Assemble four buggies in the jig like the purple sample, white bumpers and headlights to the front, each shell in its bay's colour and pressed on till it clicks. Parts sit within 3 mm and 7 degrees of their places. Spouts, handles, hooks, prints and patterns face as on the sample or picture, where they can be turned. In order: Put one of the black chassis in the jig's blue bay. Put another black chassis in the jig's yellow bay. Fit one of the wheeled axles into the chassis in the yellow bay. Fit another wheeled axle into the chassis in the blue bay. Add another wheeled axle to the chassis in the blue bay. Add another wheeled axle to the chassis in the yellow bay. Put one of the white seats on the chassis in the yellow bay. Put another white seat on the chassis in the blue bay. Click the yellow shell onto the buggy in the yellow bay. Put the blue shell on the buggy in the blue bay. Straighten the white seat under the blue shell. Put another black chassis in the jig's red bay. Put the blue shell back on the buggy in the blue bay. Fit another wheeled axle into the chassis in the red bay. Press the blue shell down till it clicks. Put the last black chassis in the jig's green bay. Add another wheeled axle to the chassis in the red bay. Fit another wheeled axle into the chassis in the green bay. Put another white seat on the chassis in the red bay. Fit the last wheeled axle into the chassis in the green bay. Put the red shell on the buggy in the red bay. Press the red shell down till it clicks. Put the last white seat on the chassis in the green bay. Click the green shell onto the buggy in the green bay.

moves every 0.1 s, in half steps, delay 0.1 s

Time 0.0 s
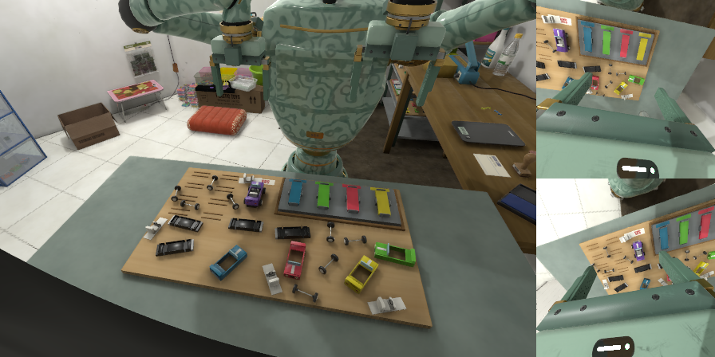C541 R481571410500600500597500475110e418530444 L553560374500600501597500474110e622516390

hold
L500498502 B502496501
B506487504
R498500502 B511476507
L494500499 B515466509
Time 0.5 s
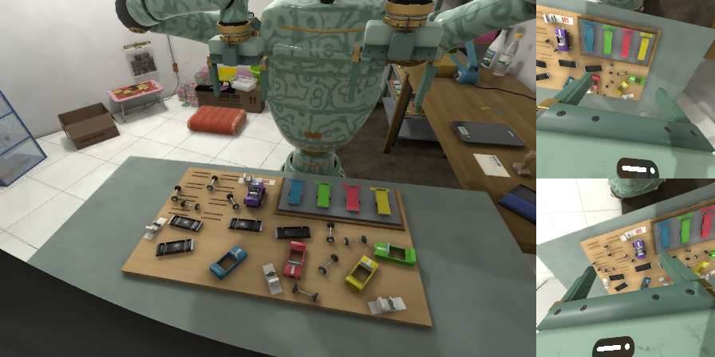C541 R479571409500600500597500476110e416530443 L550560373500600501597500475110e620516390

B519458511
B521455513
B520457512
B517462511
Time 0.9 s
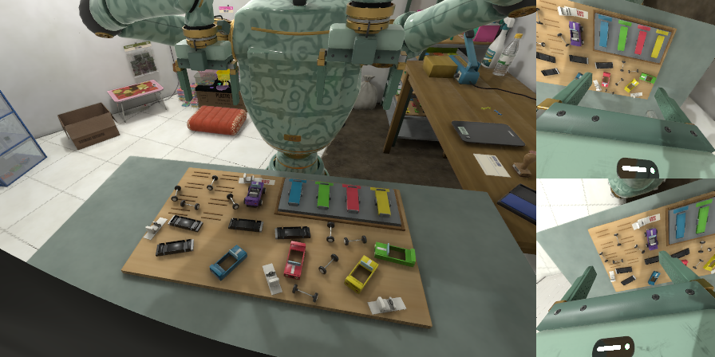C541 R461571403500600500598500479110e399530435 L534560370500600501598500478110e605516389

B514470508
B509481505
B503492502
hold
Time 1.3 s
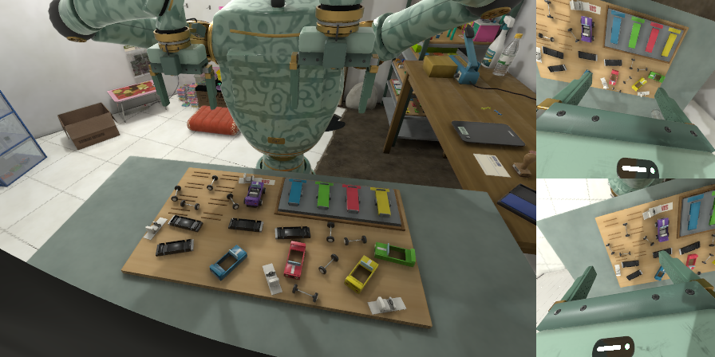C541 R450571399501600500598499481110e386530429 L524560367500600501598500480110e593516388

hold
hold
hold
hold
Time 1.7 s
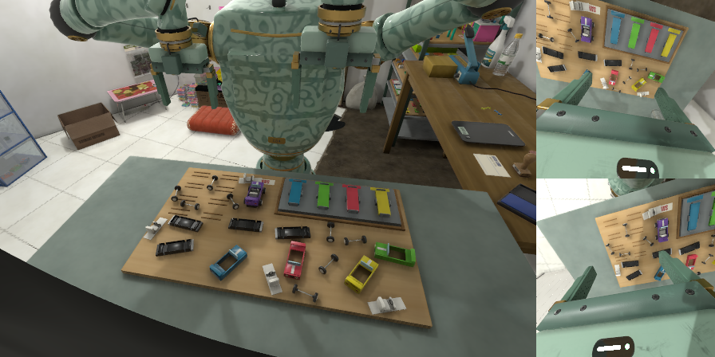C541 R451571400500600500598500481110e385530429 L524560367500600501598500480110e593516388

hold
R499510496500508500500 L498512500500506500500
R494526487500518500460 L491532495500516500460
R484550470500542500460 L480566487500536500460
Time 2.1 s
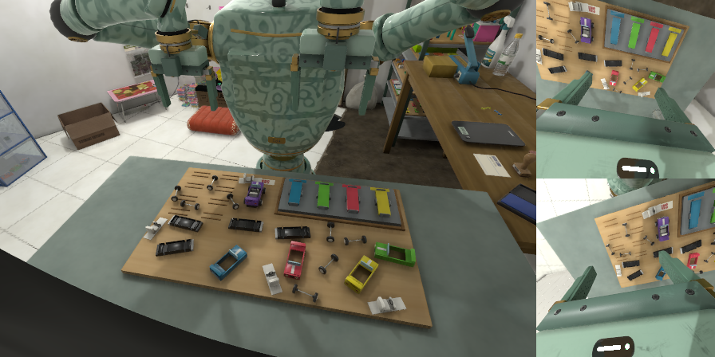C541 R451572399500600500598500479110e385530429 L524561367500600501598500479110e593517387

R476572452500568500460 L472594482500556500460
R470586439500588500472 L462610479500570500461
R467590433498598502500 L459612476498576500500
R467590431498600502500 L457612476498578500500
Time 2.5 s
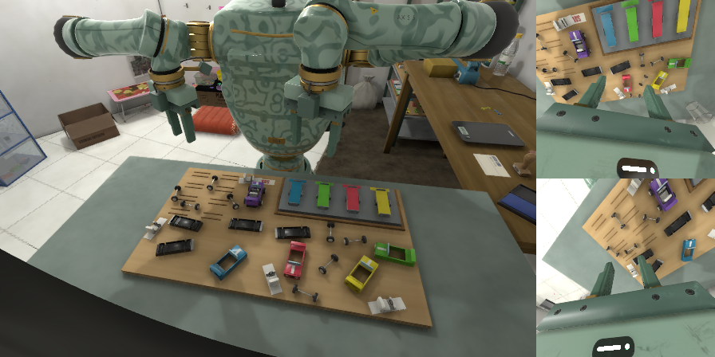C541 R445589387500600501571500430042e384539426 L517583363500600501578500437050e589531379

R467590431498600502500 L459612476498578502500e461614473
R469590433498596502500 L461614477500576502500
R470590439498588502500 L463614477498572500500
R476586452498570502500 L470606482498558500500
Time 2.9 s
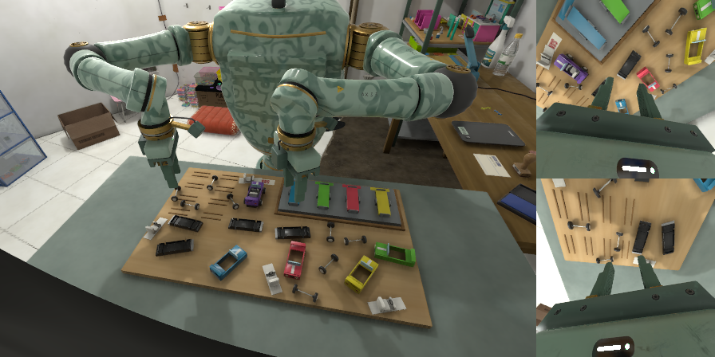C541 R439609372500600501506501400042e385553422 L508608358500600501531501405042e580555372

R482580465496552499500 L477596489498542500500
R491560479496530499500 L487568492498526502500
R495536491498514500500 L494536497498512502500
R498516498 L500514500
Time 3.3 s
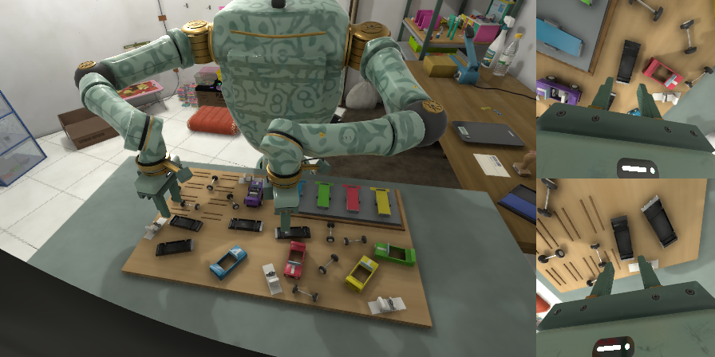C541 R435625366500600500473500404042e387563420 L504626355500600500503500400042e574572373

R502504500
L500500500500500500500
hold
hold
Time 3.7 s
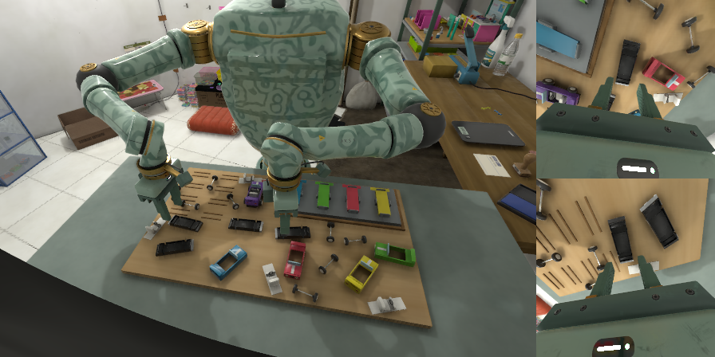C541 R435626365500600500471500404042e388564420 L504627355500600500502500400042e574573374

hold
hold
hold
R500498502 L502498502
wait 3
R504514503500502502500 L499500504
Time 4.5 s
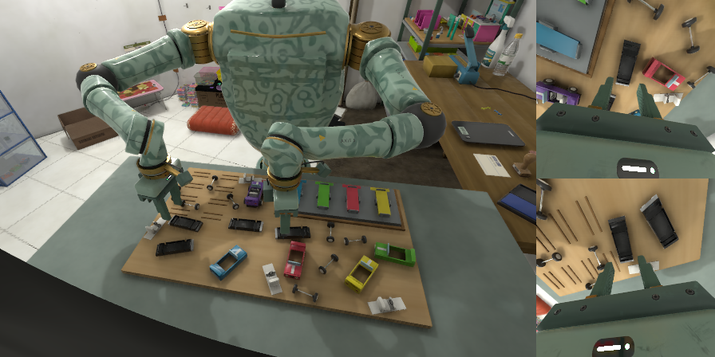C541 R435626366500600500471500404042e388564420 L504627355500600500502500400042e574573374

R506530503 L499504506
R504536501 L499518506
R500536500 L499530504
R500528500 L500536502
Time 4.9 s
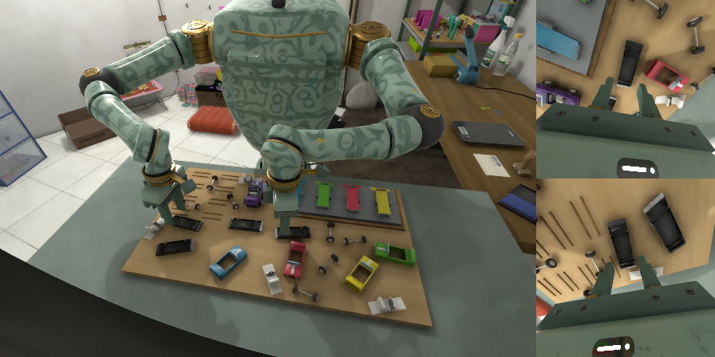C541 R436632366499600500471500404042e388567420 L504630356500600500502500400042e574574374

R500516502500500500483 L502534502
L502524502
L500514500
hold
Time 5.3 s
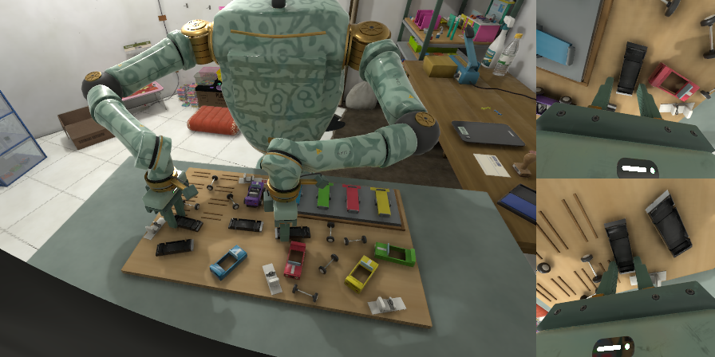C541 R436635366499600500471500404029e389569420 L504636356500600500502500400042e574579375

hold
L502498500500500500483
hold
hold
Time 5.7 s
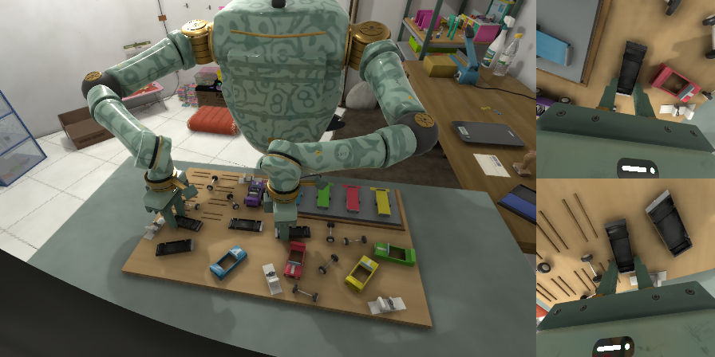C541 R436635366499600500471500404029e389569420 L504637356500600500502500400029e574579375

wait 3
R502488500 L500486502e500498502
R502472500 L500470502
R504450503500502500500 L504452503500504500500
R511440506500506500500 L511444506500508500500
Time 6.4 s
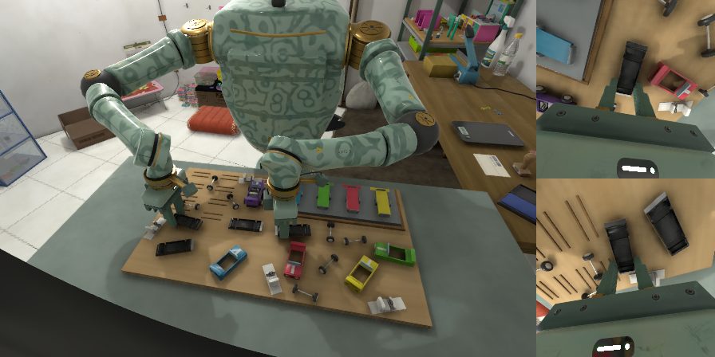C541 R436634366499600500471500404029e389568420 L504635356500600500502500400029e574578375

R537454511500520500500 L532458514500524500500
R568478521500534500500e521510479 L559482524500544498500
R595492531500548500500 L583496531502560498500
R612498537500556500500 L594500535502570498500
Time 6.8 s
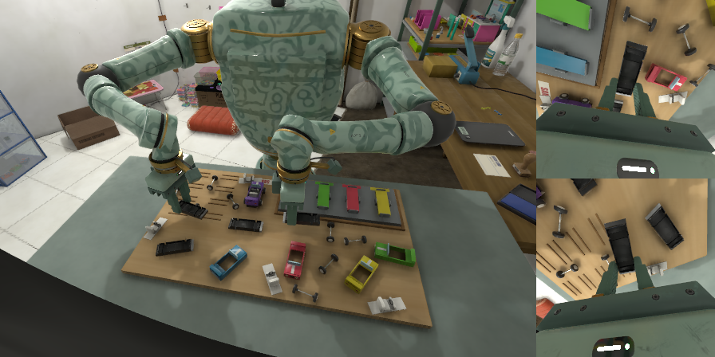C541 R444623368499600500457500410029e391565417 L511625359500600499483499401029e582574375

R620500540500560500500 L600500540500574500500
R620500540498562500500 L602500540500576500500
R618500540498564500500 L604500540502576498500
R620500540498564500500 L604502540503576496500e590506567
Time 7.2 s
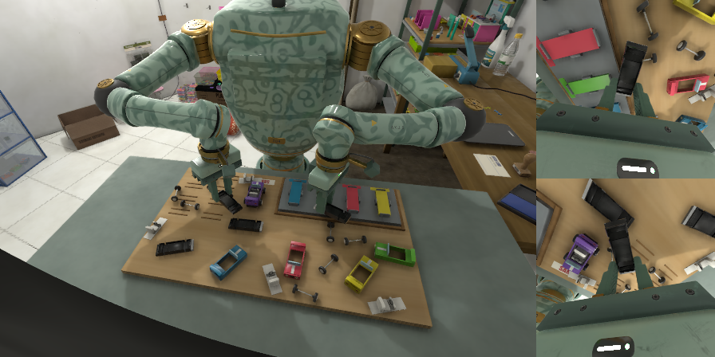C541 R469623377499600500422499437029e404571408 L532625367499600499434499425029e603576384

R620500538498562498500e594516460 L602502540500576498500
R618500538500562498500e596502462 L602502540500576498500
R610498537500560500500e595496470 L598500539500572498500
R602500534498554500500e592496478 L590500534502566498500
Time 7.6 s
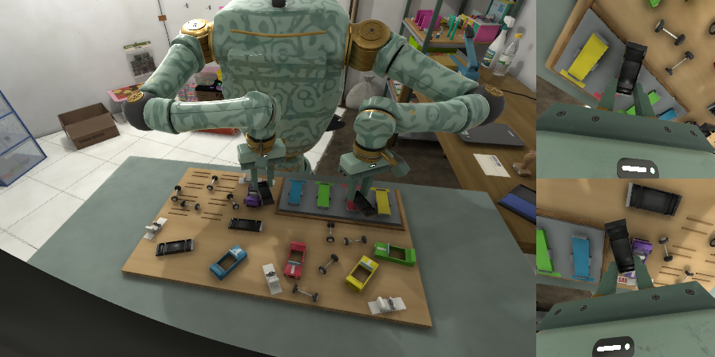C541 R492623385499600500403499474029e424575400 L551625375499600499406499466029e622575401

R583502529498544498500e575494486 L573500528502554498500
R558504520500532498500e553496493 L552502521500540500500
R531508510500518500500e531496498 L529504512500524500500
R513510506498508500500e512498500 L513506506500512500500
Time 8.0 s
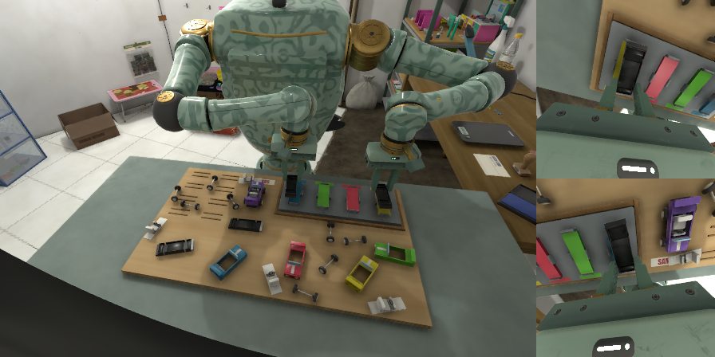C541 R513624393499600500401499514029e441574397 L570625382500600500401500513029e634567416

R504506501e502500500 L506506503
R500504500e500502500
L500500500
hold
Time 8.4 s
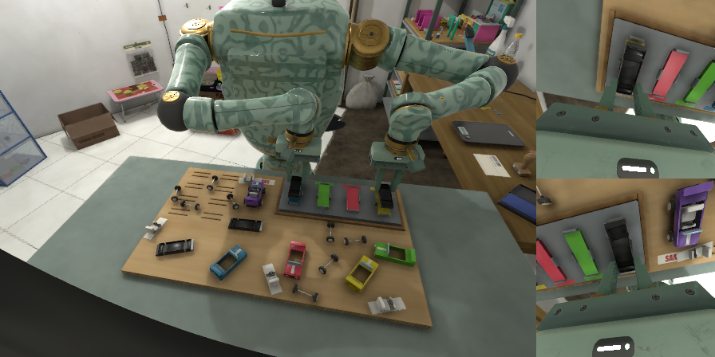C541 R515626393499600499401500517029e443574397 L572627383500600500402500518029e635566418

hold
hold
R502504502 L500504500
R503510504500502500500 L500510500
R503514504 L498514500
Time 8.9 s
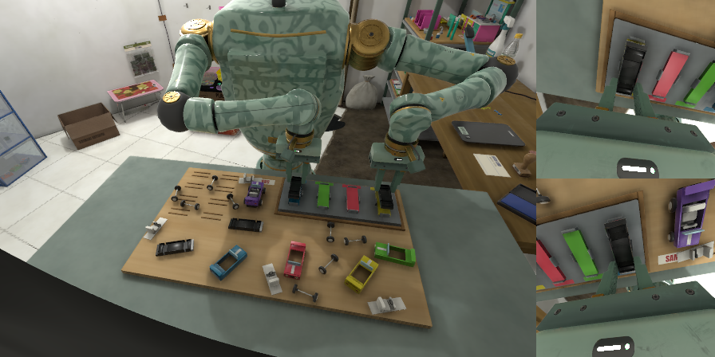C541 R515627394499600499402500517029e443574397 L572627383500600500402500518029e635566418

R502514502 L498516500
R500512500 L500512500
R500508500 L500508500
R500504500 L500504500
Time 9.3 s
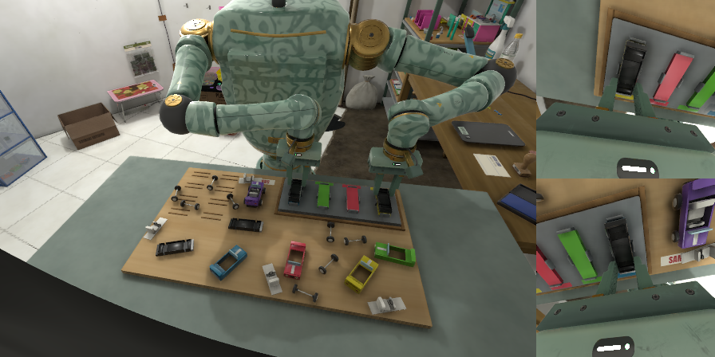C541 R516629394499600500402500518029e443576397 L572630383500600500402500518029e635567418

R500502502500500500510 L500502502500500500510
R500500502500500500509 L500500502500500500509
hold
hold
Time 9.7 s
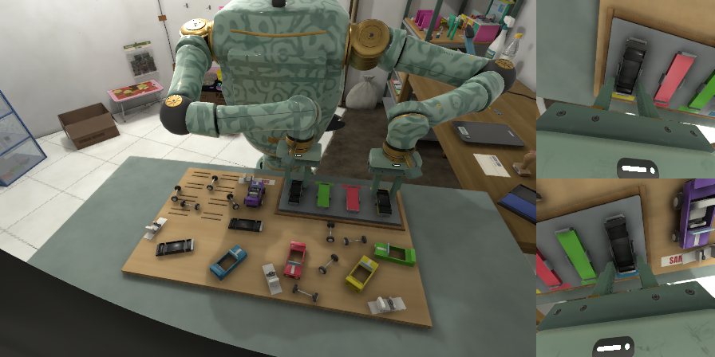C541 R516630394499600500402500518038e443576397 L572631383500600500402500518038e635568418

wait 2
R500490500 L500488500
R498480502500498500500 L498478500500498500500
R485474504500490500500 L489474494500488500500
R467476506500478500523 L478476487500474500523
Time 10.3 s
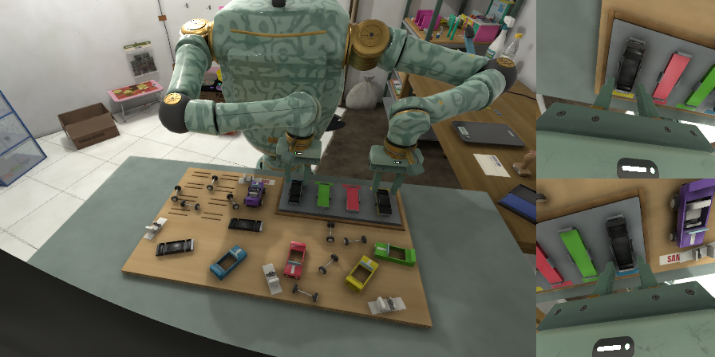C541 R515627394499600499401500516038e443575397 L571628382500600500401500516038e635567418

R434484509502454500500 L457486472500452500500
R405494516502432500500 L439496460500432500500
R384498519502418500500 L428498452500420500500
R376500522502412500500 L424498449500416500500
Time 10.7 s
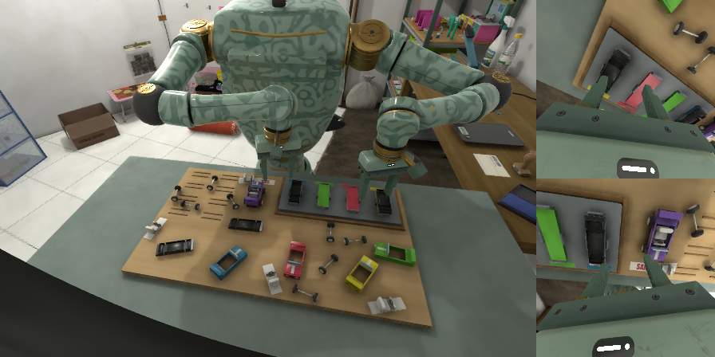C541 R499625396500600499403500477061e429569397 L561626375500600500403500476061e628573408

R372498521502410500500 L424498449498414500500
R374498521502410500500 L426498452498414500500
R380500520502414500500 L428498452498416500500
R390500520502422500500 L433498455498420502500
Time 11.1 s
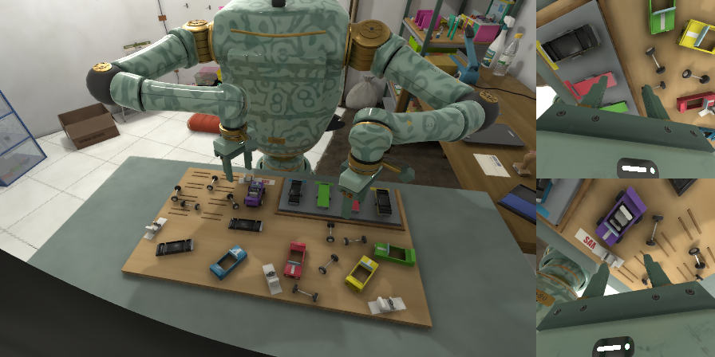C541 R475625399500600499433500426061e403560407 L547626365500600500431500427061e613577392

R411500516502436502500 L445498462498434502500
R436500512502454502500 L457500472500450502500
R463502507502472500500 L474502482500470502500
R483504504500488500500 L489504492500486500500
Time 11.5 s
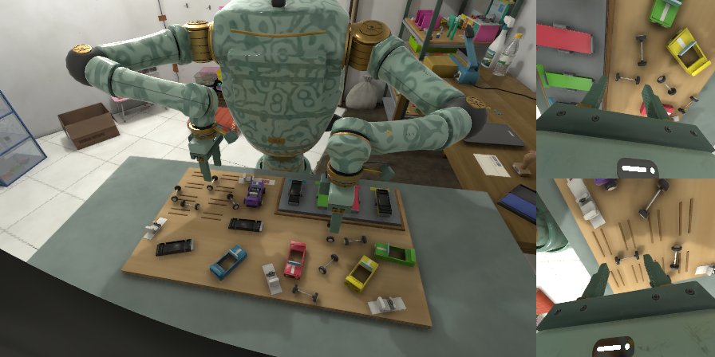C541 R454625402500600500478500403061e387554421 L533626356500600500478500403061e601575384

R496502501500496502500 L496504499498494500500
L500502500
R500500500
hold
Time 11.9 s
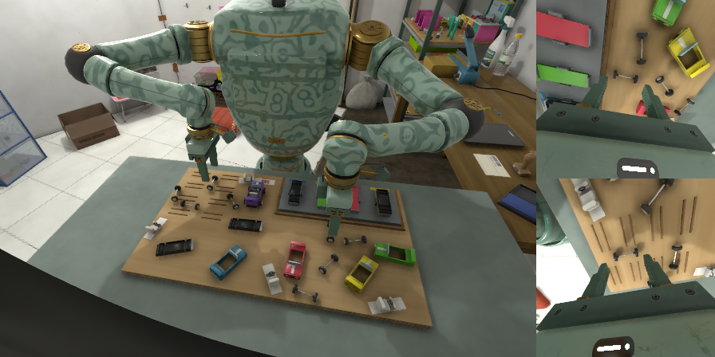C541 R453625402500600500481500402061e385553422 L533627355500600500482500402061e599576383

hold
R500500502
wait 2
R500514500 L500512502500502500500
R502530500500502500500 L500526502
R502540502 L500534502502502500500
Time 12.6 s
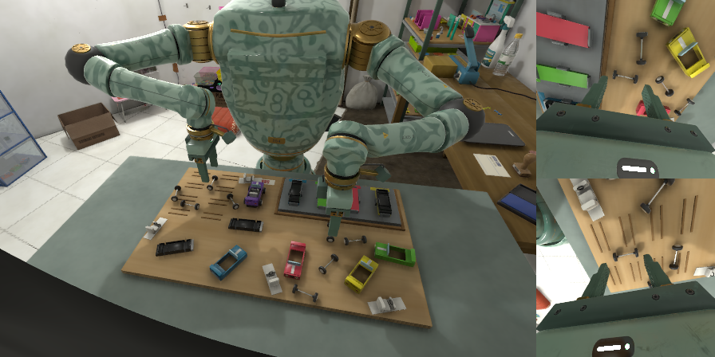C541 R453627402500600500481500402061e385554422 L533628355500600499481500402061e599576383

R500538500 L502534500
R500528500 L502526500
R500516502 L500514502
R500506502 L500506502
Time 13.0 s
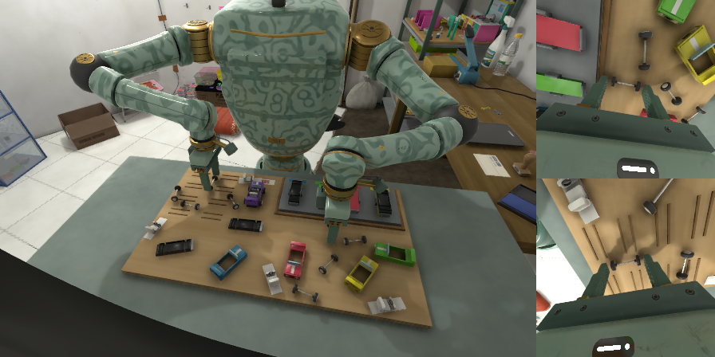C541 R453634402500600500480500402061e386559421 L533634355500600501480501402061e599580384

hold
hold
R502500500500500500484 L500498500500500500484
hold
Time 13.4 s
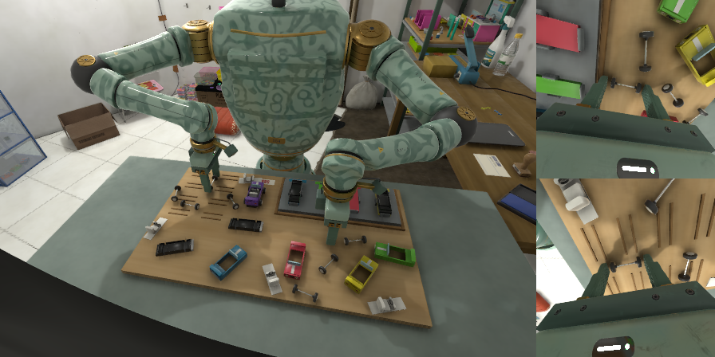C541 R453636402500600500480500402061e386560421 L533636355500600500480500402061e599581384

hold
R500498502
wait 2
R500488500 L500484502
R500472500 L500468502
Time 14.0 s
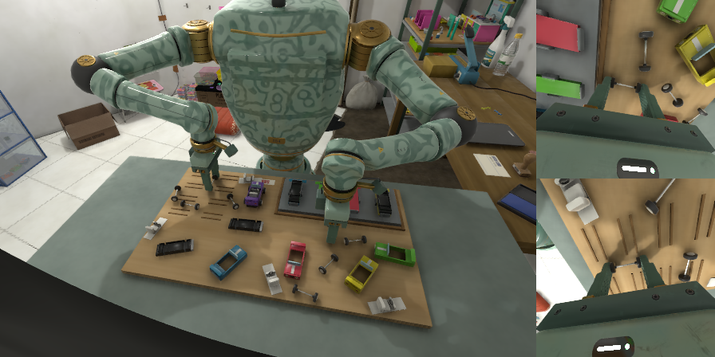C541 R453636402500600500480500402049e386560421 L533636355500600500480500402049e599581384

R504452501500502500500 L504454503500504500500
R510442499500508500500 L511448508500512500500
R535456495500524500500 L530464520500532500500
R562478492500544500500 L548486535500552500500
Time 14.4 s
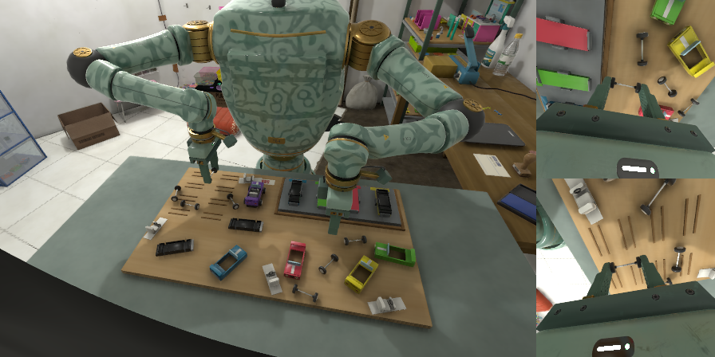C541 R454628402500600500479500402049e386555421 L533628356500600500478500403049e601576383

R591492486500564500500 L565500543500570500500
R611498483498578500500 L572500550502582500500
R619500482498584500500 L574500552502584498500
R620500480498588500500 L574500552500586498500
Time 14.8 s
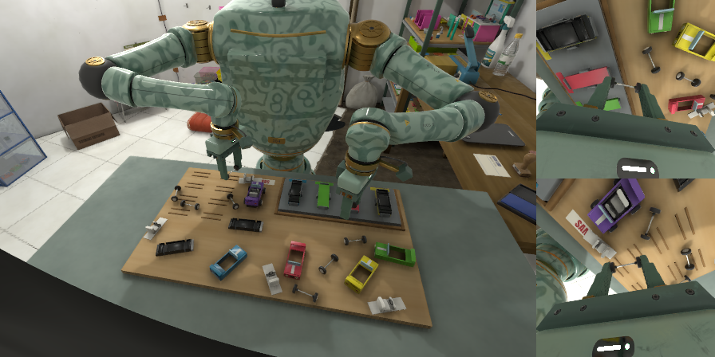C541 R472624400499600500437500422049e401559408 L546625365499600500432499426049e614575392

R619500482498588500500 L574500552500586498500
R619500482498586500500 L574500552502584500500
R609500482496578499500 L567500545502574500500
R593502486496566499500 L555500538500564500500
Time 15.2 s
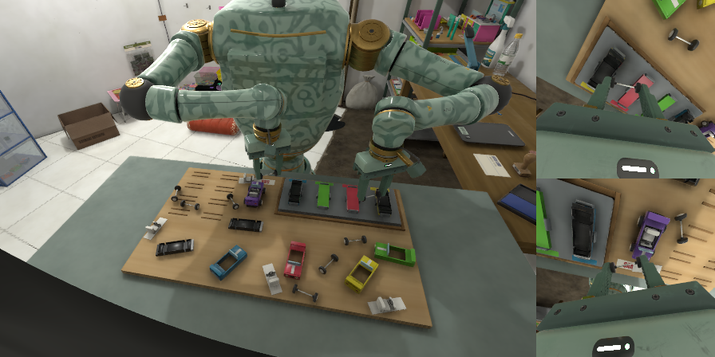C541 R499624396499600501403500477049e426567398 L562625376499600500402499482049e628572408

R566504489498550500500e567528497 L537500527500546498500
R543508492498534498500e542524502 L522502517500528498500
R523512495498518498500e520518503 L511504508500514500500
R508512499e508510501 L504506503
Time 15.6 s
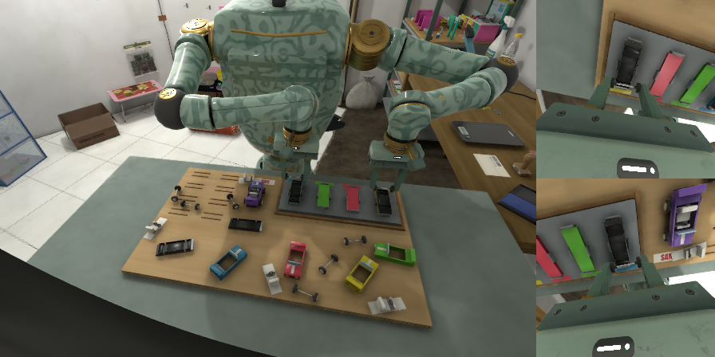C541 R514624394499600501401499514049e442572396 L571625382500600500401500516049e635566417

R502508500500502500500 L500506502
hold
R498500500
hold
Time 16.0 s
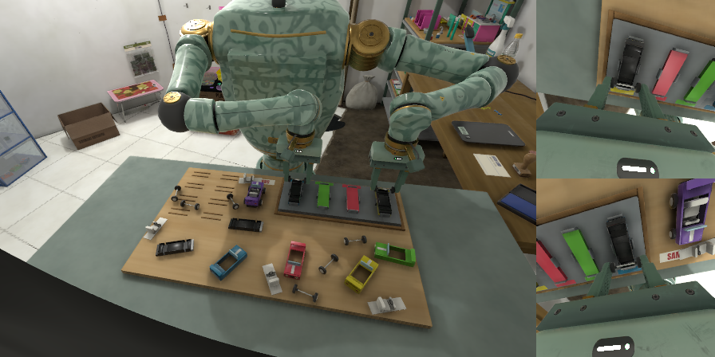C541 R516626394500600500402500520049e443574397 L572627383500600500402500520049e635566418

hold
hold
R500506502 L500506500
R500512502 L500512500
R500516500 L500516500
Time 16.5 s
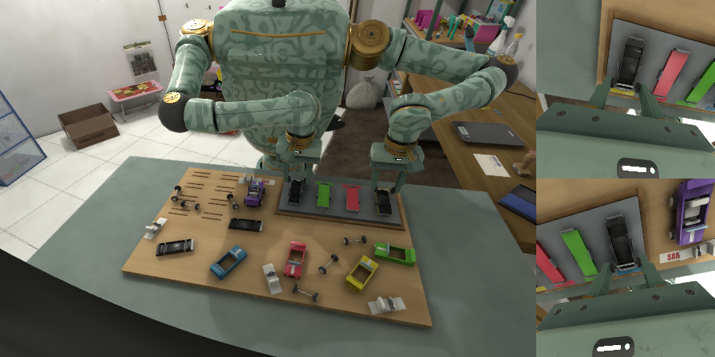C541 R516627394500600500402500520049e443574397 L572628383500600500402500520049e635566418

R500518500 L500518500
R500516502 L500516500
R500510502 L500510502
R500506500 L500504502
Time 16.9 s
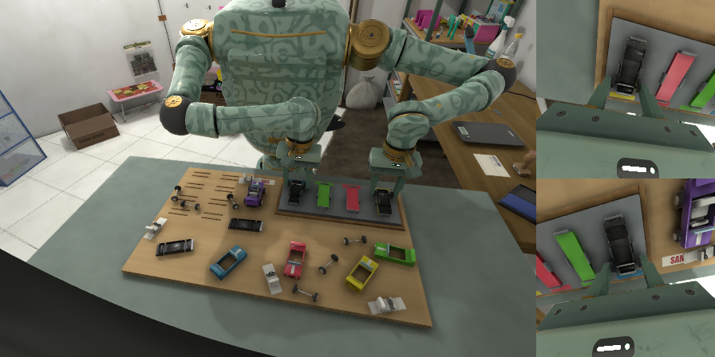C541 R516631394500600500402500520049e443577397 L572631383500600500402500520049e635567418

R500502500500500500510 L500502502500500500510
R500500502500498500509 L500502500500500500509
hold
hold
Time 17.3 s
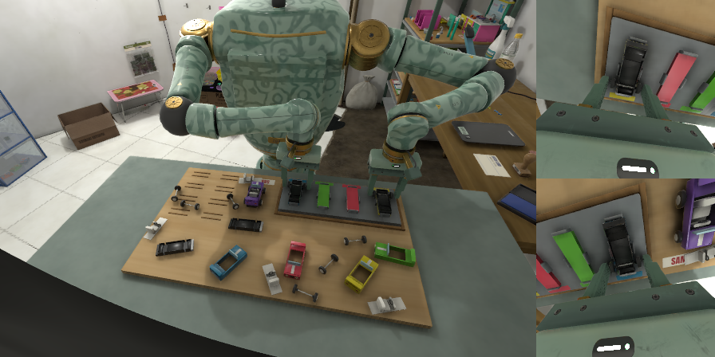C541 R516632394500600500402500519058e443577397 L572632383500600500402500520058e635568418

L500498502
hold
hold
hold
R500488500 L500488502
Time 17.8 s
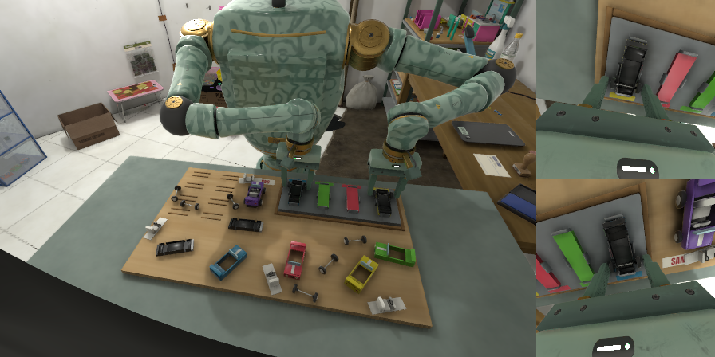C541 R516632394500600500402500519058e443577397 L572632383500600500402500520058e635568418

R498476500 L498476500
R492468499 L493472495500498500500
R478468497500502500503 L486474486500492500503
R444478493500504500500 L467482463500478500500
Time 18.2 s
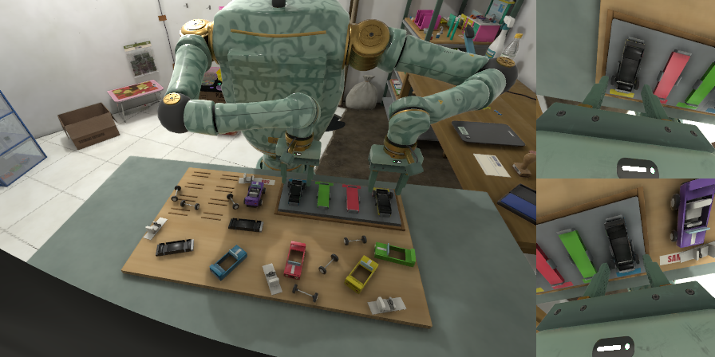C541 R515627394500600500402500519058e442574397 L571628383500600500402500519058e635567418

R413492486500504500500 L447492442500466500500
R390500481500504500500 L433498428500460500500
R378500480500504500500 L428500422500458500500
R373498481500506500500 L426498421500456500500
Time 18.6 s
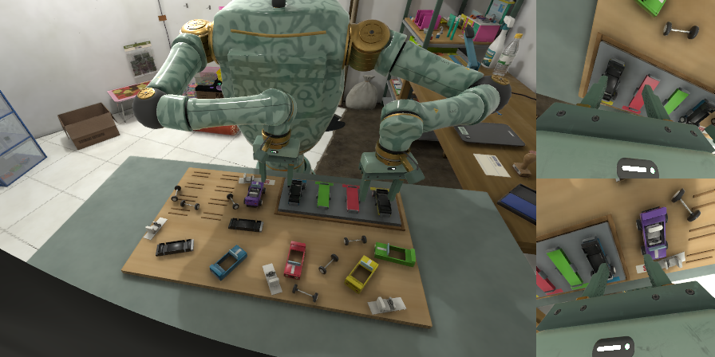C541 R498625390500600500402500522061e425572399 L561626371500600500400500497061e625574405

R373498481502506502500e394492552 L426498421498454500500
R374498479502504502500 L426498419498454500500
R374500479500504502500 L428500420498454500500
R379500482500506500500 L429500424498456500500
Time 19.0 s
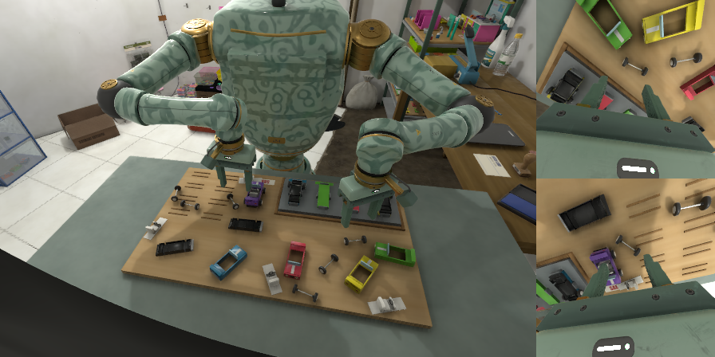C541 R474625386500600500403500525061e402570409 L547626355500600500405500467061e608578389

R389498483 L435498429498460500500
R411498486500504502500 L445498440498466502500
R435500489 L460500454498474502500
R463504493 L477504473498484500500
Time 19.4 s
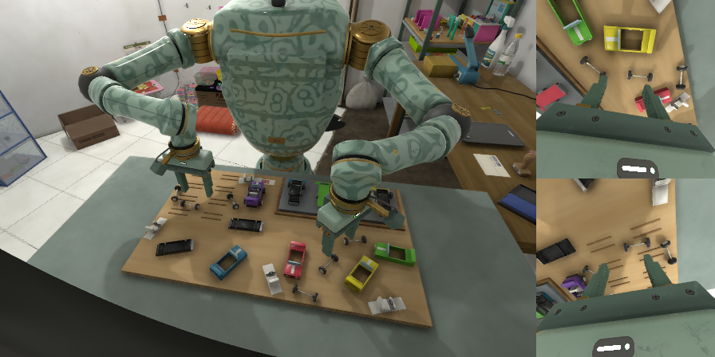C541 R446625381500600500404500528061e387566422 L531626337500600501422501437061e590577379

R482504498 L492504487498492500500
R496502501 L499504496
R500502502 L500502500
hold
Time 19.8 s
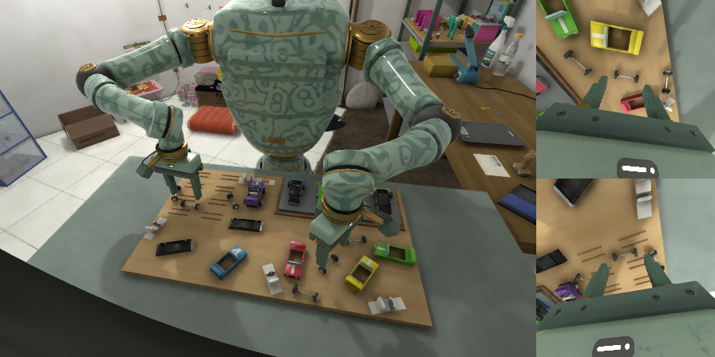C541 R441625379500600500404500529061e384566425 L528627333500600501427501431061e585577377

hold
hold
R502514500 L500514500e497518504
R500530498500502500500 L498530500
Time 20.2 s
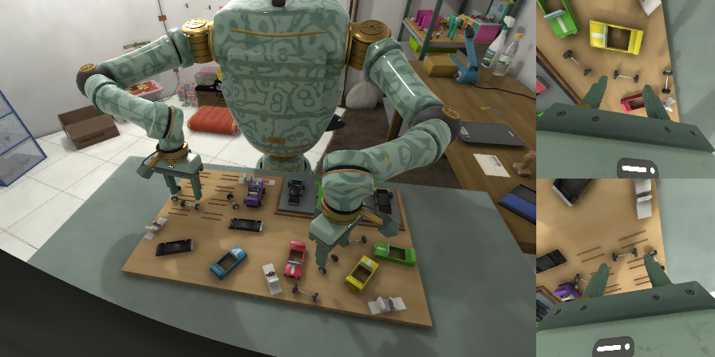C541 R441626379500600500404500529061e384566425 L528627333500600500427500431061e585577377

R500538498 L498540500
R500536500 L498536500
R500528502 L500528502
R500516500 L502516502
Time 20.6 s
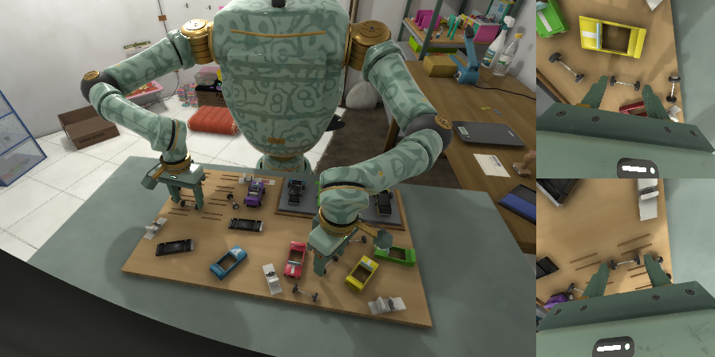C541 R441634379500600500405500530061e385570425 L527635333500600500427500431061e584582379

hold
hold
hold
R500498502500500500484 L500500500500500500484
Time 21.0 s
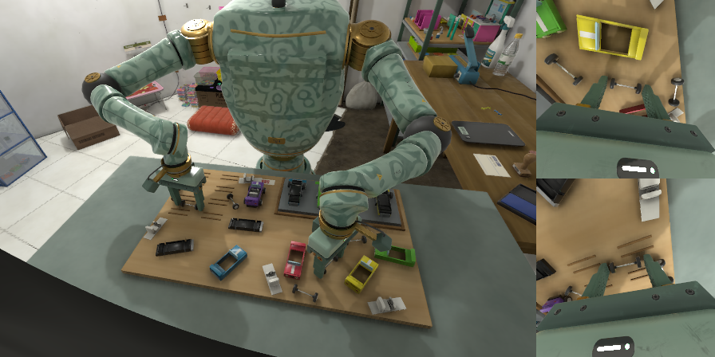C541 R441636379500600500405500530061e385572425 L528637333500600500427500431061e584584379

hold
hold
hold
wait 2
R502486500 L500484502
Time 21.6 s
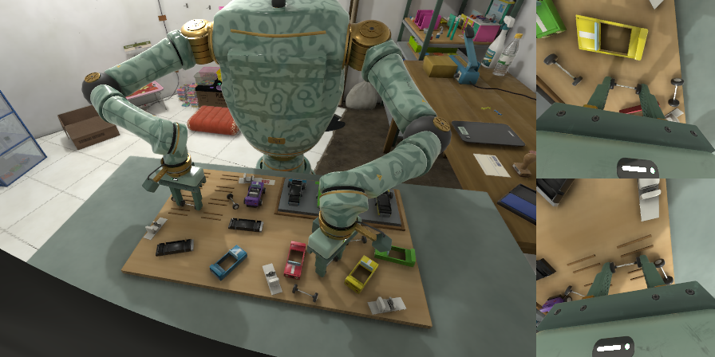C541 R441636379500600500405500530049e385572425 L528637333500600500427500431049e584584379

R502470500 L502468502
R504452501 L505454505498502500500
R514442502 L511448510500508500500
R542456502500498500500 L529464528500520500500
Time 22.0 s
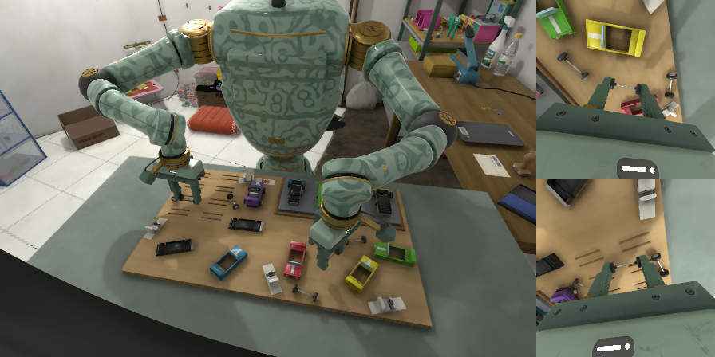C541 R442628379500600500405500530049e385569425 L528629334500600499426500432049e585581378

R574480502500496500500 L550486545500532500500
R603494502500496500500 L569500560502542500500
R619498502500496500500 L578500569502550500500
R627498503500494500500 L581500573502552500500
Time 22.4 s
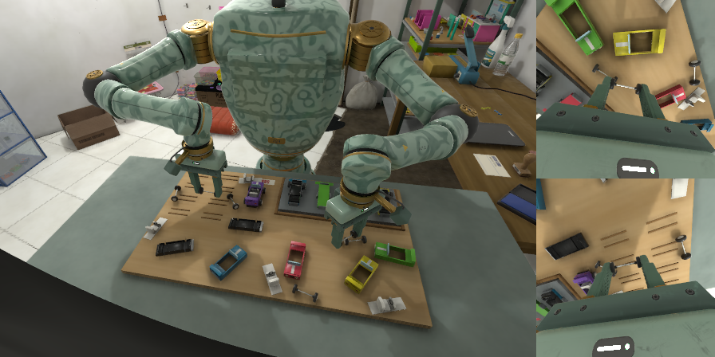C541 R460624380500600500404500527049e393567416 L540626344500600499411499454049e598579383

R627498503 L581500573502552498500
R629500503498496498500 L581502571502554498500
R627500503498494498500 L579502571502552498500
R623500502500494500500 L572500564502546500500
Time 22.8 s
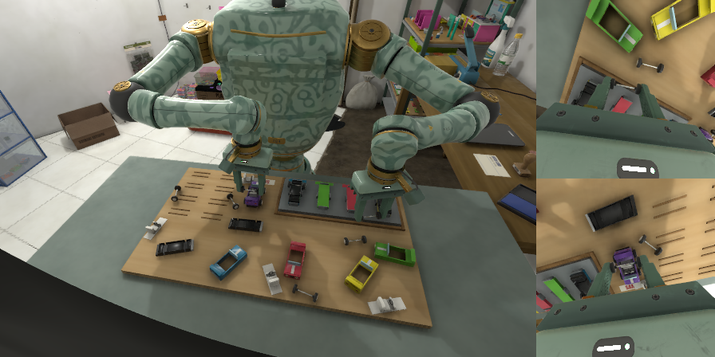C541 R488624381500600500403500524049e415569402 L557626360500600499400500492049e617578396

R613500503500496500500 L561500555502540500500
R589502502498496498500 L543502538502528500500
R564506501 L525502524500516500500
R536510499 L511504512500508498500
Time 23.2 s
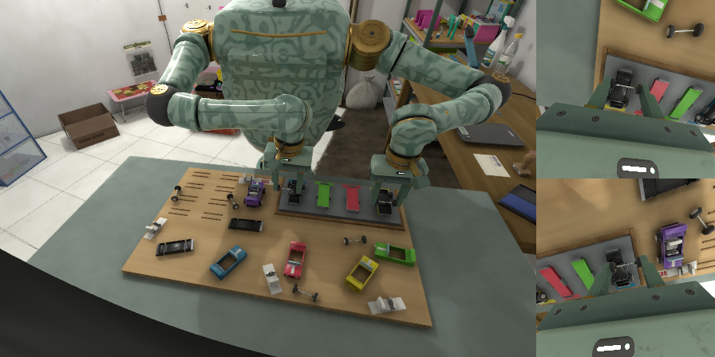C541 R510624382499600500402499520049e437570396 L569627370499600500402499518049e629573409

R516512500 L503506504
R504510501 L500506500
R500504500 L500504500
hold
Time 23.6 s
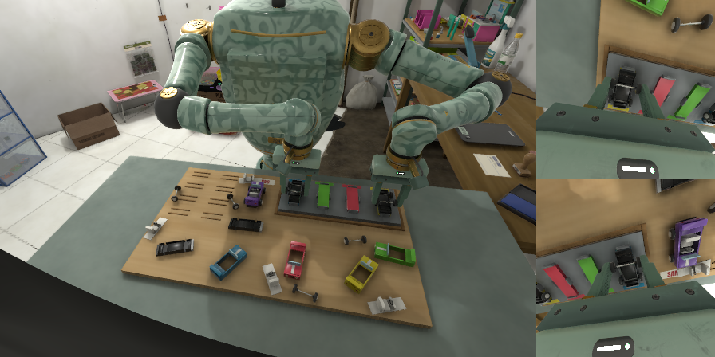C541 R514626382500600500402500520049e442571396 L569628371500600500402500520049e630573411

hold
hold
R500506502 L500504502
R500512502 L500512502
R500516502 L500516500
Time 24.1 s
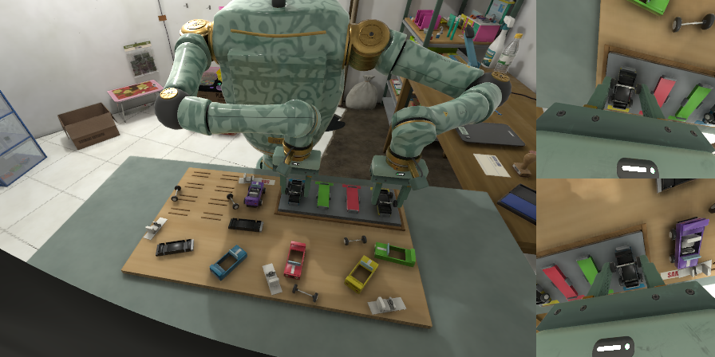C541 R514627382500600500402500520049e442572396 L569629371500600500402500520049e630573411

R500518502 L500516500
R500516500 L500514500
R500510500 L500510502
R500506500 L500506502
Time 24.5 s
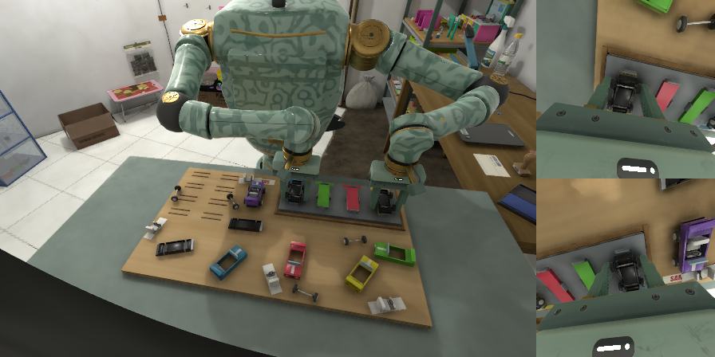C541 R514631382500600500402500520049e442574397 L569632371500600500402500520049e630574411

R500502502500500500510 L500502500500500500510
R500500502500500500509 L500502500500500500509
hold
hold
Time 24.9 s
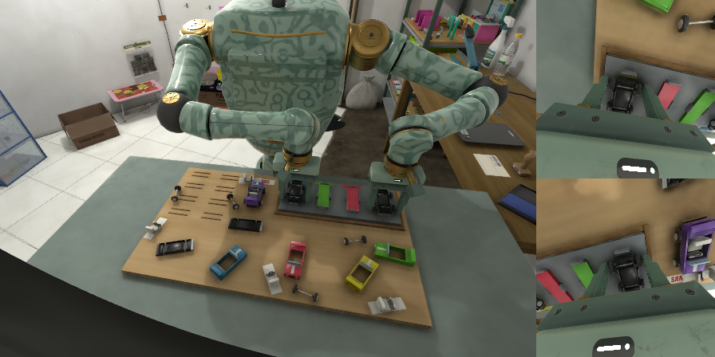C541 R514632382500600500402500520058e442574397 L569633371500600500402500520058e630575411

hold
hold
hold
R500488500 L500488502
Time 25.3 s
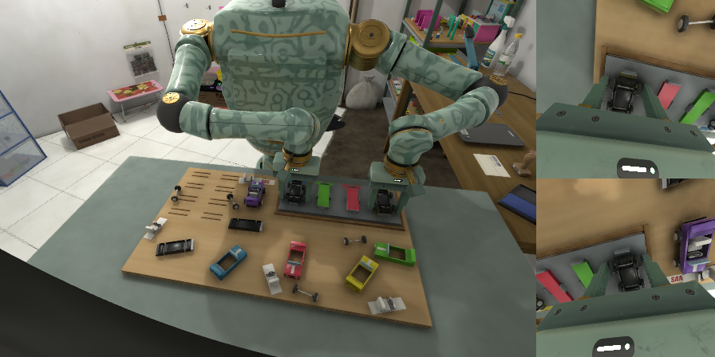C541 R514632382500600500402500520058e442574397 L569633371500600500402500520058e630575411

R498476500 L500476502
R490468499 L494468497500498500500
R474468497500502500476 L481466489500496500476
R441478486 L455476472500492500500
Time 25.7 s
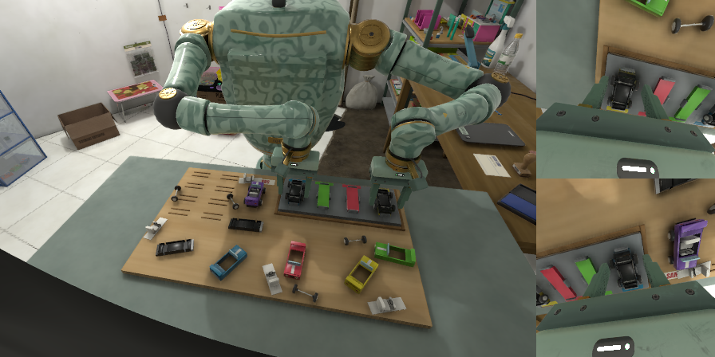C541 R512626382500600500402500521058e441572396 L569628371500600500402500519058e630573411

R408492480500504500500e418498513 L429492454500486500500
R384500474e402502523 L409498439500482500500
R374500473502504500500 L398498432500480500500
R370498473502506500500 L394498431498480500500
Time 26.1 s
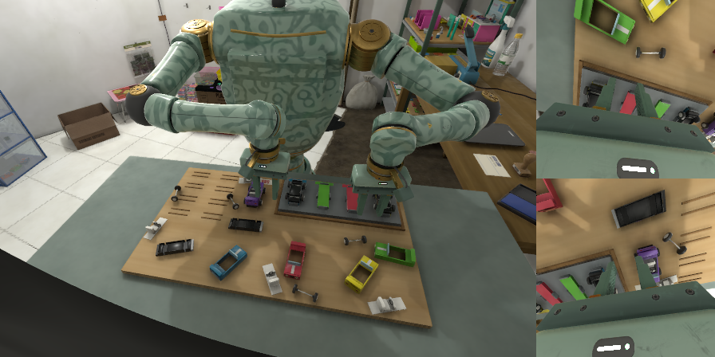C541 R495625377500600499403501523034e425570399 L555626361500600500401500510034e618578397

R371498471500506502500 L396498432498480500500
R373498471500504502500 L394498429498480502500
R373500471500504500500 L394498429498480502500
R373500471500506500500 L396498432498478500500
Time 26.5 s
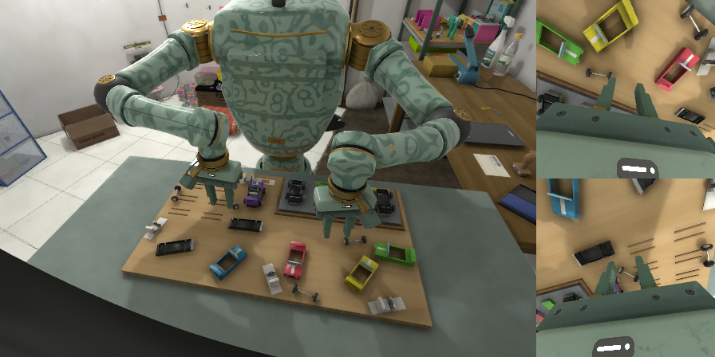C541 R463625369500600500404500527034e404567407 L530626344500600501400500493034e594580382

R372498473500506502500 L396498432498478502500
R374498473500504502500 L400498432498480502500
R384498474500504500500 L408498437498482502500
R406498477500504500500 L428500452496486501500
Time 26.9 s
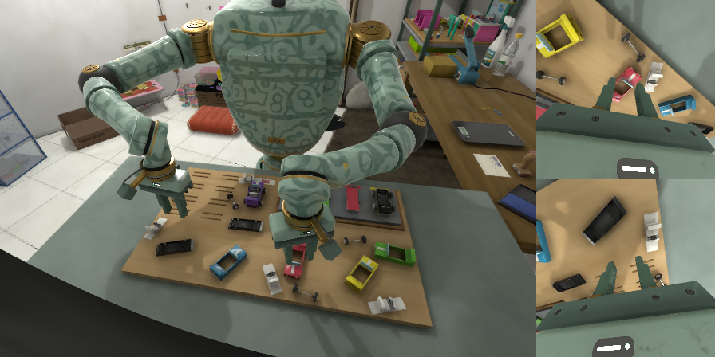C541 R439625363500600500405500530034e390565418 L510626330500600501402500479034e567578374

R429500485500504502500 L448500467496490501500
R459502490 L472502480498494502500
R480502495 L487506490498496500500
R494502499
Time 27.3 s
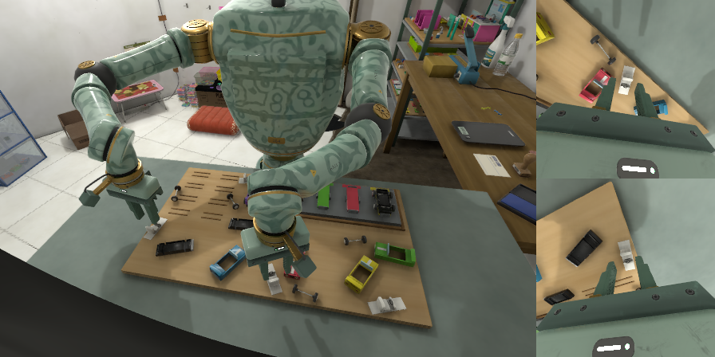C541 R422625358500600500405500532034e386563422 L498626322500600501404500471034e548573375

R500502502
hold
hold
L500500500
hold
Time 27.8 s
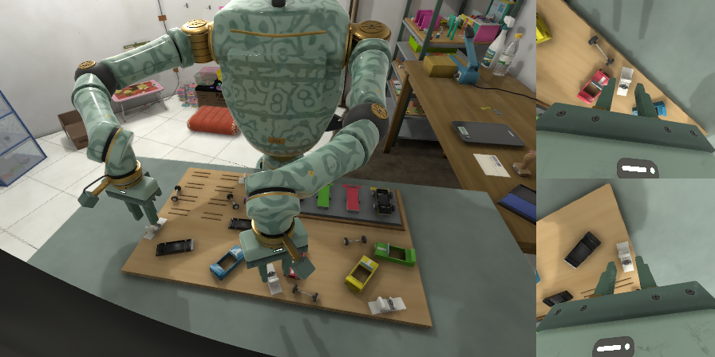C541 R422626358500600500405500532034e386564422 L498627322500600500404500471034e547573375

hold
R502512500 L500512500
R504528499 L498526502500500502500
R502536498 L498534502
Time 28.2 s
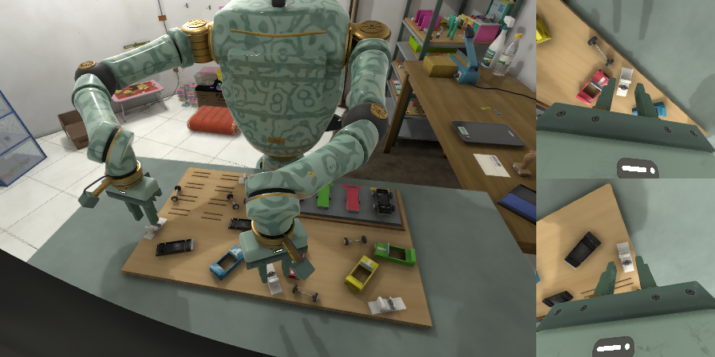C541 R422626358500600500405500532034e386564422 L498627322500600500404500471034e546573375

R500534500 L500534500
R500524502 L500526502
R500514502 L500514502
R500506502
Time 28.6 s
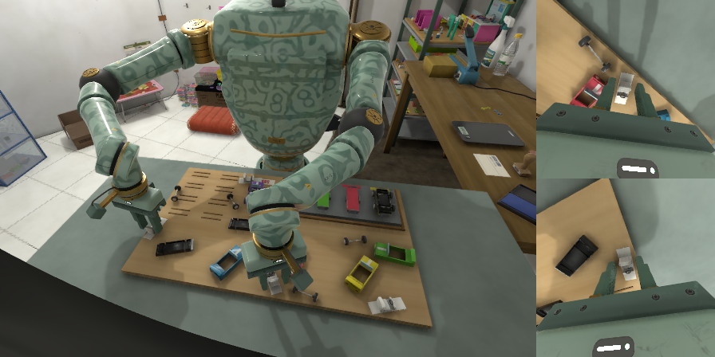C541 R422634358500600500405500532034e388568421 L497635322499600500404499471034e545576376

hold
hold
R502498500500500500483 L500500500500500500483
hold
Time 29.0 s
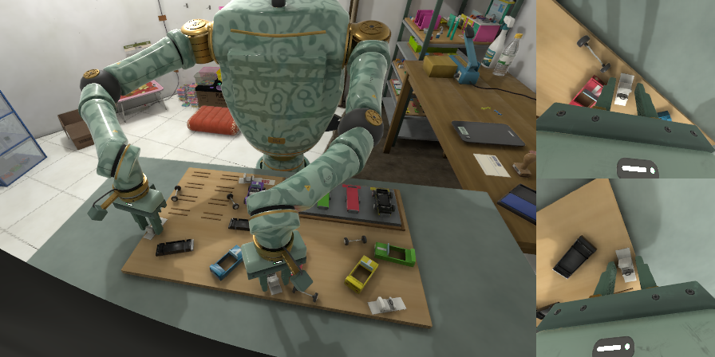C541 R422635358500600500405500532034e388568421 L497636322499600500404499471034e545577376

hold
hold
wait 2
R500486502 L500484502
R500472502 L502468502
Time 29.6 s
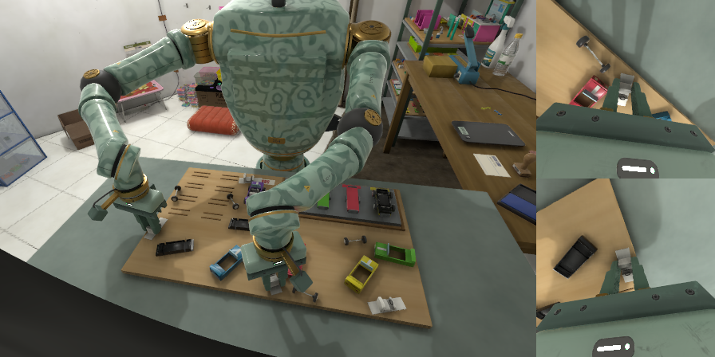C541 R422635358500600500405500532021e388568421 L497636322499600500404499471021e545577377

R504450503 L503446504
R512436504 L511434508500502500500
R537450511 L531452522500506500500
R566474519500498500500 L554478537502510500500
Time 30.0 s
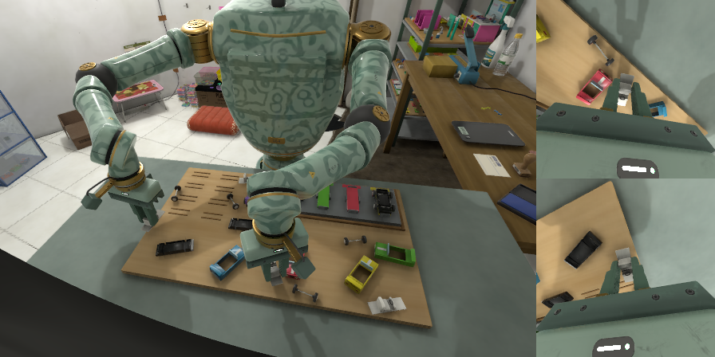C541 R423625358500600499405500532021e387563421 L498625322499600499404499471021e549574375

R594490525500496500500 L576496551502514500500
R611496529500494500500 L589500560502518498500
R619498534500494500500 L594502567502518498500
R621500534500496498500 L594502567502518498500
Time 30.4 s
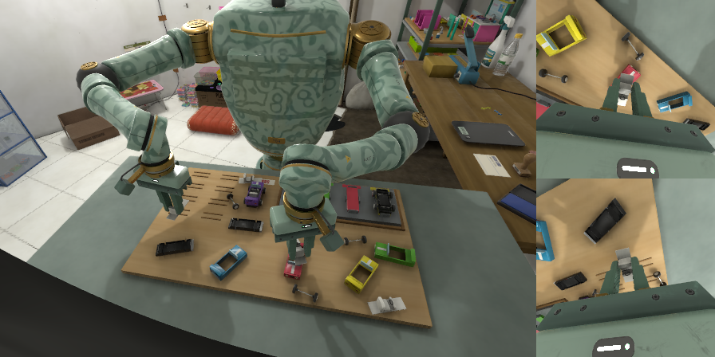C541 R442622364499600499405500530021e391563416 L513623332499600499402499481021e571579375

R621500532500496498500 L594502565504518499500
R619500532500494500500 L594502565504518501500
R621500534500494500500 L594502565502520500500
R621500534500494498500 L594502567502520498500
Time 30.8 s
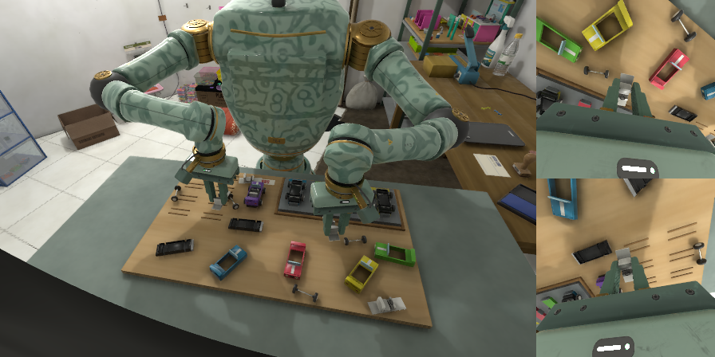C541 R468622371499600499403500526021e404565407 L533623347499600499400499494021e596580382

R619500534500494498500e590518462 L594502567502518498500
R619498532500496500500e595516466 L592502565502518500500
R613498531500496500500 L589500562502518500500
R603500528500496500500 L583500558502516498500
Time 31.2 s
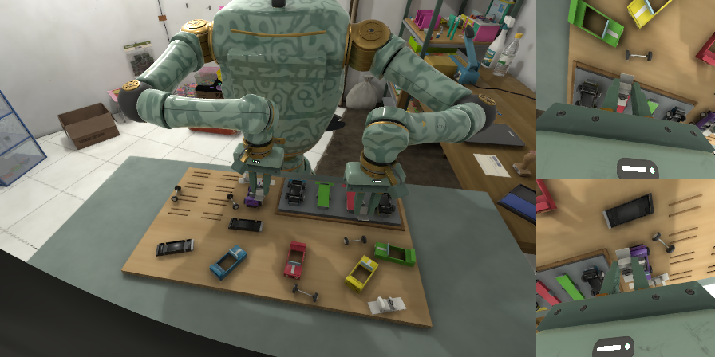C541 R494622379499600500403499523021e424568398 L553623361499600499400499509021e616579396

R580502523500496498500 L566502547502512498500
R556502516 L550504535502510500500
R531504508498498498500 L530506520
R514506504 L513506510500502500500
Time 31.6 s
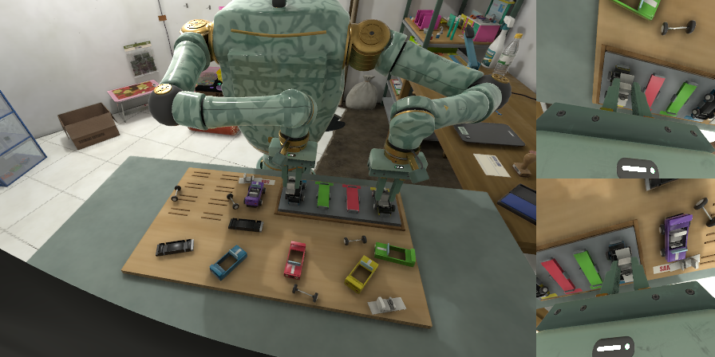C541 R512622385500600500402500520021e440569396 L568623371499600500402500519021e629573410

L503504504
R500502502 L502502502
hold
L500500500
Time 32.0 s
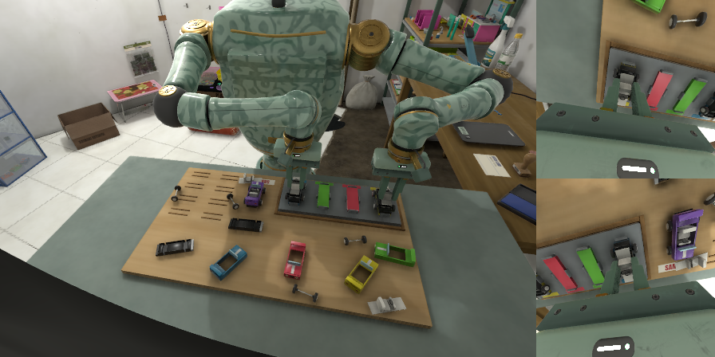C541 R514623385500600500402500520021e442570396 L570624373499600500402500520021e631572412

hold
hold
R500506500 L500504500
R500512500 L500510500
R500514502 L500514502
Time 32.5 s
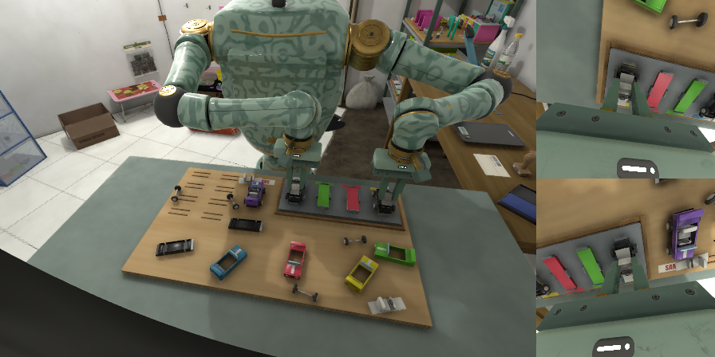C541 R514624385500600500402500519021e442570396 L570625373500600500402500520021e631572412

R498514502 L500516502
R498512500 L500512502
R500510500 L498508502
R500506502 L498504500
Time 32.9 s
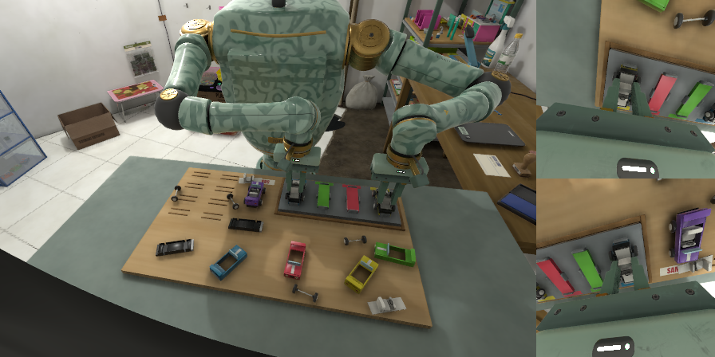C541 R514627385500600500402500519021e442572396 L570628373500600500402500520021e631573412

R500502502500500500510 L500502500500500500510
R500502500500500500507 L500502500500500500507
hold
hold
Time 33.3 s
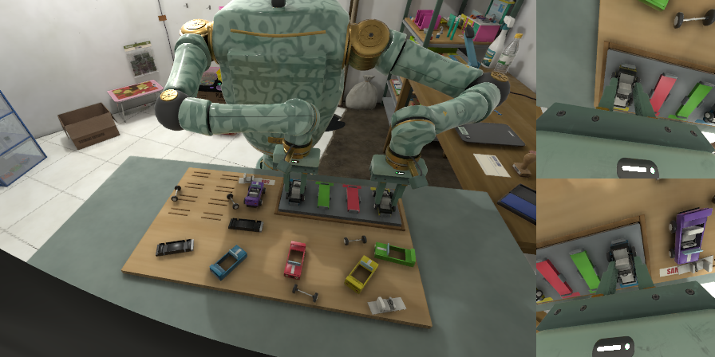C541 R514628386500600500402500519030e442573396 L570629373499600500402500520029e630574412

hold
hold
hold
hold
hold
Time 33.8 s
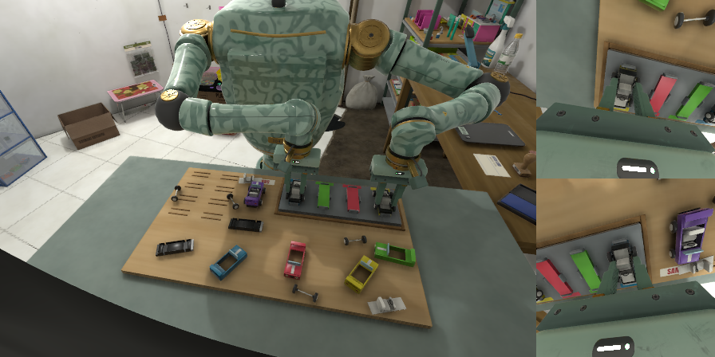C541 R514628385500600500402500519027e442573396 L570629373499600500402500520028e630574412

R500492500 L500490502
R500480500 L500478502
R502472500 L500472500
R498470498498502500500 L500474498
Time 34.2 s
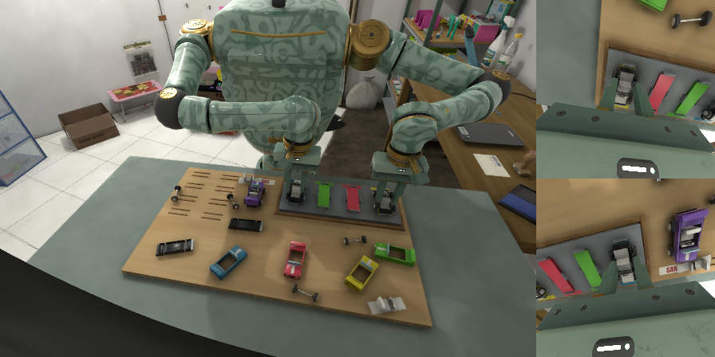C541 R514625385500600500402500519028e442572396 L570626373499600500402499520028e631573412

R488480486500506500500 L492482487500506500500
R474492470500510500521 L482492471500510500521
R451500443500516500500 L469500447500518500500
R432500420500524500500 L459500430500526500500
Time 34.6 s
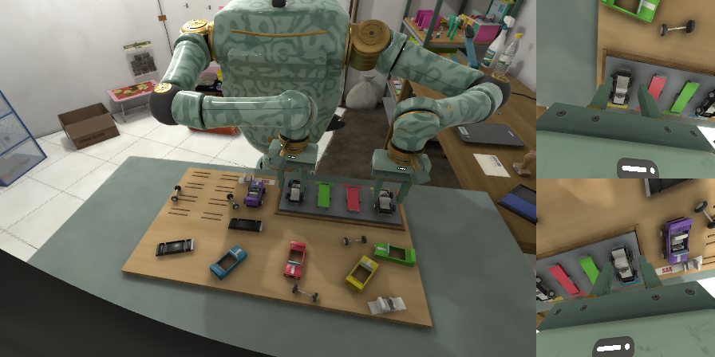C541 R511622382500600500403500523045e440569396 L568623369499600500403499523045e629573409

R421498409500528500500 L452498419500530500500
R420498407500530500500e467498506 L449498414498530500500
R420498407500530502500e477498505 L449498414498530500500
R418500406498530502500 L451498415498530500500
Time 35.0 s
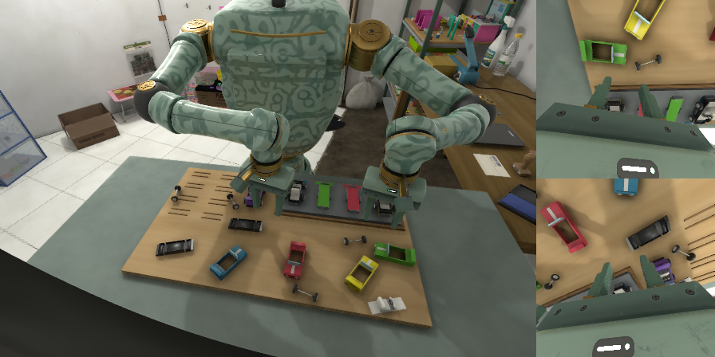C541 R494622360500600501411500545049e431568396 L557623350499600500411499546049e615580396

R423498409498528500500 L453498417498530500500
R430498418498526500500 L455498425498528500500
R444502434498520502500 L466504441498522500500e431514473
R460508452498514502500 L476508456498514500500
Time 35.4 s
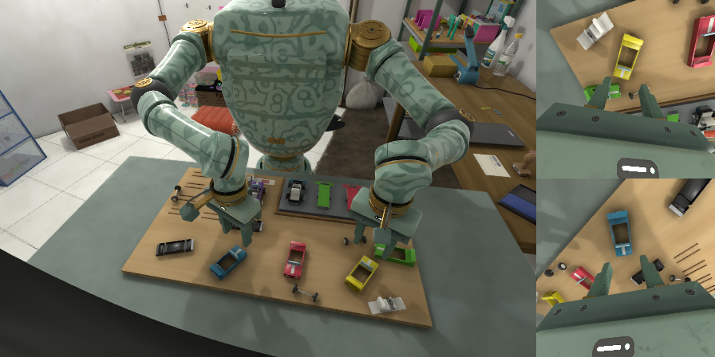C541 R478622341500600501422500562049e430566396 L547623333499600501423499564049e598582384

R477514473498508502500 L487514474498508500500
R491516489498504502500 L494516487498504500500
R499510496 L499514496498502500500
R502504500 L500506500
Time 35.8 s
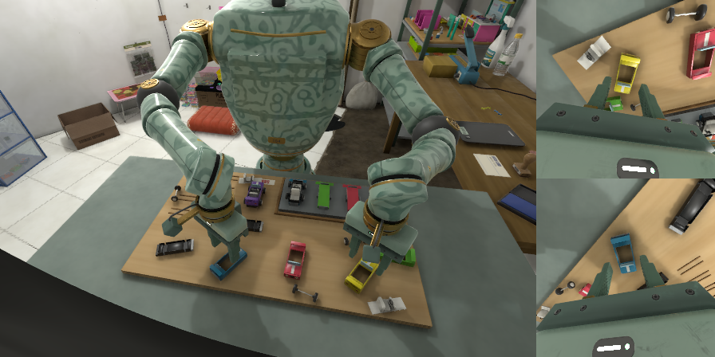C541 R473625335500600500425500567049e434566396 L545626327500600501427499568049e590585382

R502502502500500500500
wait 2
R500498500
hold
R500500502 L500502502
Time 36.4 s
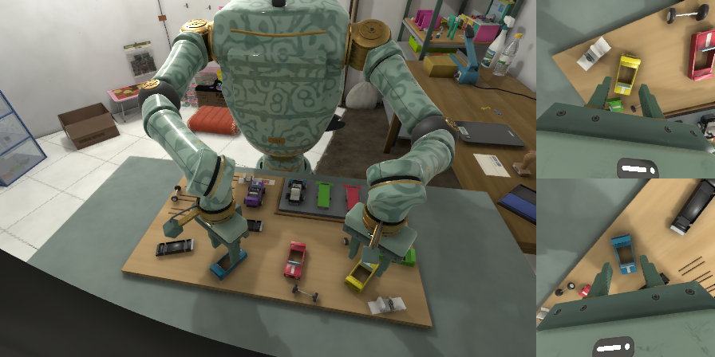C541 R473626335499600500425500567049e434567396 L545627327500600500427500568049e590586382

R502514502 L500514502
R504528503 L498528500
R504538503 L500536500
R502538500 L500536500
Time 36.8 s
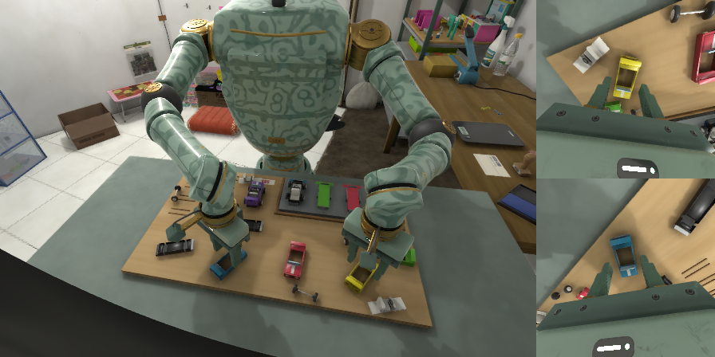C541 R474630335499600500426499567049e435568396 L544632327500600500427500568049e589587383

R502528502 L500528502
R500514500 L500516502
R500504500
R500500502
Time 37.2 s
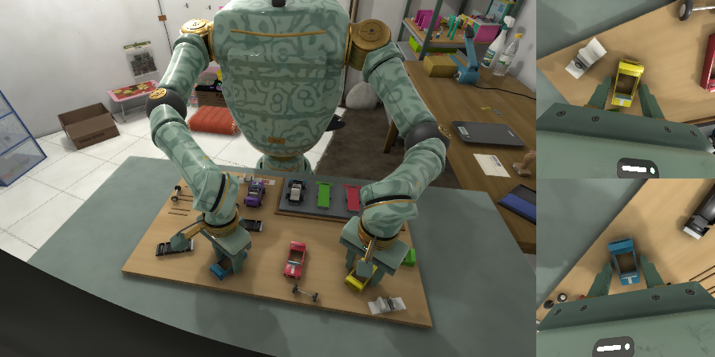C541 R474636335499600500425500567049e437572397 L544637327500600500427500568049e588591384

R500500502
R500500502500500500481 L500498500500500500480
hold
hold
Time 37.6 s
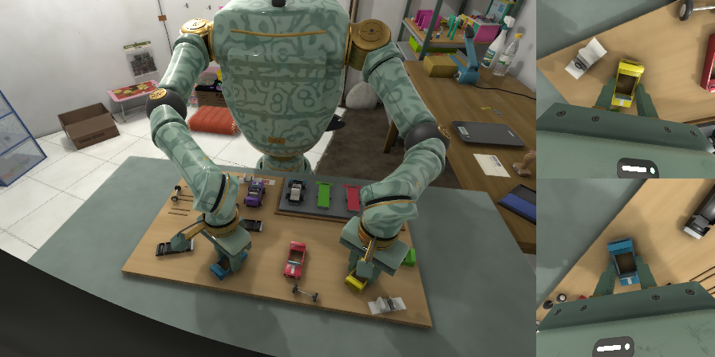C541 R474636335499600500425500567034e437572397 L544637327500600500427500568034e588591384

hold
hold
R500498500500500500496
hold
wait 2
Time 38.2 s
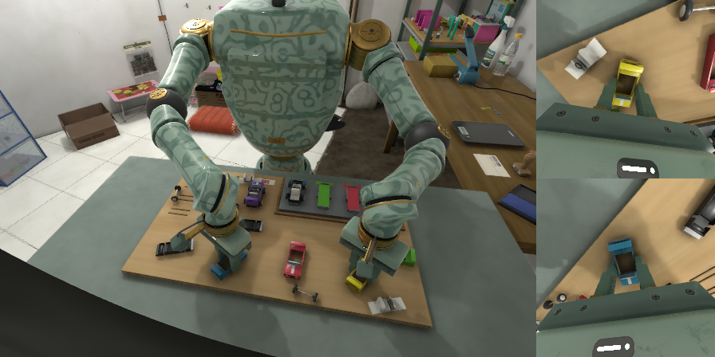C541 R474636335499600500425500567033e437572397 L544637327500600500427500568033e588591384

R500484502 L500488502
R501466504 L502472502
R507436509500498500500 L503442508500498500500
R517416520500494498500 L508420517500494500500
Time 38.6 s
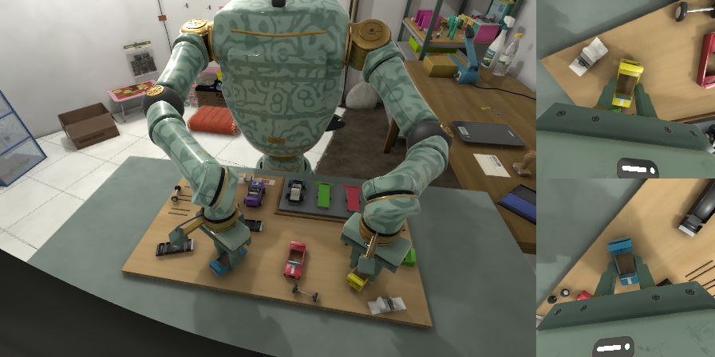C541 R474631335499600500425500567033e435570396 L545633328500600500427500568033e589589384

R540428550500486498500 L523428541500486500500
R560458577500478500500 L537450570500478500500
R576482595502474500500e488506502 L550474593502472500500
R585496604502470500500 L558492607502468500500
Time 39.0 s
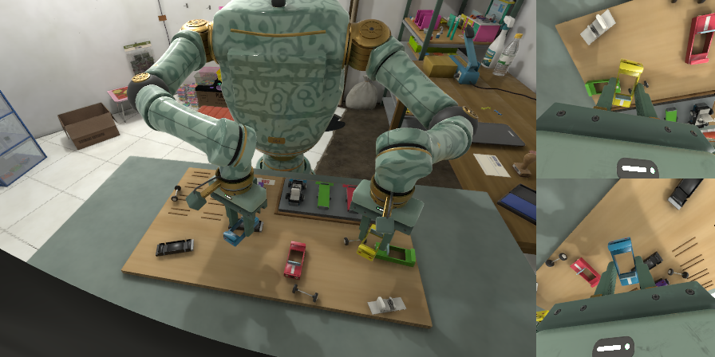C541 R484618348500600499418500557033e430563396 L550619338500600498419501558033e600581385

R585500606502470500500 L560502611504466501500
R584500608502470500500 L560502611504464501500
R585502604502470500500 L556500606502466500500
R580502597502470498500 L550500595502470500500
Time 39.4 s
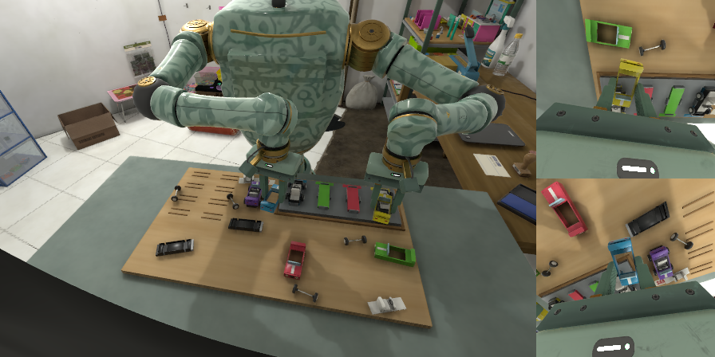C541 R501617371499600499407500537033e432565396 L563619362500600499407500536033e621576399

R566502581502476498500 L538502576502476500500
R546502561500482500500 L527504554502484500500
R529506538500490500500 L516506530502490500500
R516508518 L508506515
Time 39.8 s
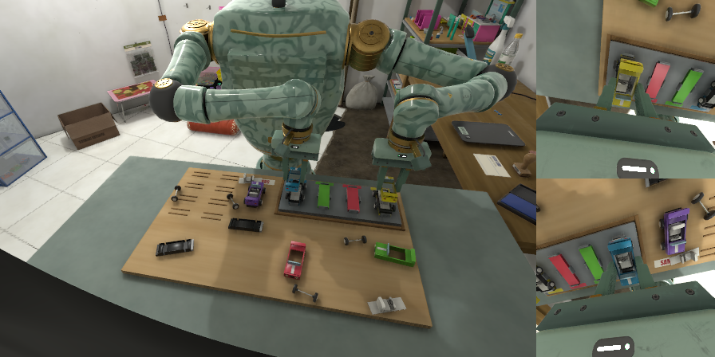C541 R514618387499600499402500521033e441566395 L570620376500600499402500521033e632569413

R505506507502498498500 L503504504
hold
L500500502
R500500500
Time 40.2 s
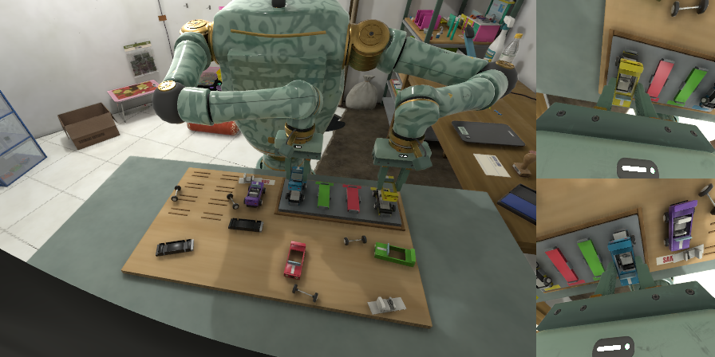C541 R515619388500600500402500520033e442567395 L571620377500600500402500520033e633568415

hold
hold
R500510502 L500510500
R500522502500502500500 L500522500
R500528502 L498528500
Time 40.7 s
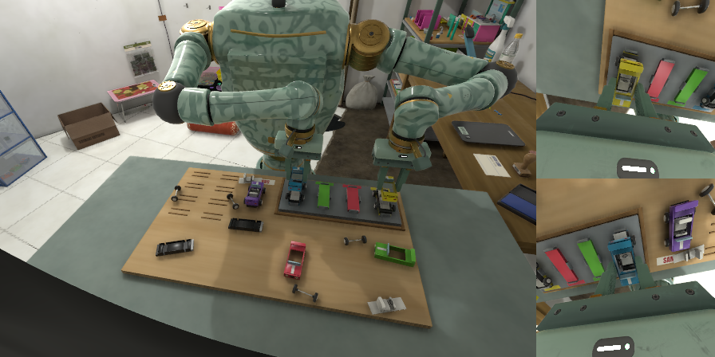C541 R515620388500600500402500520033e442568395 L571622377500600500402500520033e633568415

R498530502e499526506 L498528500
R498526500 L500524500
R500522502 L500520502
R500524502 L500516500
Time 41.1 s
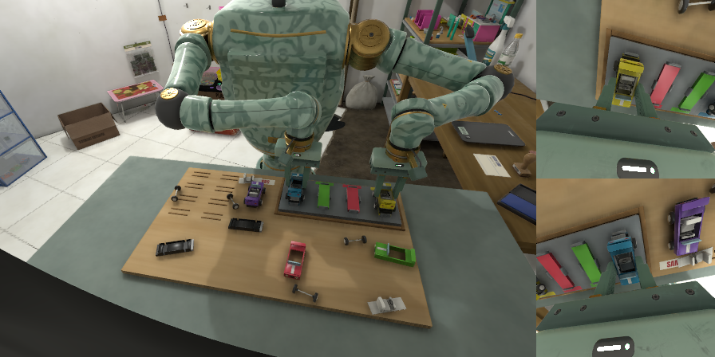C541 R515625388500600499402500521034e442572396 L571628377500600500402500520034e633570415

R500524502 L500512500
R498528502 L500512500
R498532502502500500510 L500516500500500500510
R498528500 L500510500
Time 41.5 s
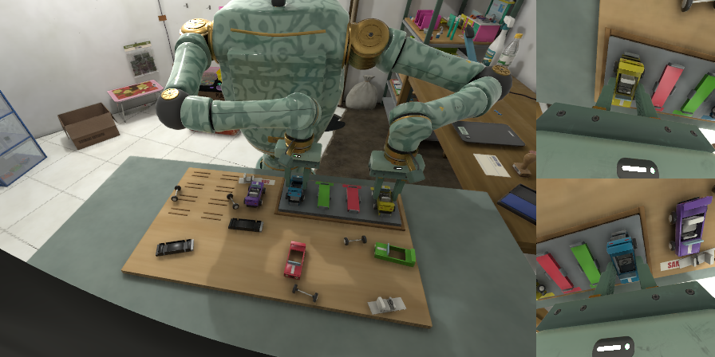C541 R515626388501600499402501521035e442573396 L571630377500600499402500520034e632571415

R500512498 L500502500
hold
hold
L500498500
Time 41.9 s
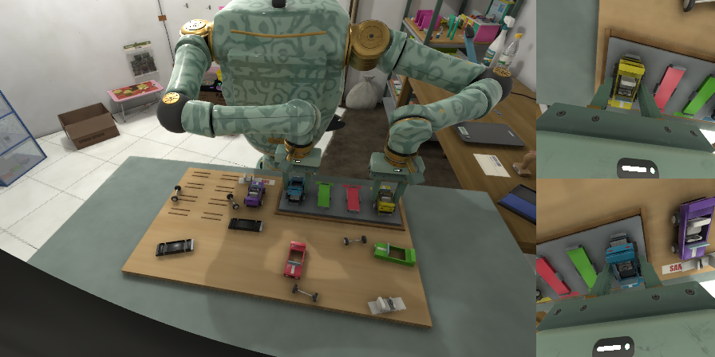C541 R515629388500600500402500521044e442574397 L571630377500600500402500520044e633571415

hold
R500498502
hold
hold
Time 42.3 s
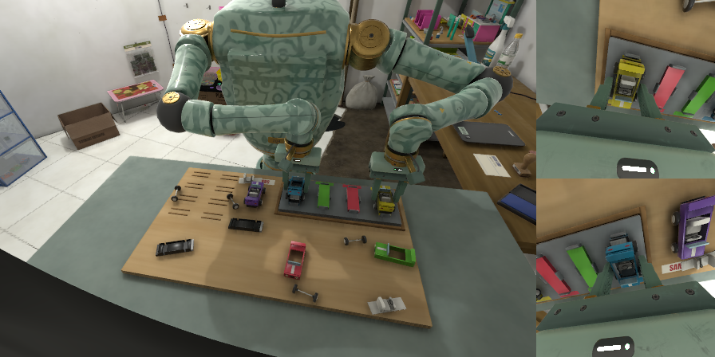C541 R515629388500600500402500521044e442574397 L571630377500600499402500520044e633571415

hold
R500496502488500502500
R502492502477500503500
R501488504473500504500e507464493
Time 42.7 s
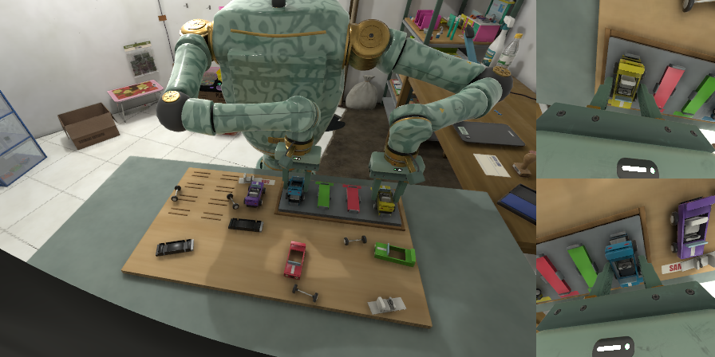C541 R515629388500600497402500521044e442573397 L571630377500600500402500520044e633571415

R501490504473500504485e511454491
R500494502481500504500e509464493
R500496502
R500498502498500500500
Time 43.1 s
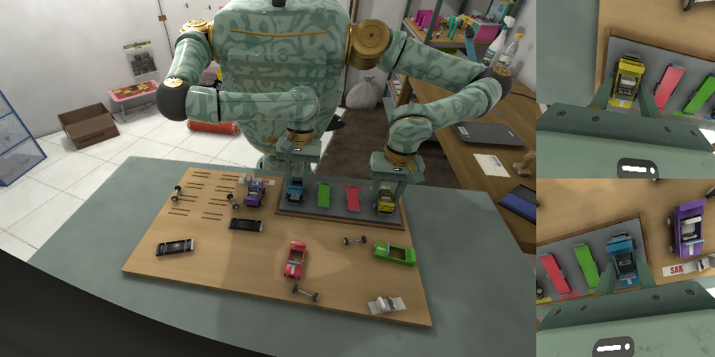C541 R515627389497598478402502521035e444566395 L571630377500600500402500520044e633571415

hold
hold
hold
hold
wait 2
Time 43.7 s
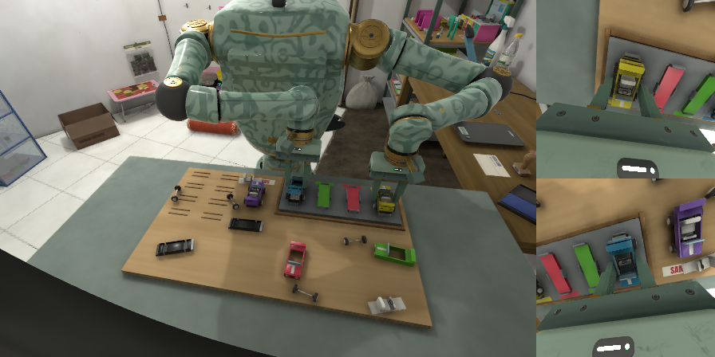C541 R515627389497597478402502521035e444565395 L571630377500600499402500520044e633571415

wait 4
R500486500 L500486502
R500472500 L500470502
R500458502 L498452502
R498452502 L490446501500500500491
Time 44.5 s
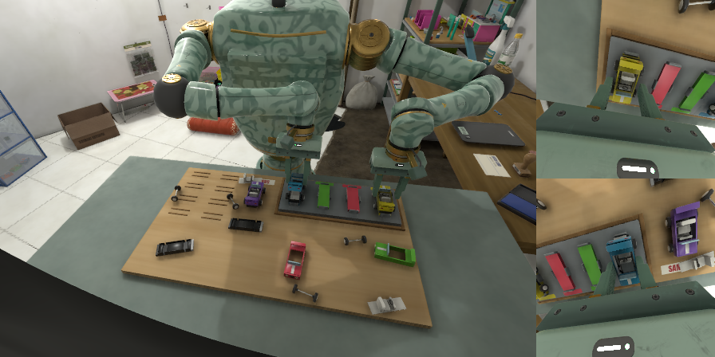C541 R515623389497597478402502521035e444563395 L571626377500600499402500520044e633570415

R486466502502500500500 L465462503
R467488506504500501500 L436484508
R432498511510500499500 L404496511502498500500
R401500517514500498500 L379500514
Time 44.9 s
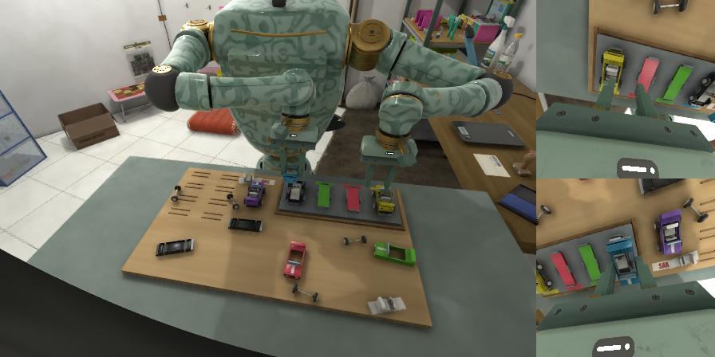C541 R510617390497598480402501521035e441559394 L561619378500600500402500520035e629571409

R380500520516500498500 L369498515
R374500521516500498500 L371498515
R378500522516500498500 L377498516e381516428
R386500521514500500500 L385498517498498500500e385512442
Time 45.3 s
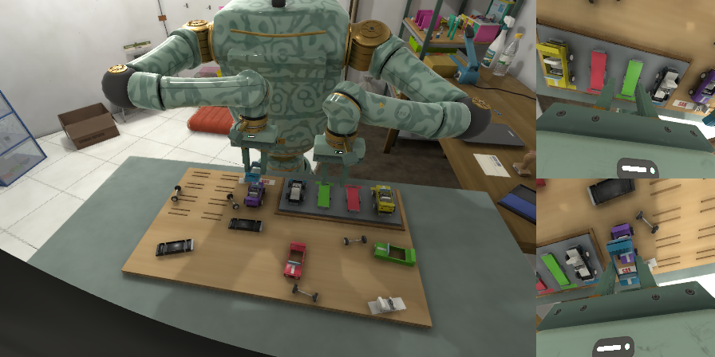C541 R487617392499599489402501521035e415560400 L536619381500600500402500519035e607578388

R407500516512500500500 L405500514
R432500513510500499500 L428502509
R460500509 L459502507
R481500504 L481504504
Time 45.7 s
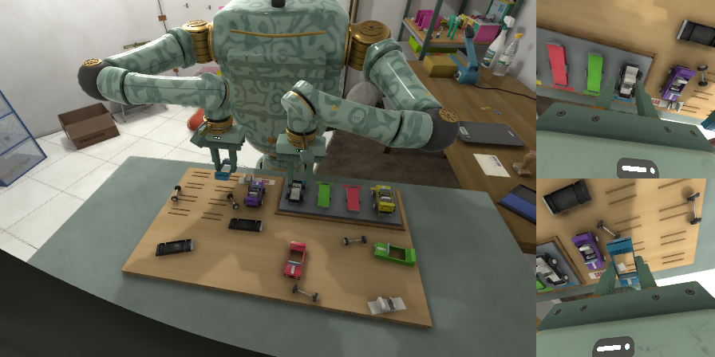C541 R467617396500600498402501521035e396559412 L515619383501600500402501518035e585579378

R494500501502500500500
L500502500
hold
hold
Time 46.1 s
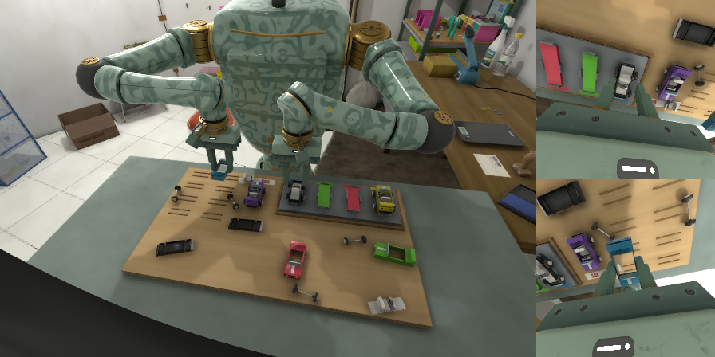C541 R464617396500600500402500521035e394559414 L512620383500600500402500518035e583580377

hold
L500502502498502502500
L501504504494502503500
L503514504494502501500
L502524502496502501500
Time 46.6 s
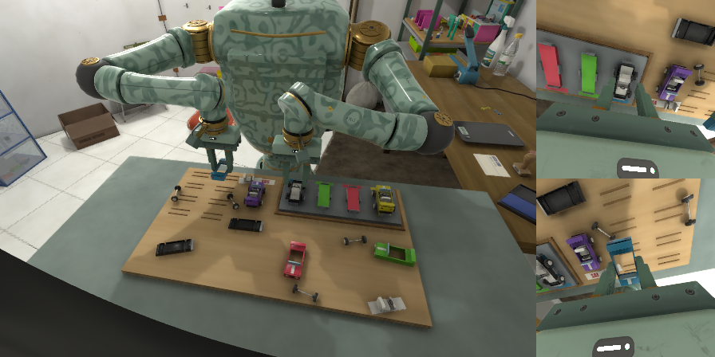C541 R464617396500600500402500521035e394559414 L512620383499600498402500519035e584581378

L500526502
L500524502498500500500
L500518502
L500510500
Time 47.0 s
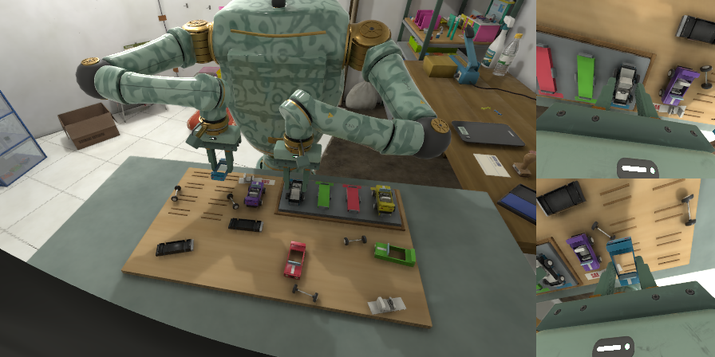C541 R464617396500600500402500521035e394559414 L513626384499600495402500520035e584585380

L500504500
hold
hold
L502500502500500500482
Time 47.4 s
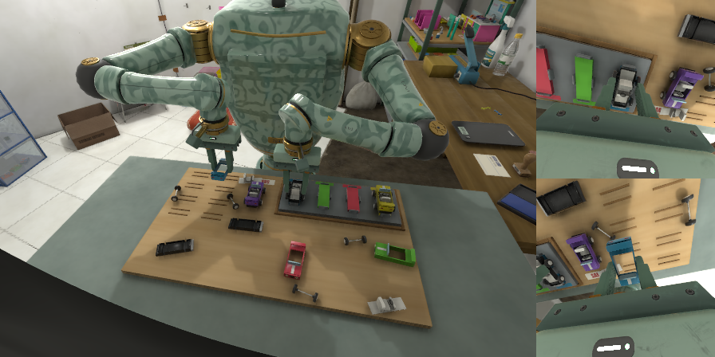C541 R464617396500600500402500521035e394559414 L513628384499600495402500520035e584586380

hold
hold
hold
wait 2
L500490500
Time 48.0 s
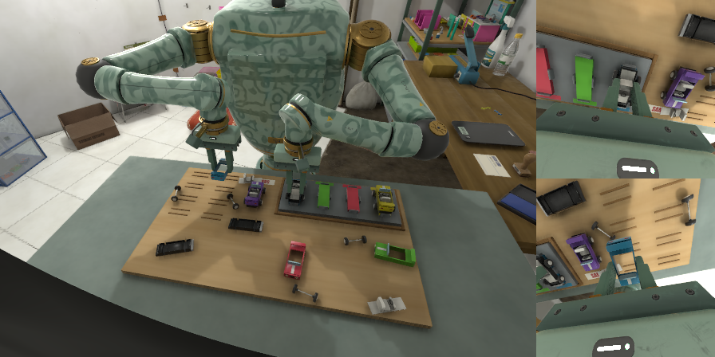C541 R464617396500600500402500521035e394559414 L513628384499600495402500520021e584587381

L500482502
L499478506504502499500
L501478510506504499500
L501488510506504499500
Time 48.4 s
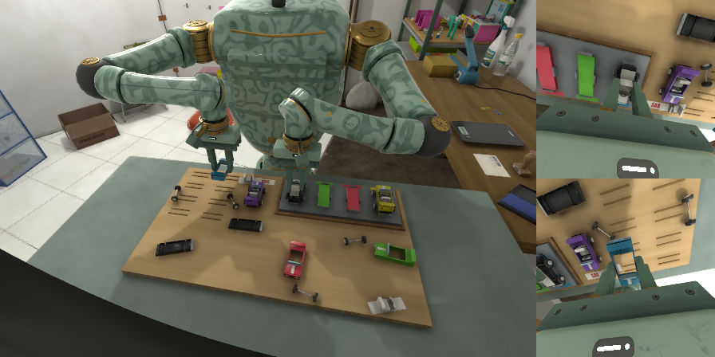C541 R464617396500600500402500521035e394559414 L513624385499600497402500521021e584584379

L501500508504502499500
hold
L500502502502500500500
hold
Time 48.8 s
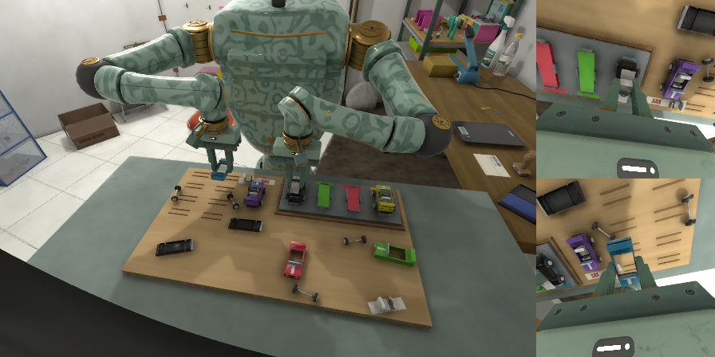C541 R464617396500600500402500521035e394559414 L513624386500600500403500522021e584582379

hold
hold
L502506500502500500500
L502512500504502499500
L500516498e497520508
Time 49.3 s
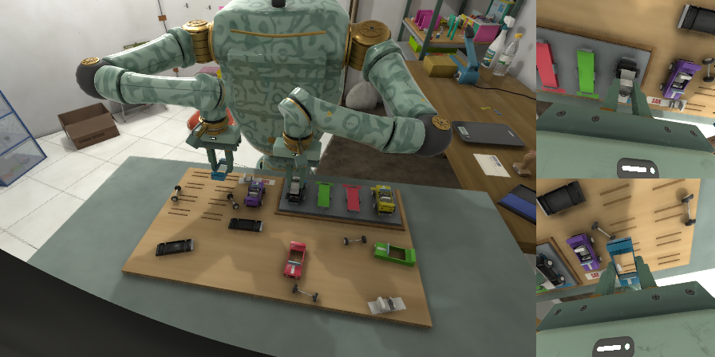C541 R464617396500600500402500521035e394559414 L513624386500600501403499522021e584583379

L500518500502500498500
L500514500
L500510500
L500506502
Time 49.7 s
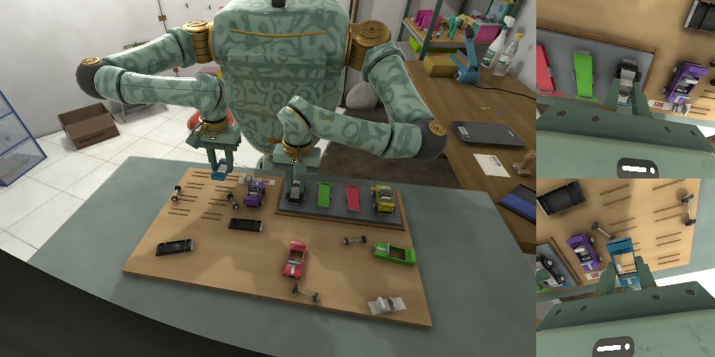C541 R464617396500600500402500521035e394559414 L513628386501600503403500523021e584587380

L500502502500500500510
L500502500500500500507
hold
hold
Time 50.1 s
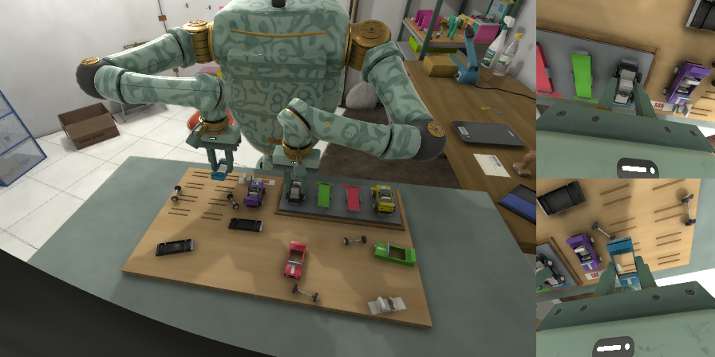C541 R464617396500600500402500521035e394559414 L513629386501600504403500523028e584588381

hold
hold
R497488492 L502486502
R489476476 L502474502500500500514
R470472450500498500500 L500466500
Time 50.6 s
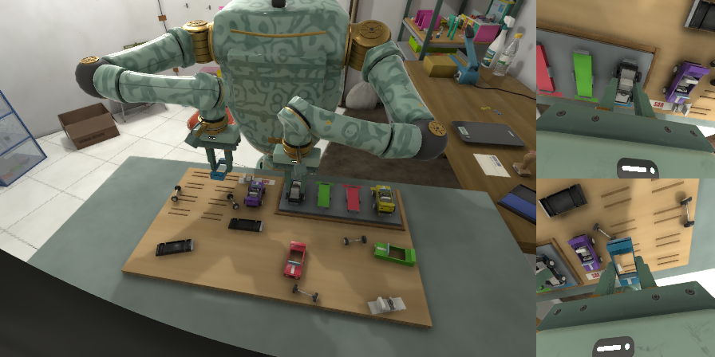C541 R464616394500600500402500521035e394559414 L513627386501600503403500523032e584587380

R451474429 L498464500500504500500
R434482423 L493476491500514500500
R423494429498498502500 L487492478500530502500
R427500446 L471498458498558502500e469524504
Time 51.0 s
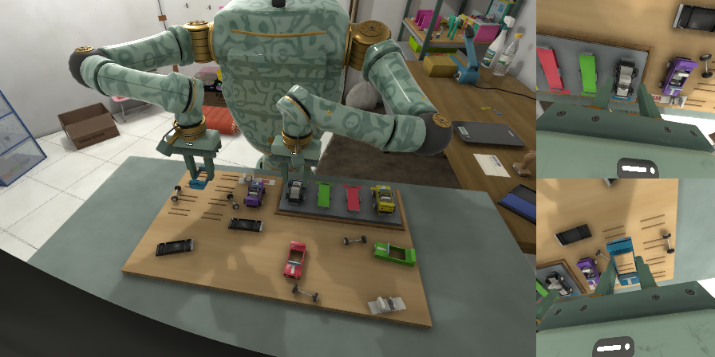C541 R454611381500600501402500520035e391554416 L512621385501600503404500527042e583581378

R440498466 L455498442498584502500e447532503
R460498483 L444498438498598502500e437522500
R481500493 L437500441498604502500e432510497
L432498447498602502500e428498496
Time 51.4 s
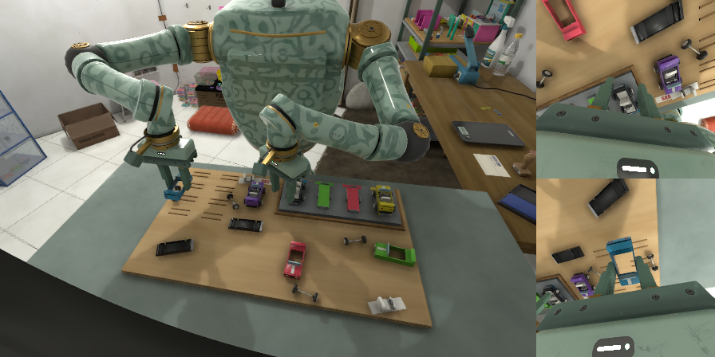C541 R441611372500600500402500519035e387553420 L502621372500600502442499581042e573586378

R500500500 L429500454498596502500e427500500
L438506467496580501500e432514511
L452514479496560501500
L471520490498536502500
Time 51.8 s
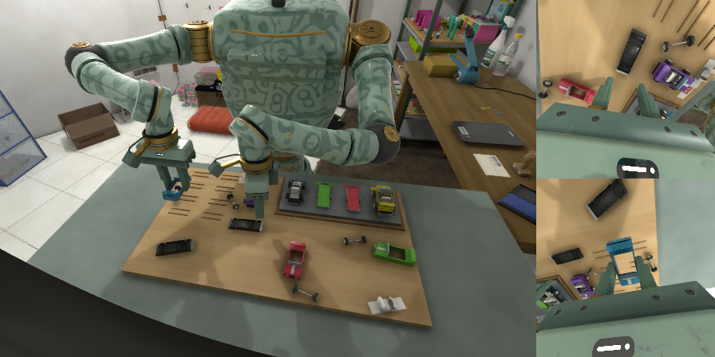C541 R441611372499600499402500519035e387553420 L490622363500600501498499600042e557587378

L486524496498516502500
L494518497498506502500
R500498502 L498510500
hold
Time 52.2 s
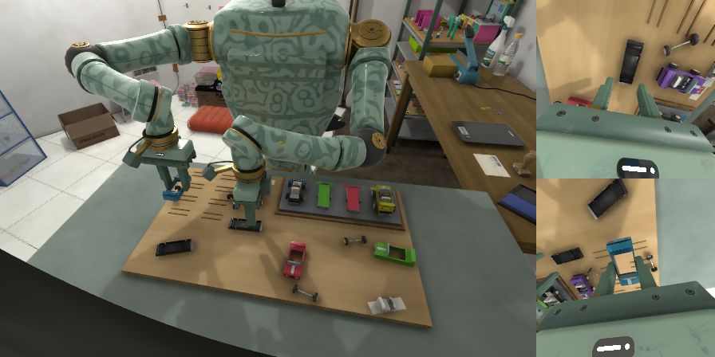C541 R441611372500600499402500519035e387553420 L485627361500600500516500599042e552592381

hold
hold
L499514504
L499530508
L501536506500500498500
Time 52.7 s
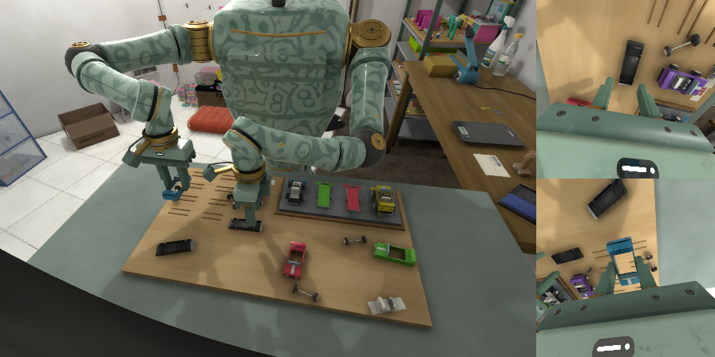C541 R441611372500600499402500519035e387552421 L485628361499600500516500599042e552593382

L502534502
L500526500
L500516500
L500506500
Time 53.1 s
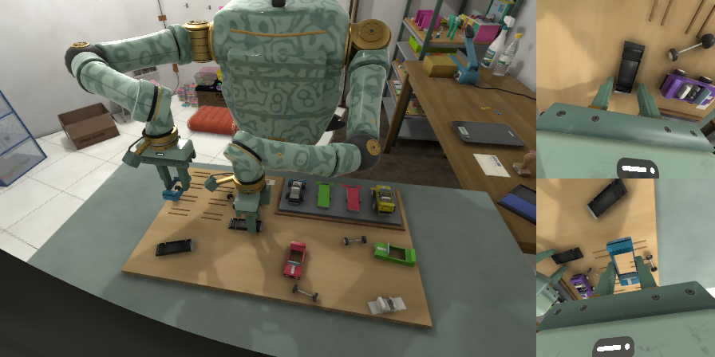C541 R441611372500600499402500519035e387552421 L485636362500600500516500599042e551598385

hold
hold
L502498502500500500483
hold
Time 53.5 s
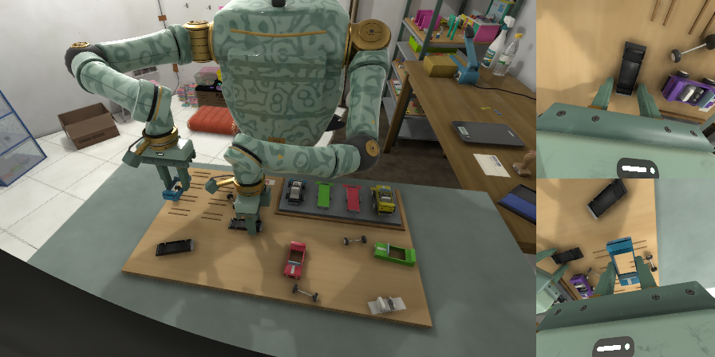C541 R441611372500600499402500519035e387552421 L485636362500600500516500599042e551599386

hold
L500500500
hold
hold
L500486502
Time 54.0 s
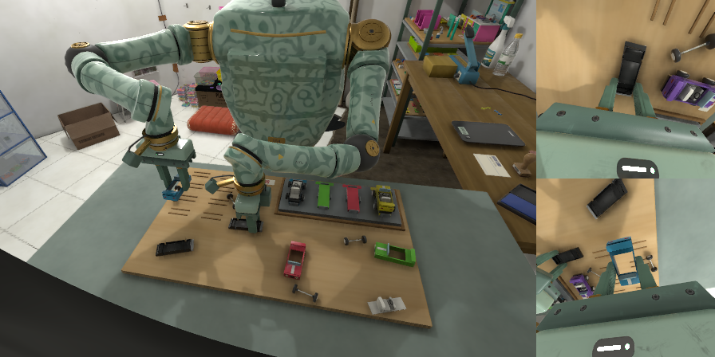C541 R441611372500600499402500519035e387552421 L485636362500600500516500599029e551598386

L500472502
L504454503500496500500
L514444504500490500500
L539458513500476502500
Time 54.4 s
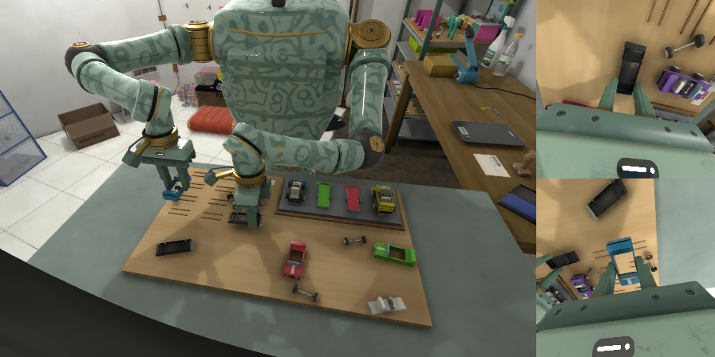C541 R441611372500600499402500519035e387552421 L486629362500600499513500599029e552595383

L568482523500458502500e577486484
L596496533502440500500e602488491
L614500541502428500500e621482498
L621500544502422500500e628476509
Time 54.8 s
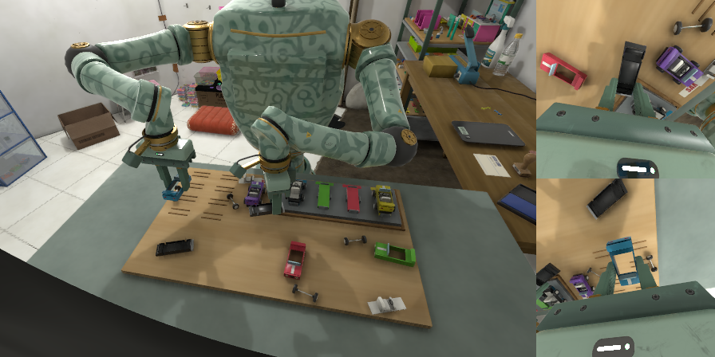C541 R441611372500600499402500519035e387553421 L502625368499600499478501597029e568590379

L623500545502422498500e626474521
L623500543502420498500
L621502542502422500500
L615502542502426500500
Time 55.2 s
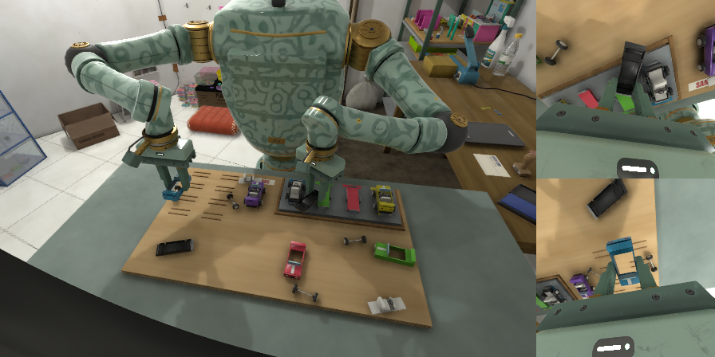C541 R441611372500600499402500519035e387553421 L528625378499600499427500569029e596585384

L608500539502430500500
L587502532502444498500
L564502523500460498500
L539506513500476500500
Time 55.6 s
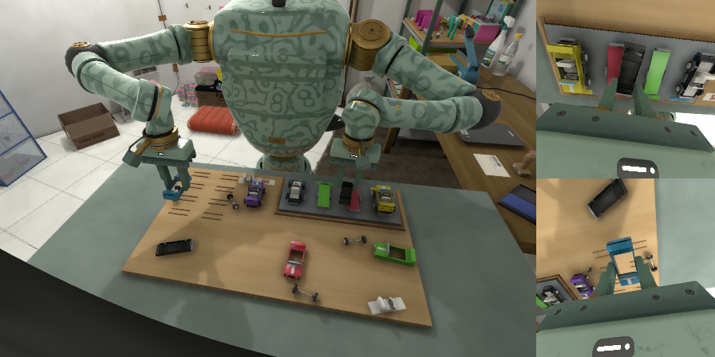C541 R441611372500600499402500519035e387553421 L547625385499600499405500532029e618578398

L517508506500488500500
L506506503
hold
hold
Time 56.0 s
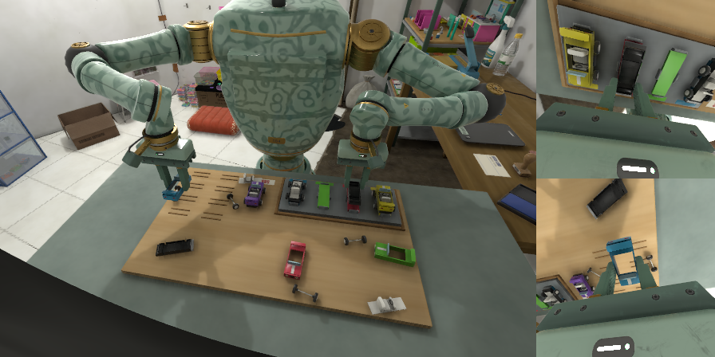C541 R441611372500600499402500519035e387552421 L553627387500600499402500521029e623576403

L502506500
L502512500
L500514500
L500514500
L500514502
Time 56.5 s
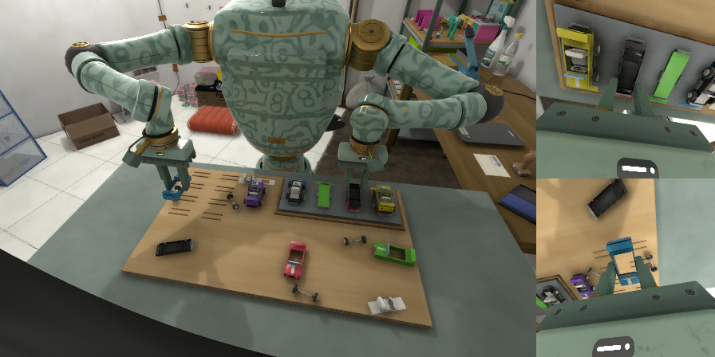C541 R441611372500600499402500519035e387552421 L553629386500600500402500521029e623577403

L500510502
L500504500
L500502500500500500510
L500502500500500500509
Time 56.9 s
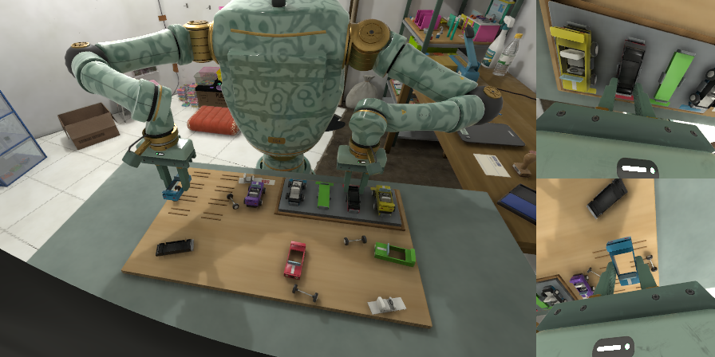C541 R441611372500600499402500519035e387552421 L553631387500600500402500521029e623578404

L500502500
hold
hold
hold
R508500501 L500490500
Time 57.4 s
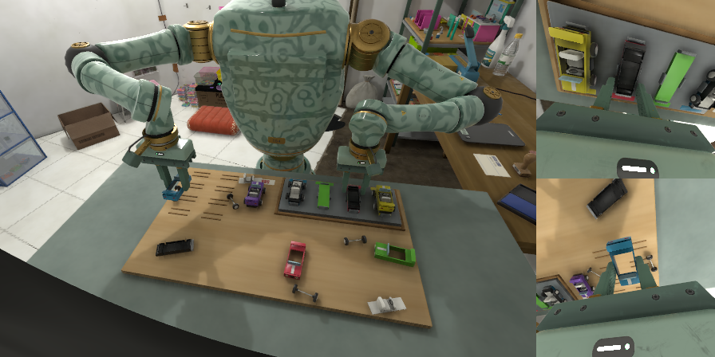C541 R441611372500600499402500519035e387552421 L553632386500600500402500521038e623578404

R518502504 L500480502
R541504510 L500474502
R565508513 L498474498
R580508517 L490482483500502500500
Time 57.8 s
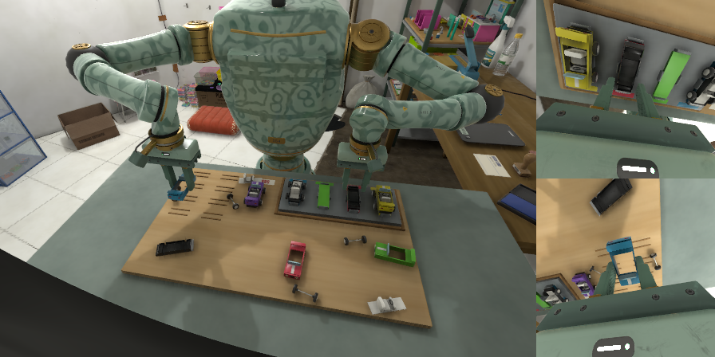C541 R445612373500600499402500519035e389553418 L553628387500600500402500521038e623577403

R586508518500502498500 L479494463500504500523
R590510518 L460500434500506500500
R590510518 L447500410500508500500
R592510518500502500500 L439498397500510500500e423524443
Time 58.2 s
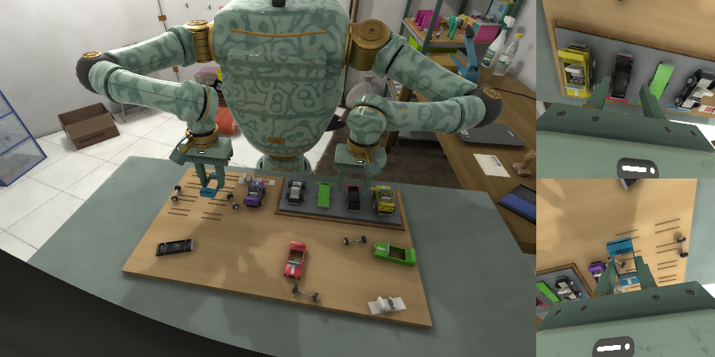C541 R464614377500600500402500520035e399556410 L548626378500600500403500523061e617578397

R592510518 L436496393498510500500e414522446
R590508518 L434496390498510500500
R590508520 L434498390498512502500
R590510520 L436498391498512502500
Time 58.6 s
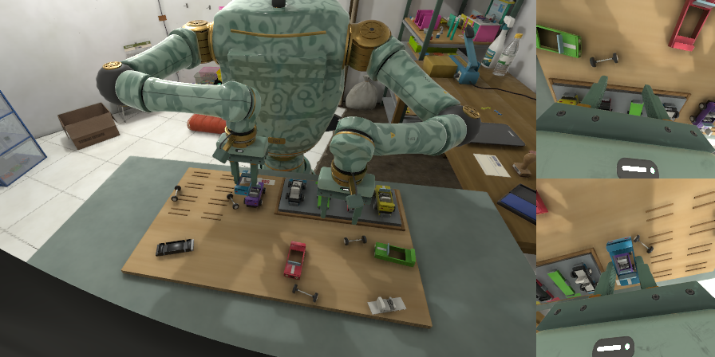C541 R482616380499600500402499521035e414559401 L536626358500600501405500530061e599581384

R590508518500502500500 L438498391498510500500
R586504518 L438496393496510499500
R580502517 L442496403496508501500
R565502515498500498500 L454498423496506501500
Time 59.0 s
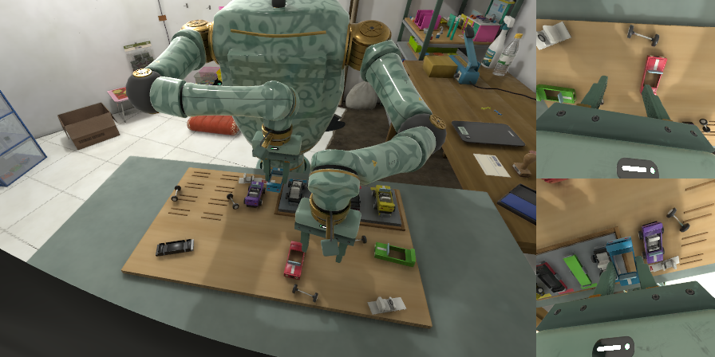C541 R501618385499600500402499521035e432561396 L523626333500600501407500537061e576581376

R547502510 L467502445496506501500
R527504508 L480502467
R514506504 L492504483
R504506501 L499502494498500500500
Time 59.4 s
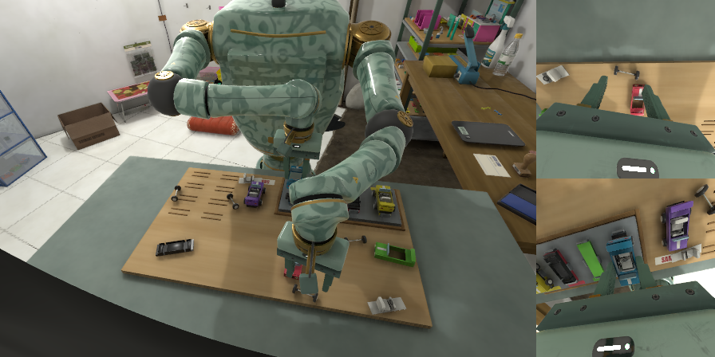C541 R514619388500600500402500522035e442562395 L513626318500600501409499542061e558576374

L498502498
hold
hold
L502498502
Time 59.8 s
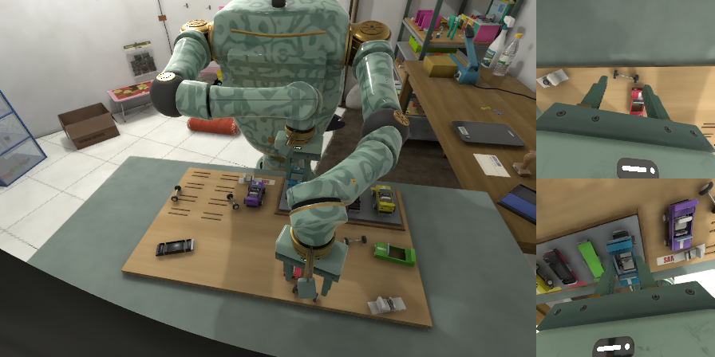C541 R515620388500600500402500522035e443563395 L513627317500600500409500542061e557576374

hold
hold
R500510502 L500514500
R500522502 L498530500
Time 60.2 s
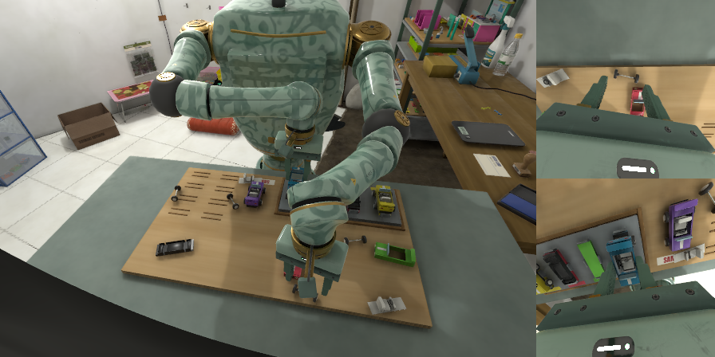C541 R515620388500600500402500522035e442563395 L513627317500600500409500542061e557576374

R500528502 L498538502
R500530502500498500500 L500536502
R502526502 L500528502
R502520502 L500516500500500500484
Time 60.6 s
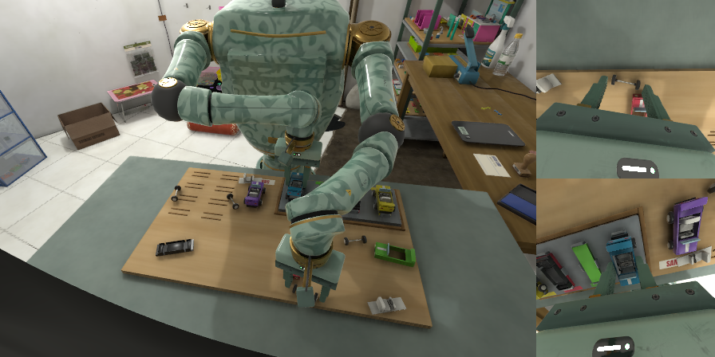C541 R515625388500600500402500521035e443566395 L513633317500600500409500542061e556579375

R500514502 L500506500
R498512500
R500512500
R500514500500500500511
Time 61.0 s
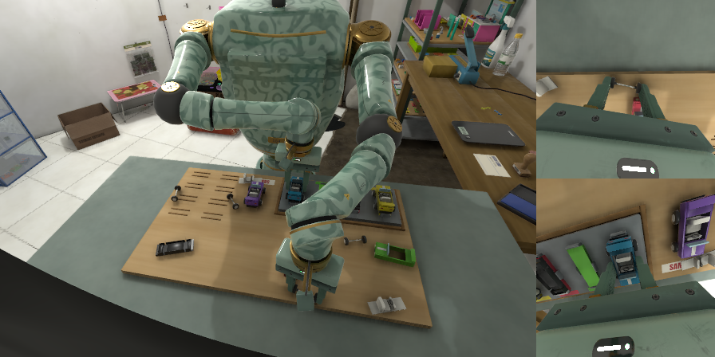C541 R515629388500600500402500521035e443568395 L513637317500600500409500542049e555580376

R498508500
R498502500
hold
hold
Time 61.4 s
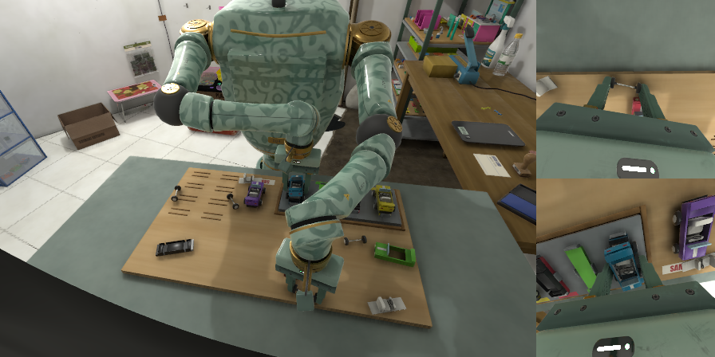C541 R515630388500600500402500521046e443569395 L513636317500600500409500542049e555580376

hold
hold
hold
R500490500
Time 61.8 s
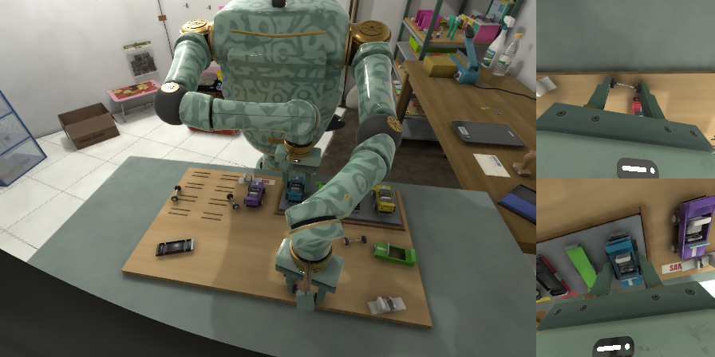C541 R515629388500600500402500521046e443568395 L513637317500600500409500542049e555580376

R500480500
R500478500
R500482498
R500490500
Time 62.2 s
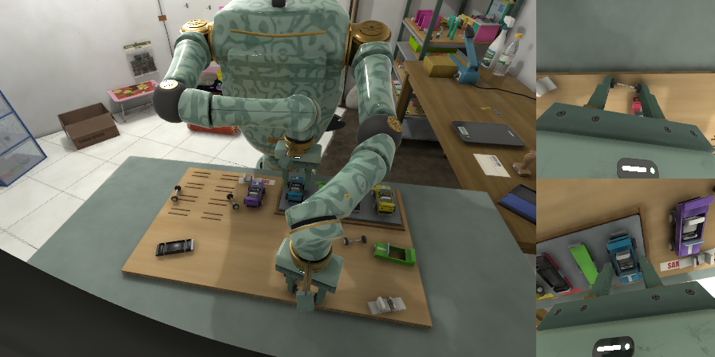C541 R515626388500600500402500521046e443566395 L513637317500600500409500542049e555580376

R500496500
hold
R500498500500500500481
hold
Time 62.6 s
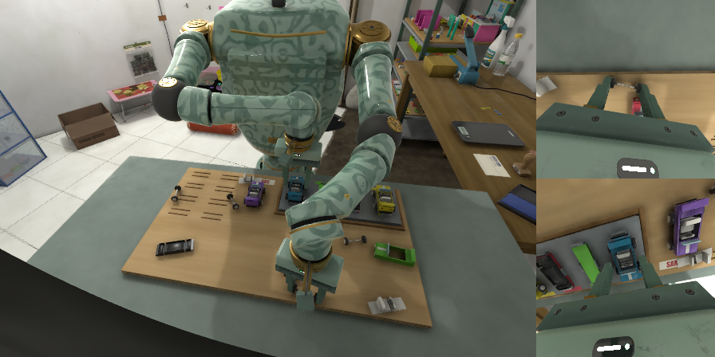C541 R515625388500600500402500521046e442566395 L513636317500600500409500542049e555580376

R500500502
hold
hold
R500504500
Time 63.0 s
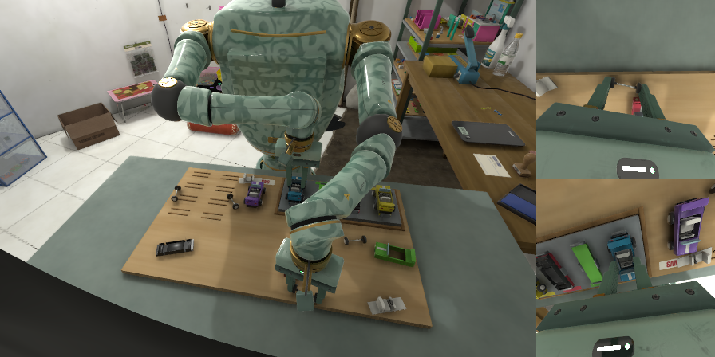C541 R515625388500600500402500521027e442566395 L513637317500600500409500542049e555580376

R500510500
R500516500
R500518500
R500522502
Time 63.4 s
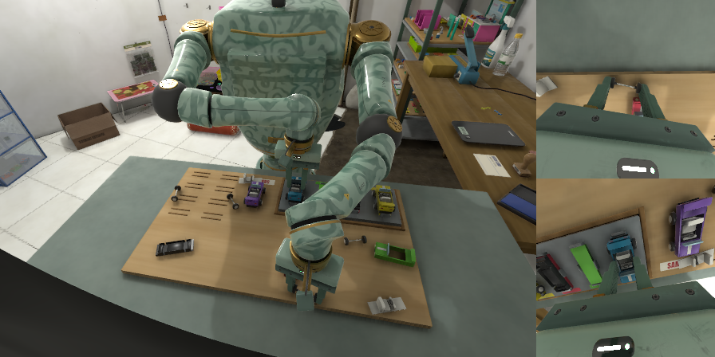C541 R515626388500600500402500521027e442566395 L513636317500600500409500542049e555580376

R500528502
hold
R500526502
R500512500
R500500500
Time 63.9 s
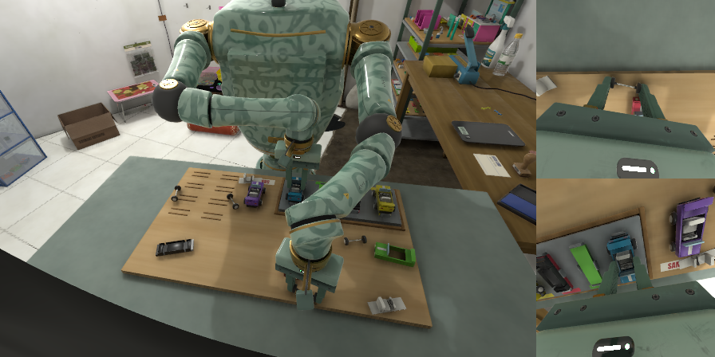C541 R515627388500600500402500521027e442567395 L513637317500600500409500542049e555580376

R500496500
hold
hold
hold
R500488500 L502488500
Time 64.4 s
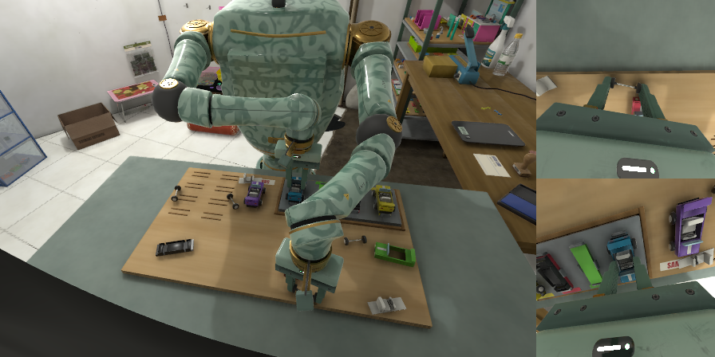C541 R515626388500600500402500521027e443566395 L513637317500600500409500542049e555580376

R500478502500500500515 L502472500
R500470502 L503452504
R496468499500502500500 L506442515500498500500
R481478489500510500500 L521460539500496500500
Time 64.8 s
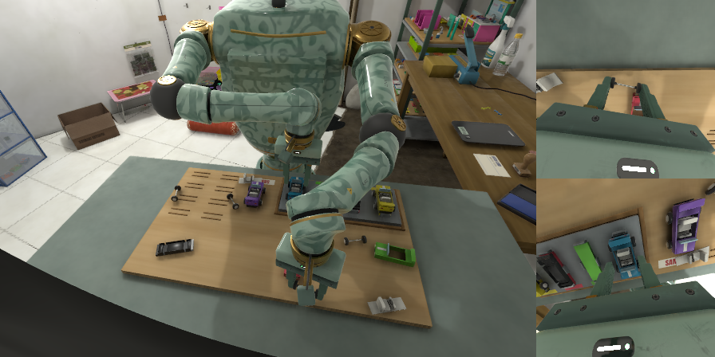C541 R515623388500600500402500521042e442564395 L513633317500600500409500542049e557578375

R462492479500520500500 L540484566500494500500
R434500463500534500500 L556498592502492500500
R408500449500546500500 L564502609502490500500
R393500441500550502500 L565504616504488499500
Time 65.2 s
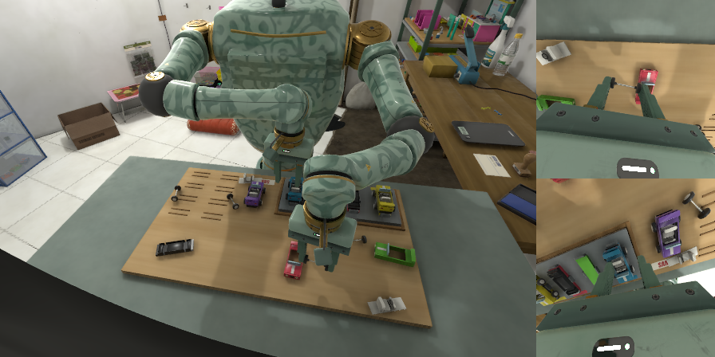C541 R506620383500600500407500535042e434562395 L521625330499600498407500538049e576582377

R389500439500552502500e422508524 L567504618504488499500
R389498439500554500500 L567502618504488499500
R387500438500556500500 L567502616504488501500
R389500439498554502500 L565502616504490501500
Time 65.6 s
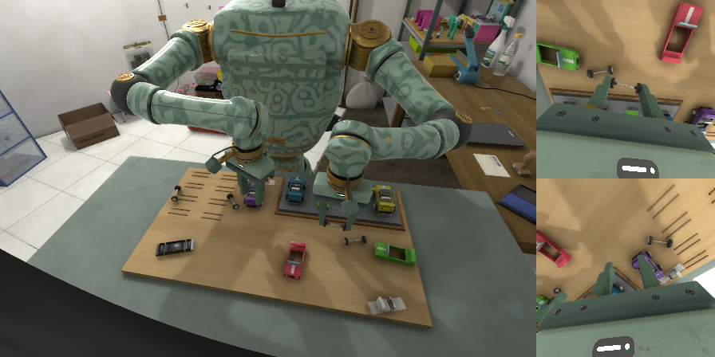C541 R483620369501600500428500569042e417564400 L535625355500600498405500530049e600583386

R391500439498554502500 L564502611504490499500
R395498442500552502500 L557502598502490498500
R402500445500548502500 L547502583502492500500
R421508455498538502500 L533502557502494500500
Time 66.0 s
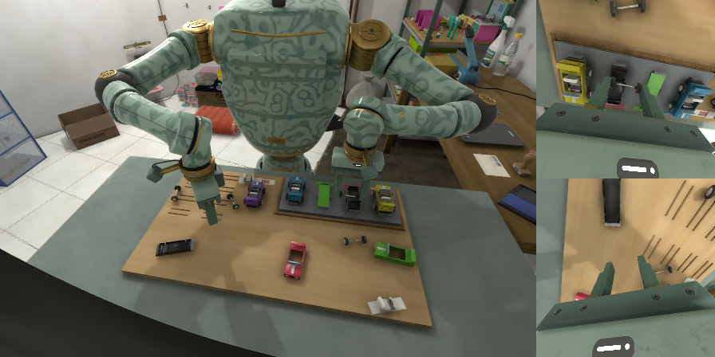C541 R459620355500600500461500592042e406564405 L548626378500600498403500522049e618579398

R442520468498528502500 L520502535
R466526481500516500500 L510506517
R485526492500506500500 L503508504
R496518497 L502506500
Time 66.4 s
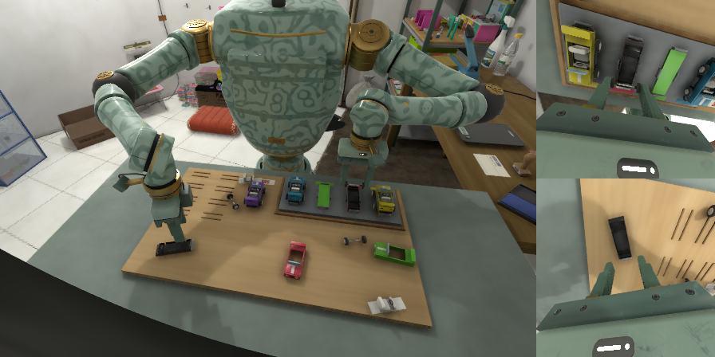C541 R446623347500600500483500599042e404566407 L553626387500600499402500520049e623577403

R500508500
R502502500 L500500502
hold
hold
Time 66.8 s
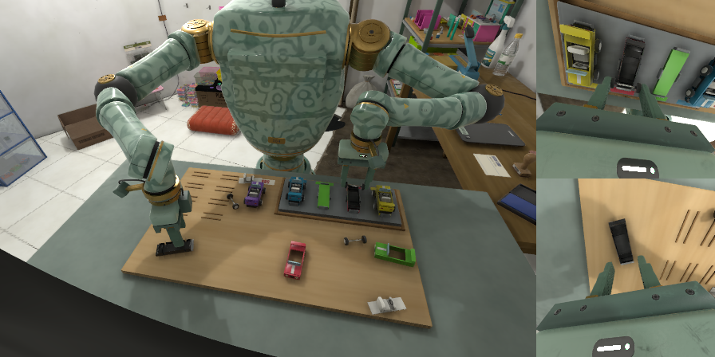C541 R445626346500600500483500599042e405567407 L553627387500600499402500520049e624577404

R500500502
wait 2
R502514500500502500500 L500506500
R502530500 L500512500
R502538500 L500518500
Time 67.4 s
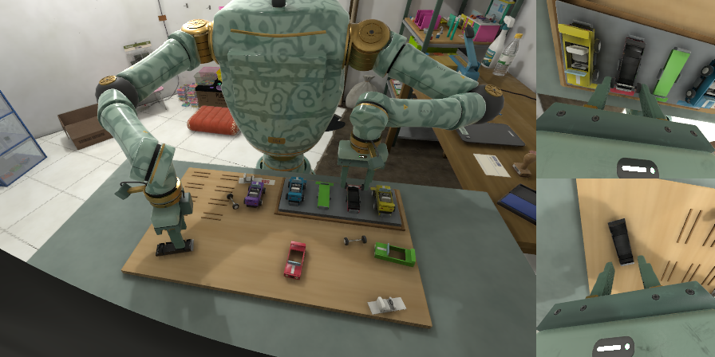C541 R445627346500600500484500599042e405568407 L553628387500600499402500520049e623578404

R502536500 L500518502
R500526502 L500514502
R500514502 L500510502500498500500
R500506502
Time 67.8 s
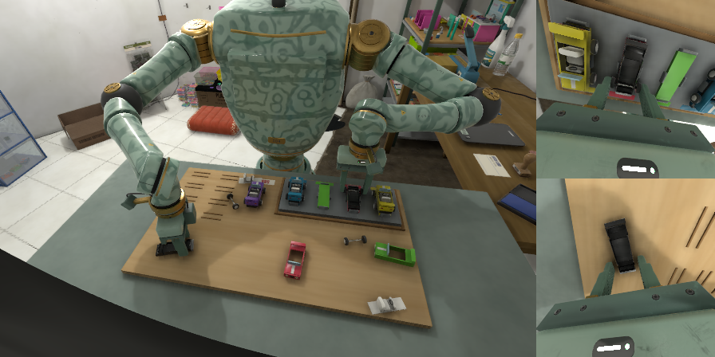C541 R446635346500600500484500599042e406572407 L553632387500600499402500520049e623579405

hold
hold
R500498500500500500484 L502502500
hold
hold
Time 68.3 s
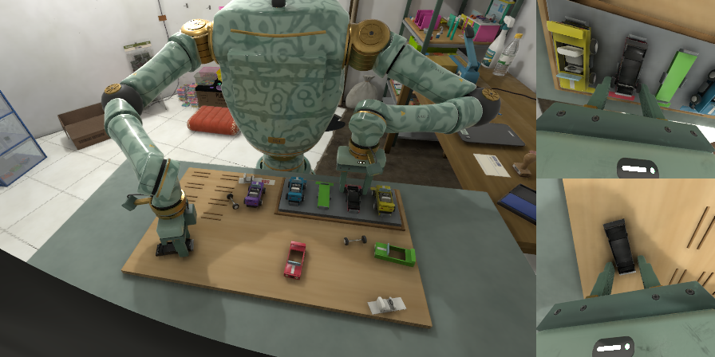C541 R446636346500600500484500599031e406572407 L553632387500600499402500519049e623580405

hold
L500504500500500500510
R500500500500500500496 L500504500500500500509
hold
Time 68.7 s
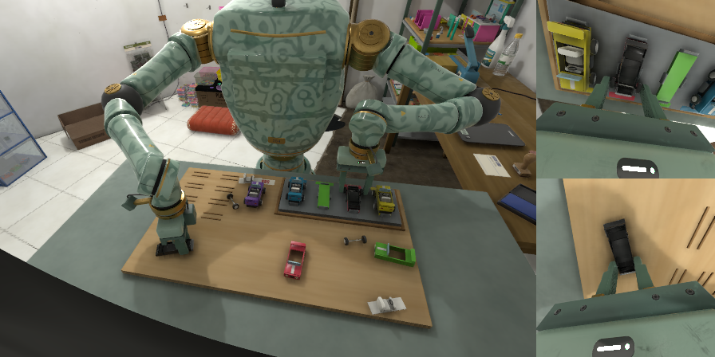C541 R446636346500600500484500599029e406572407 L553632387500600499402500519060e623580405

L500498502
hold
hold
hold
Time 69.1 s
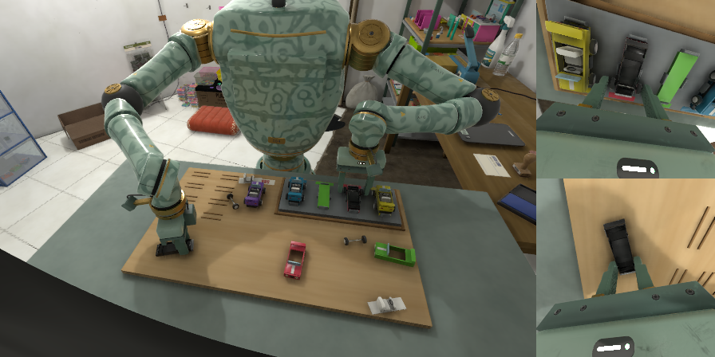C541 R446636346500600500484500599029e406572407 L553633387500600500402500519058e623580405

R500486502 L500488500
R502470502 L500476500
R507444505498498500500 L500466502
R519426509500492500500 L500466500
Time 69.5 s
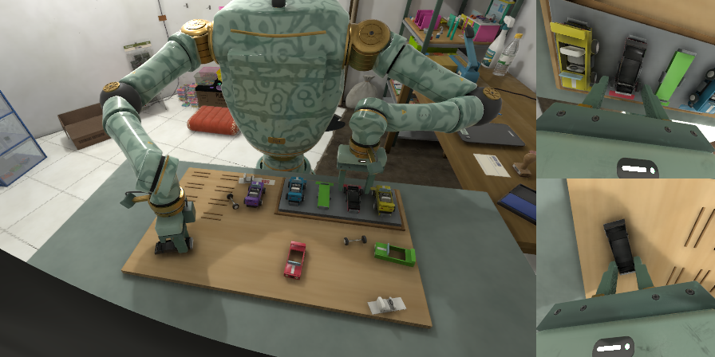C541 R446633346500600500484500599029e406571407 L553630387500600500402500519058e623579404

R546438520500482500500 L499478492500498500500
R574464534502472500500 L496492481500496500503
R597484545502464500500 L494498469500494500500
R608494551500458500500 L491500458500490500500
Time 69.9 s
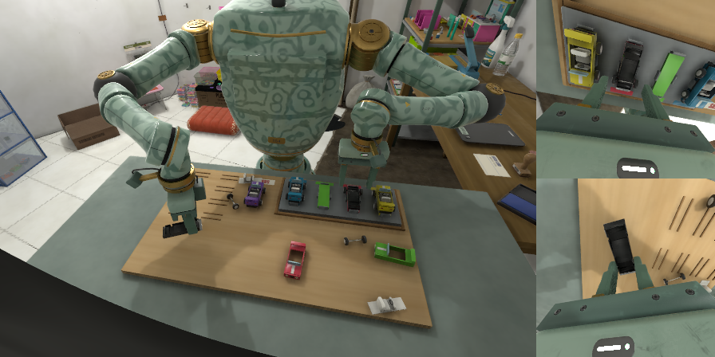C541 R453621350500600499475501597029e406564405 L553625386500600499402500518060e623576402

R614498554500456500500 L491498450500488500500
R614500552500456500500 L491498450500488500500
R612500551502458498500 L491500450500490500500
R612500551502458498500 L491500450498490500500
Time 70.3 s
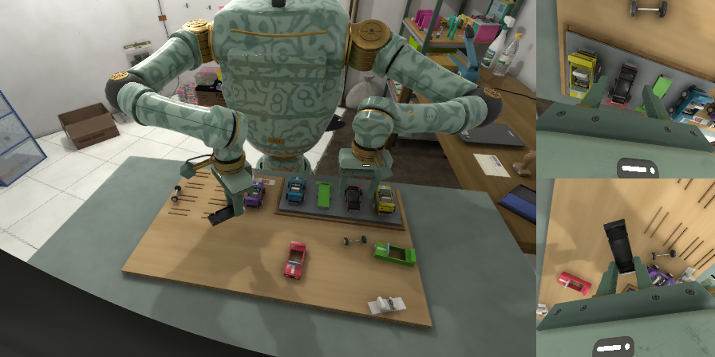C541 R476620361499600499446500584029e417564400 L551625376500600500401500511061e619577398

R614500554500456498500 L491498450498488500500
R614498554500456500500 L491498450500488500500
R614498554500456500500 L491498450500488500500
R612500551500458498500e594504492 L491498450498488500500
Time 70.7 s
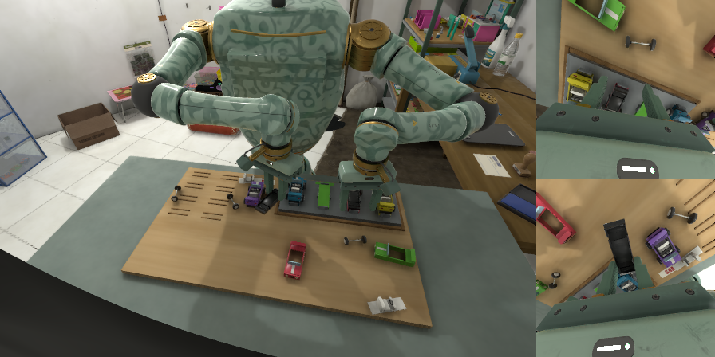C541 R504620375499600500419499558029e435563395 L549626364500600501400500501061e614578394

R607500549500460498500e591506500 L490498452498490500500
R597500545500462498500 L490500456498490500500
R576508536500470498500 L493500465498492500500
R555518526498480500500 L495500475500494500500
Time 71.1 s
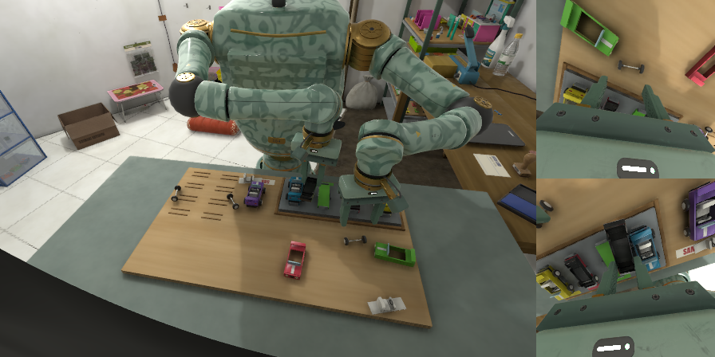C541 R527620386499600500405499531029e455563395 L547626353500600500400500493061e608578389

R530524516498488500500 L496504485500496502500
R513522508 L499506494
R504516503500498498500 L500506498
R500508500
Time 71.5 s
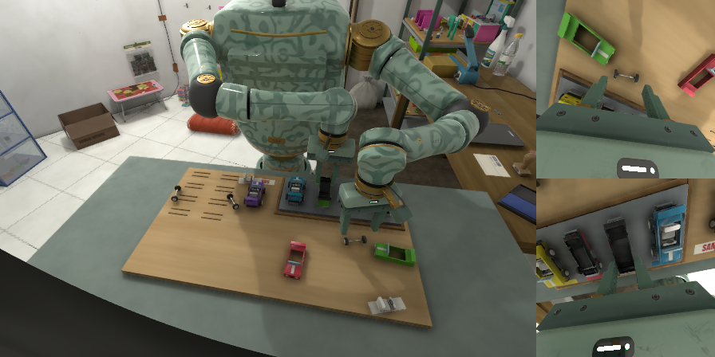C541 R535625390499600499402500520029e463565397 L546627349500600500401500489061e606579388

hold
hold
hold
R500504502 L498514500e496516503
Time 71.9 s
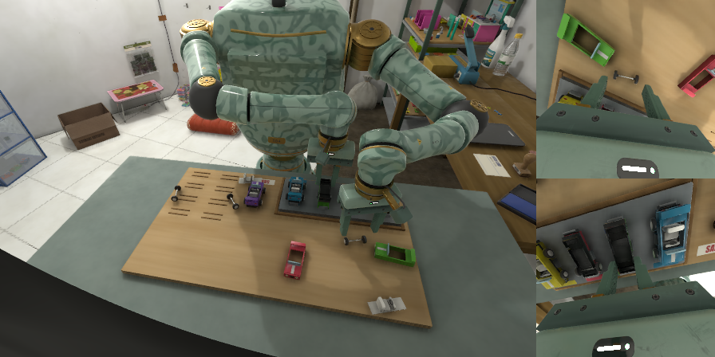C541 R535626390500600500402500520029e463566397 L546627349500600500401500490061e606579388

R500510502 L498530500
R500514502 L500538502
R500516502 L500536502
R500514502 L500526502
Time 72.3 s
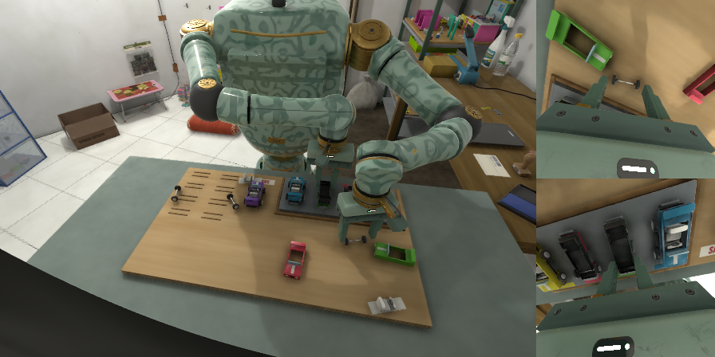C541 R535628390500600500402500520029e463567397 L546633349500600500401500489061e606583389

R500508500 L500516500
R500504500
hold
hold
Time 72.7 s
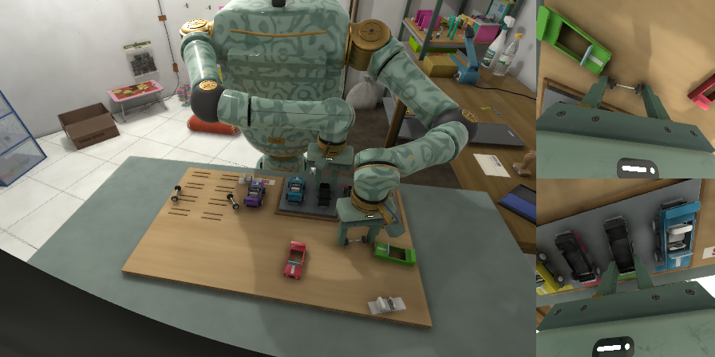C541 R535630390500600499402500520029e463569398 L546637349500600500401500489061e605586390

L500500500500500498484
hold
hold
L500498502
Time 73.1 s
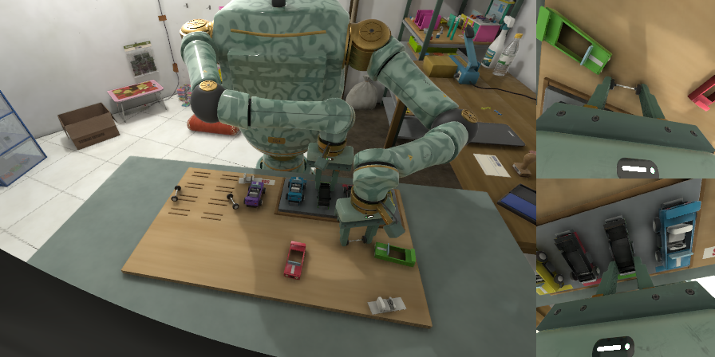C541 R535630390500600499402500520029e463569398 L546637348500600500401500489049e605586390

R498502500500500500510
R498502500500500500509
hold
hold
hold
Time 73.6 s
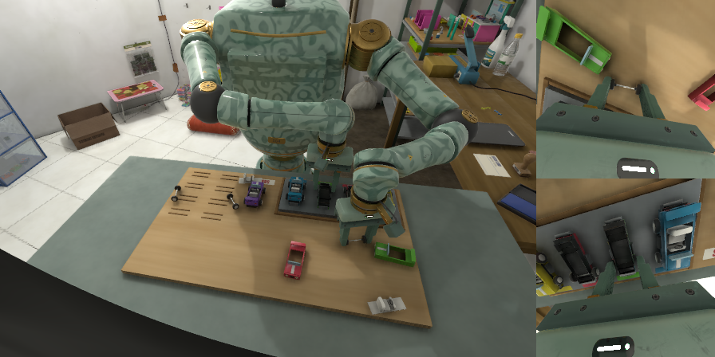C541 R535631390500600499402500520038e463569398 L546637349500600500401500490049e605586390

hold
R500486502 L500486500
R500470502 L500470502
R492458501500496500500 L499452504
R475456503502488500523 L501448506
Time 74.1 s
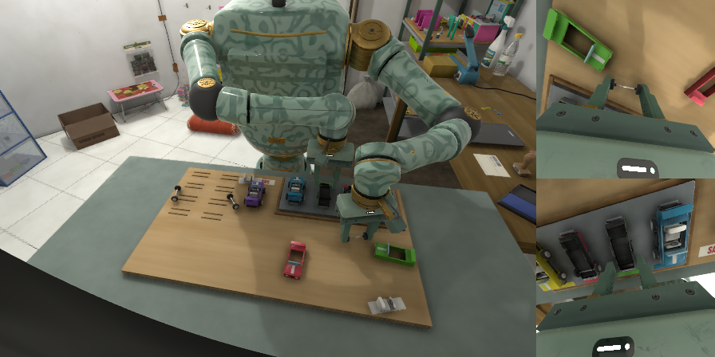C541 R535626390500600499402500520038e462567397 L546632349500600500401500489049e605584389

R443470504502472500500 L502464516500504500500
R409488504500456500500 L502486527500510500500
R384498505500444500500 L505498535500512500500
R372500505502438502500e376484506 L507500541500512500500
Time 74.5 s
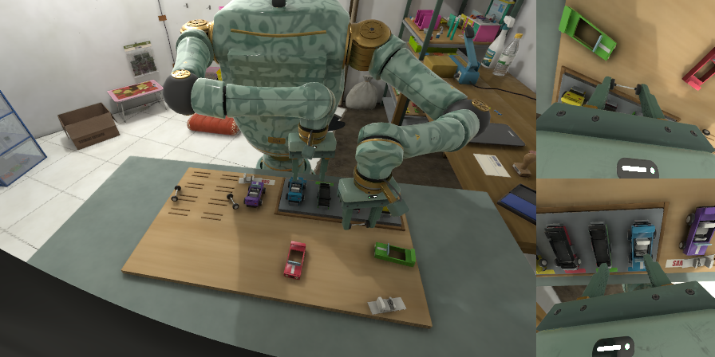C541 R520621390501600499400501494061e450562395 L547626353500600500400500494049e608579389

R368500507502436502500 L508500543500514500500
R368500507502436502500 L507498541502514500500
R368500507502436500500 L507500541502514500500
R368498507502436500500 L508500543500514500500
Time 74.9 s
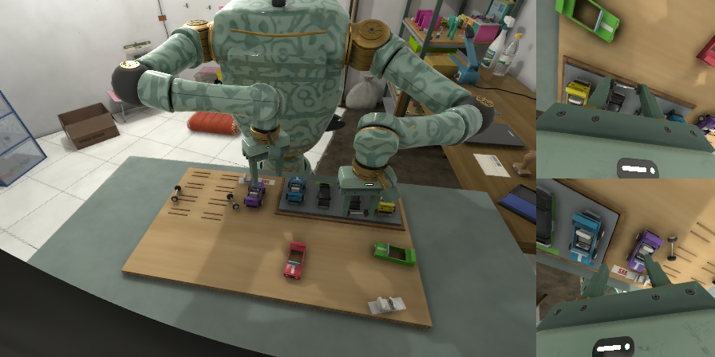C541 R495621390500600499411500454061e423557398 L548626361500600499400500503049e612579393

R368498509502436502500 L508498543500512500500
R368500507502434502500 L509500542500512498500
R368500507502434502500 L507500537502512498500
R370500507502436500500 L506500529502510500500
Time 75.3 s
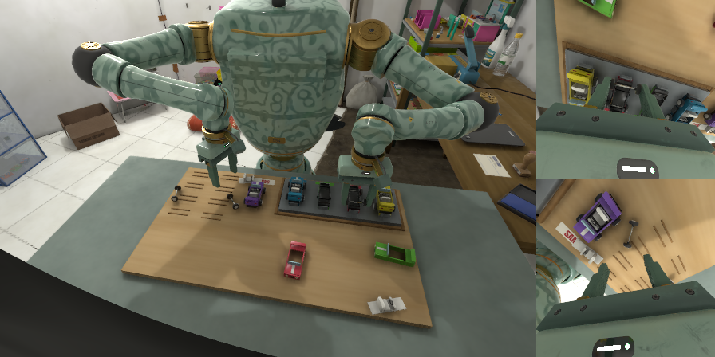C541 R463621391500600499449500414061e398550411 L550626371500600499401500514049e617579396

R372500507502438500500 L503500521500508500500
R382502506502442502500 L502502514500504500500
R402506505500454502500 L501504506
R427512502500466502500 L502506502
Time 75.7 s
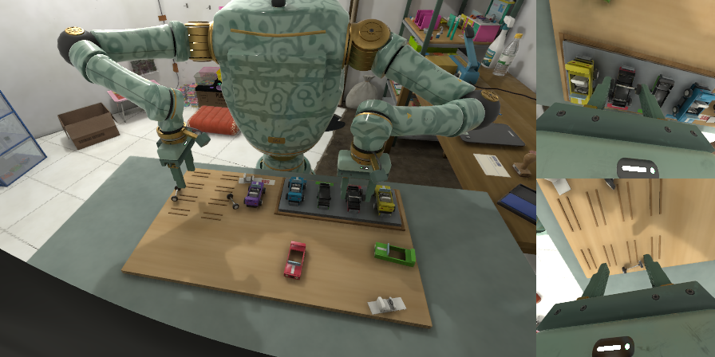C541 R437621392500600500491500400061e380546430 L550627375500600500402500519049e618578398

R456518500502478502500 L500506500
R480520501502490502500
R492516501
R498508502500500500500
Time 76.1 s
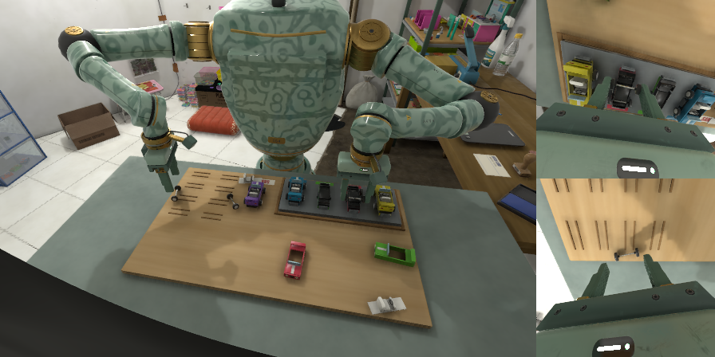C541 R428625392500600500505500400061e376547437 L550628375500600500402500519049e618579399

hold
hold
hold
R500514498 L502506502
R500530498498500500500 L502512502
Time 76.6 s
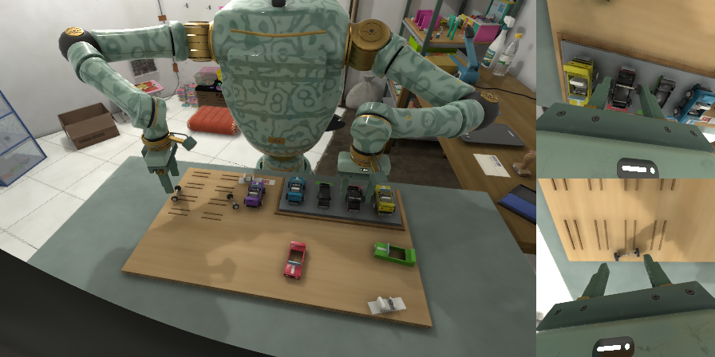C541 R428626392500600500505500400061e376548437 L550628375500600500402500519049e618579399

R500538500 L500518500
R500536500 L500518500
R500526502 L500514500
R500516502 L500510502
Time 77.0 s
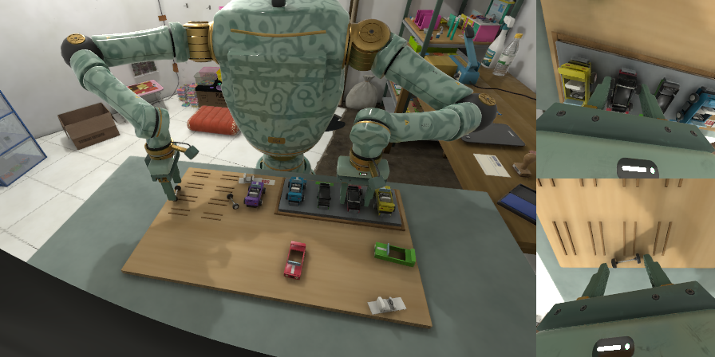C541 R428632391500600500505500400061e377551435 L550631375500600500402500519049e618581399

L500506502
hold
hold
R500500500500500500485
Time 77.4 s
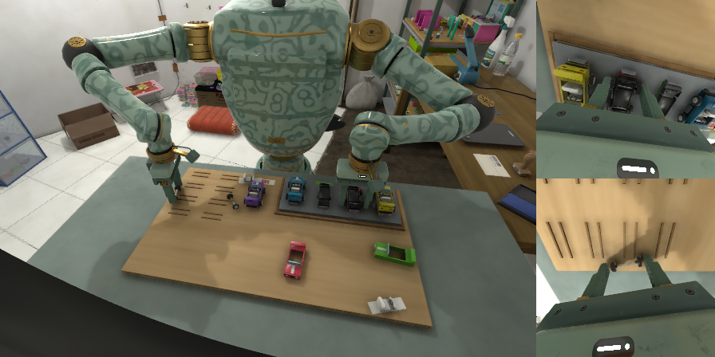C541 R428635391500600500504500400061e377553435 L550633375500600500402500519049e618582400

hold
L500502500
hold
R502500500500500500496 L500502500500500500510
L500502500500500500509
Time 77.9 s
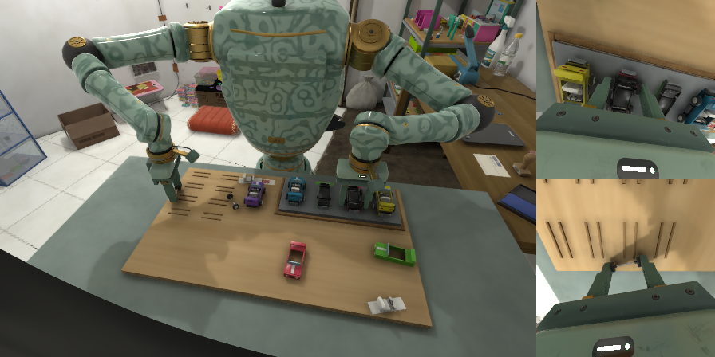C541 R428636391500600500504500400049e377553435 L550633375500600500402500519049e618582400

hold
R500500502
hold
hold
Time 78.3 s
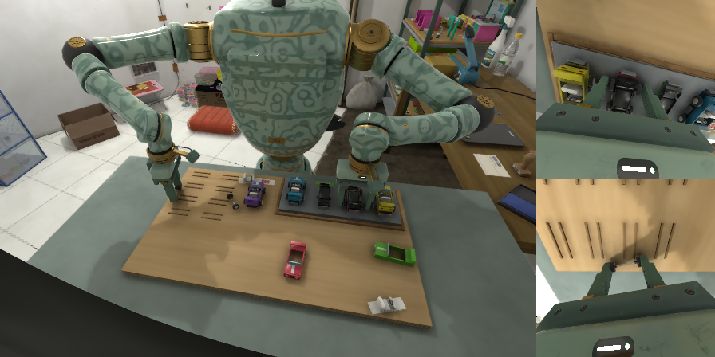C541 R428636391500600500504500400049e377553435 L550633375500600500402500519058e618582400

hold
hold
R500486500 L500486502
R502468500 L500474502
R510440499500498500500 L502466500
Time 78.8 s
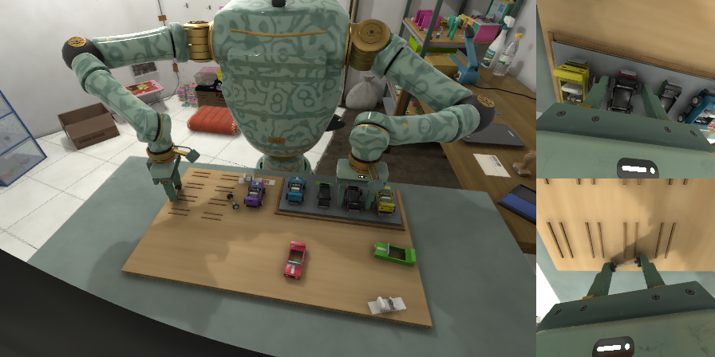C541 R428635391500600500504500400049e377552435 L550633375500600500402500519058e618581400

R524424499500492500500 L500464498500498500500
R559440498500480500500 L500476486500488500500
R591466496502468500500 L500492470500474500476
R614486493502458500500 L499500445500454500500
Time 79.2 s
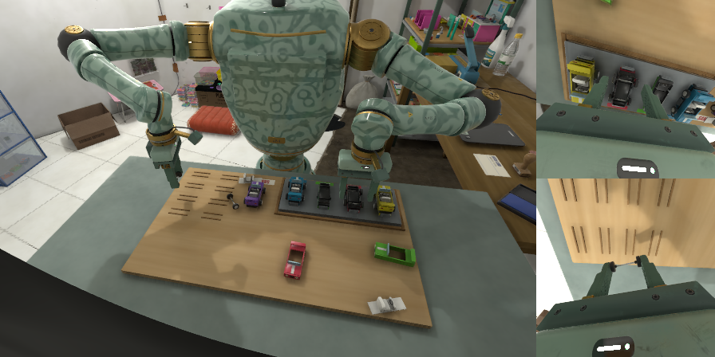C541 R435621391500600499512499401049e378546433 L550625374500600500401500515058e618578398

R626496495500454500500e579486406 L500500427500438500500e477504479
R630500495498452500500 L499498419500430500500
R630500495500452498500 L499498417498428502500
R632500495500454498500 L500498413496426501500
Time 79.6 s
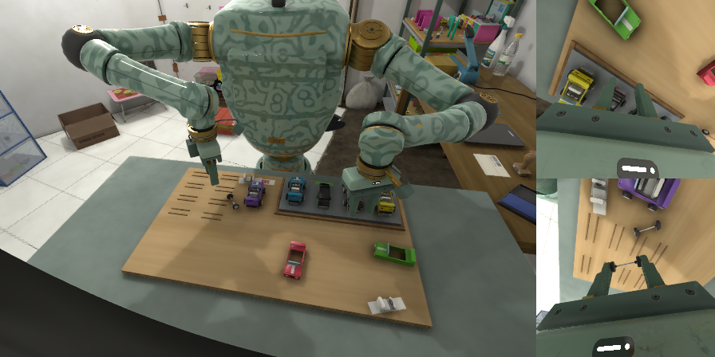C541 R461620391499600500544500410049e396543413 L550626359500600501404501473034e614578393

R632500495500454498500 L500498413498426500500
R632500493500452498500 L497498415498428500500
R632500493498452498500 L497498415498426500500
R632500495498452498500 L499498415498426500500
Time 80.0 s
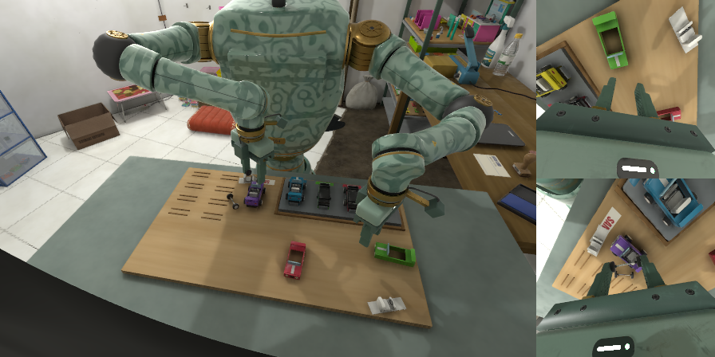C541 R490620390499600500573501431049e421543399 L550625340500600501433501426034e605576386

R630500493500452498500 L499498415498428500500
R626500493500456498500 L499498419498430502500
R618502494498458498500 L498498425496434499500
R595510497498466498500 L498498439496446499500
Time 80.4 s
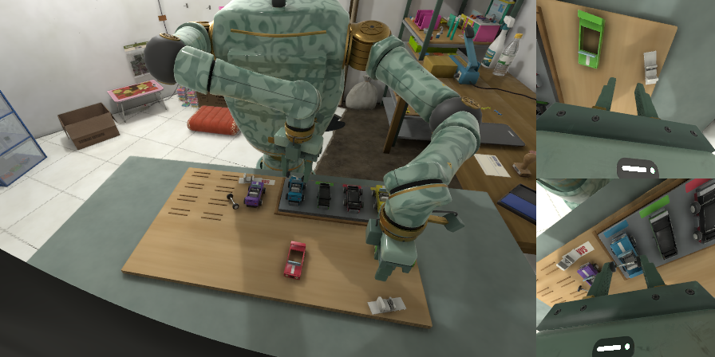C541 R514620390499600501590501457049e449544395 L550626324500600501475501403034e594573379

R569520497498474498500 L498500455498460500500
R541526495498484498500 L499504474498476500500
R521528497 L500508486498490500500
R506520499
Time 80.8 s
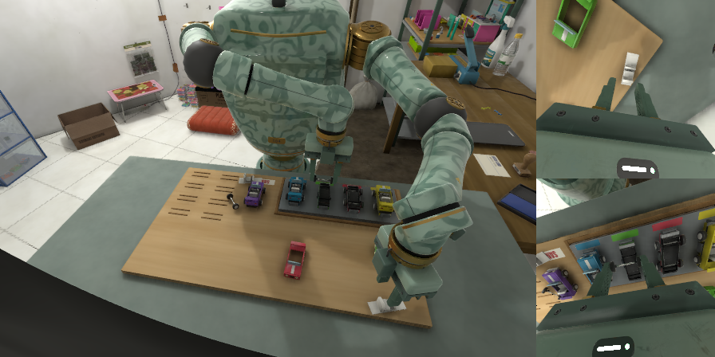C541 R534624390499600500598501480049e465547397 L550626311500600501513501401034e584571375

R500508498500498500500 L498502500
R500502500500498500500
hold
hold
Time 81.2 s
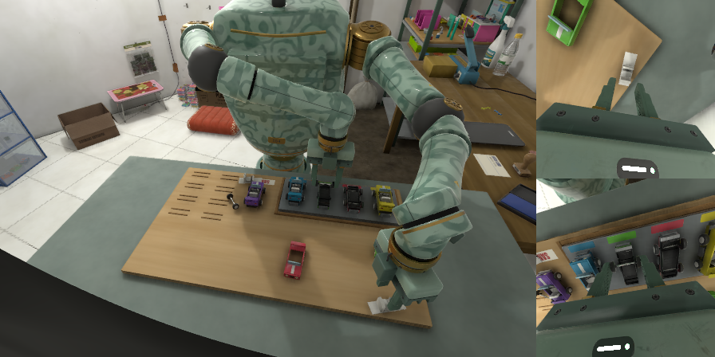C541 R535627390500600500598500481049e466549397 L550627311500600500513500401034e583572375

hold
R500506502 L500514500
R501514504 L500528500500498500500
R503518504 L498536500
R501516504 L498534500
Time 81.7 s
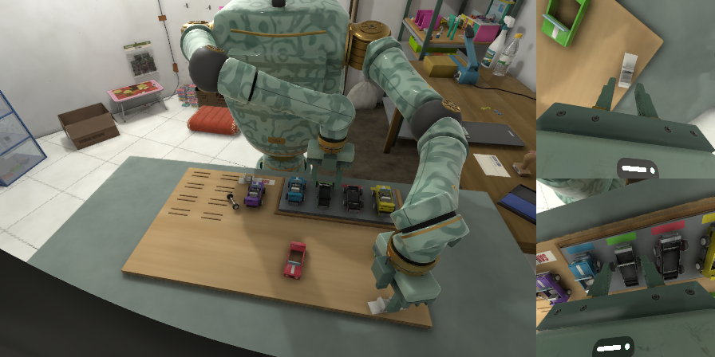C541 R535628390500600500598500481049e466551397 L550630311500600500514500401034e582573375

R500514502 L500524500
R500514500 L500514502
R500506500 L500506502
hold
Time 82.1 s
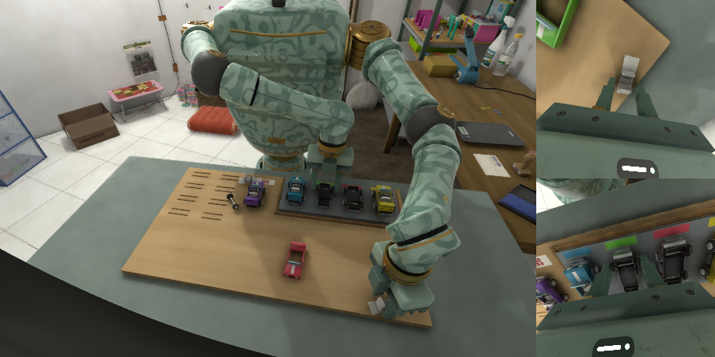C541 R535632390500600500598500481050e467553397 L550636310500600500514500401034e581576376

hold
L500498500500500500483
R498502500
hold
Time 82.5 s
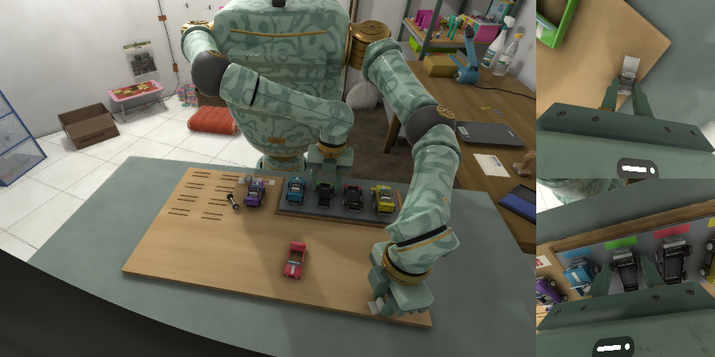C541 R535632390500600500598500481049e467553397 L550636311500600500514500401024e581576376

hold
R500502500500500500510 L500500500
R500502500500500500509
hold
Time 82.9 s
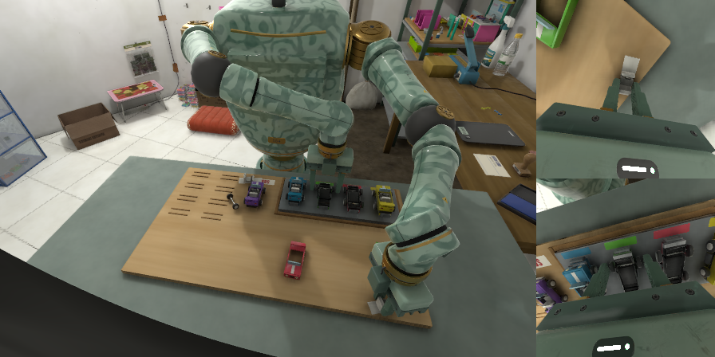C541 R535632390500600500598500481060e467553397 L550636310500600500514500401021e581576376

hold
hold
hold
R500486500 L500488502
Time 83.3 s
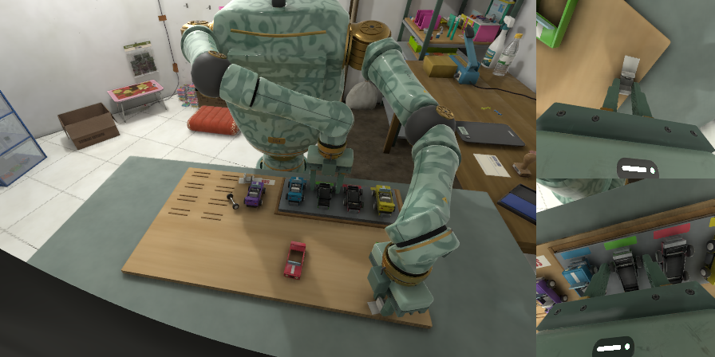C541 R535632390500600500598500481058e467553397 L550636310500600500514500401021e581576376

R498470500 L500472502
R494452501500502500500 L499448504
R486446502500506500503 L500436512500494500500
R460464499500518500500 L501448536500480500500
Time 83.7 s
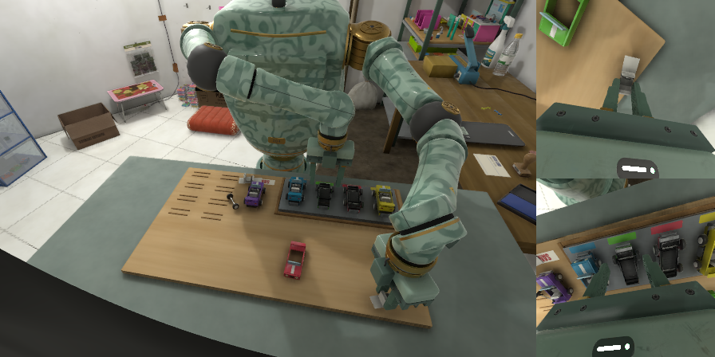C541 R534624390500600500598500480058e466549397 L550628311500600500515500401021e583574376

R432486495500528500500 L501474567500466500500
R408498492500536500500e409496490 L501492595500452500500
R394498492500542500500e398500494 L503500615502440500500
R390498493500544502500 L503502628504434503500
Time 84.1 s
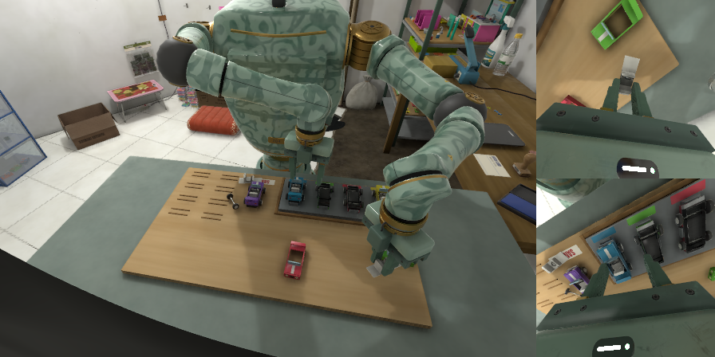C541 R518621388500600500591499459061e452545395 L550623327500600498543498410021e597571380

R390500491500544502500 L503502630504434503500
R390500491500544500500 L505502628504434501500
R390500491502544500500 L503502626504434501500
R392500492502544502500 L502500619502438500500
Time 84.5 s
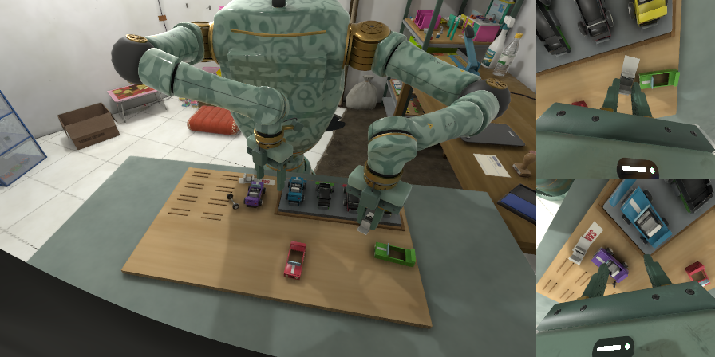C541 R494621385501600499572499431061e428544397 L551623354500600499581499441021e612568389

R398500492500540502500 L502502609502444500500
R416504495500532500500 L501502585502456502500
R436510495500526500500 L502504561502468502500
R462518497500516502500 L501506536502480500500
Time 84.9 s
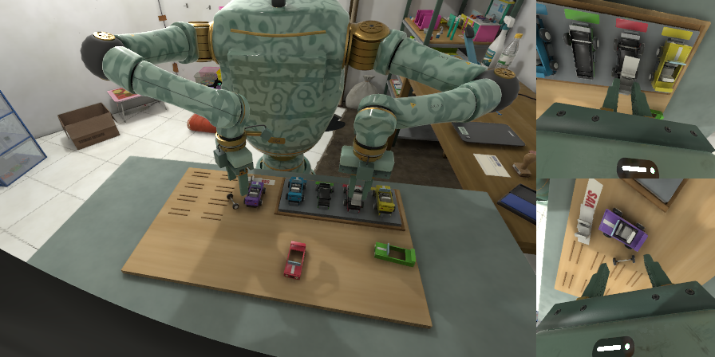C541 R476621383501600499553499415061e409544404 L551623373500600499596500472021e620566396

R482522500500506502500 L500508516502490500500
R494516499 L499506506
hold
R500502500500500500500
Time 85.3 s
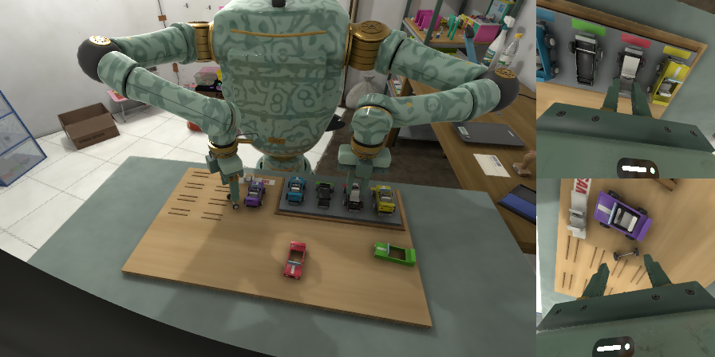C541 R470626383500600499546500411061e405546406 L551625378500600500598500482021e621566397

hold
hold
hold
R502514502 L502506500
R502530500500502500500 L502512500
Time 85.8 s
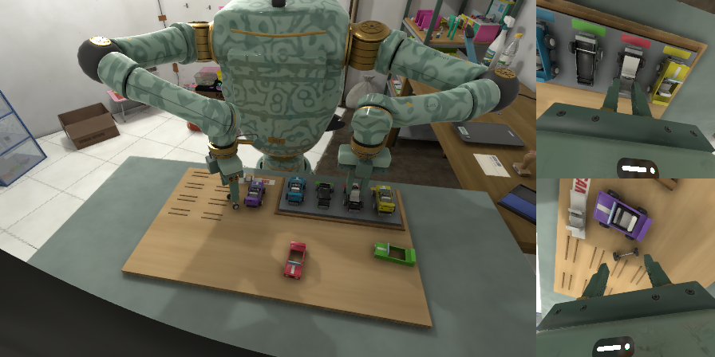C541 R470626383500600500546500411061e406547406 L551625378500600500598500482021e621566397

R502538500 L502514500
R500536500 L502514500
R500526502 L500512502
R500516502 L500510502
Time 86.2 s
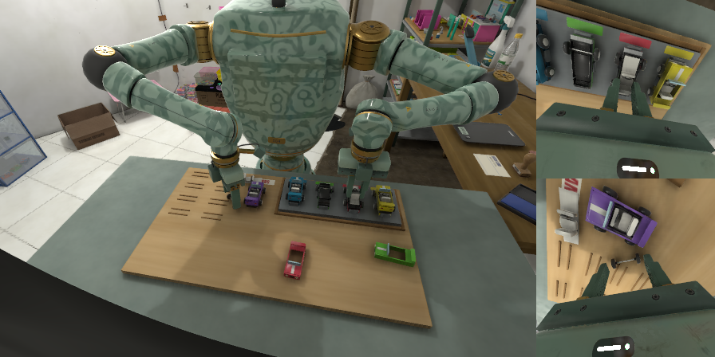C541 R471633382500600500545500411061e407551405 L551628378500600500598500482021e621567397

hold
hold
hold
R500498500500500500484
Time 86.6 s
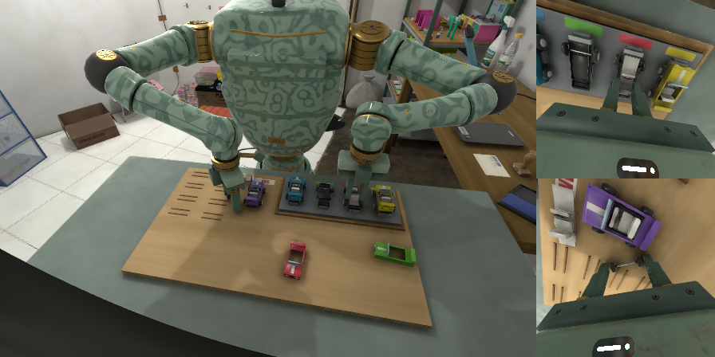C541 R471636383500600500545500411061e407553404 L551629378500600500598500482021e621568397

L500502500
hold
hold
L500502500498500500510
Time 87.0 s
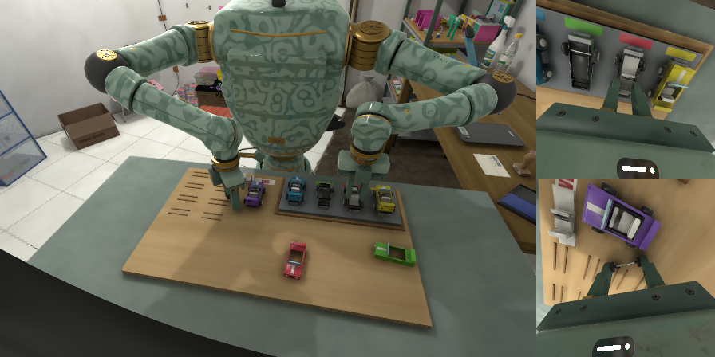C541 R471636383500600500545500411049e407553404 L551629378500600501598500482021e621568397

L500502500498500500507
hold
hold
hold
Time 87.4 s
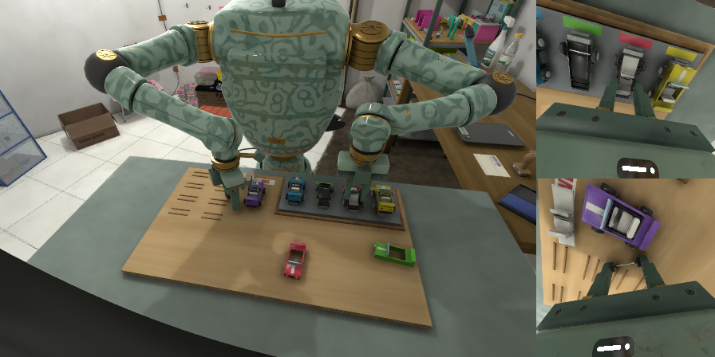C541 R471636382500600500545500411049e407553404 L551629378500600500598500482028e621568397

hold
R500486502 L500486502
R502470500 L502466502500500500510
R510444501500496500500 L504436499
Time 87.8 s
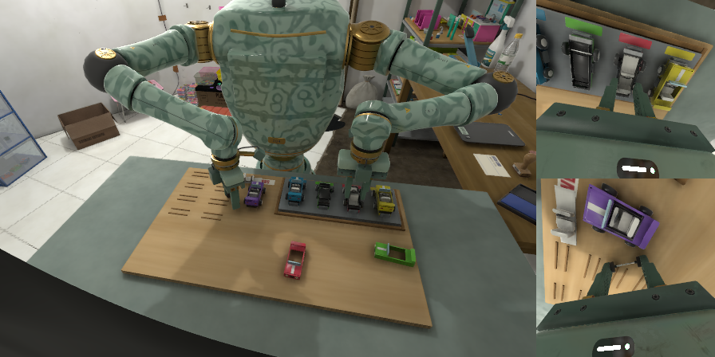C541 R471633382500600500545500411049e407552405 L551627378500600500598500482028e621568397

R524428499500490500500 L507416495
R557442496500476500500 L516430488
R588468492502462500500 L527458481
R612488489502454502500 L536484475
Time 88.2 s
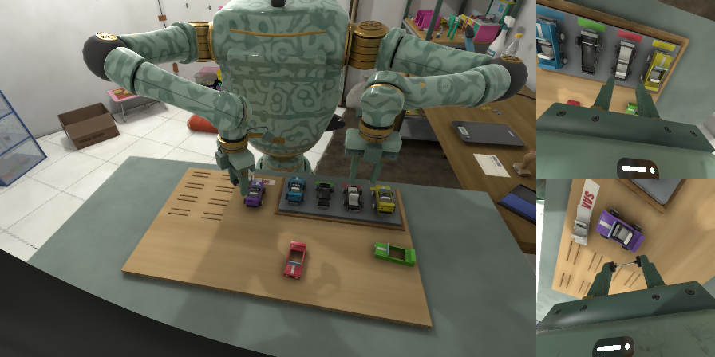C541 R477622382500600499553499415049e411544403 L553613377500600499598500482038e623560398

R625496488500448500500 L538496471
R629498489498446498500 L538500473
R629500489498446498500 L538498473
R624500490498448500500 L536498475
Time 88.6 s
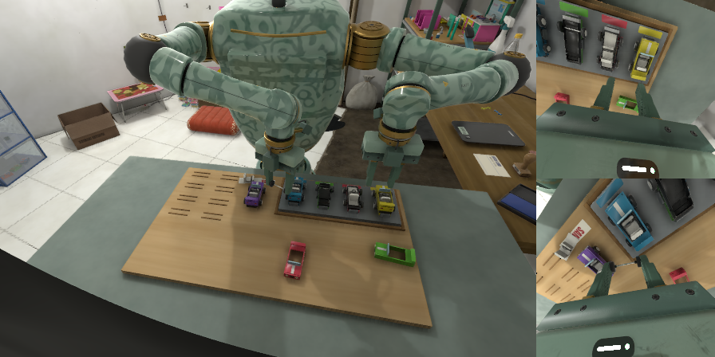C541 R506620380499600500584501446049e436544396 L562612370500600500598500482038e626559402

R614502491500452500500 L533500476
R592510492500462498500 L527500479
R568518493498472498500 L520498485
R539524495498484498500 L511498491
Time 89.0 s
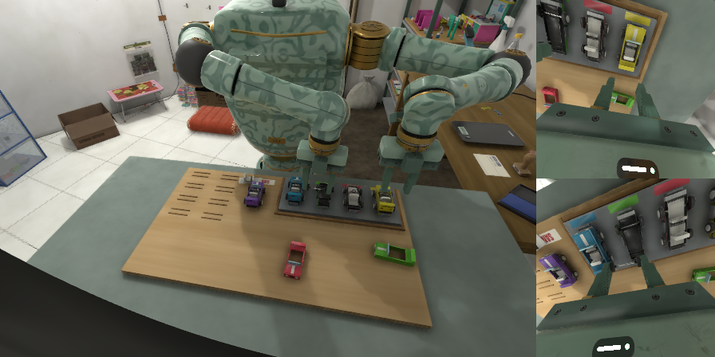C541 R529622379499600501597501475049e460546396 L569612365500600500598500482038e629559406

R517526496498492498500 L506498497
R504520499
R500510500
hold
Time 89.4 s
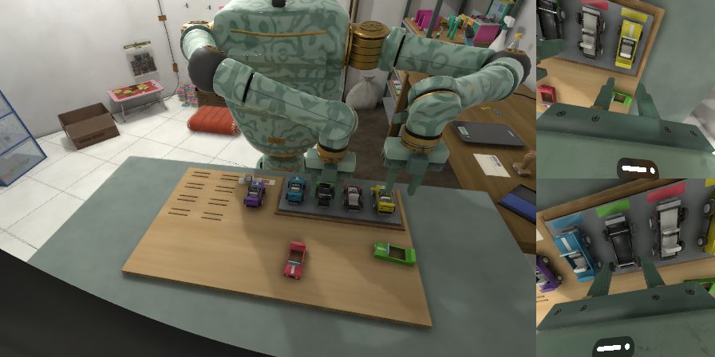C541 R533627379500600500598500481049e466550397 L570611364500600500598500482038e629559406

hold
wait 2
R500506500
R500512500
R500516502 L500500500
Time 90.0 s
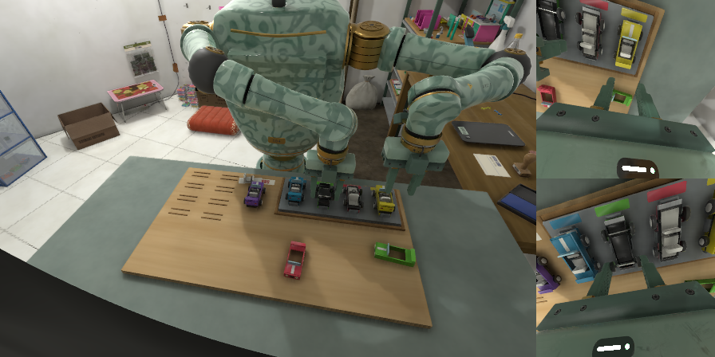C541 R533628378500600500598500481049e466551397 L570611364500600500598500482038e629559406

R500518502
R500516502
R500510500
R500504500
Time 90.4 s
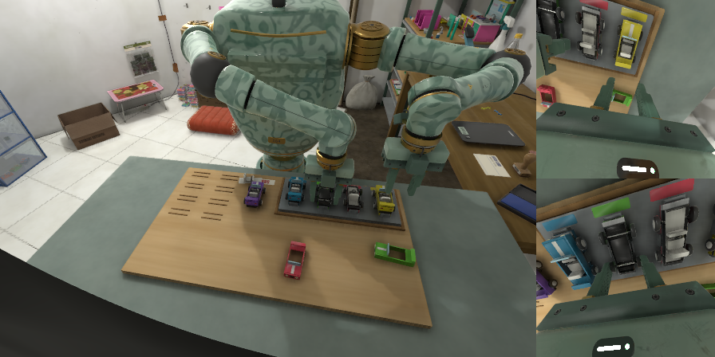C541 R533631378500600500598500481049e466553397 L570612364500600500598500482038e629559406

R500502502500500500510
R500502502500500500509
hold
hold
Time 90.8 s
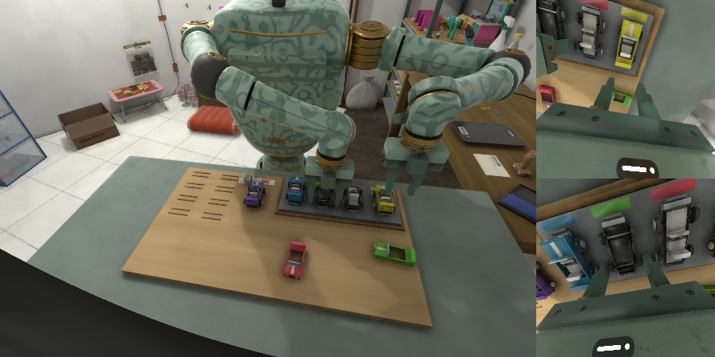C541 R533632378500600500598500481058e467554397 L570612364500600500598500482038e629559406

hold
hold
hold
hold
R500486500 L490502497
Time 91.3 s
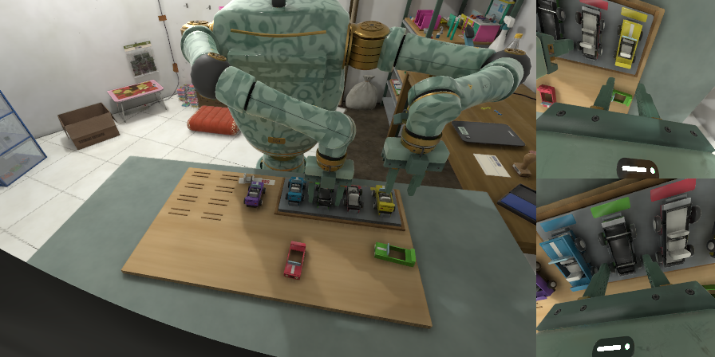C541 R533632378500600500598500481058e467554397 L570612364500600500598500482038e629559406

R498470502 L479504493500502500511
R491454505500506500500 L454510482
R480448511500514500477e468468496 L428514468500502500500
R452462526500534500500e441476490 L409518460
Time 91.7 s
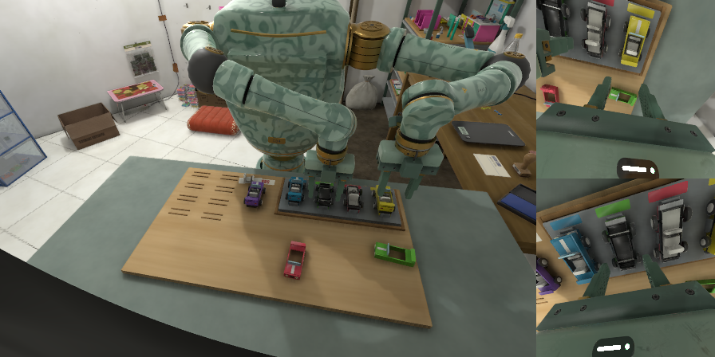C541 R532626379500600500598500479058e465550397 L565613362500600500598500481049e626560401

R424484540500556500500 L401518456498504500500
R402496553500574500500 L397518456
R391498562500582500500 L399516456498504502500
R386500566502584500500 L399516456
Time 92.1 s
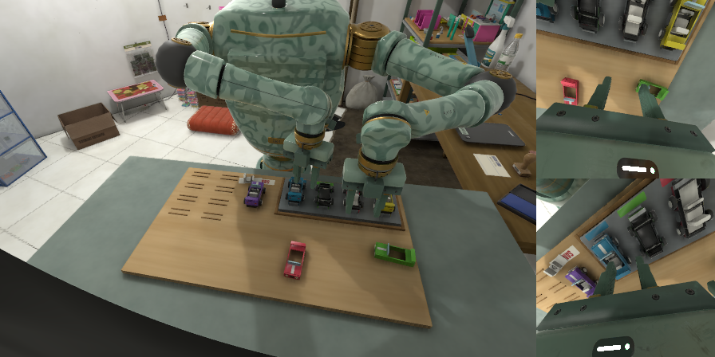C541 R517621386500600499583499444035e448546395 L545617352501600500598499479049e609563385

R387500564502584500500 L399518456500504500500
R391500562502582500500 L401518456
R400502557502576500500 L407516459498502502500
R421508546502560502500e421522530 L426514468498502502500
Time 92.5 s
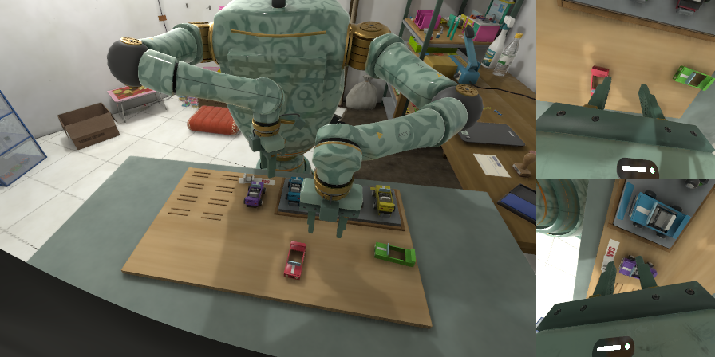C541 R493621399501600499534499406035e423546398 L523621342501600501597500476049e587566375

R443514535502544502500 L445514476498502502500
R465518522502526502500 L466516483498502502500
R482520512500512502500 L483518492
R496514503 L494512497
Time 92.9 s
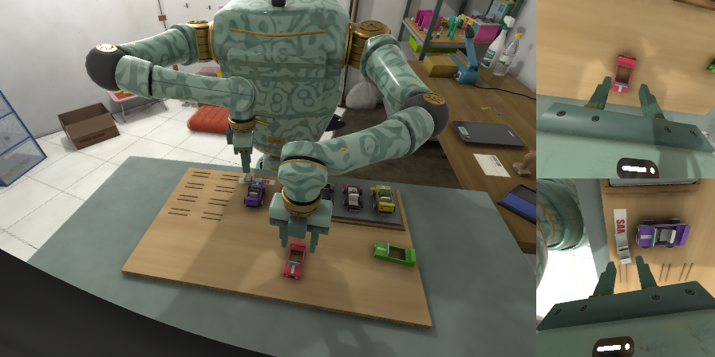C541 R479624406500600500500500400035e409550403 L510625337500600501597500475049e573568373

R500506502500502500500 L500506500
R500502502
hold
hold
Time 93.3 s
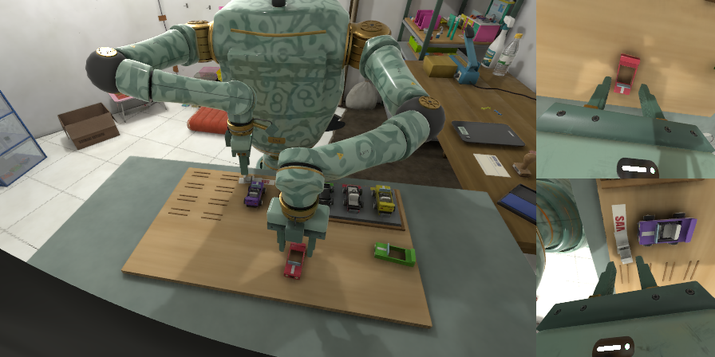C541 R479626406500600499498499400035e409552404 L509627336500600500597500475049e572570373

R502514500 L500514502
R502528502 L500530502
R500534502 L500538502
R500534500 L500538502
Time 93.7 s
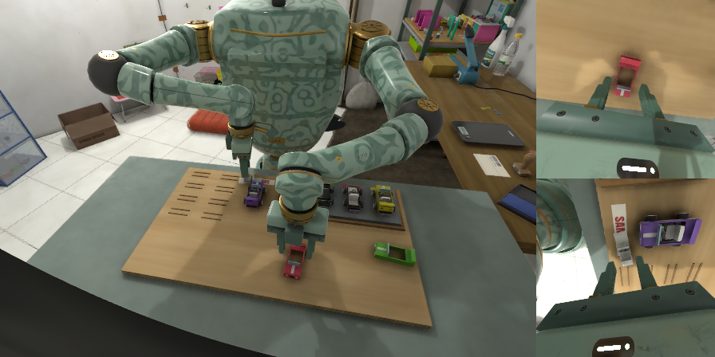C541 R479629407500600500498500400035e409554403 L509630336500600500597500475049e572572373

R500526502 L500528502
R500514502 L500516500
hold
hold
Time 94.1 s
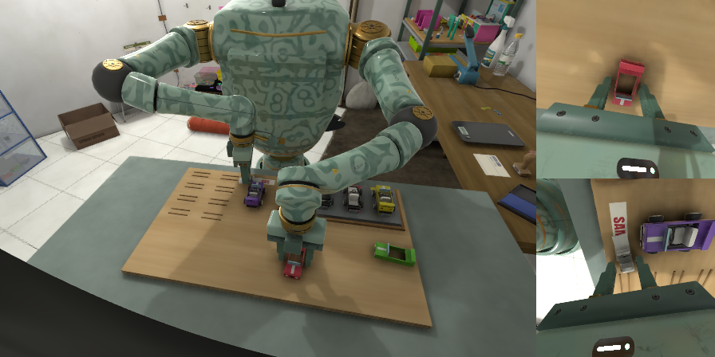C541 R479634407500600500498500400035e410557403 L509636336500600500597500475049e571575374

R500500500502500500482 L502500502498500500481
hold
hold
hold
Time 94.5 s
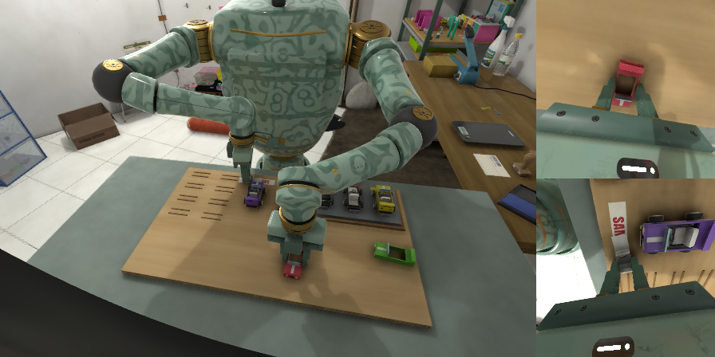C541 R479635406500600500498500400021e410557403 L509637336500600499597500475034e571575374

hold
L500498500500500500496
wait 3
L500484502
L500466502500502500500
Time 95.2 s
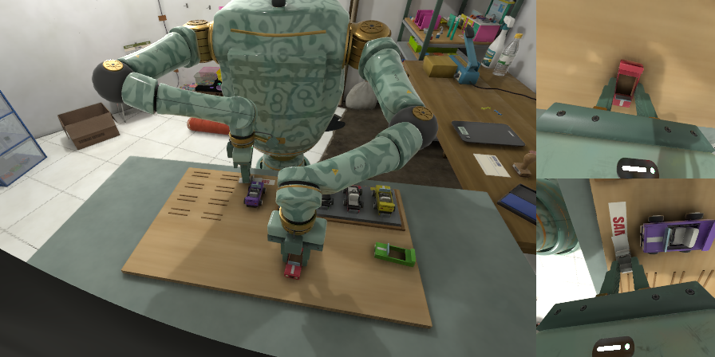C541 R479635406500600500498500400021e410557403 L509637336500600499597500475033e571575374

L505436505500510500500
L510416513500522500500
L525428528502548498500
L537456539502576498500
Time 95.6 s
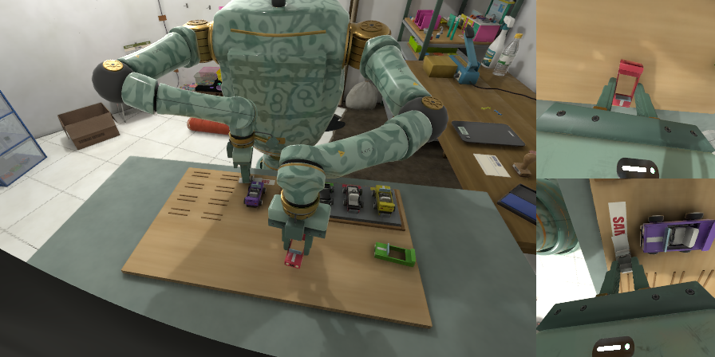C541 R479635406500600500498500400021e410557403 L510627337499600499595500469033e574569373

L546480547502594498500
L551494553502604498500e560526518
L553500556502608498500
L553502556500608498500
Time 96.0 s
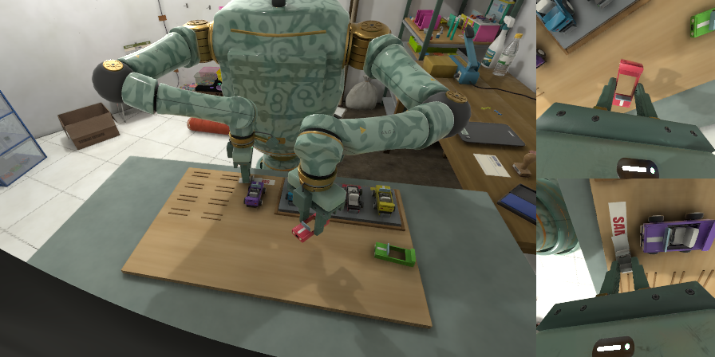C541 R479635406500600500498500400021e410558403 L519619347499600499554500416033e586570376

L553502556500610498500
L553500556500608498500
L553500556502608498500e552524533
L553502556503608496500e550526537
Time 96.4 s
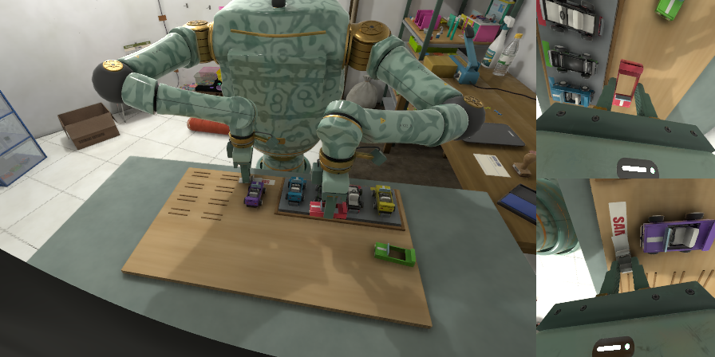C541 R479635406500600500498500400021e410558403 L531619359499600499476499403033e599574382

L553502556501608496500
L551500555500608498500
L549502553502604498500
L548502549502598498500
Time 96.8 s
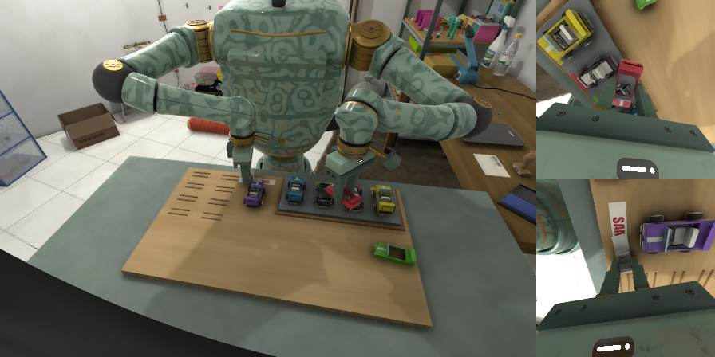C541 R479635406500600500498500400021e410558403 L542619371500600499413499451033e610579391

L541502542500582498500e537514539
L530502532500560498500e526514532
L518504519502536498500
L507506509502518500500
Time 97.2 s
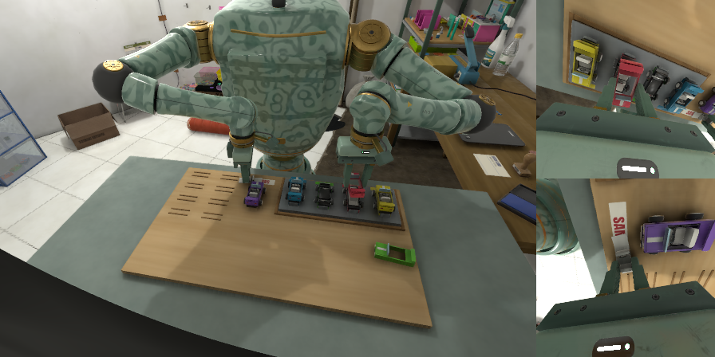C541 R479635406500600500498500400021e410558403 L550619380500600499401500510033e618581399

L503506504
hold
L500500500
hold
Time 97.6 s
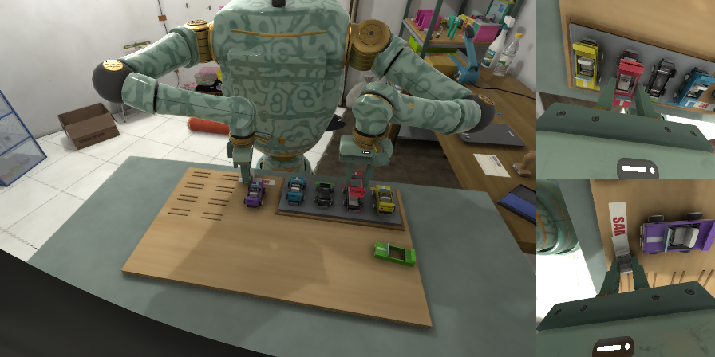C541 R479635406500600500498500400021e410558403 L552620381500600500402500518033e619582401

hold
L500500502
L500502502
L500510502
L500520500500502500500
L500528500
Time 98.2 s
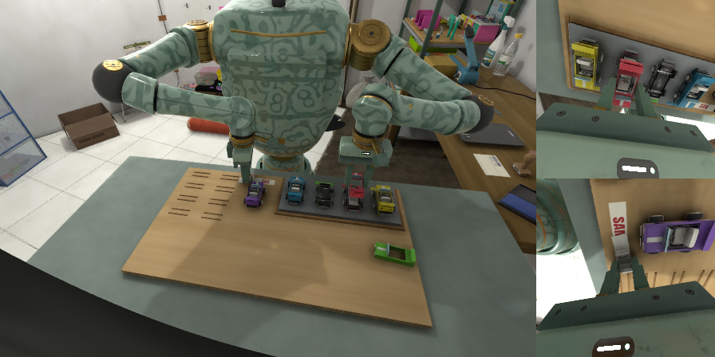C541 R479635406500600500498500400021e410558403 L551621381500600500402500518033e619583401

L500530500
L500526502
L500520502
L500516500
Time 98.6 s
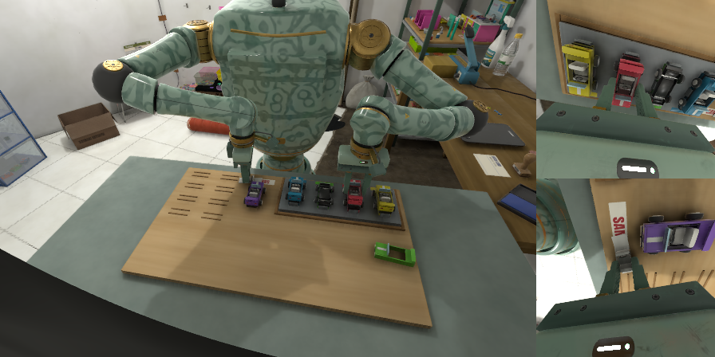C541 R479635406500600500498500400021e410558403 L551628381500600500402500519034e619587404

L500512500
L500514500
L500516500498500500510
L500512502
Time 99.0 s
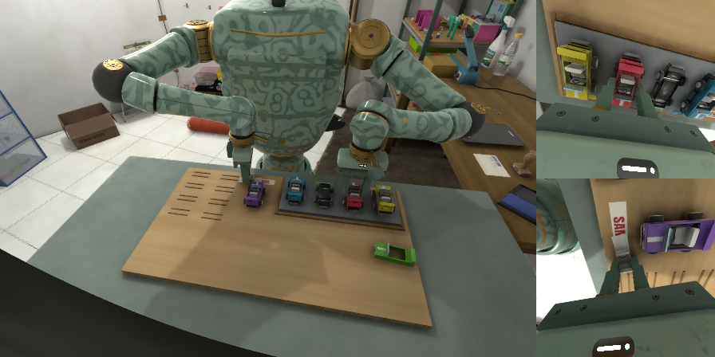C541 R479635407500600500498500400021e410558403 L551629381500600500402499519035e619588404

L500502500
L500490500
hold
hold
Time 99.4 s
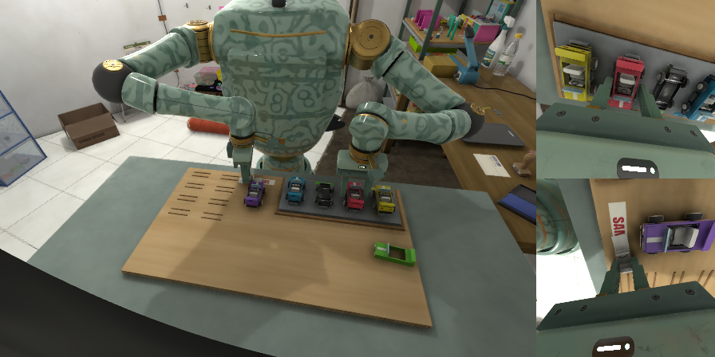C541 R479635406500600500498500400021e410558403 L551630381500600500402500519045e619589405

hold
hold
hold
L500490502
L500482502
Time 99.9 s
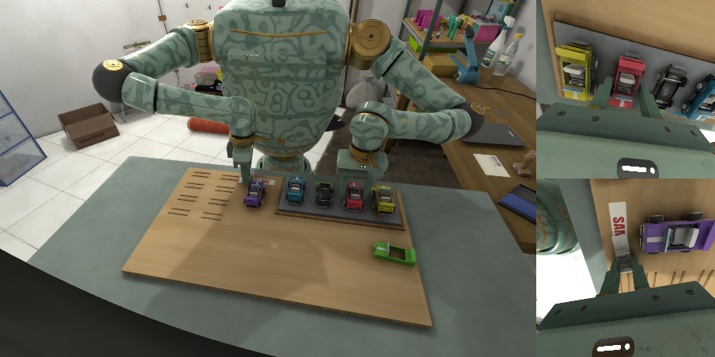C541 R479635406500600500498500400021e410558403 L551630381500600500402500519045e619589405

L500480500
L500484500
L500490500
hold
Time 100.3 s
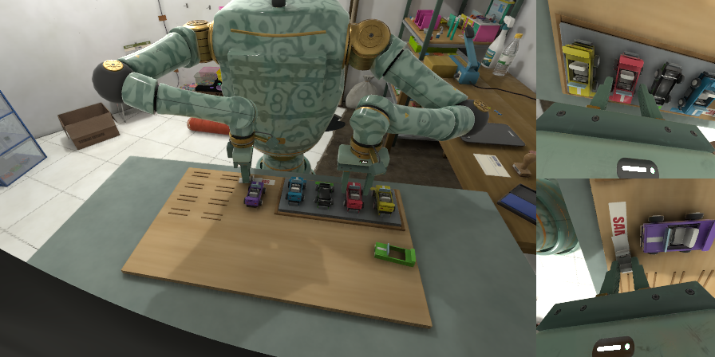C541 R479635406500600500498500400021e410558403 L551627381500600500402500519045e619586403

hold
L500500500500500500482
hold
hold
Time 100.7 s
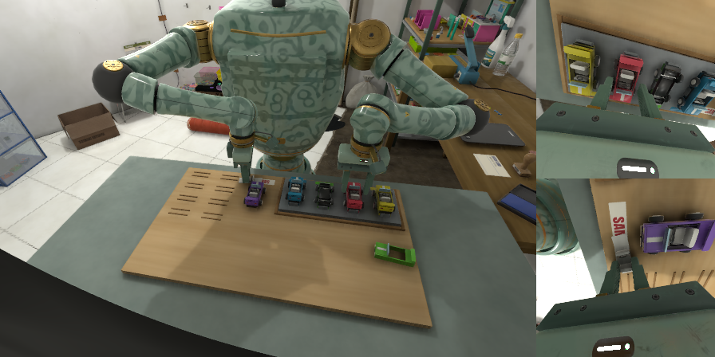C541 R479635406500600500498500400021e410558403 L551626381500600500402500519031e619586403

hold
hold
L500504502
L500510502
L500516500
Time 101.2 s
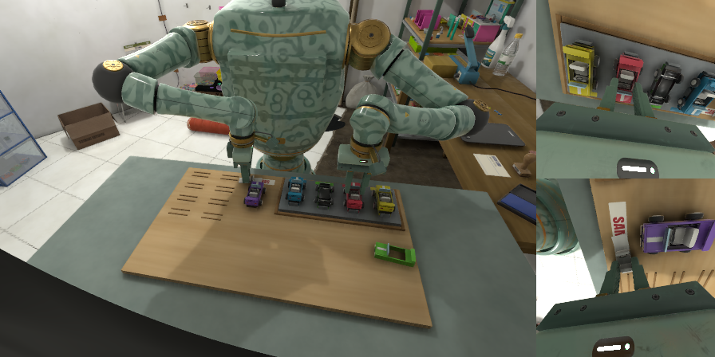C541 R479635406500600500498500400021e410558403 L551627381500600500402500519027e619586403

L502522500
L502528500
L502532500
L502534500
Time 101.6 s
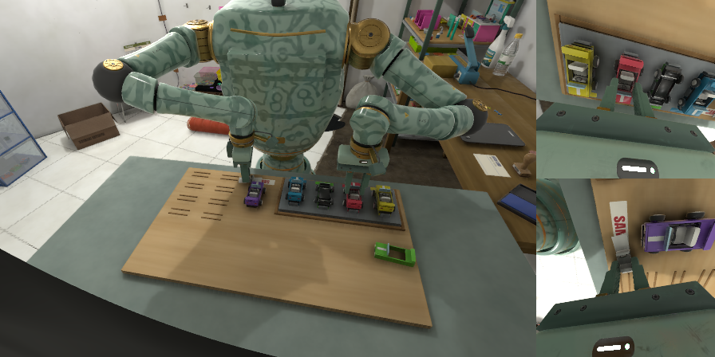C541 R478635407500600500498500400021e410557403 L551627381499600499402500519027e619587404

L502532500
L502518500
L502506500
L502502500
hold
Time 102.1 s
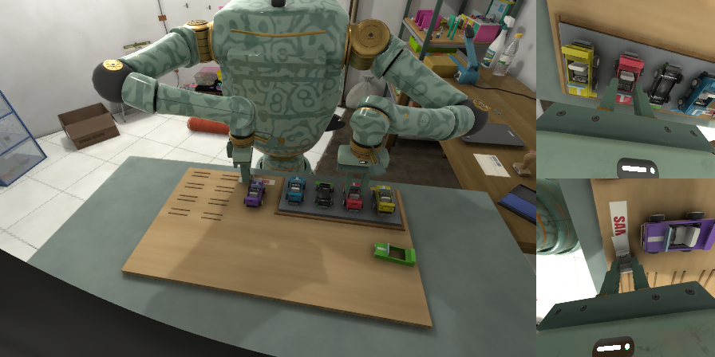C541 R479635407500600500498500400021e410558403 L551627381500600500402500519027e619586403

hold
L500512500e497516508
L500522500
L500530500
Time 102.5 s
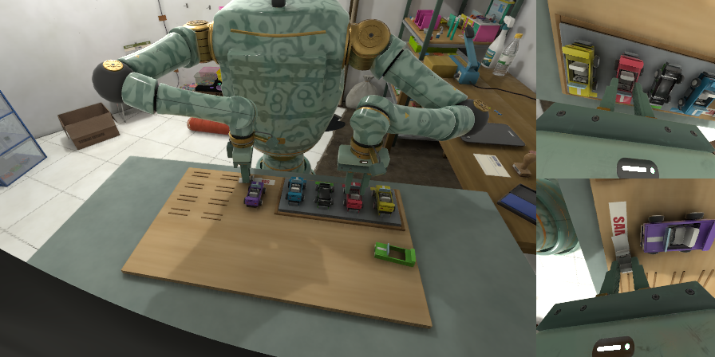C541 R479635407500600500498500400021e410558403 L551627381500600500402500519027e619587403

L500538500
hold
L502536500
L502520500
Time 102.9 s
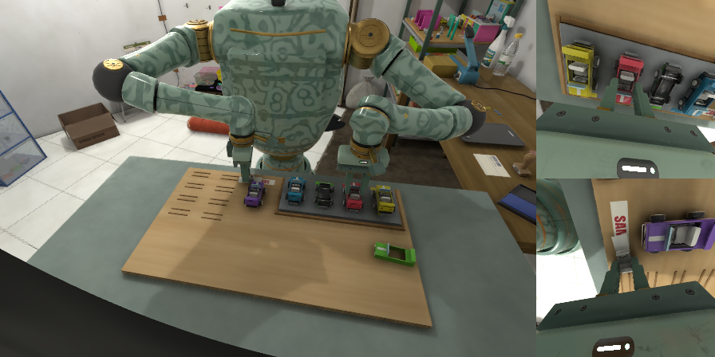C541 R478635407500600500498500400021e410558403 L551627381500600499402500519027e619587404

L502506502
L500502502
hold
hold
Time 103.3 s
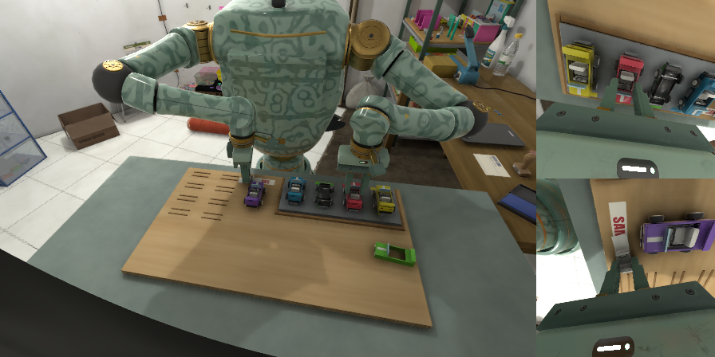C541 R479635406500600501498501400021e410558403 L551627381500600500402500519027e619587403

L500512500
L500522500
L500532500
L502542500
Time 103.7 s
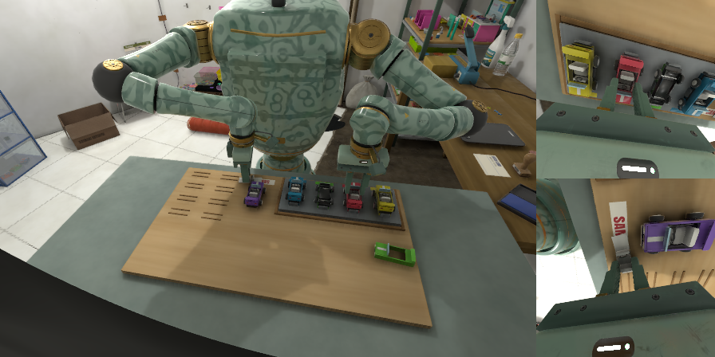C541 R479635407500600500498500400021e410557403 L551627381500600499402500519027e619587404

hold
L502540500
R503500496 L500522500
L500506500
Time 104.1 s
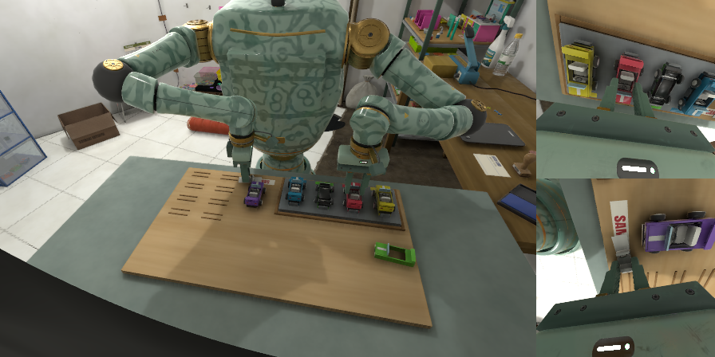C541 R478635407500600500498500400021e410558403 L551627381500600499402500519027e619587404

L500502500
hold
hold
L500500502500500500519
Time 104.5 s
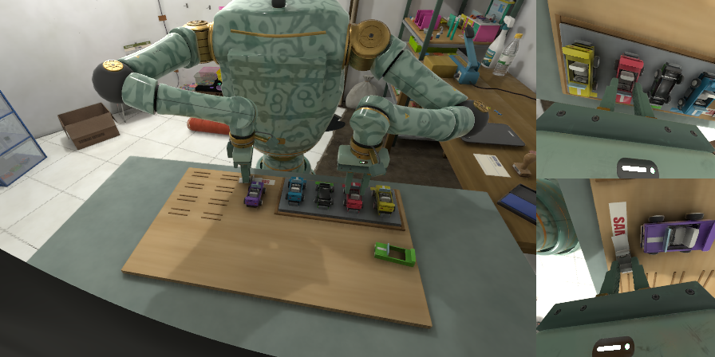C541 R479635407500600500498500400021e410558403 L551627381500600500402500519027e619586403

L500498502
L500502500502500500500
L500506498504500499500
L498510498506500499500
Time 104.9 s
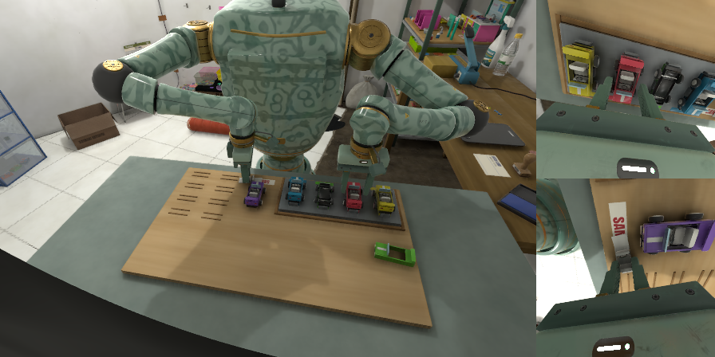C541 R479635406500600500498500400021e410558403 L551627381500600501402500519046e619586403

L498512498506500499484
L500508500
hold
hold
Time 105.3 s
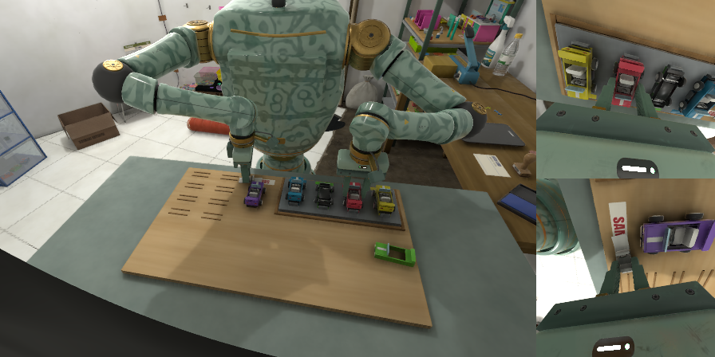C541 R479635406500600500498500400021e410557403 L551629380501600505402500519035e618587402

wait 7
L500498502498500500500
L500494502496500501500
L501494504492500501500
L503498506492500501500
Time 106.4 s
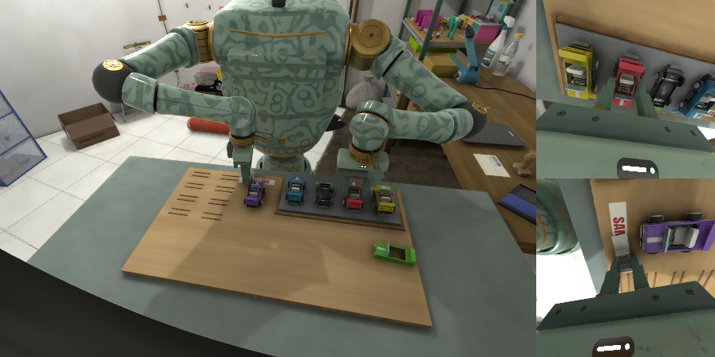C541 R479635406500600500498500400021e410558403 L551628380500600503402500519035e618587402

L501502504494500501500
L500506502
L500510502
L500510500e497514508
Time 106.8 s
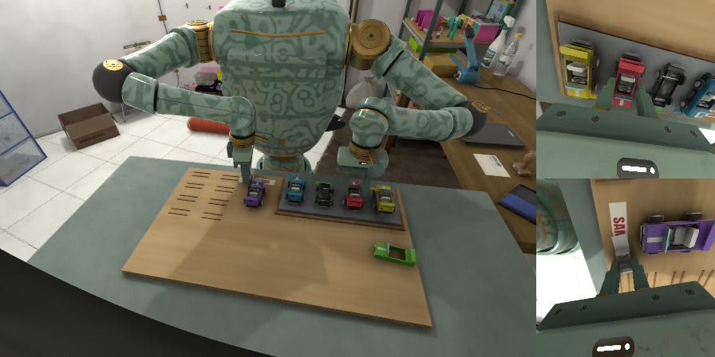C541 R479635406500600500498500400021e410558403 L552628381500600498402500519035e619587404

L500514500
L500518500502500500510
L500512500
L500506502
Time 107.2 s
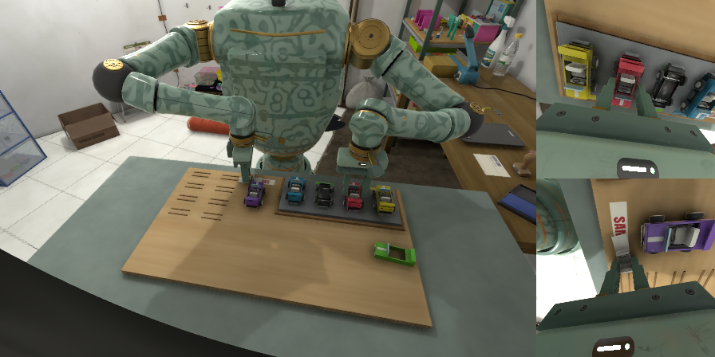C541 R479635407500600500498500400021e410557403 L551629381500600498402500519035e619589405

L500494502
hold
hold
hold
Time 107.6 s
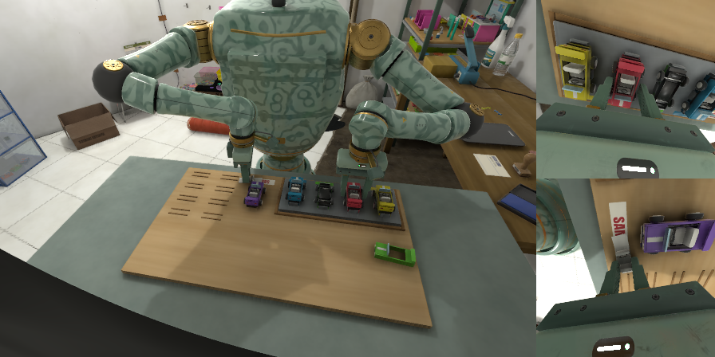C541 R479635407500600500498500400021e410557403 L551630381500600499402500519045e619589405

hold
hold
R500486502 L500488500
R502470500 L500476500
R508444497498496500500 L502466500498498500500
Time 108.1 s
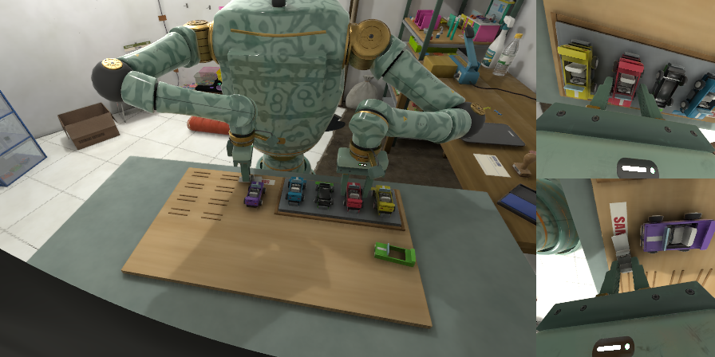C541 R479633407500600500498500400021e410557403 L551628381500600499402500519045e619589405

R519426490500486500500 L503462494500492500504
R547438478500464500500 L507474475500474500500
R577464464500442500500 L517490450500452500500
R599486453502428500500 L526500427500428502500
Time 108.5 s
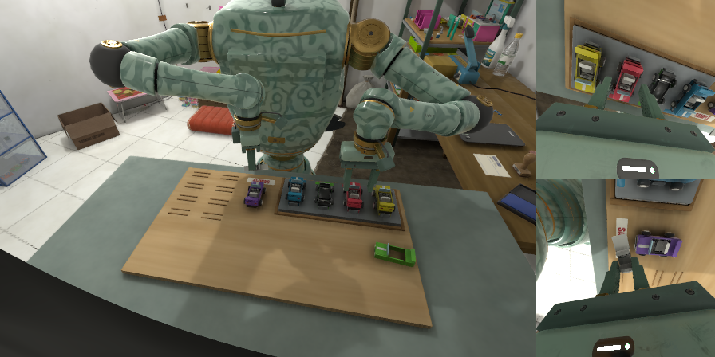C541 R486620403500600500517500402021e414548401 L553622377500600499400500505049e619583402

R610496446500418500500 L530500411500412502500
R614500445500414500500 L531498405500404502500e490492485
R614500445498414498500 L531496405500404502500e485496480
R610500448498418498500 L530498409498410500500
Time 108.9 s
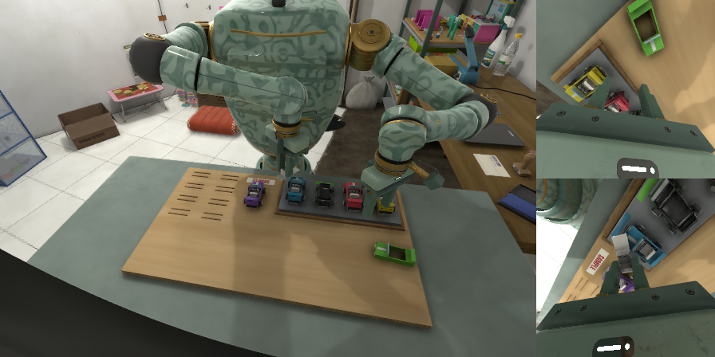C541 R510619392498600501571502430021e438544395 L559623358500600500418500442049e618580399

R599500451500424498500 L527500419498420500500
R580506460500440498500 L520506438498436500500
R558514471498456498500 L514512455498454500500
R532520484498474500500 L507516475498474500500
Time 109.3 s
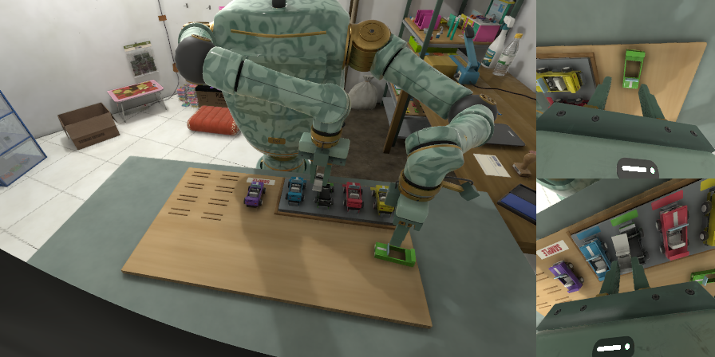C541 R531620384499600501596501473021e460545396 L565624342500600500460500408049e614579394

R513520492498488500500 L502518488498490500500
R504514497 L500514498
R500508500 L500506500500500500500
R498504502500500500500 L500500502500500500500
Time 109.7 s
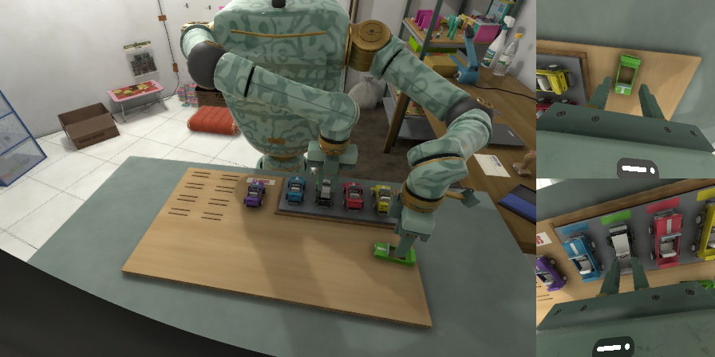C541 R534623382499600500598500482021e466548397 L566627339500600500468500405049e613581394

hold
hold
R500498500
R500500500 L500502500
R500504500 L500514500
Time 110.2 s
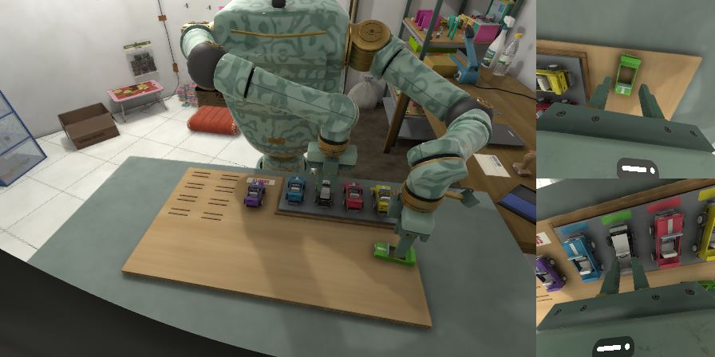C541 R534624382500600500598500482021e466548397 L566627340500600500468500405049e613581394

R500510502 L498528500
R500514502 L498536500
R498516500 L500536500
R500514500 L500528502
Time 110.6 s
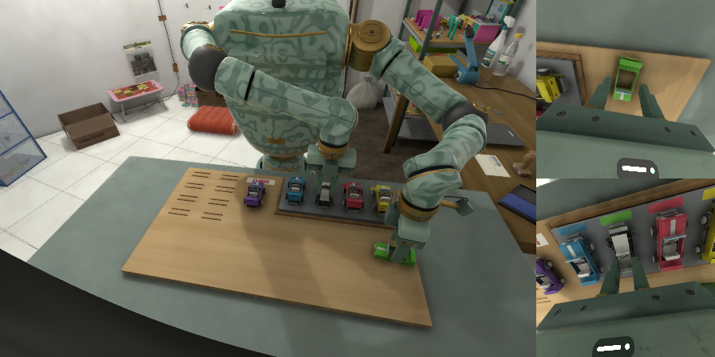C541 R534626382499600500598501482021e466549397 L566634339500600500468500405049e612583394

R500510502 L500516502
R500504502
L500500500
hold
L500498500500500500481
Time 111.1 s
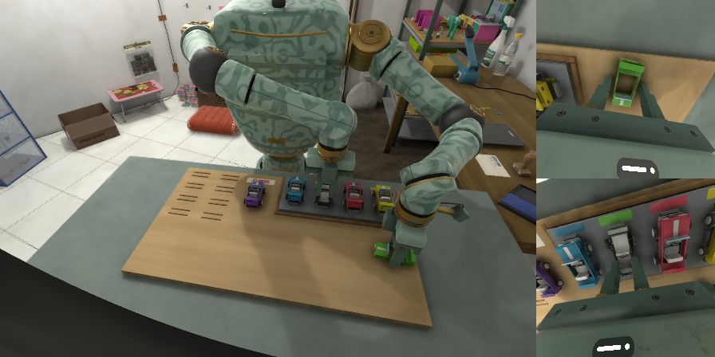C541 R534628382500600500598500482021e466551397 L566637339500600500468500405049e612586395

hold
R500502500
hold
R500502502500500500510
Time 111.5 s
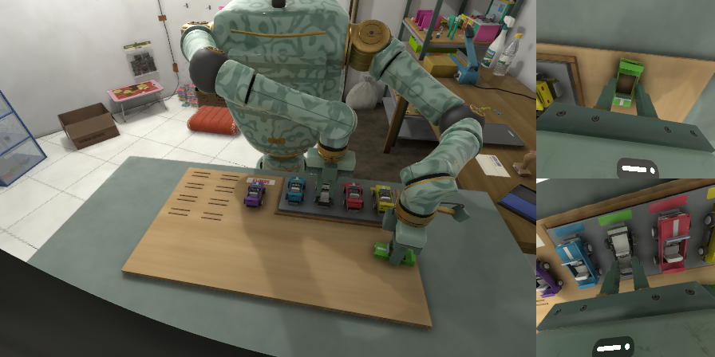C541 R534628382500600500598500482021e466551397 L566637339500600500468500405033e612586395

R498502502500500500507
R500502500
hold
hold
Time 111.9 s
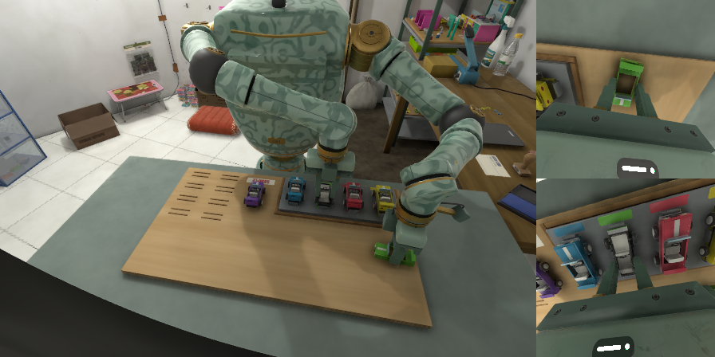C541 R534629382500600500598500482028e466551397 L566637339500600500468500405033e612586395

hold
R500484502 L500488502
R498466502500500500522 L500472502
R490438501 L497442506500504500500
R476420499500502500540 L492420513500510500500
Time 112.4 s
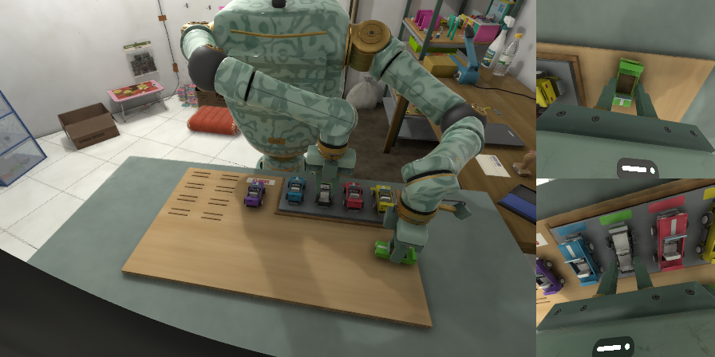C541 R534625382500600500598500482035e466549397 L566634339500600499468499405033e612584395

R442434496500502500540 L480428528500524500500
R408460494 L470452544502538500500
R384482491502500500500 L458476557502550500500
R372496491e382492504 L453492564502558498500e496510501
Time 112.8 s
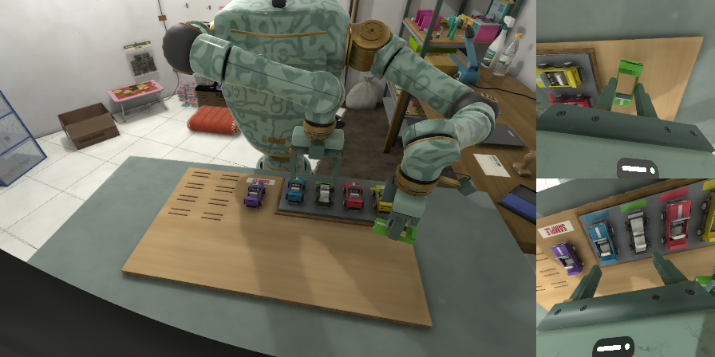C541 R522612380500600499598500482090e453539396 L562620345500600499452499412033e614577394

R368500492 L453500568500562498500
R368500492 L453500568500562500500
R368500490 L453500568502560500500
R368502490 L453500568502560500500
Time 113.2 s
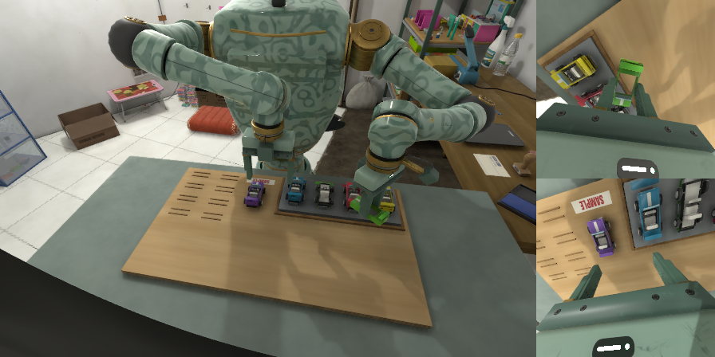C541 R494611377500600499598500482090e427536399 L551619359500600499418499442033e613580394

R366502492 L453502566502560500500
R368500490 L453500566502560500500
R372500491 L455500565500558500500e468520486
R380502492 L460500559500552500500
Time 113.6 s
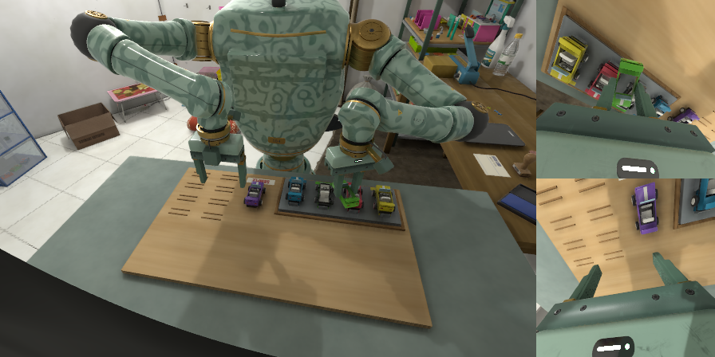C541 R469611375500600499598500482090e404535409 L542619372500600500402500479033e609582391

R402502493 L468502544500540498500
R428500494 L478502531500528498500
R456500496 L487504518502518500500
R478500499 L495506509
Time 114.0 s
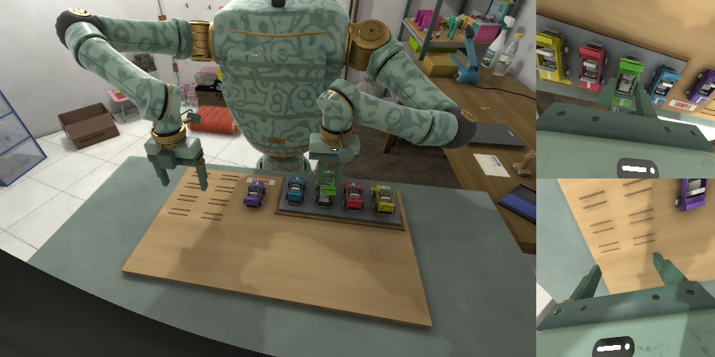C541 R445611372500600499598500482090e392535419 L534619383500600499401501515033e603585388

L499506504
L500502502
hold
hold
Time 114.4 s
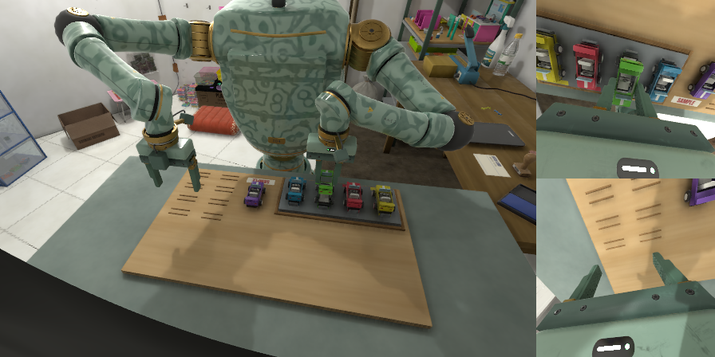C541 R441611372499600500598501482090e391535420 L533620385500600500402500520033e602586388

hold
L500510500
L500522500
L502528500
L502530502
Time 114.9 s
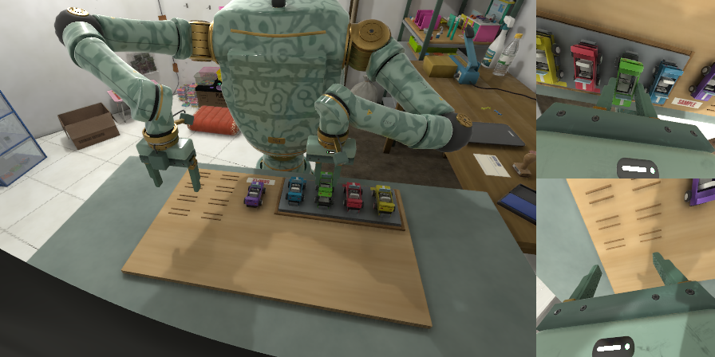C541 R441611372499600500598501482090e391535420 L533622385500600500402500520033e602588389

L500526502
L500520500e496524514
L500514500
L500512500
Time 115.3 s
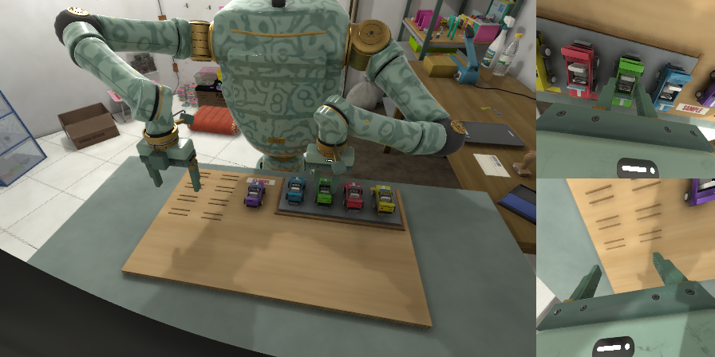C541 R441611372499600500598501482090e391535420 L533629385500600500402500520034e602593393

L500514502
L500516502500500500510
L502512502
L500500500
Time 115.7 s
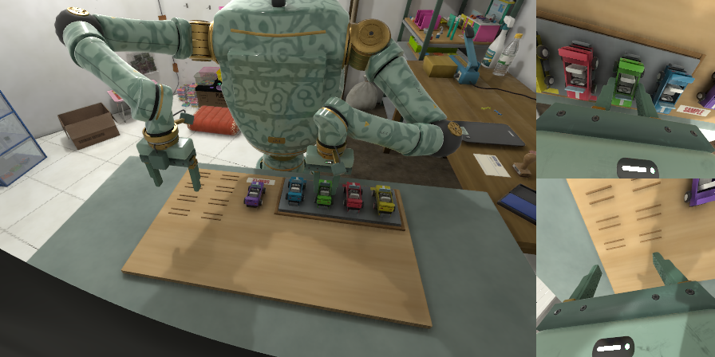C541 R441611372499600499598501482090e391535420 L533630385500600500402500520045e602595394

L500490500
hold
hold
hold
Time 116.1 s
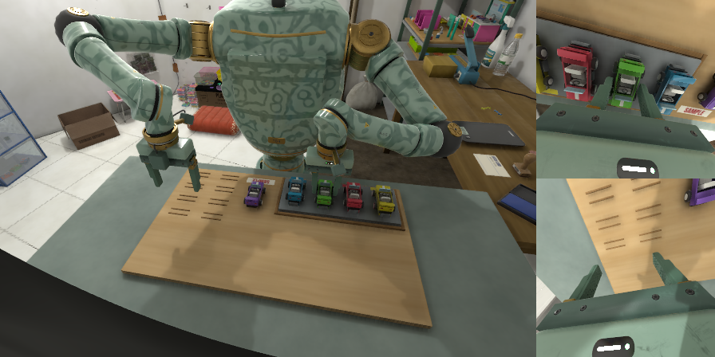C541 R441611372499600499598501482090e391535420 L533630385500600500402500520044e602595394

L500484502
L502466502
L506436501
L514412498500500500540
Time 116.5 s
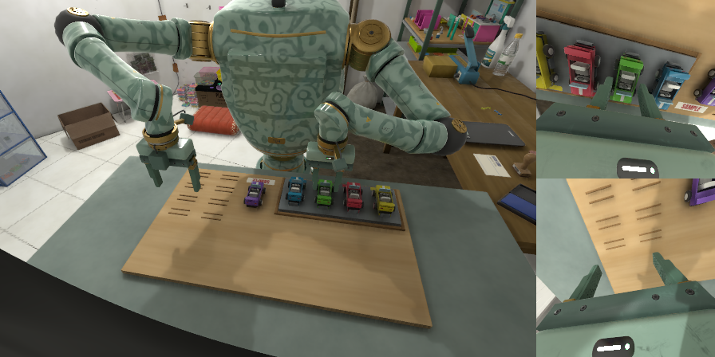C541 R441611372499600500598501482090e391535420 L533625385500600500402500520044e602592392

L543418492500500500540
L577440486502500500538
L599468481
L608490478
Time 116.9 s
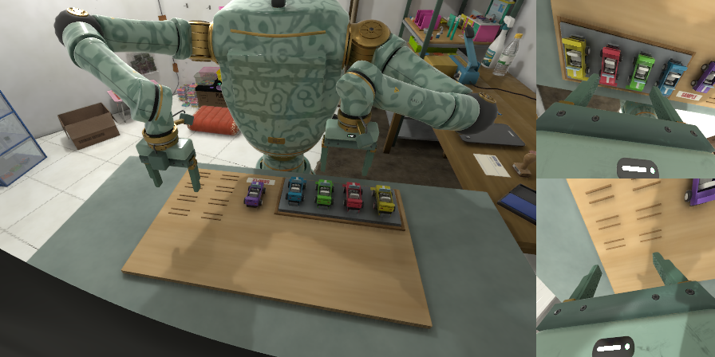C541 R441611372499600500598501482090e391535420 L545610382499600500402499520090e611577391

L593498482
L570498487
L543500492
L521500497
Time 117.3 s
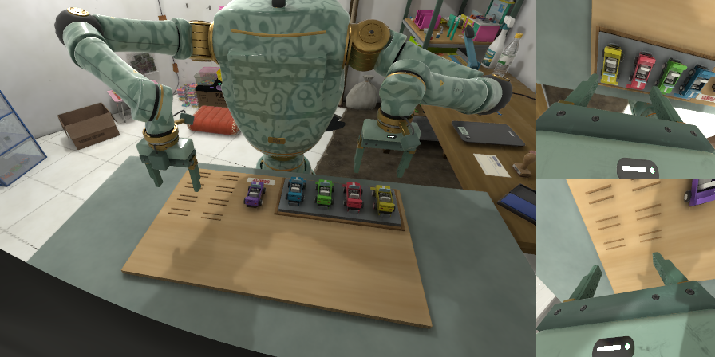C541 R441611372499600500598501482090e391535420 L563609379499600500402499520090e627572406

L508500499
hold
L500500500
hold
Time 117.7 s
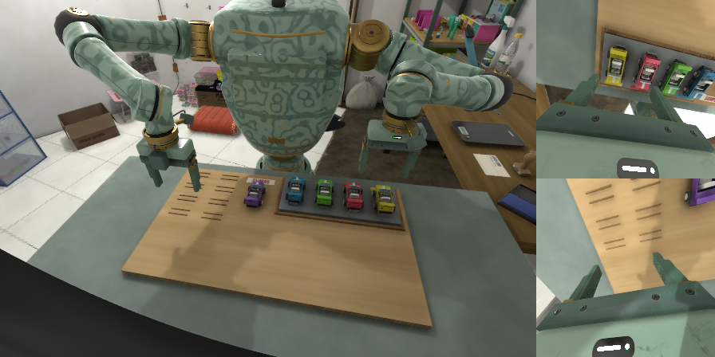C541 R441611372499600500598501482090e391535420 L565609379500600500402500520090e629571408

hold
hold
hold
hold
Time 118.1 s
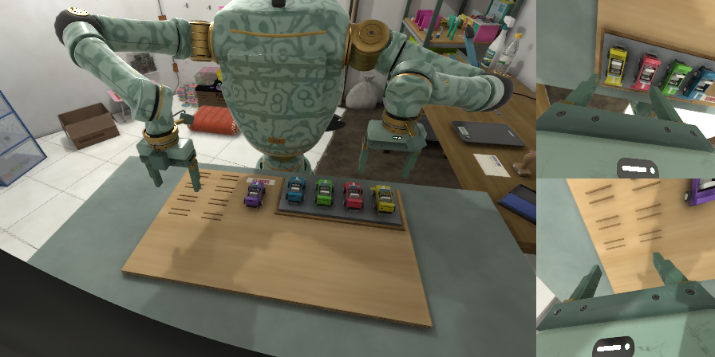C541 R441611372499600500598501482090e391535420 L565609378500600500402500520090e629571408

hold
hold
hold
hold
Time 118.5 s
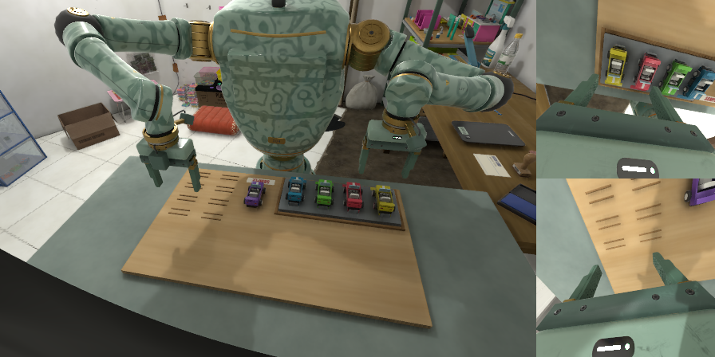C541 R441611372499600500598501482090e391535420 L565609378500600500402500520090e629571408

done
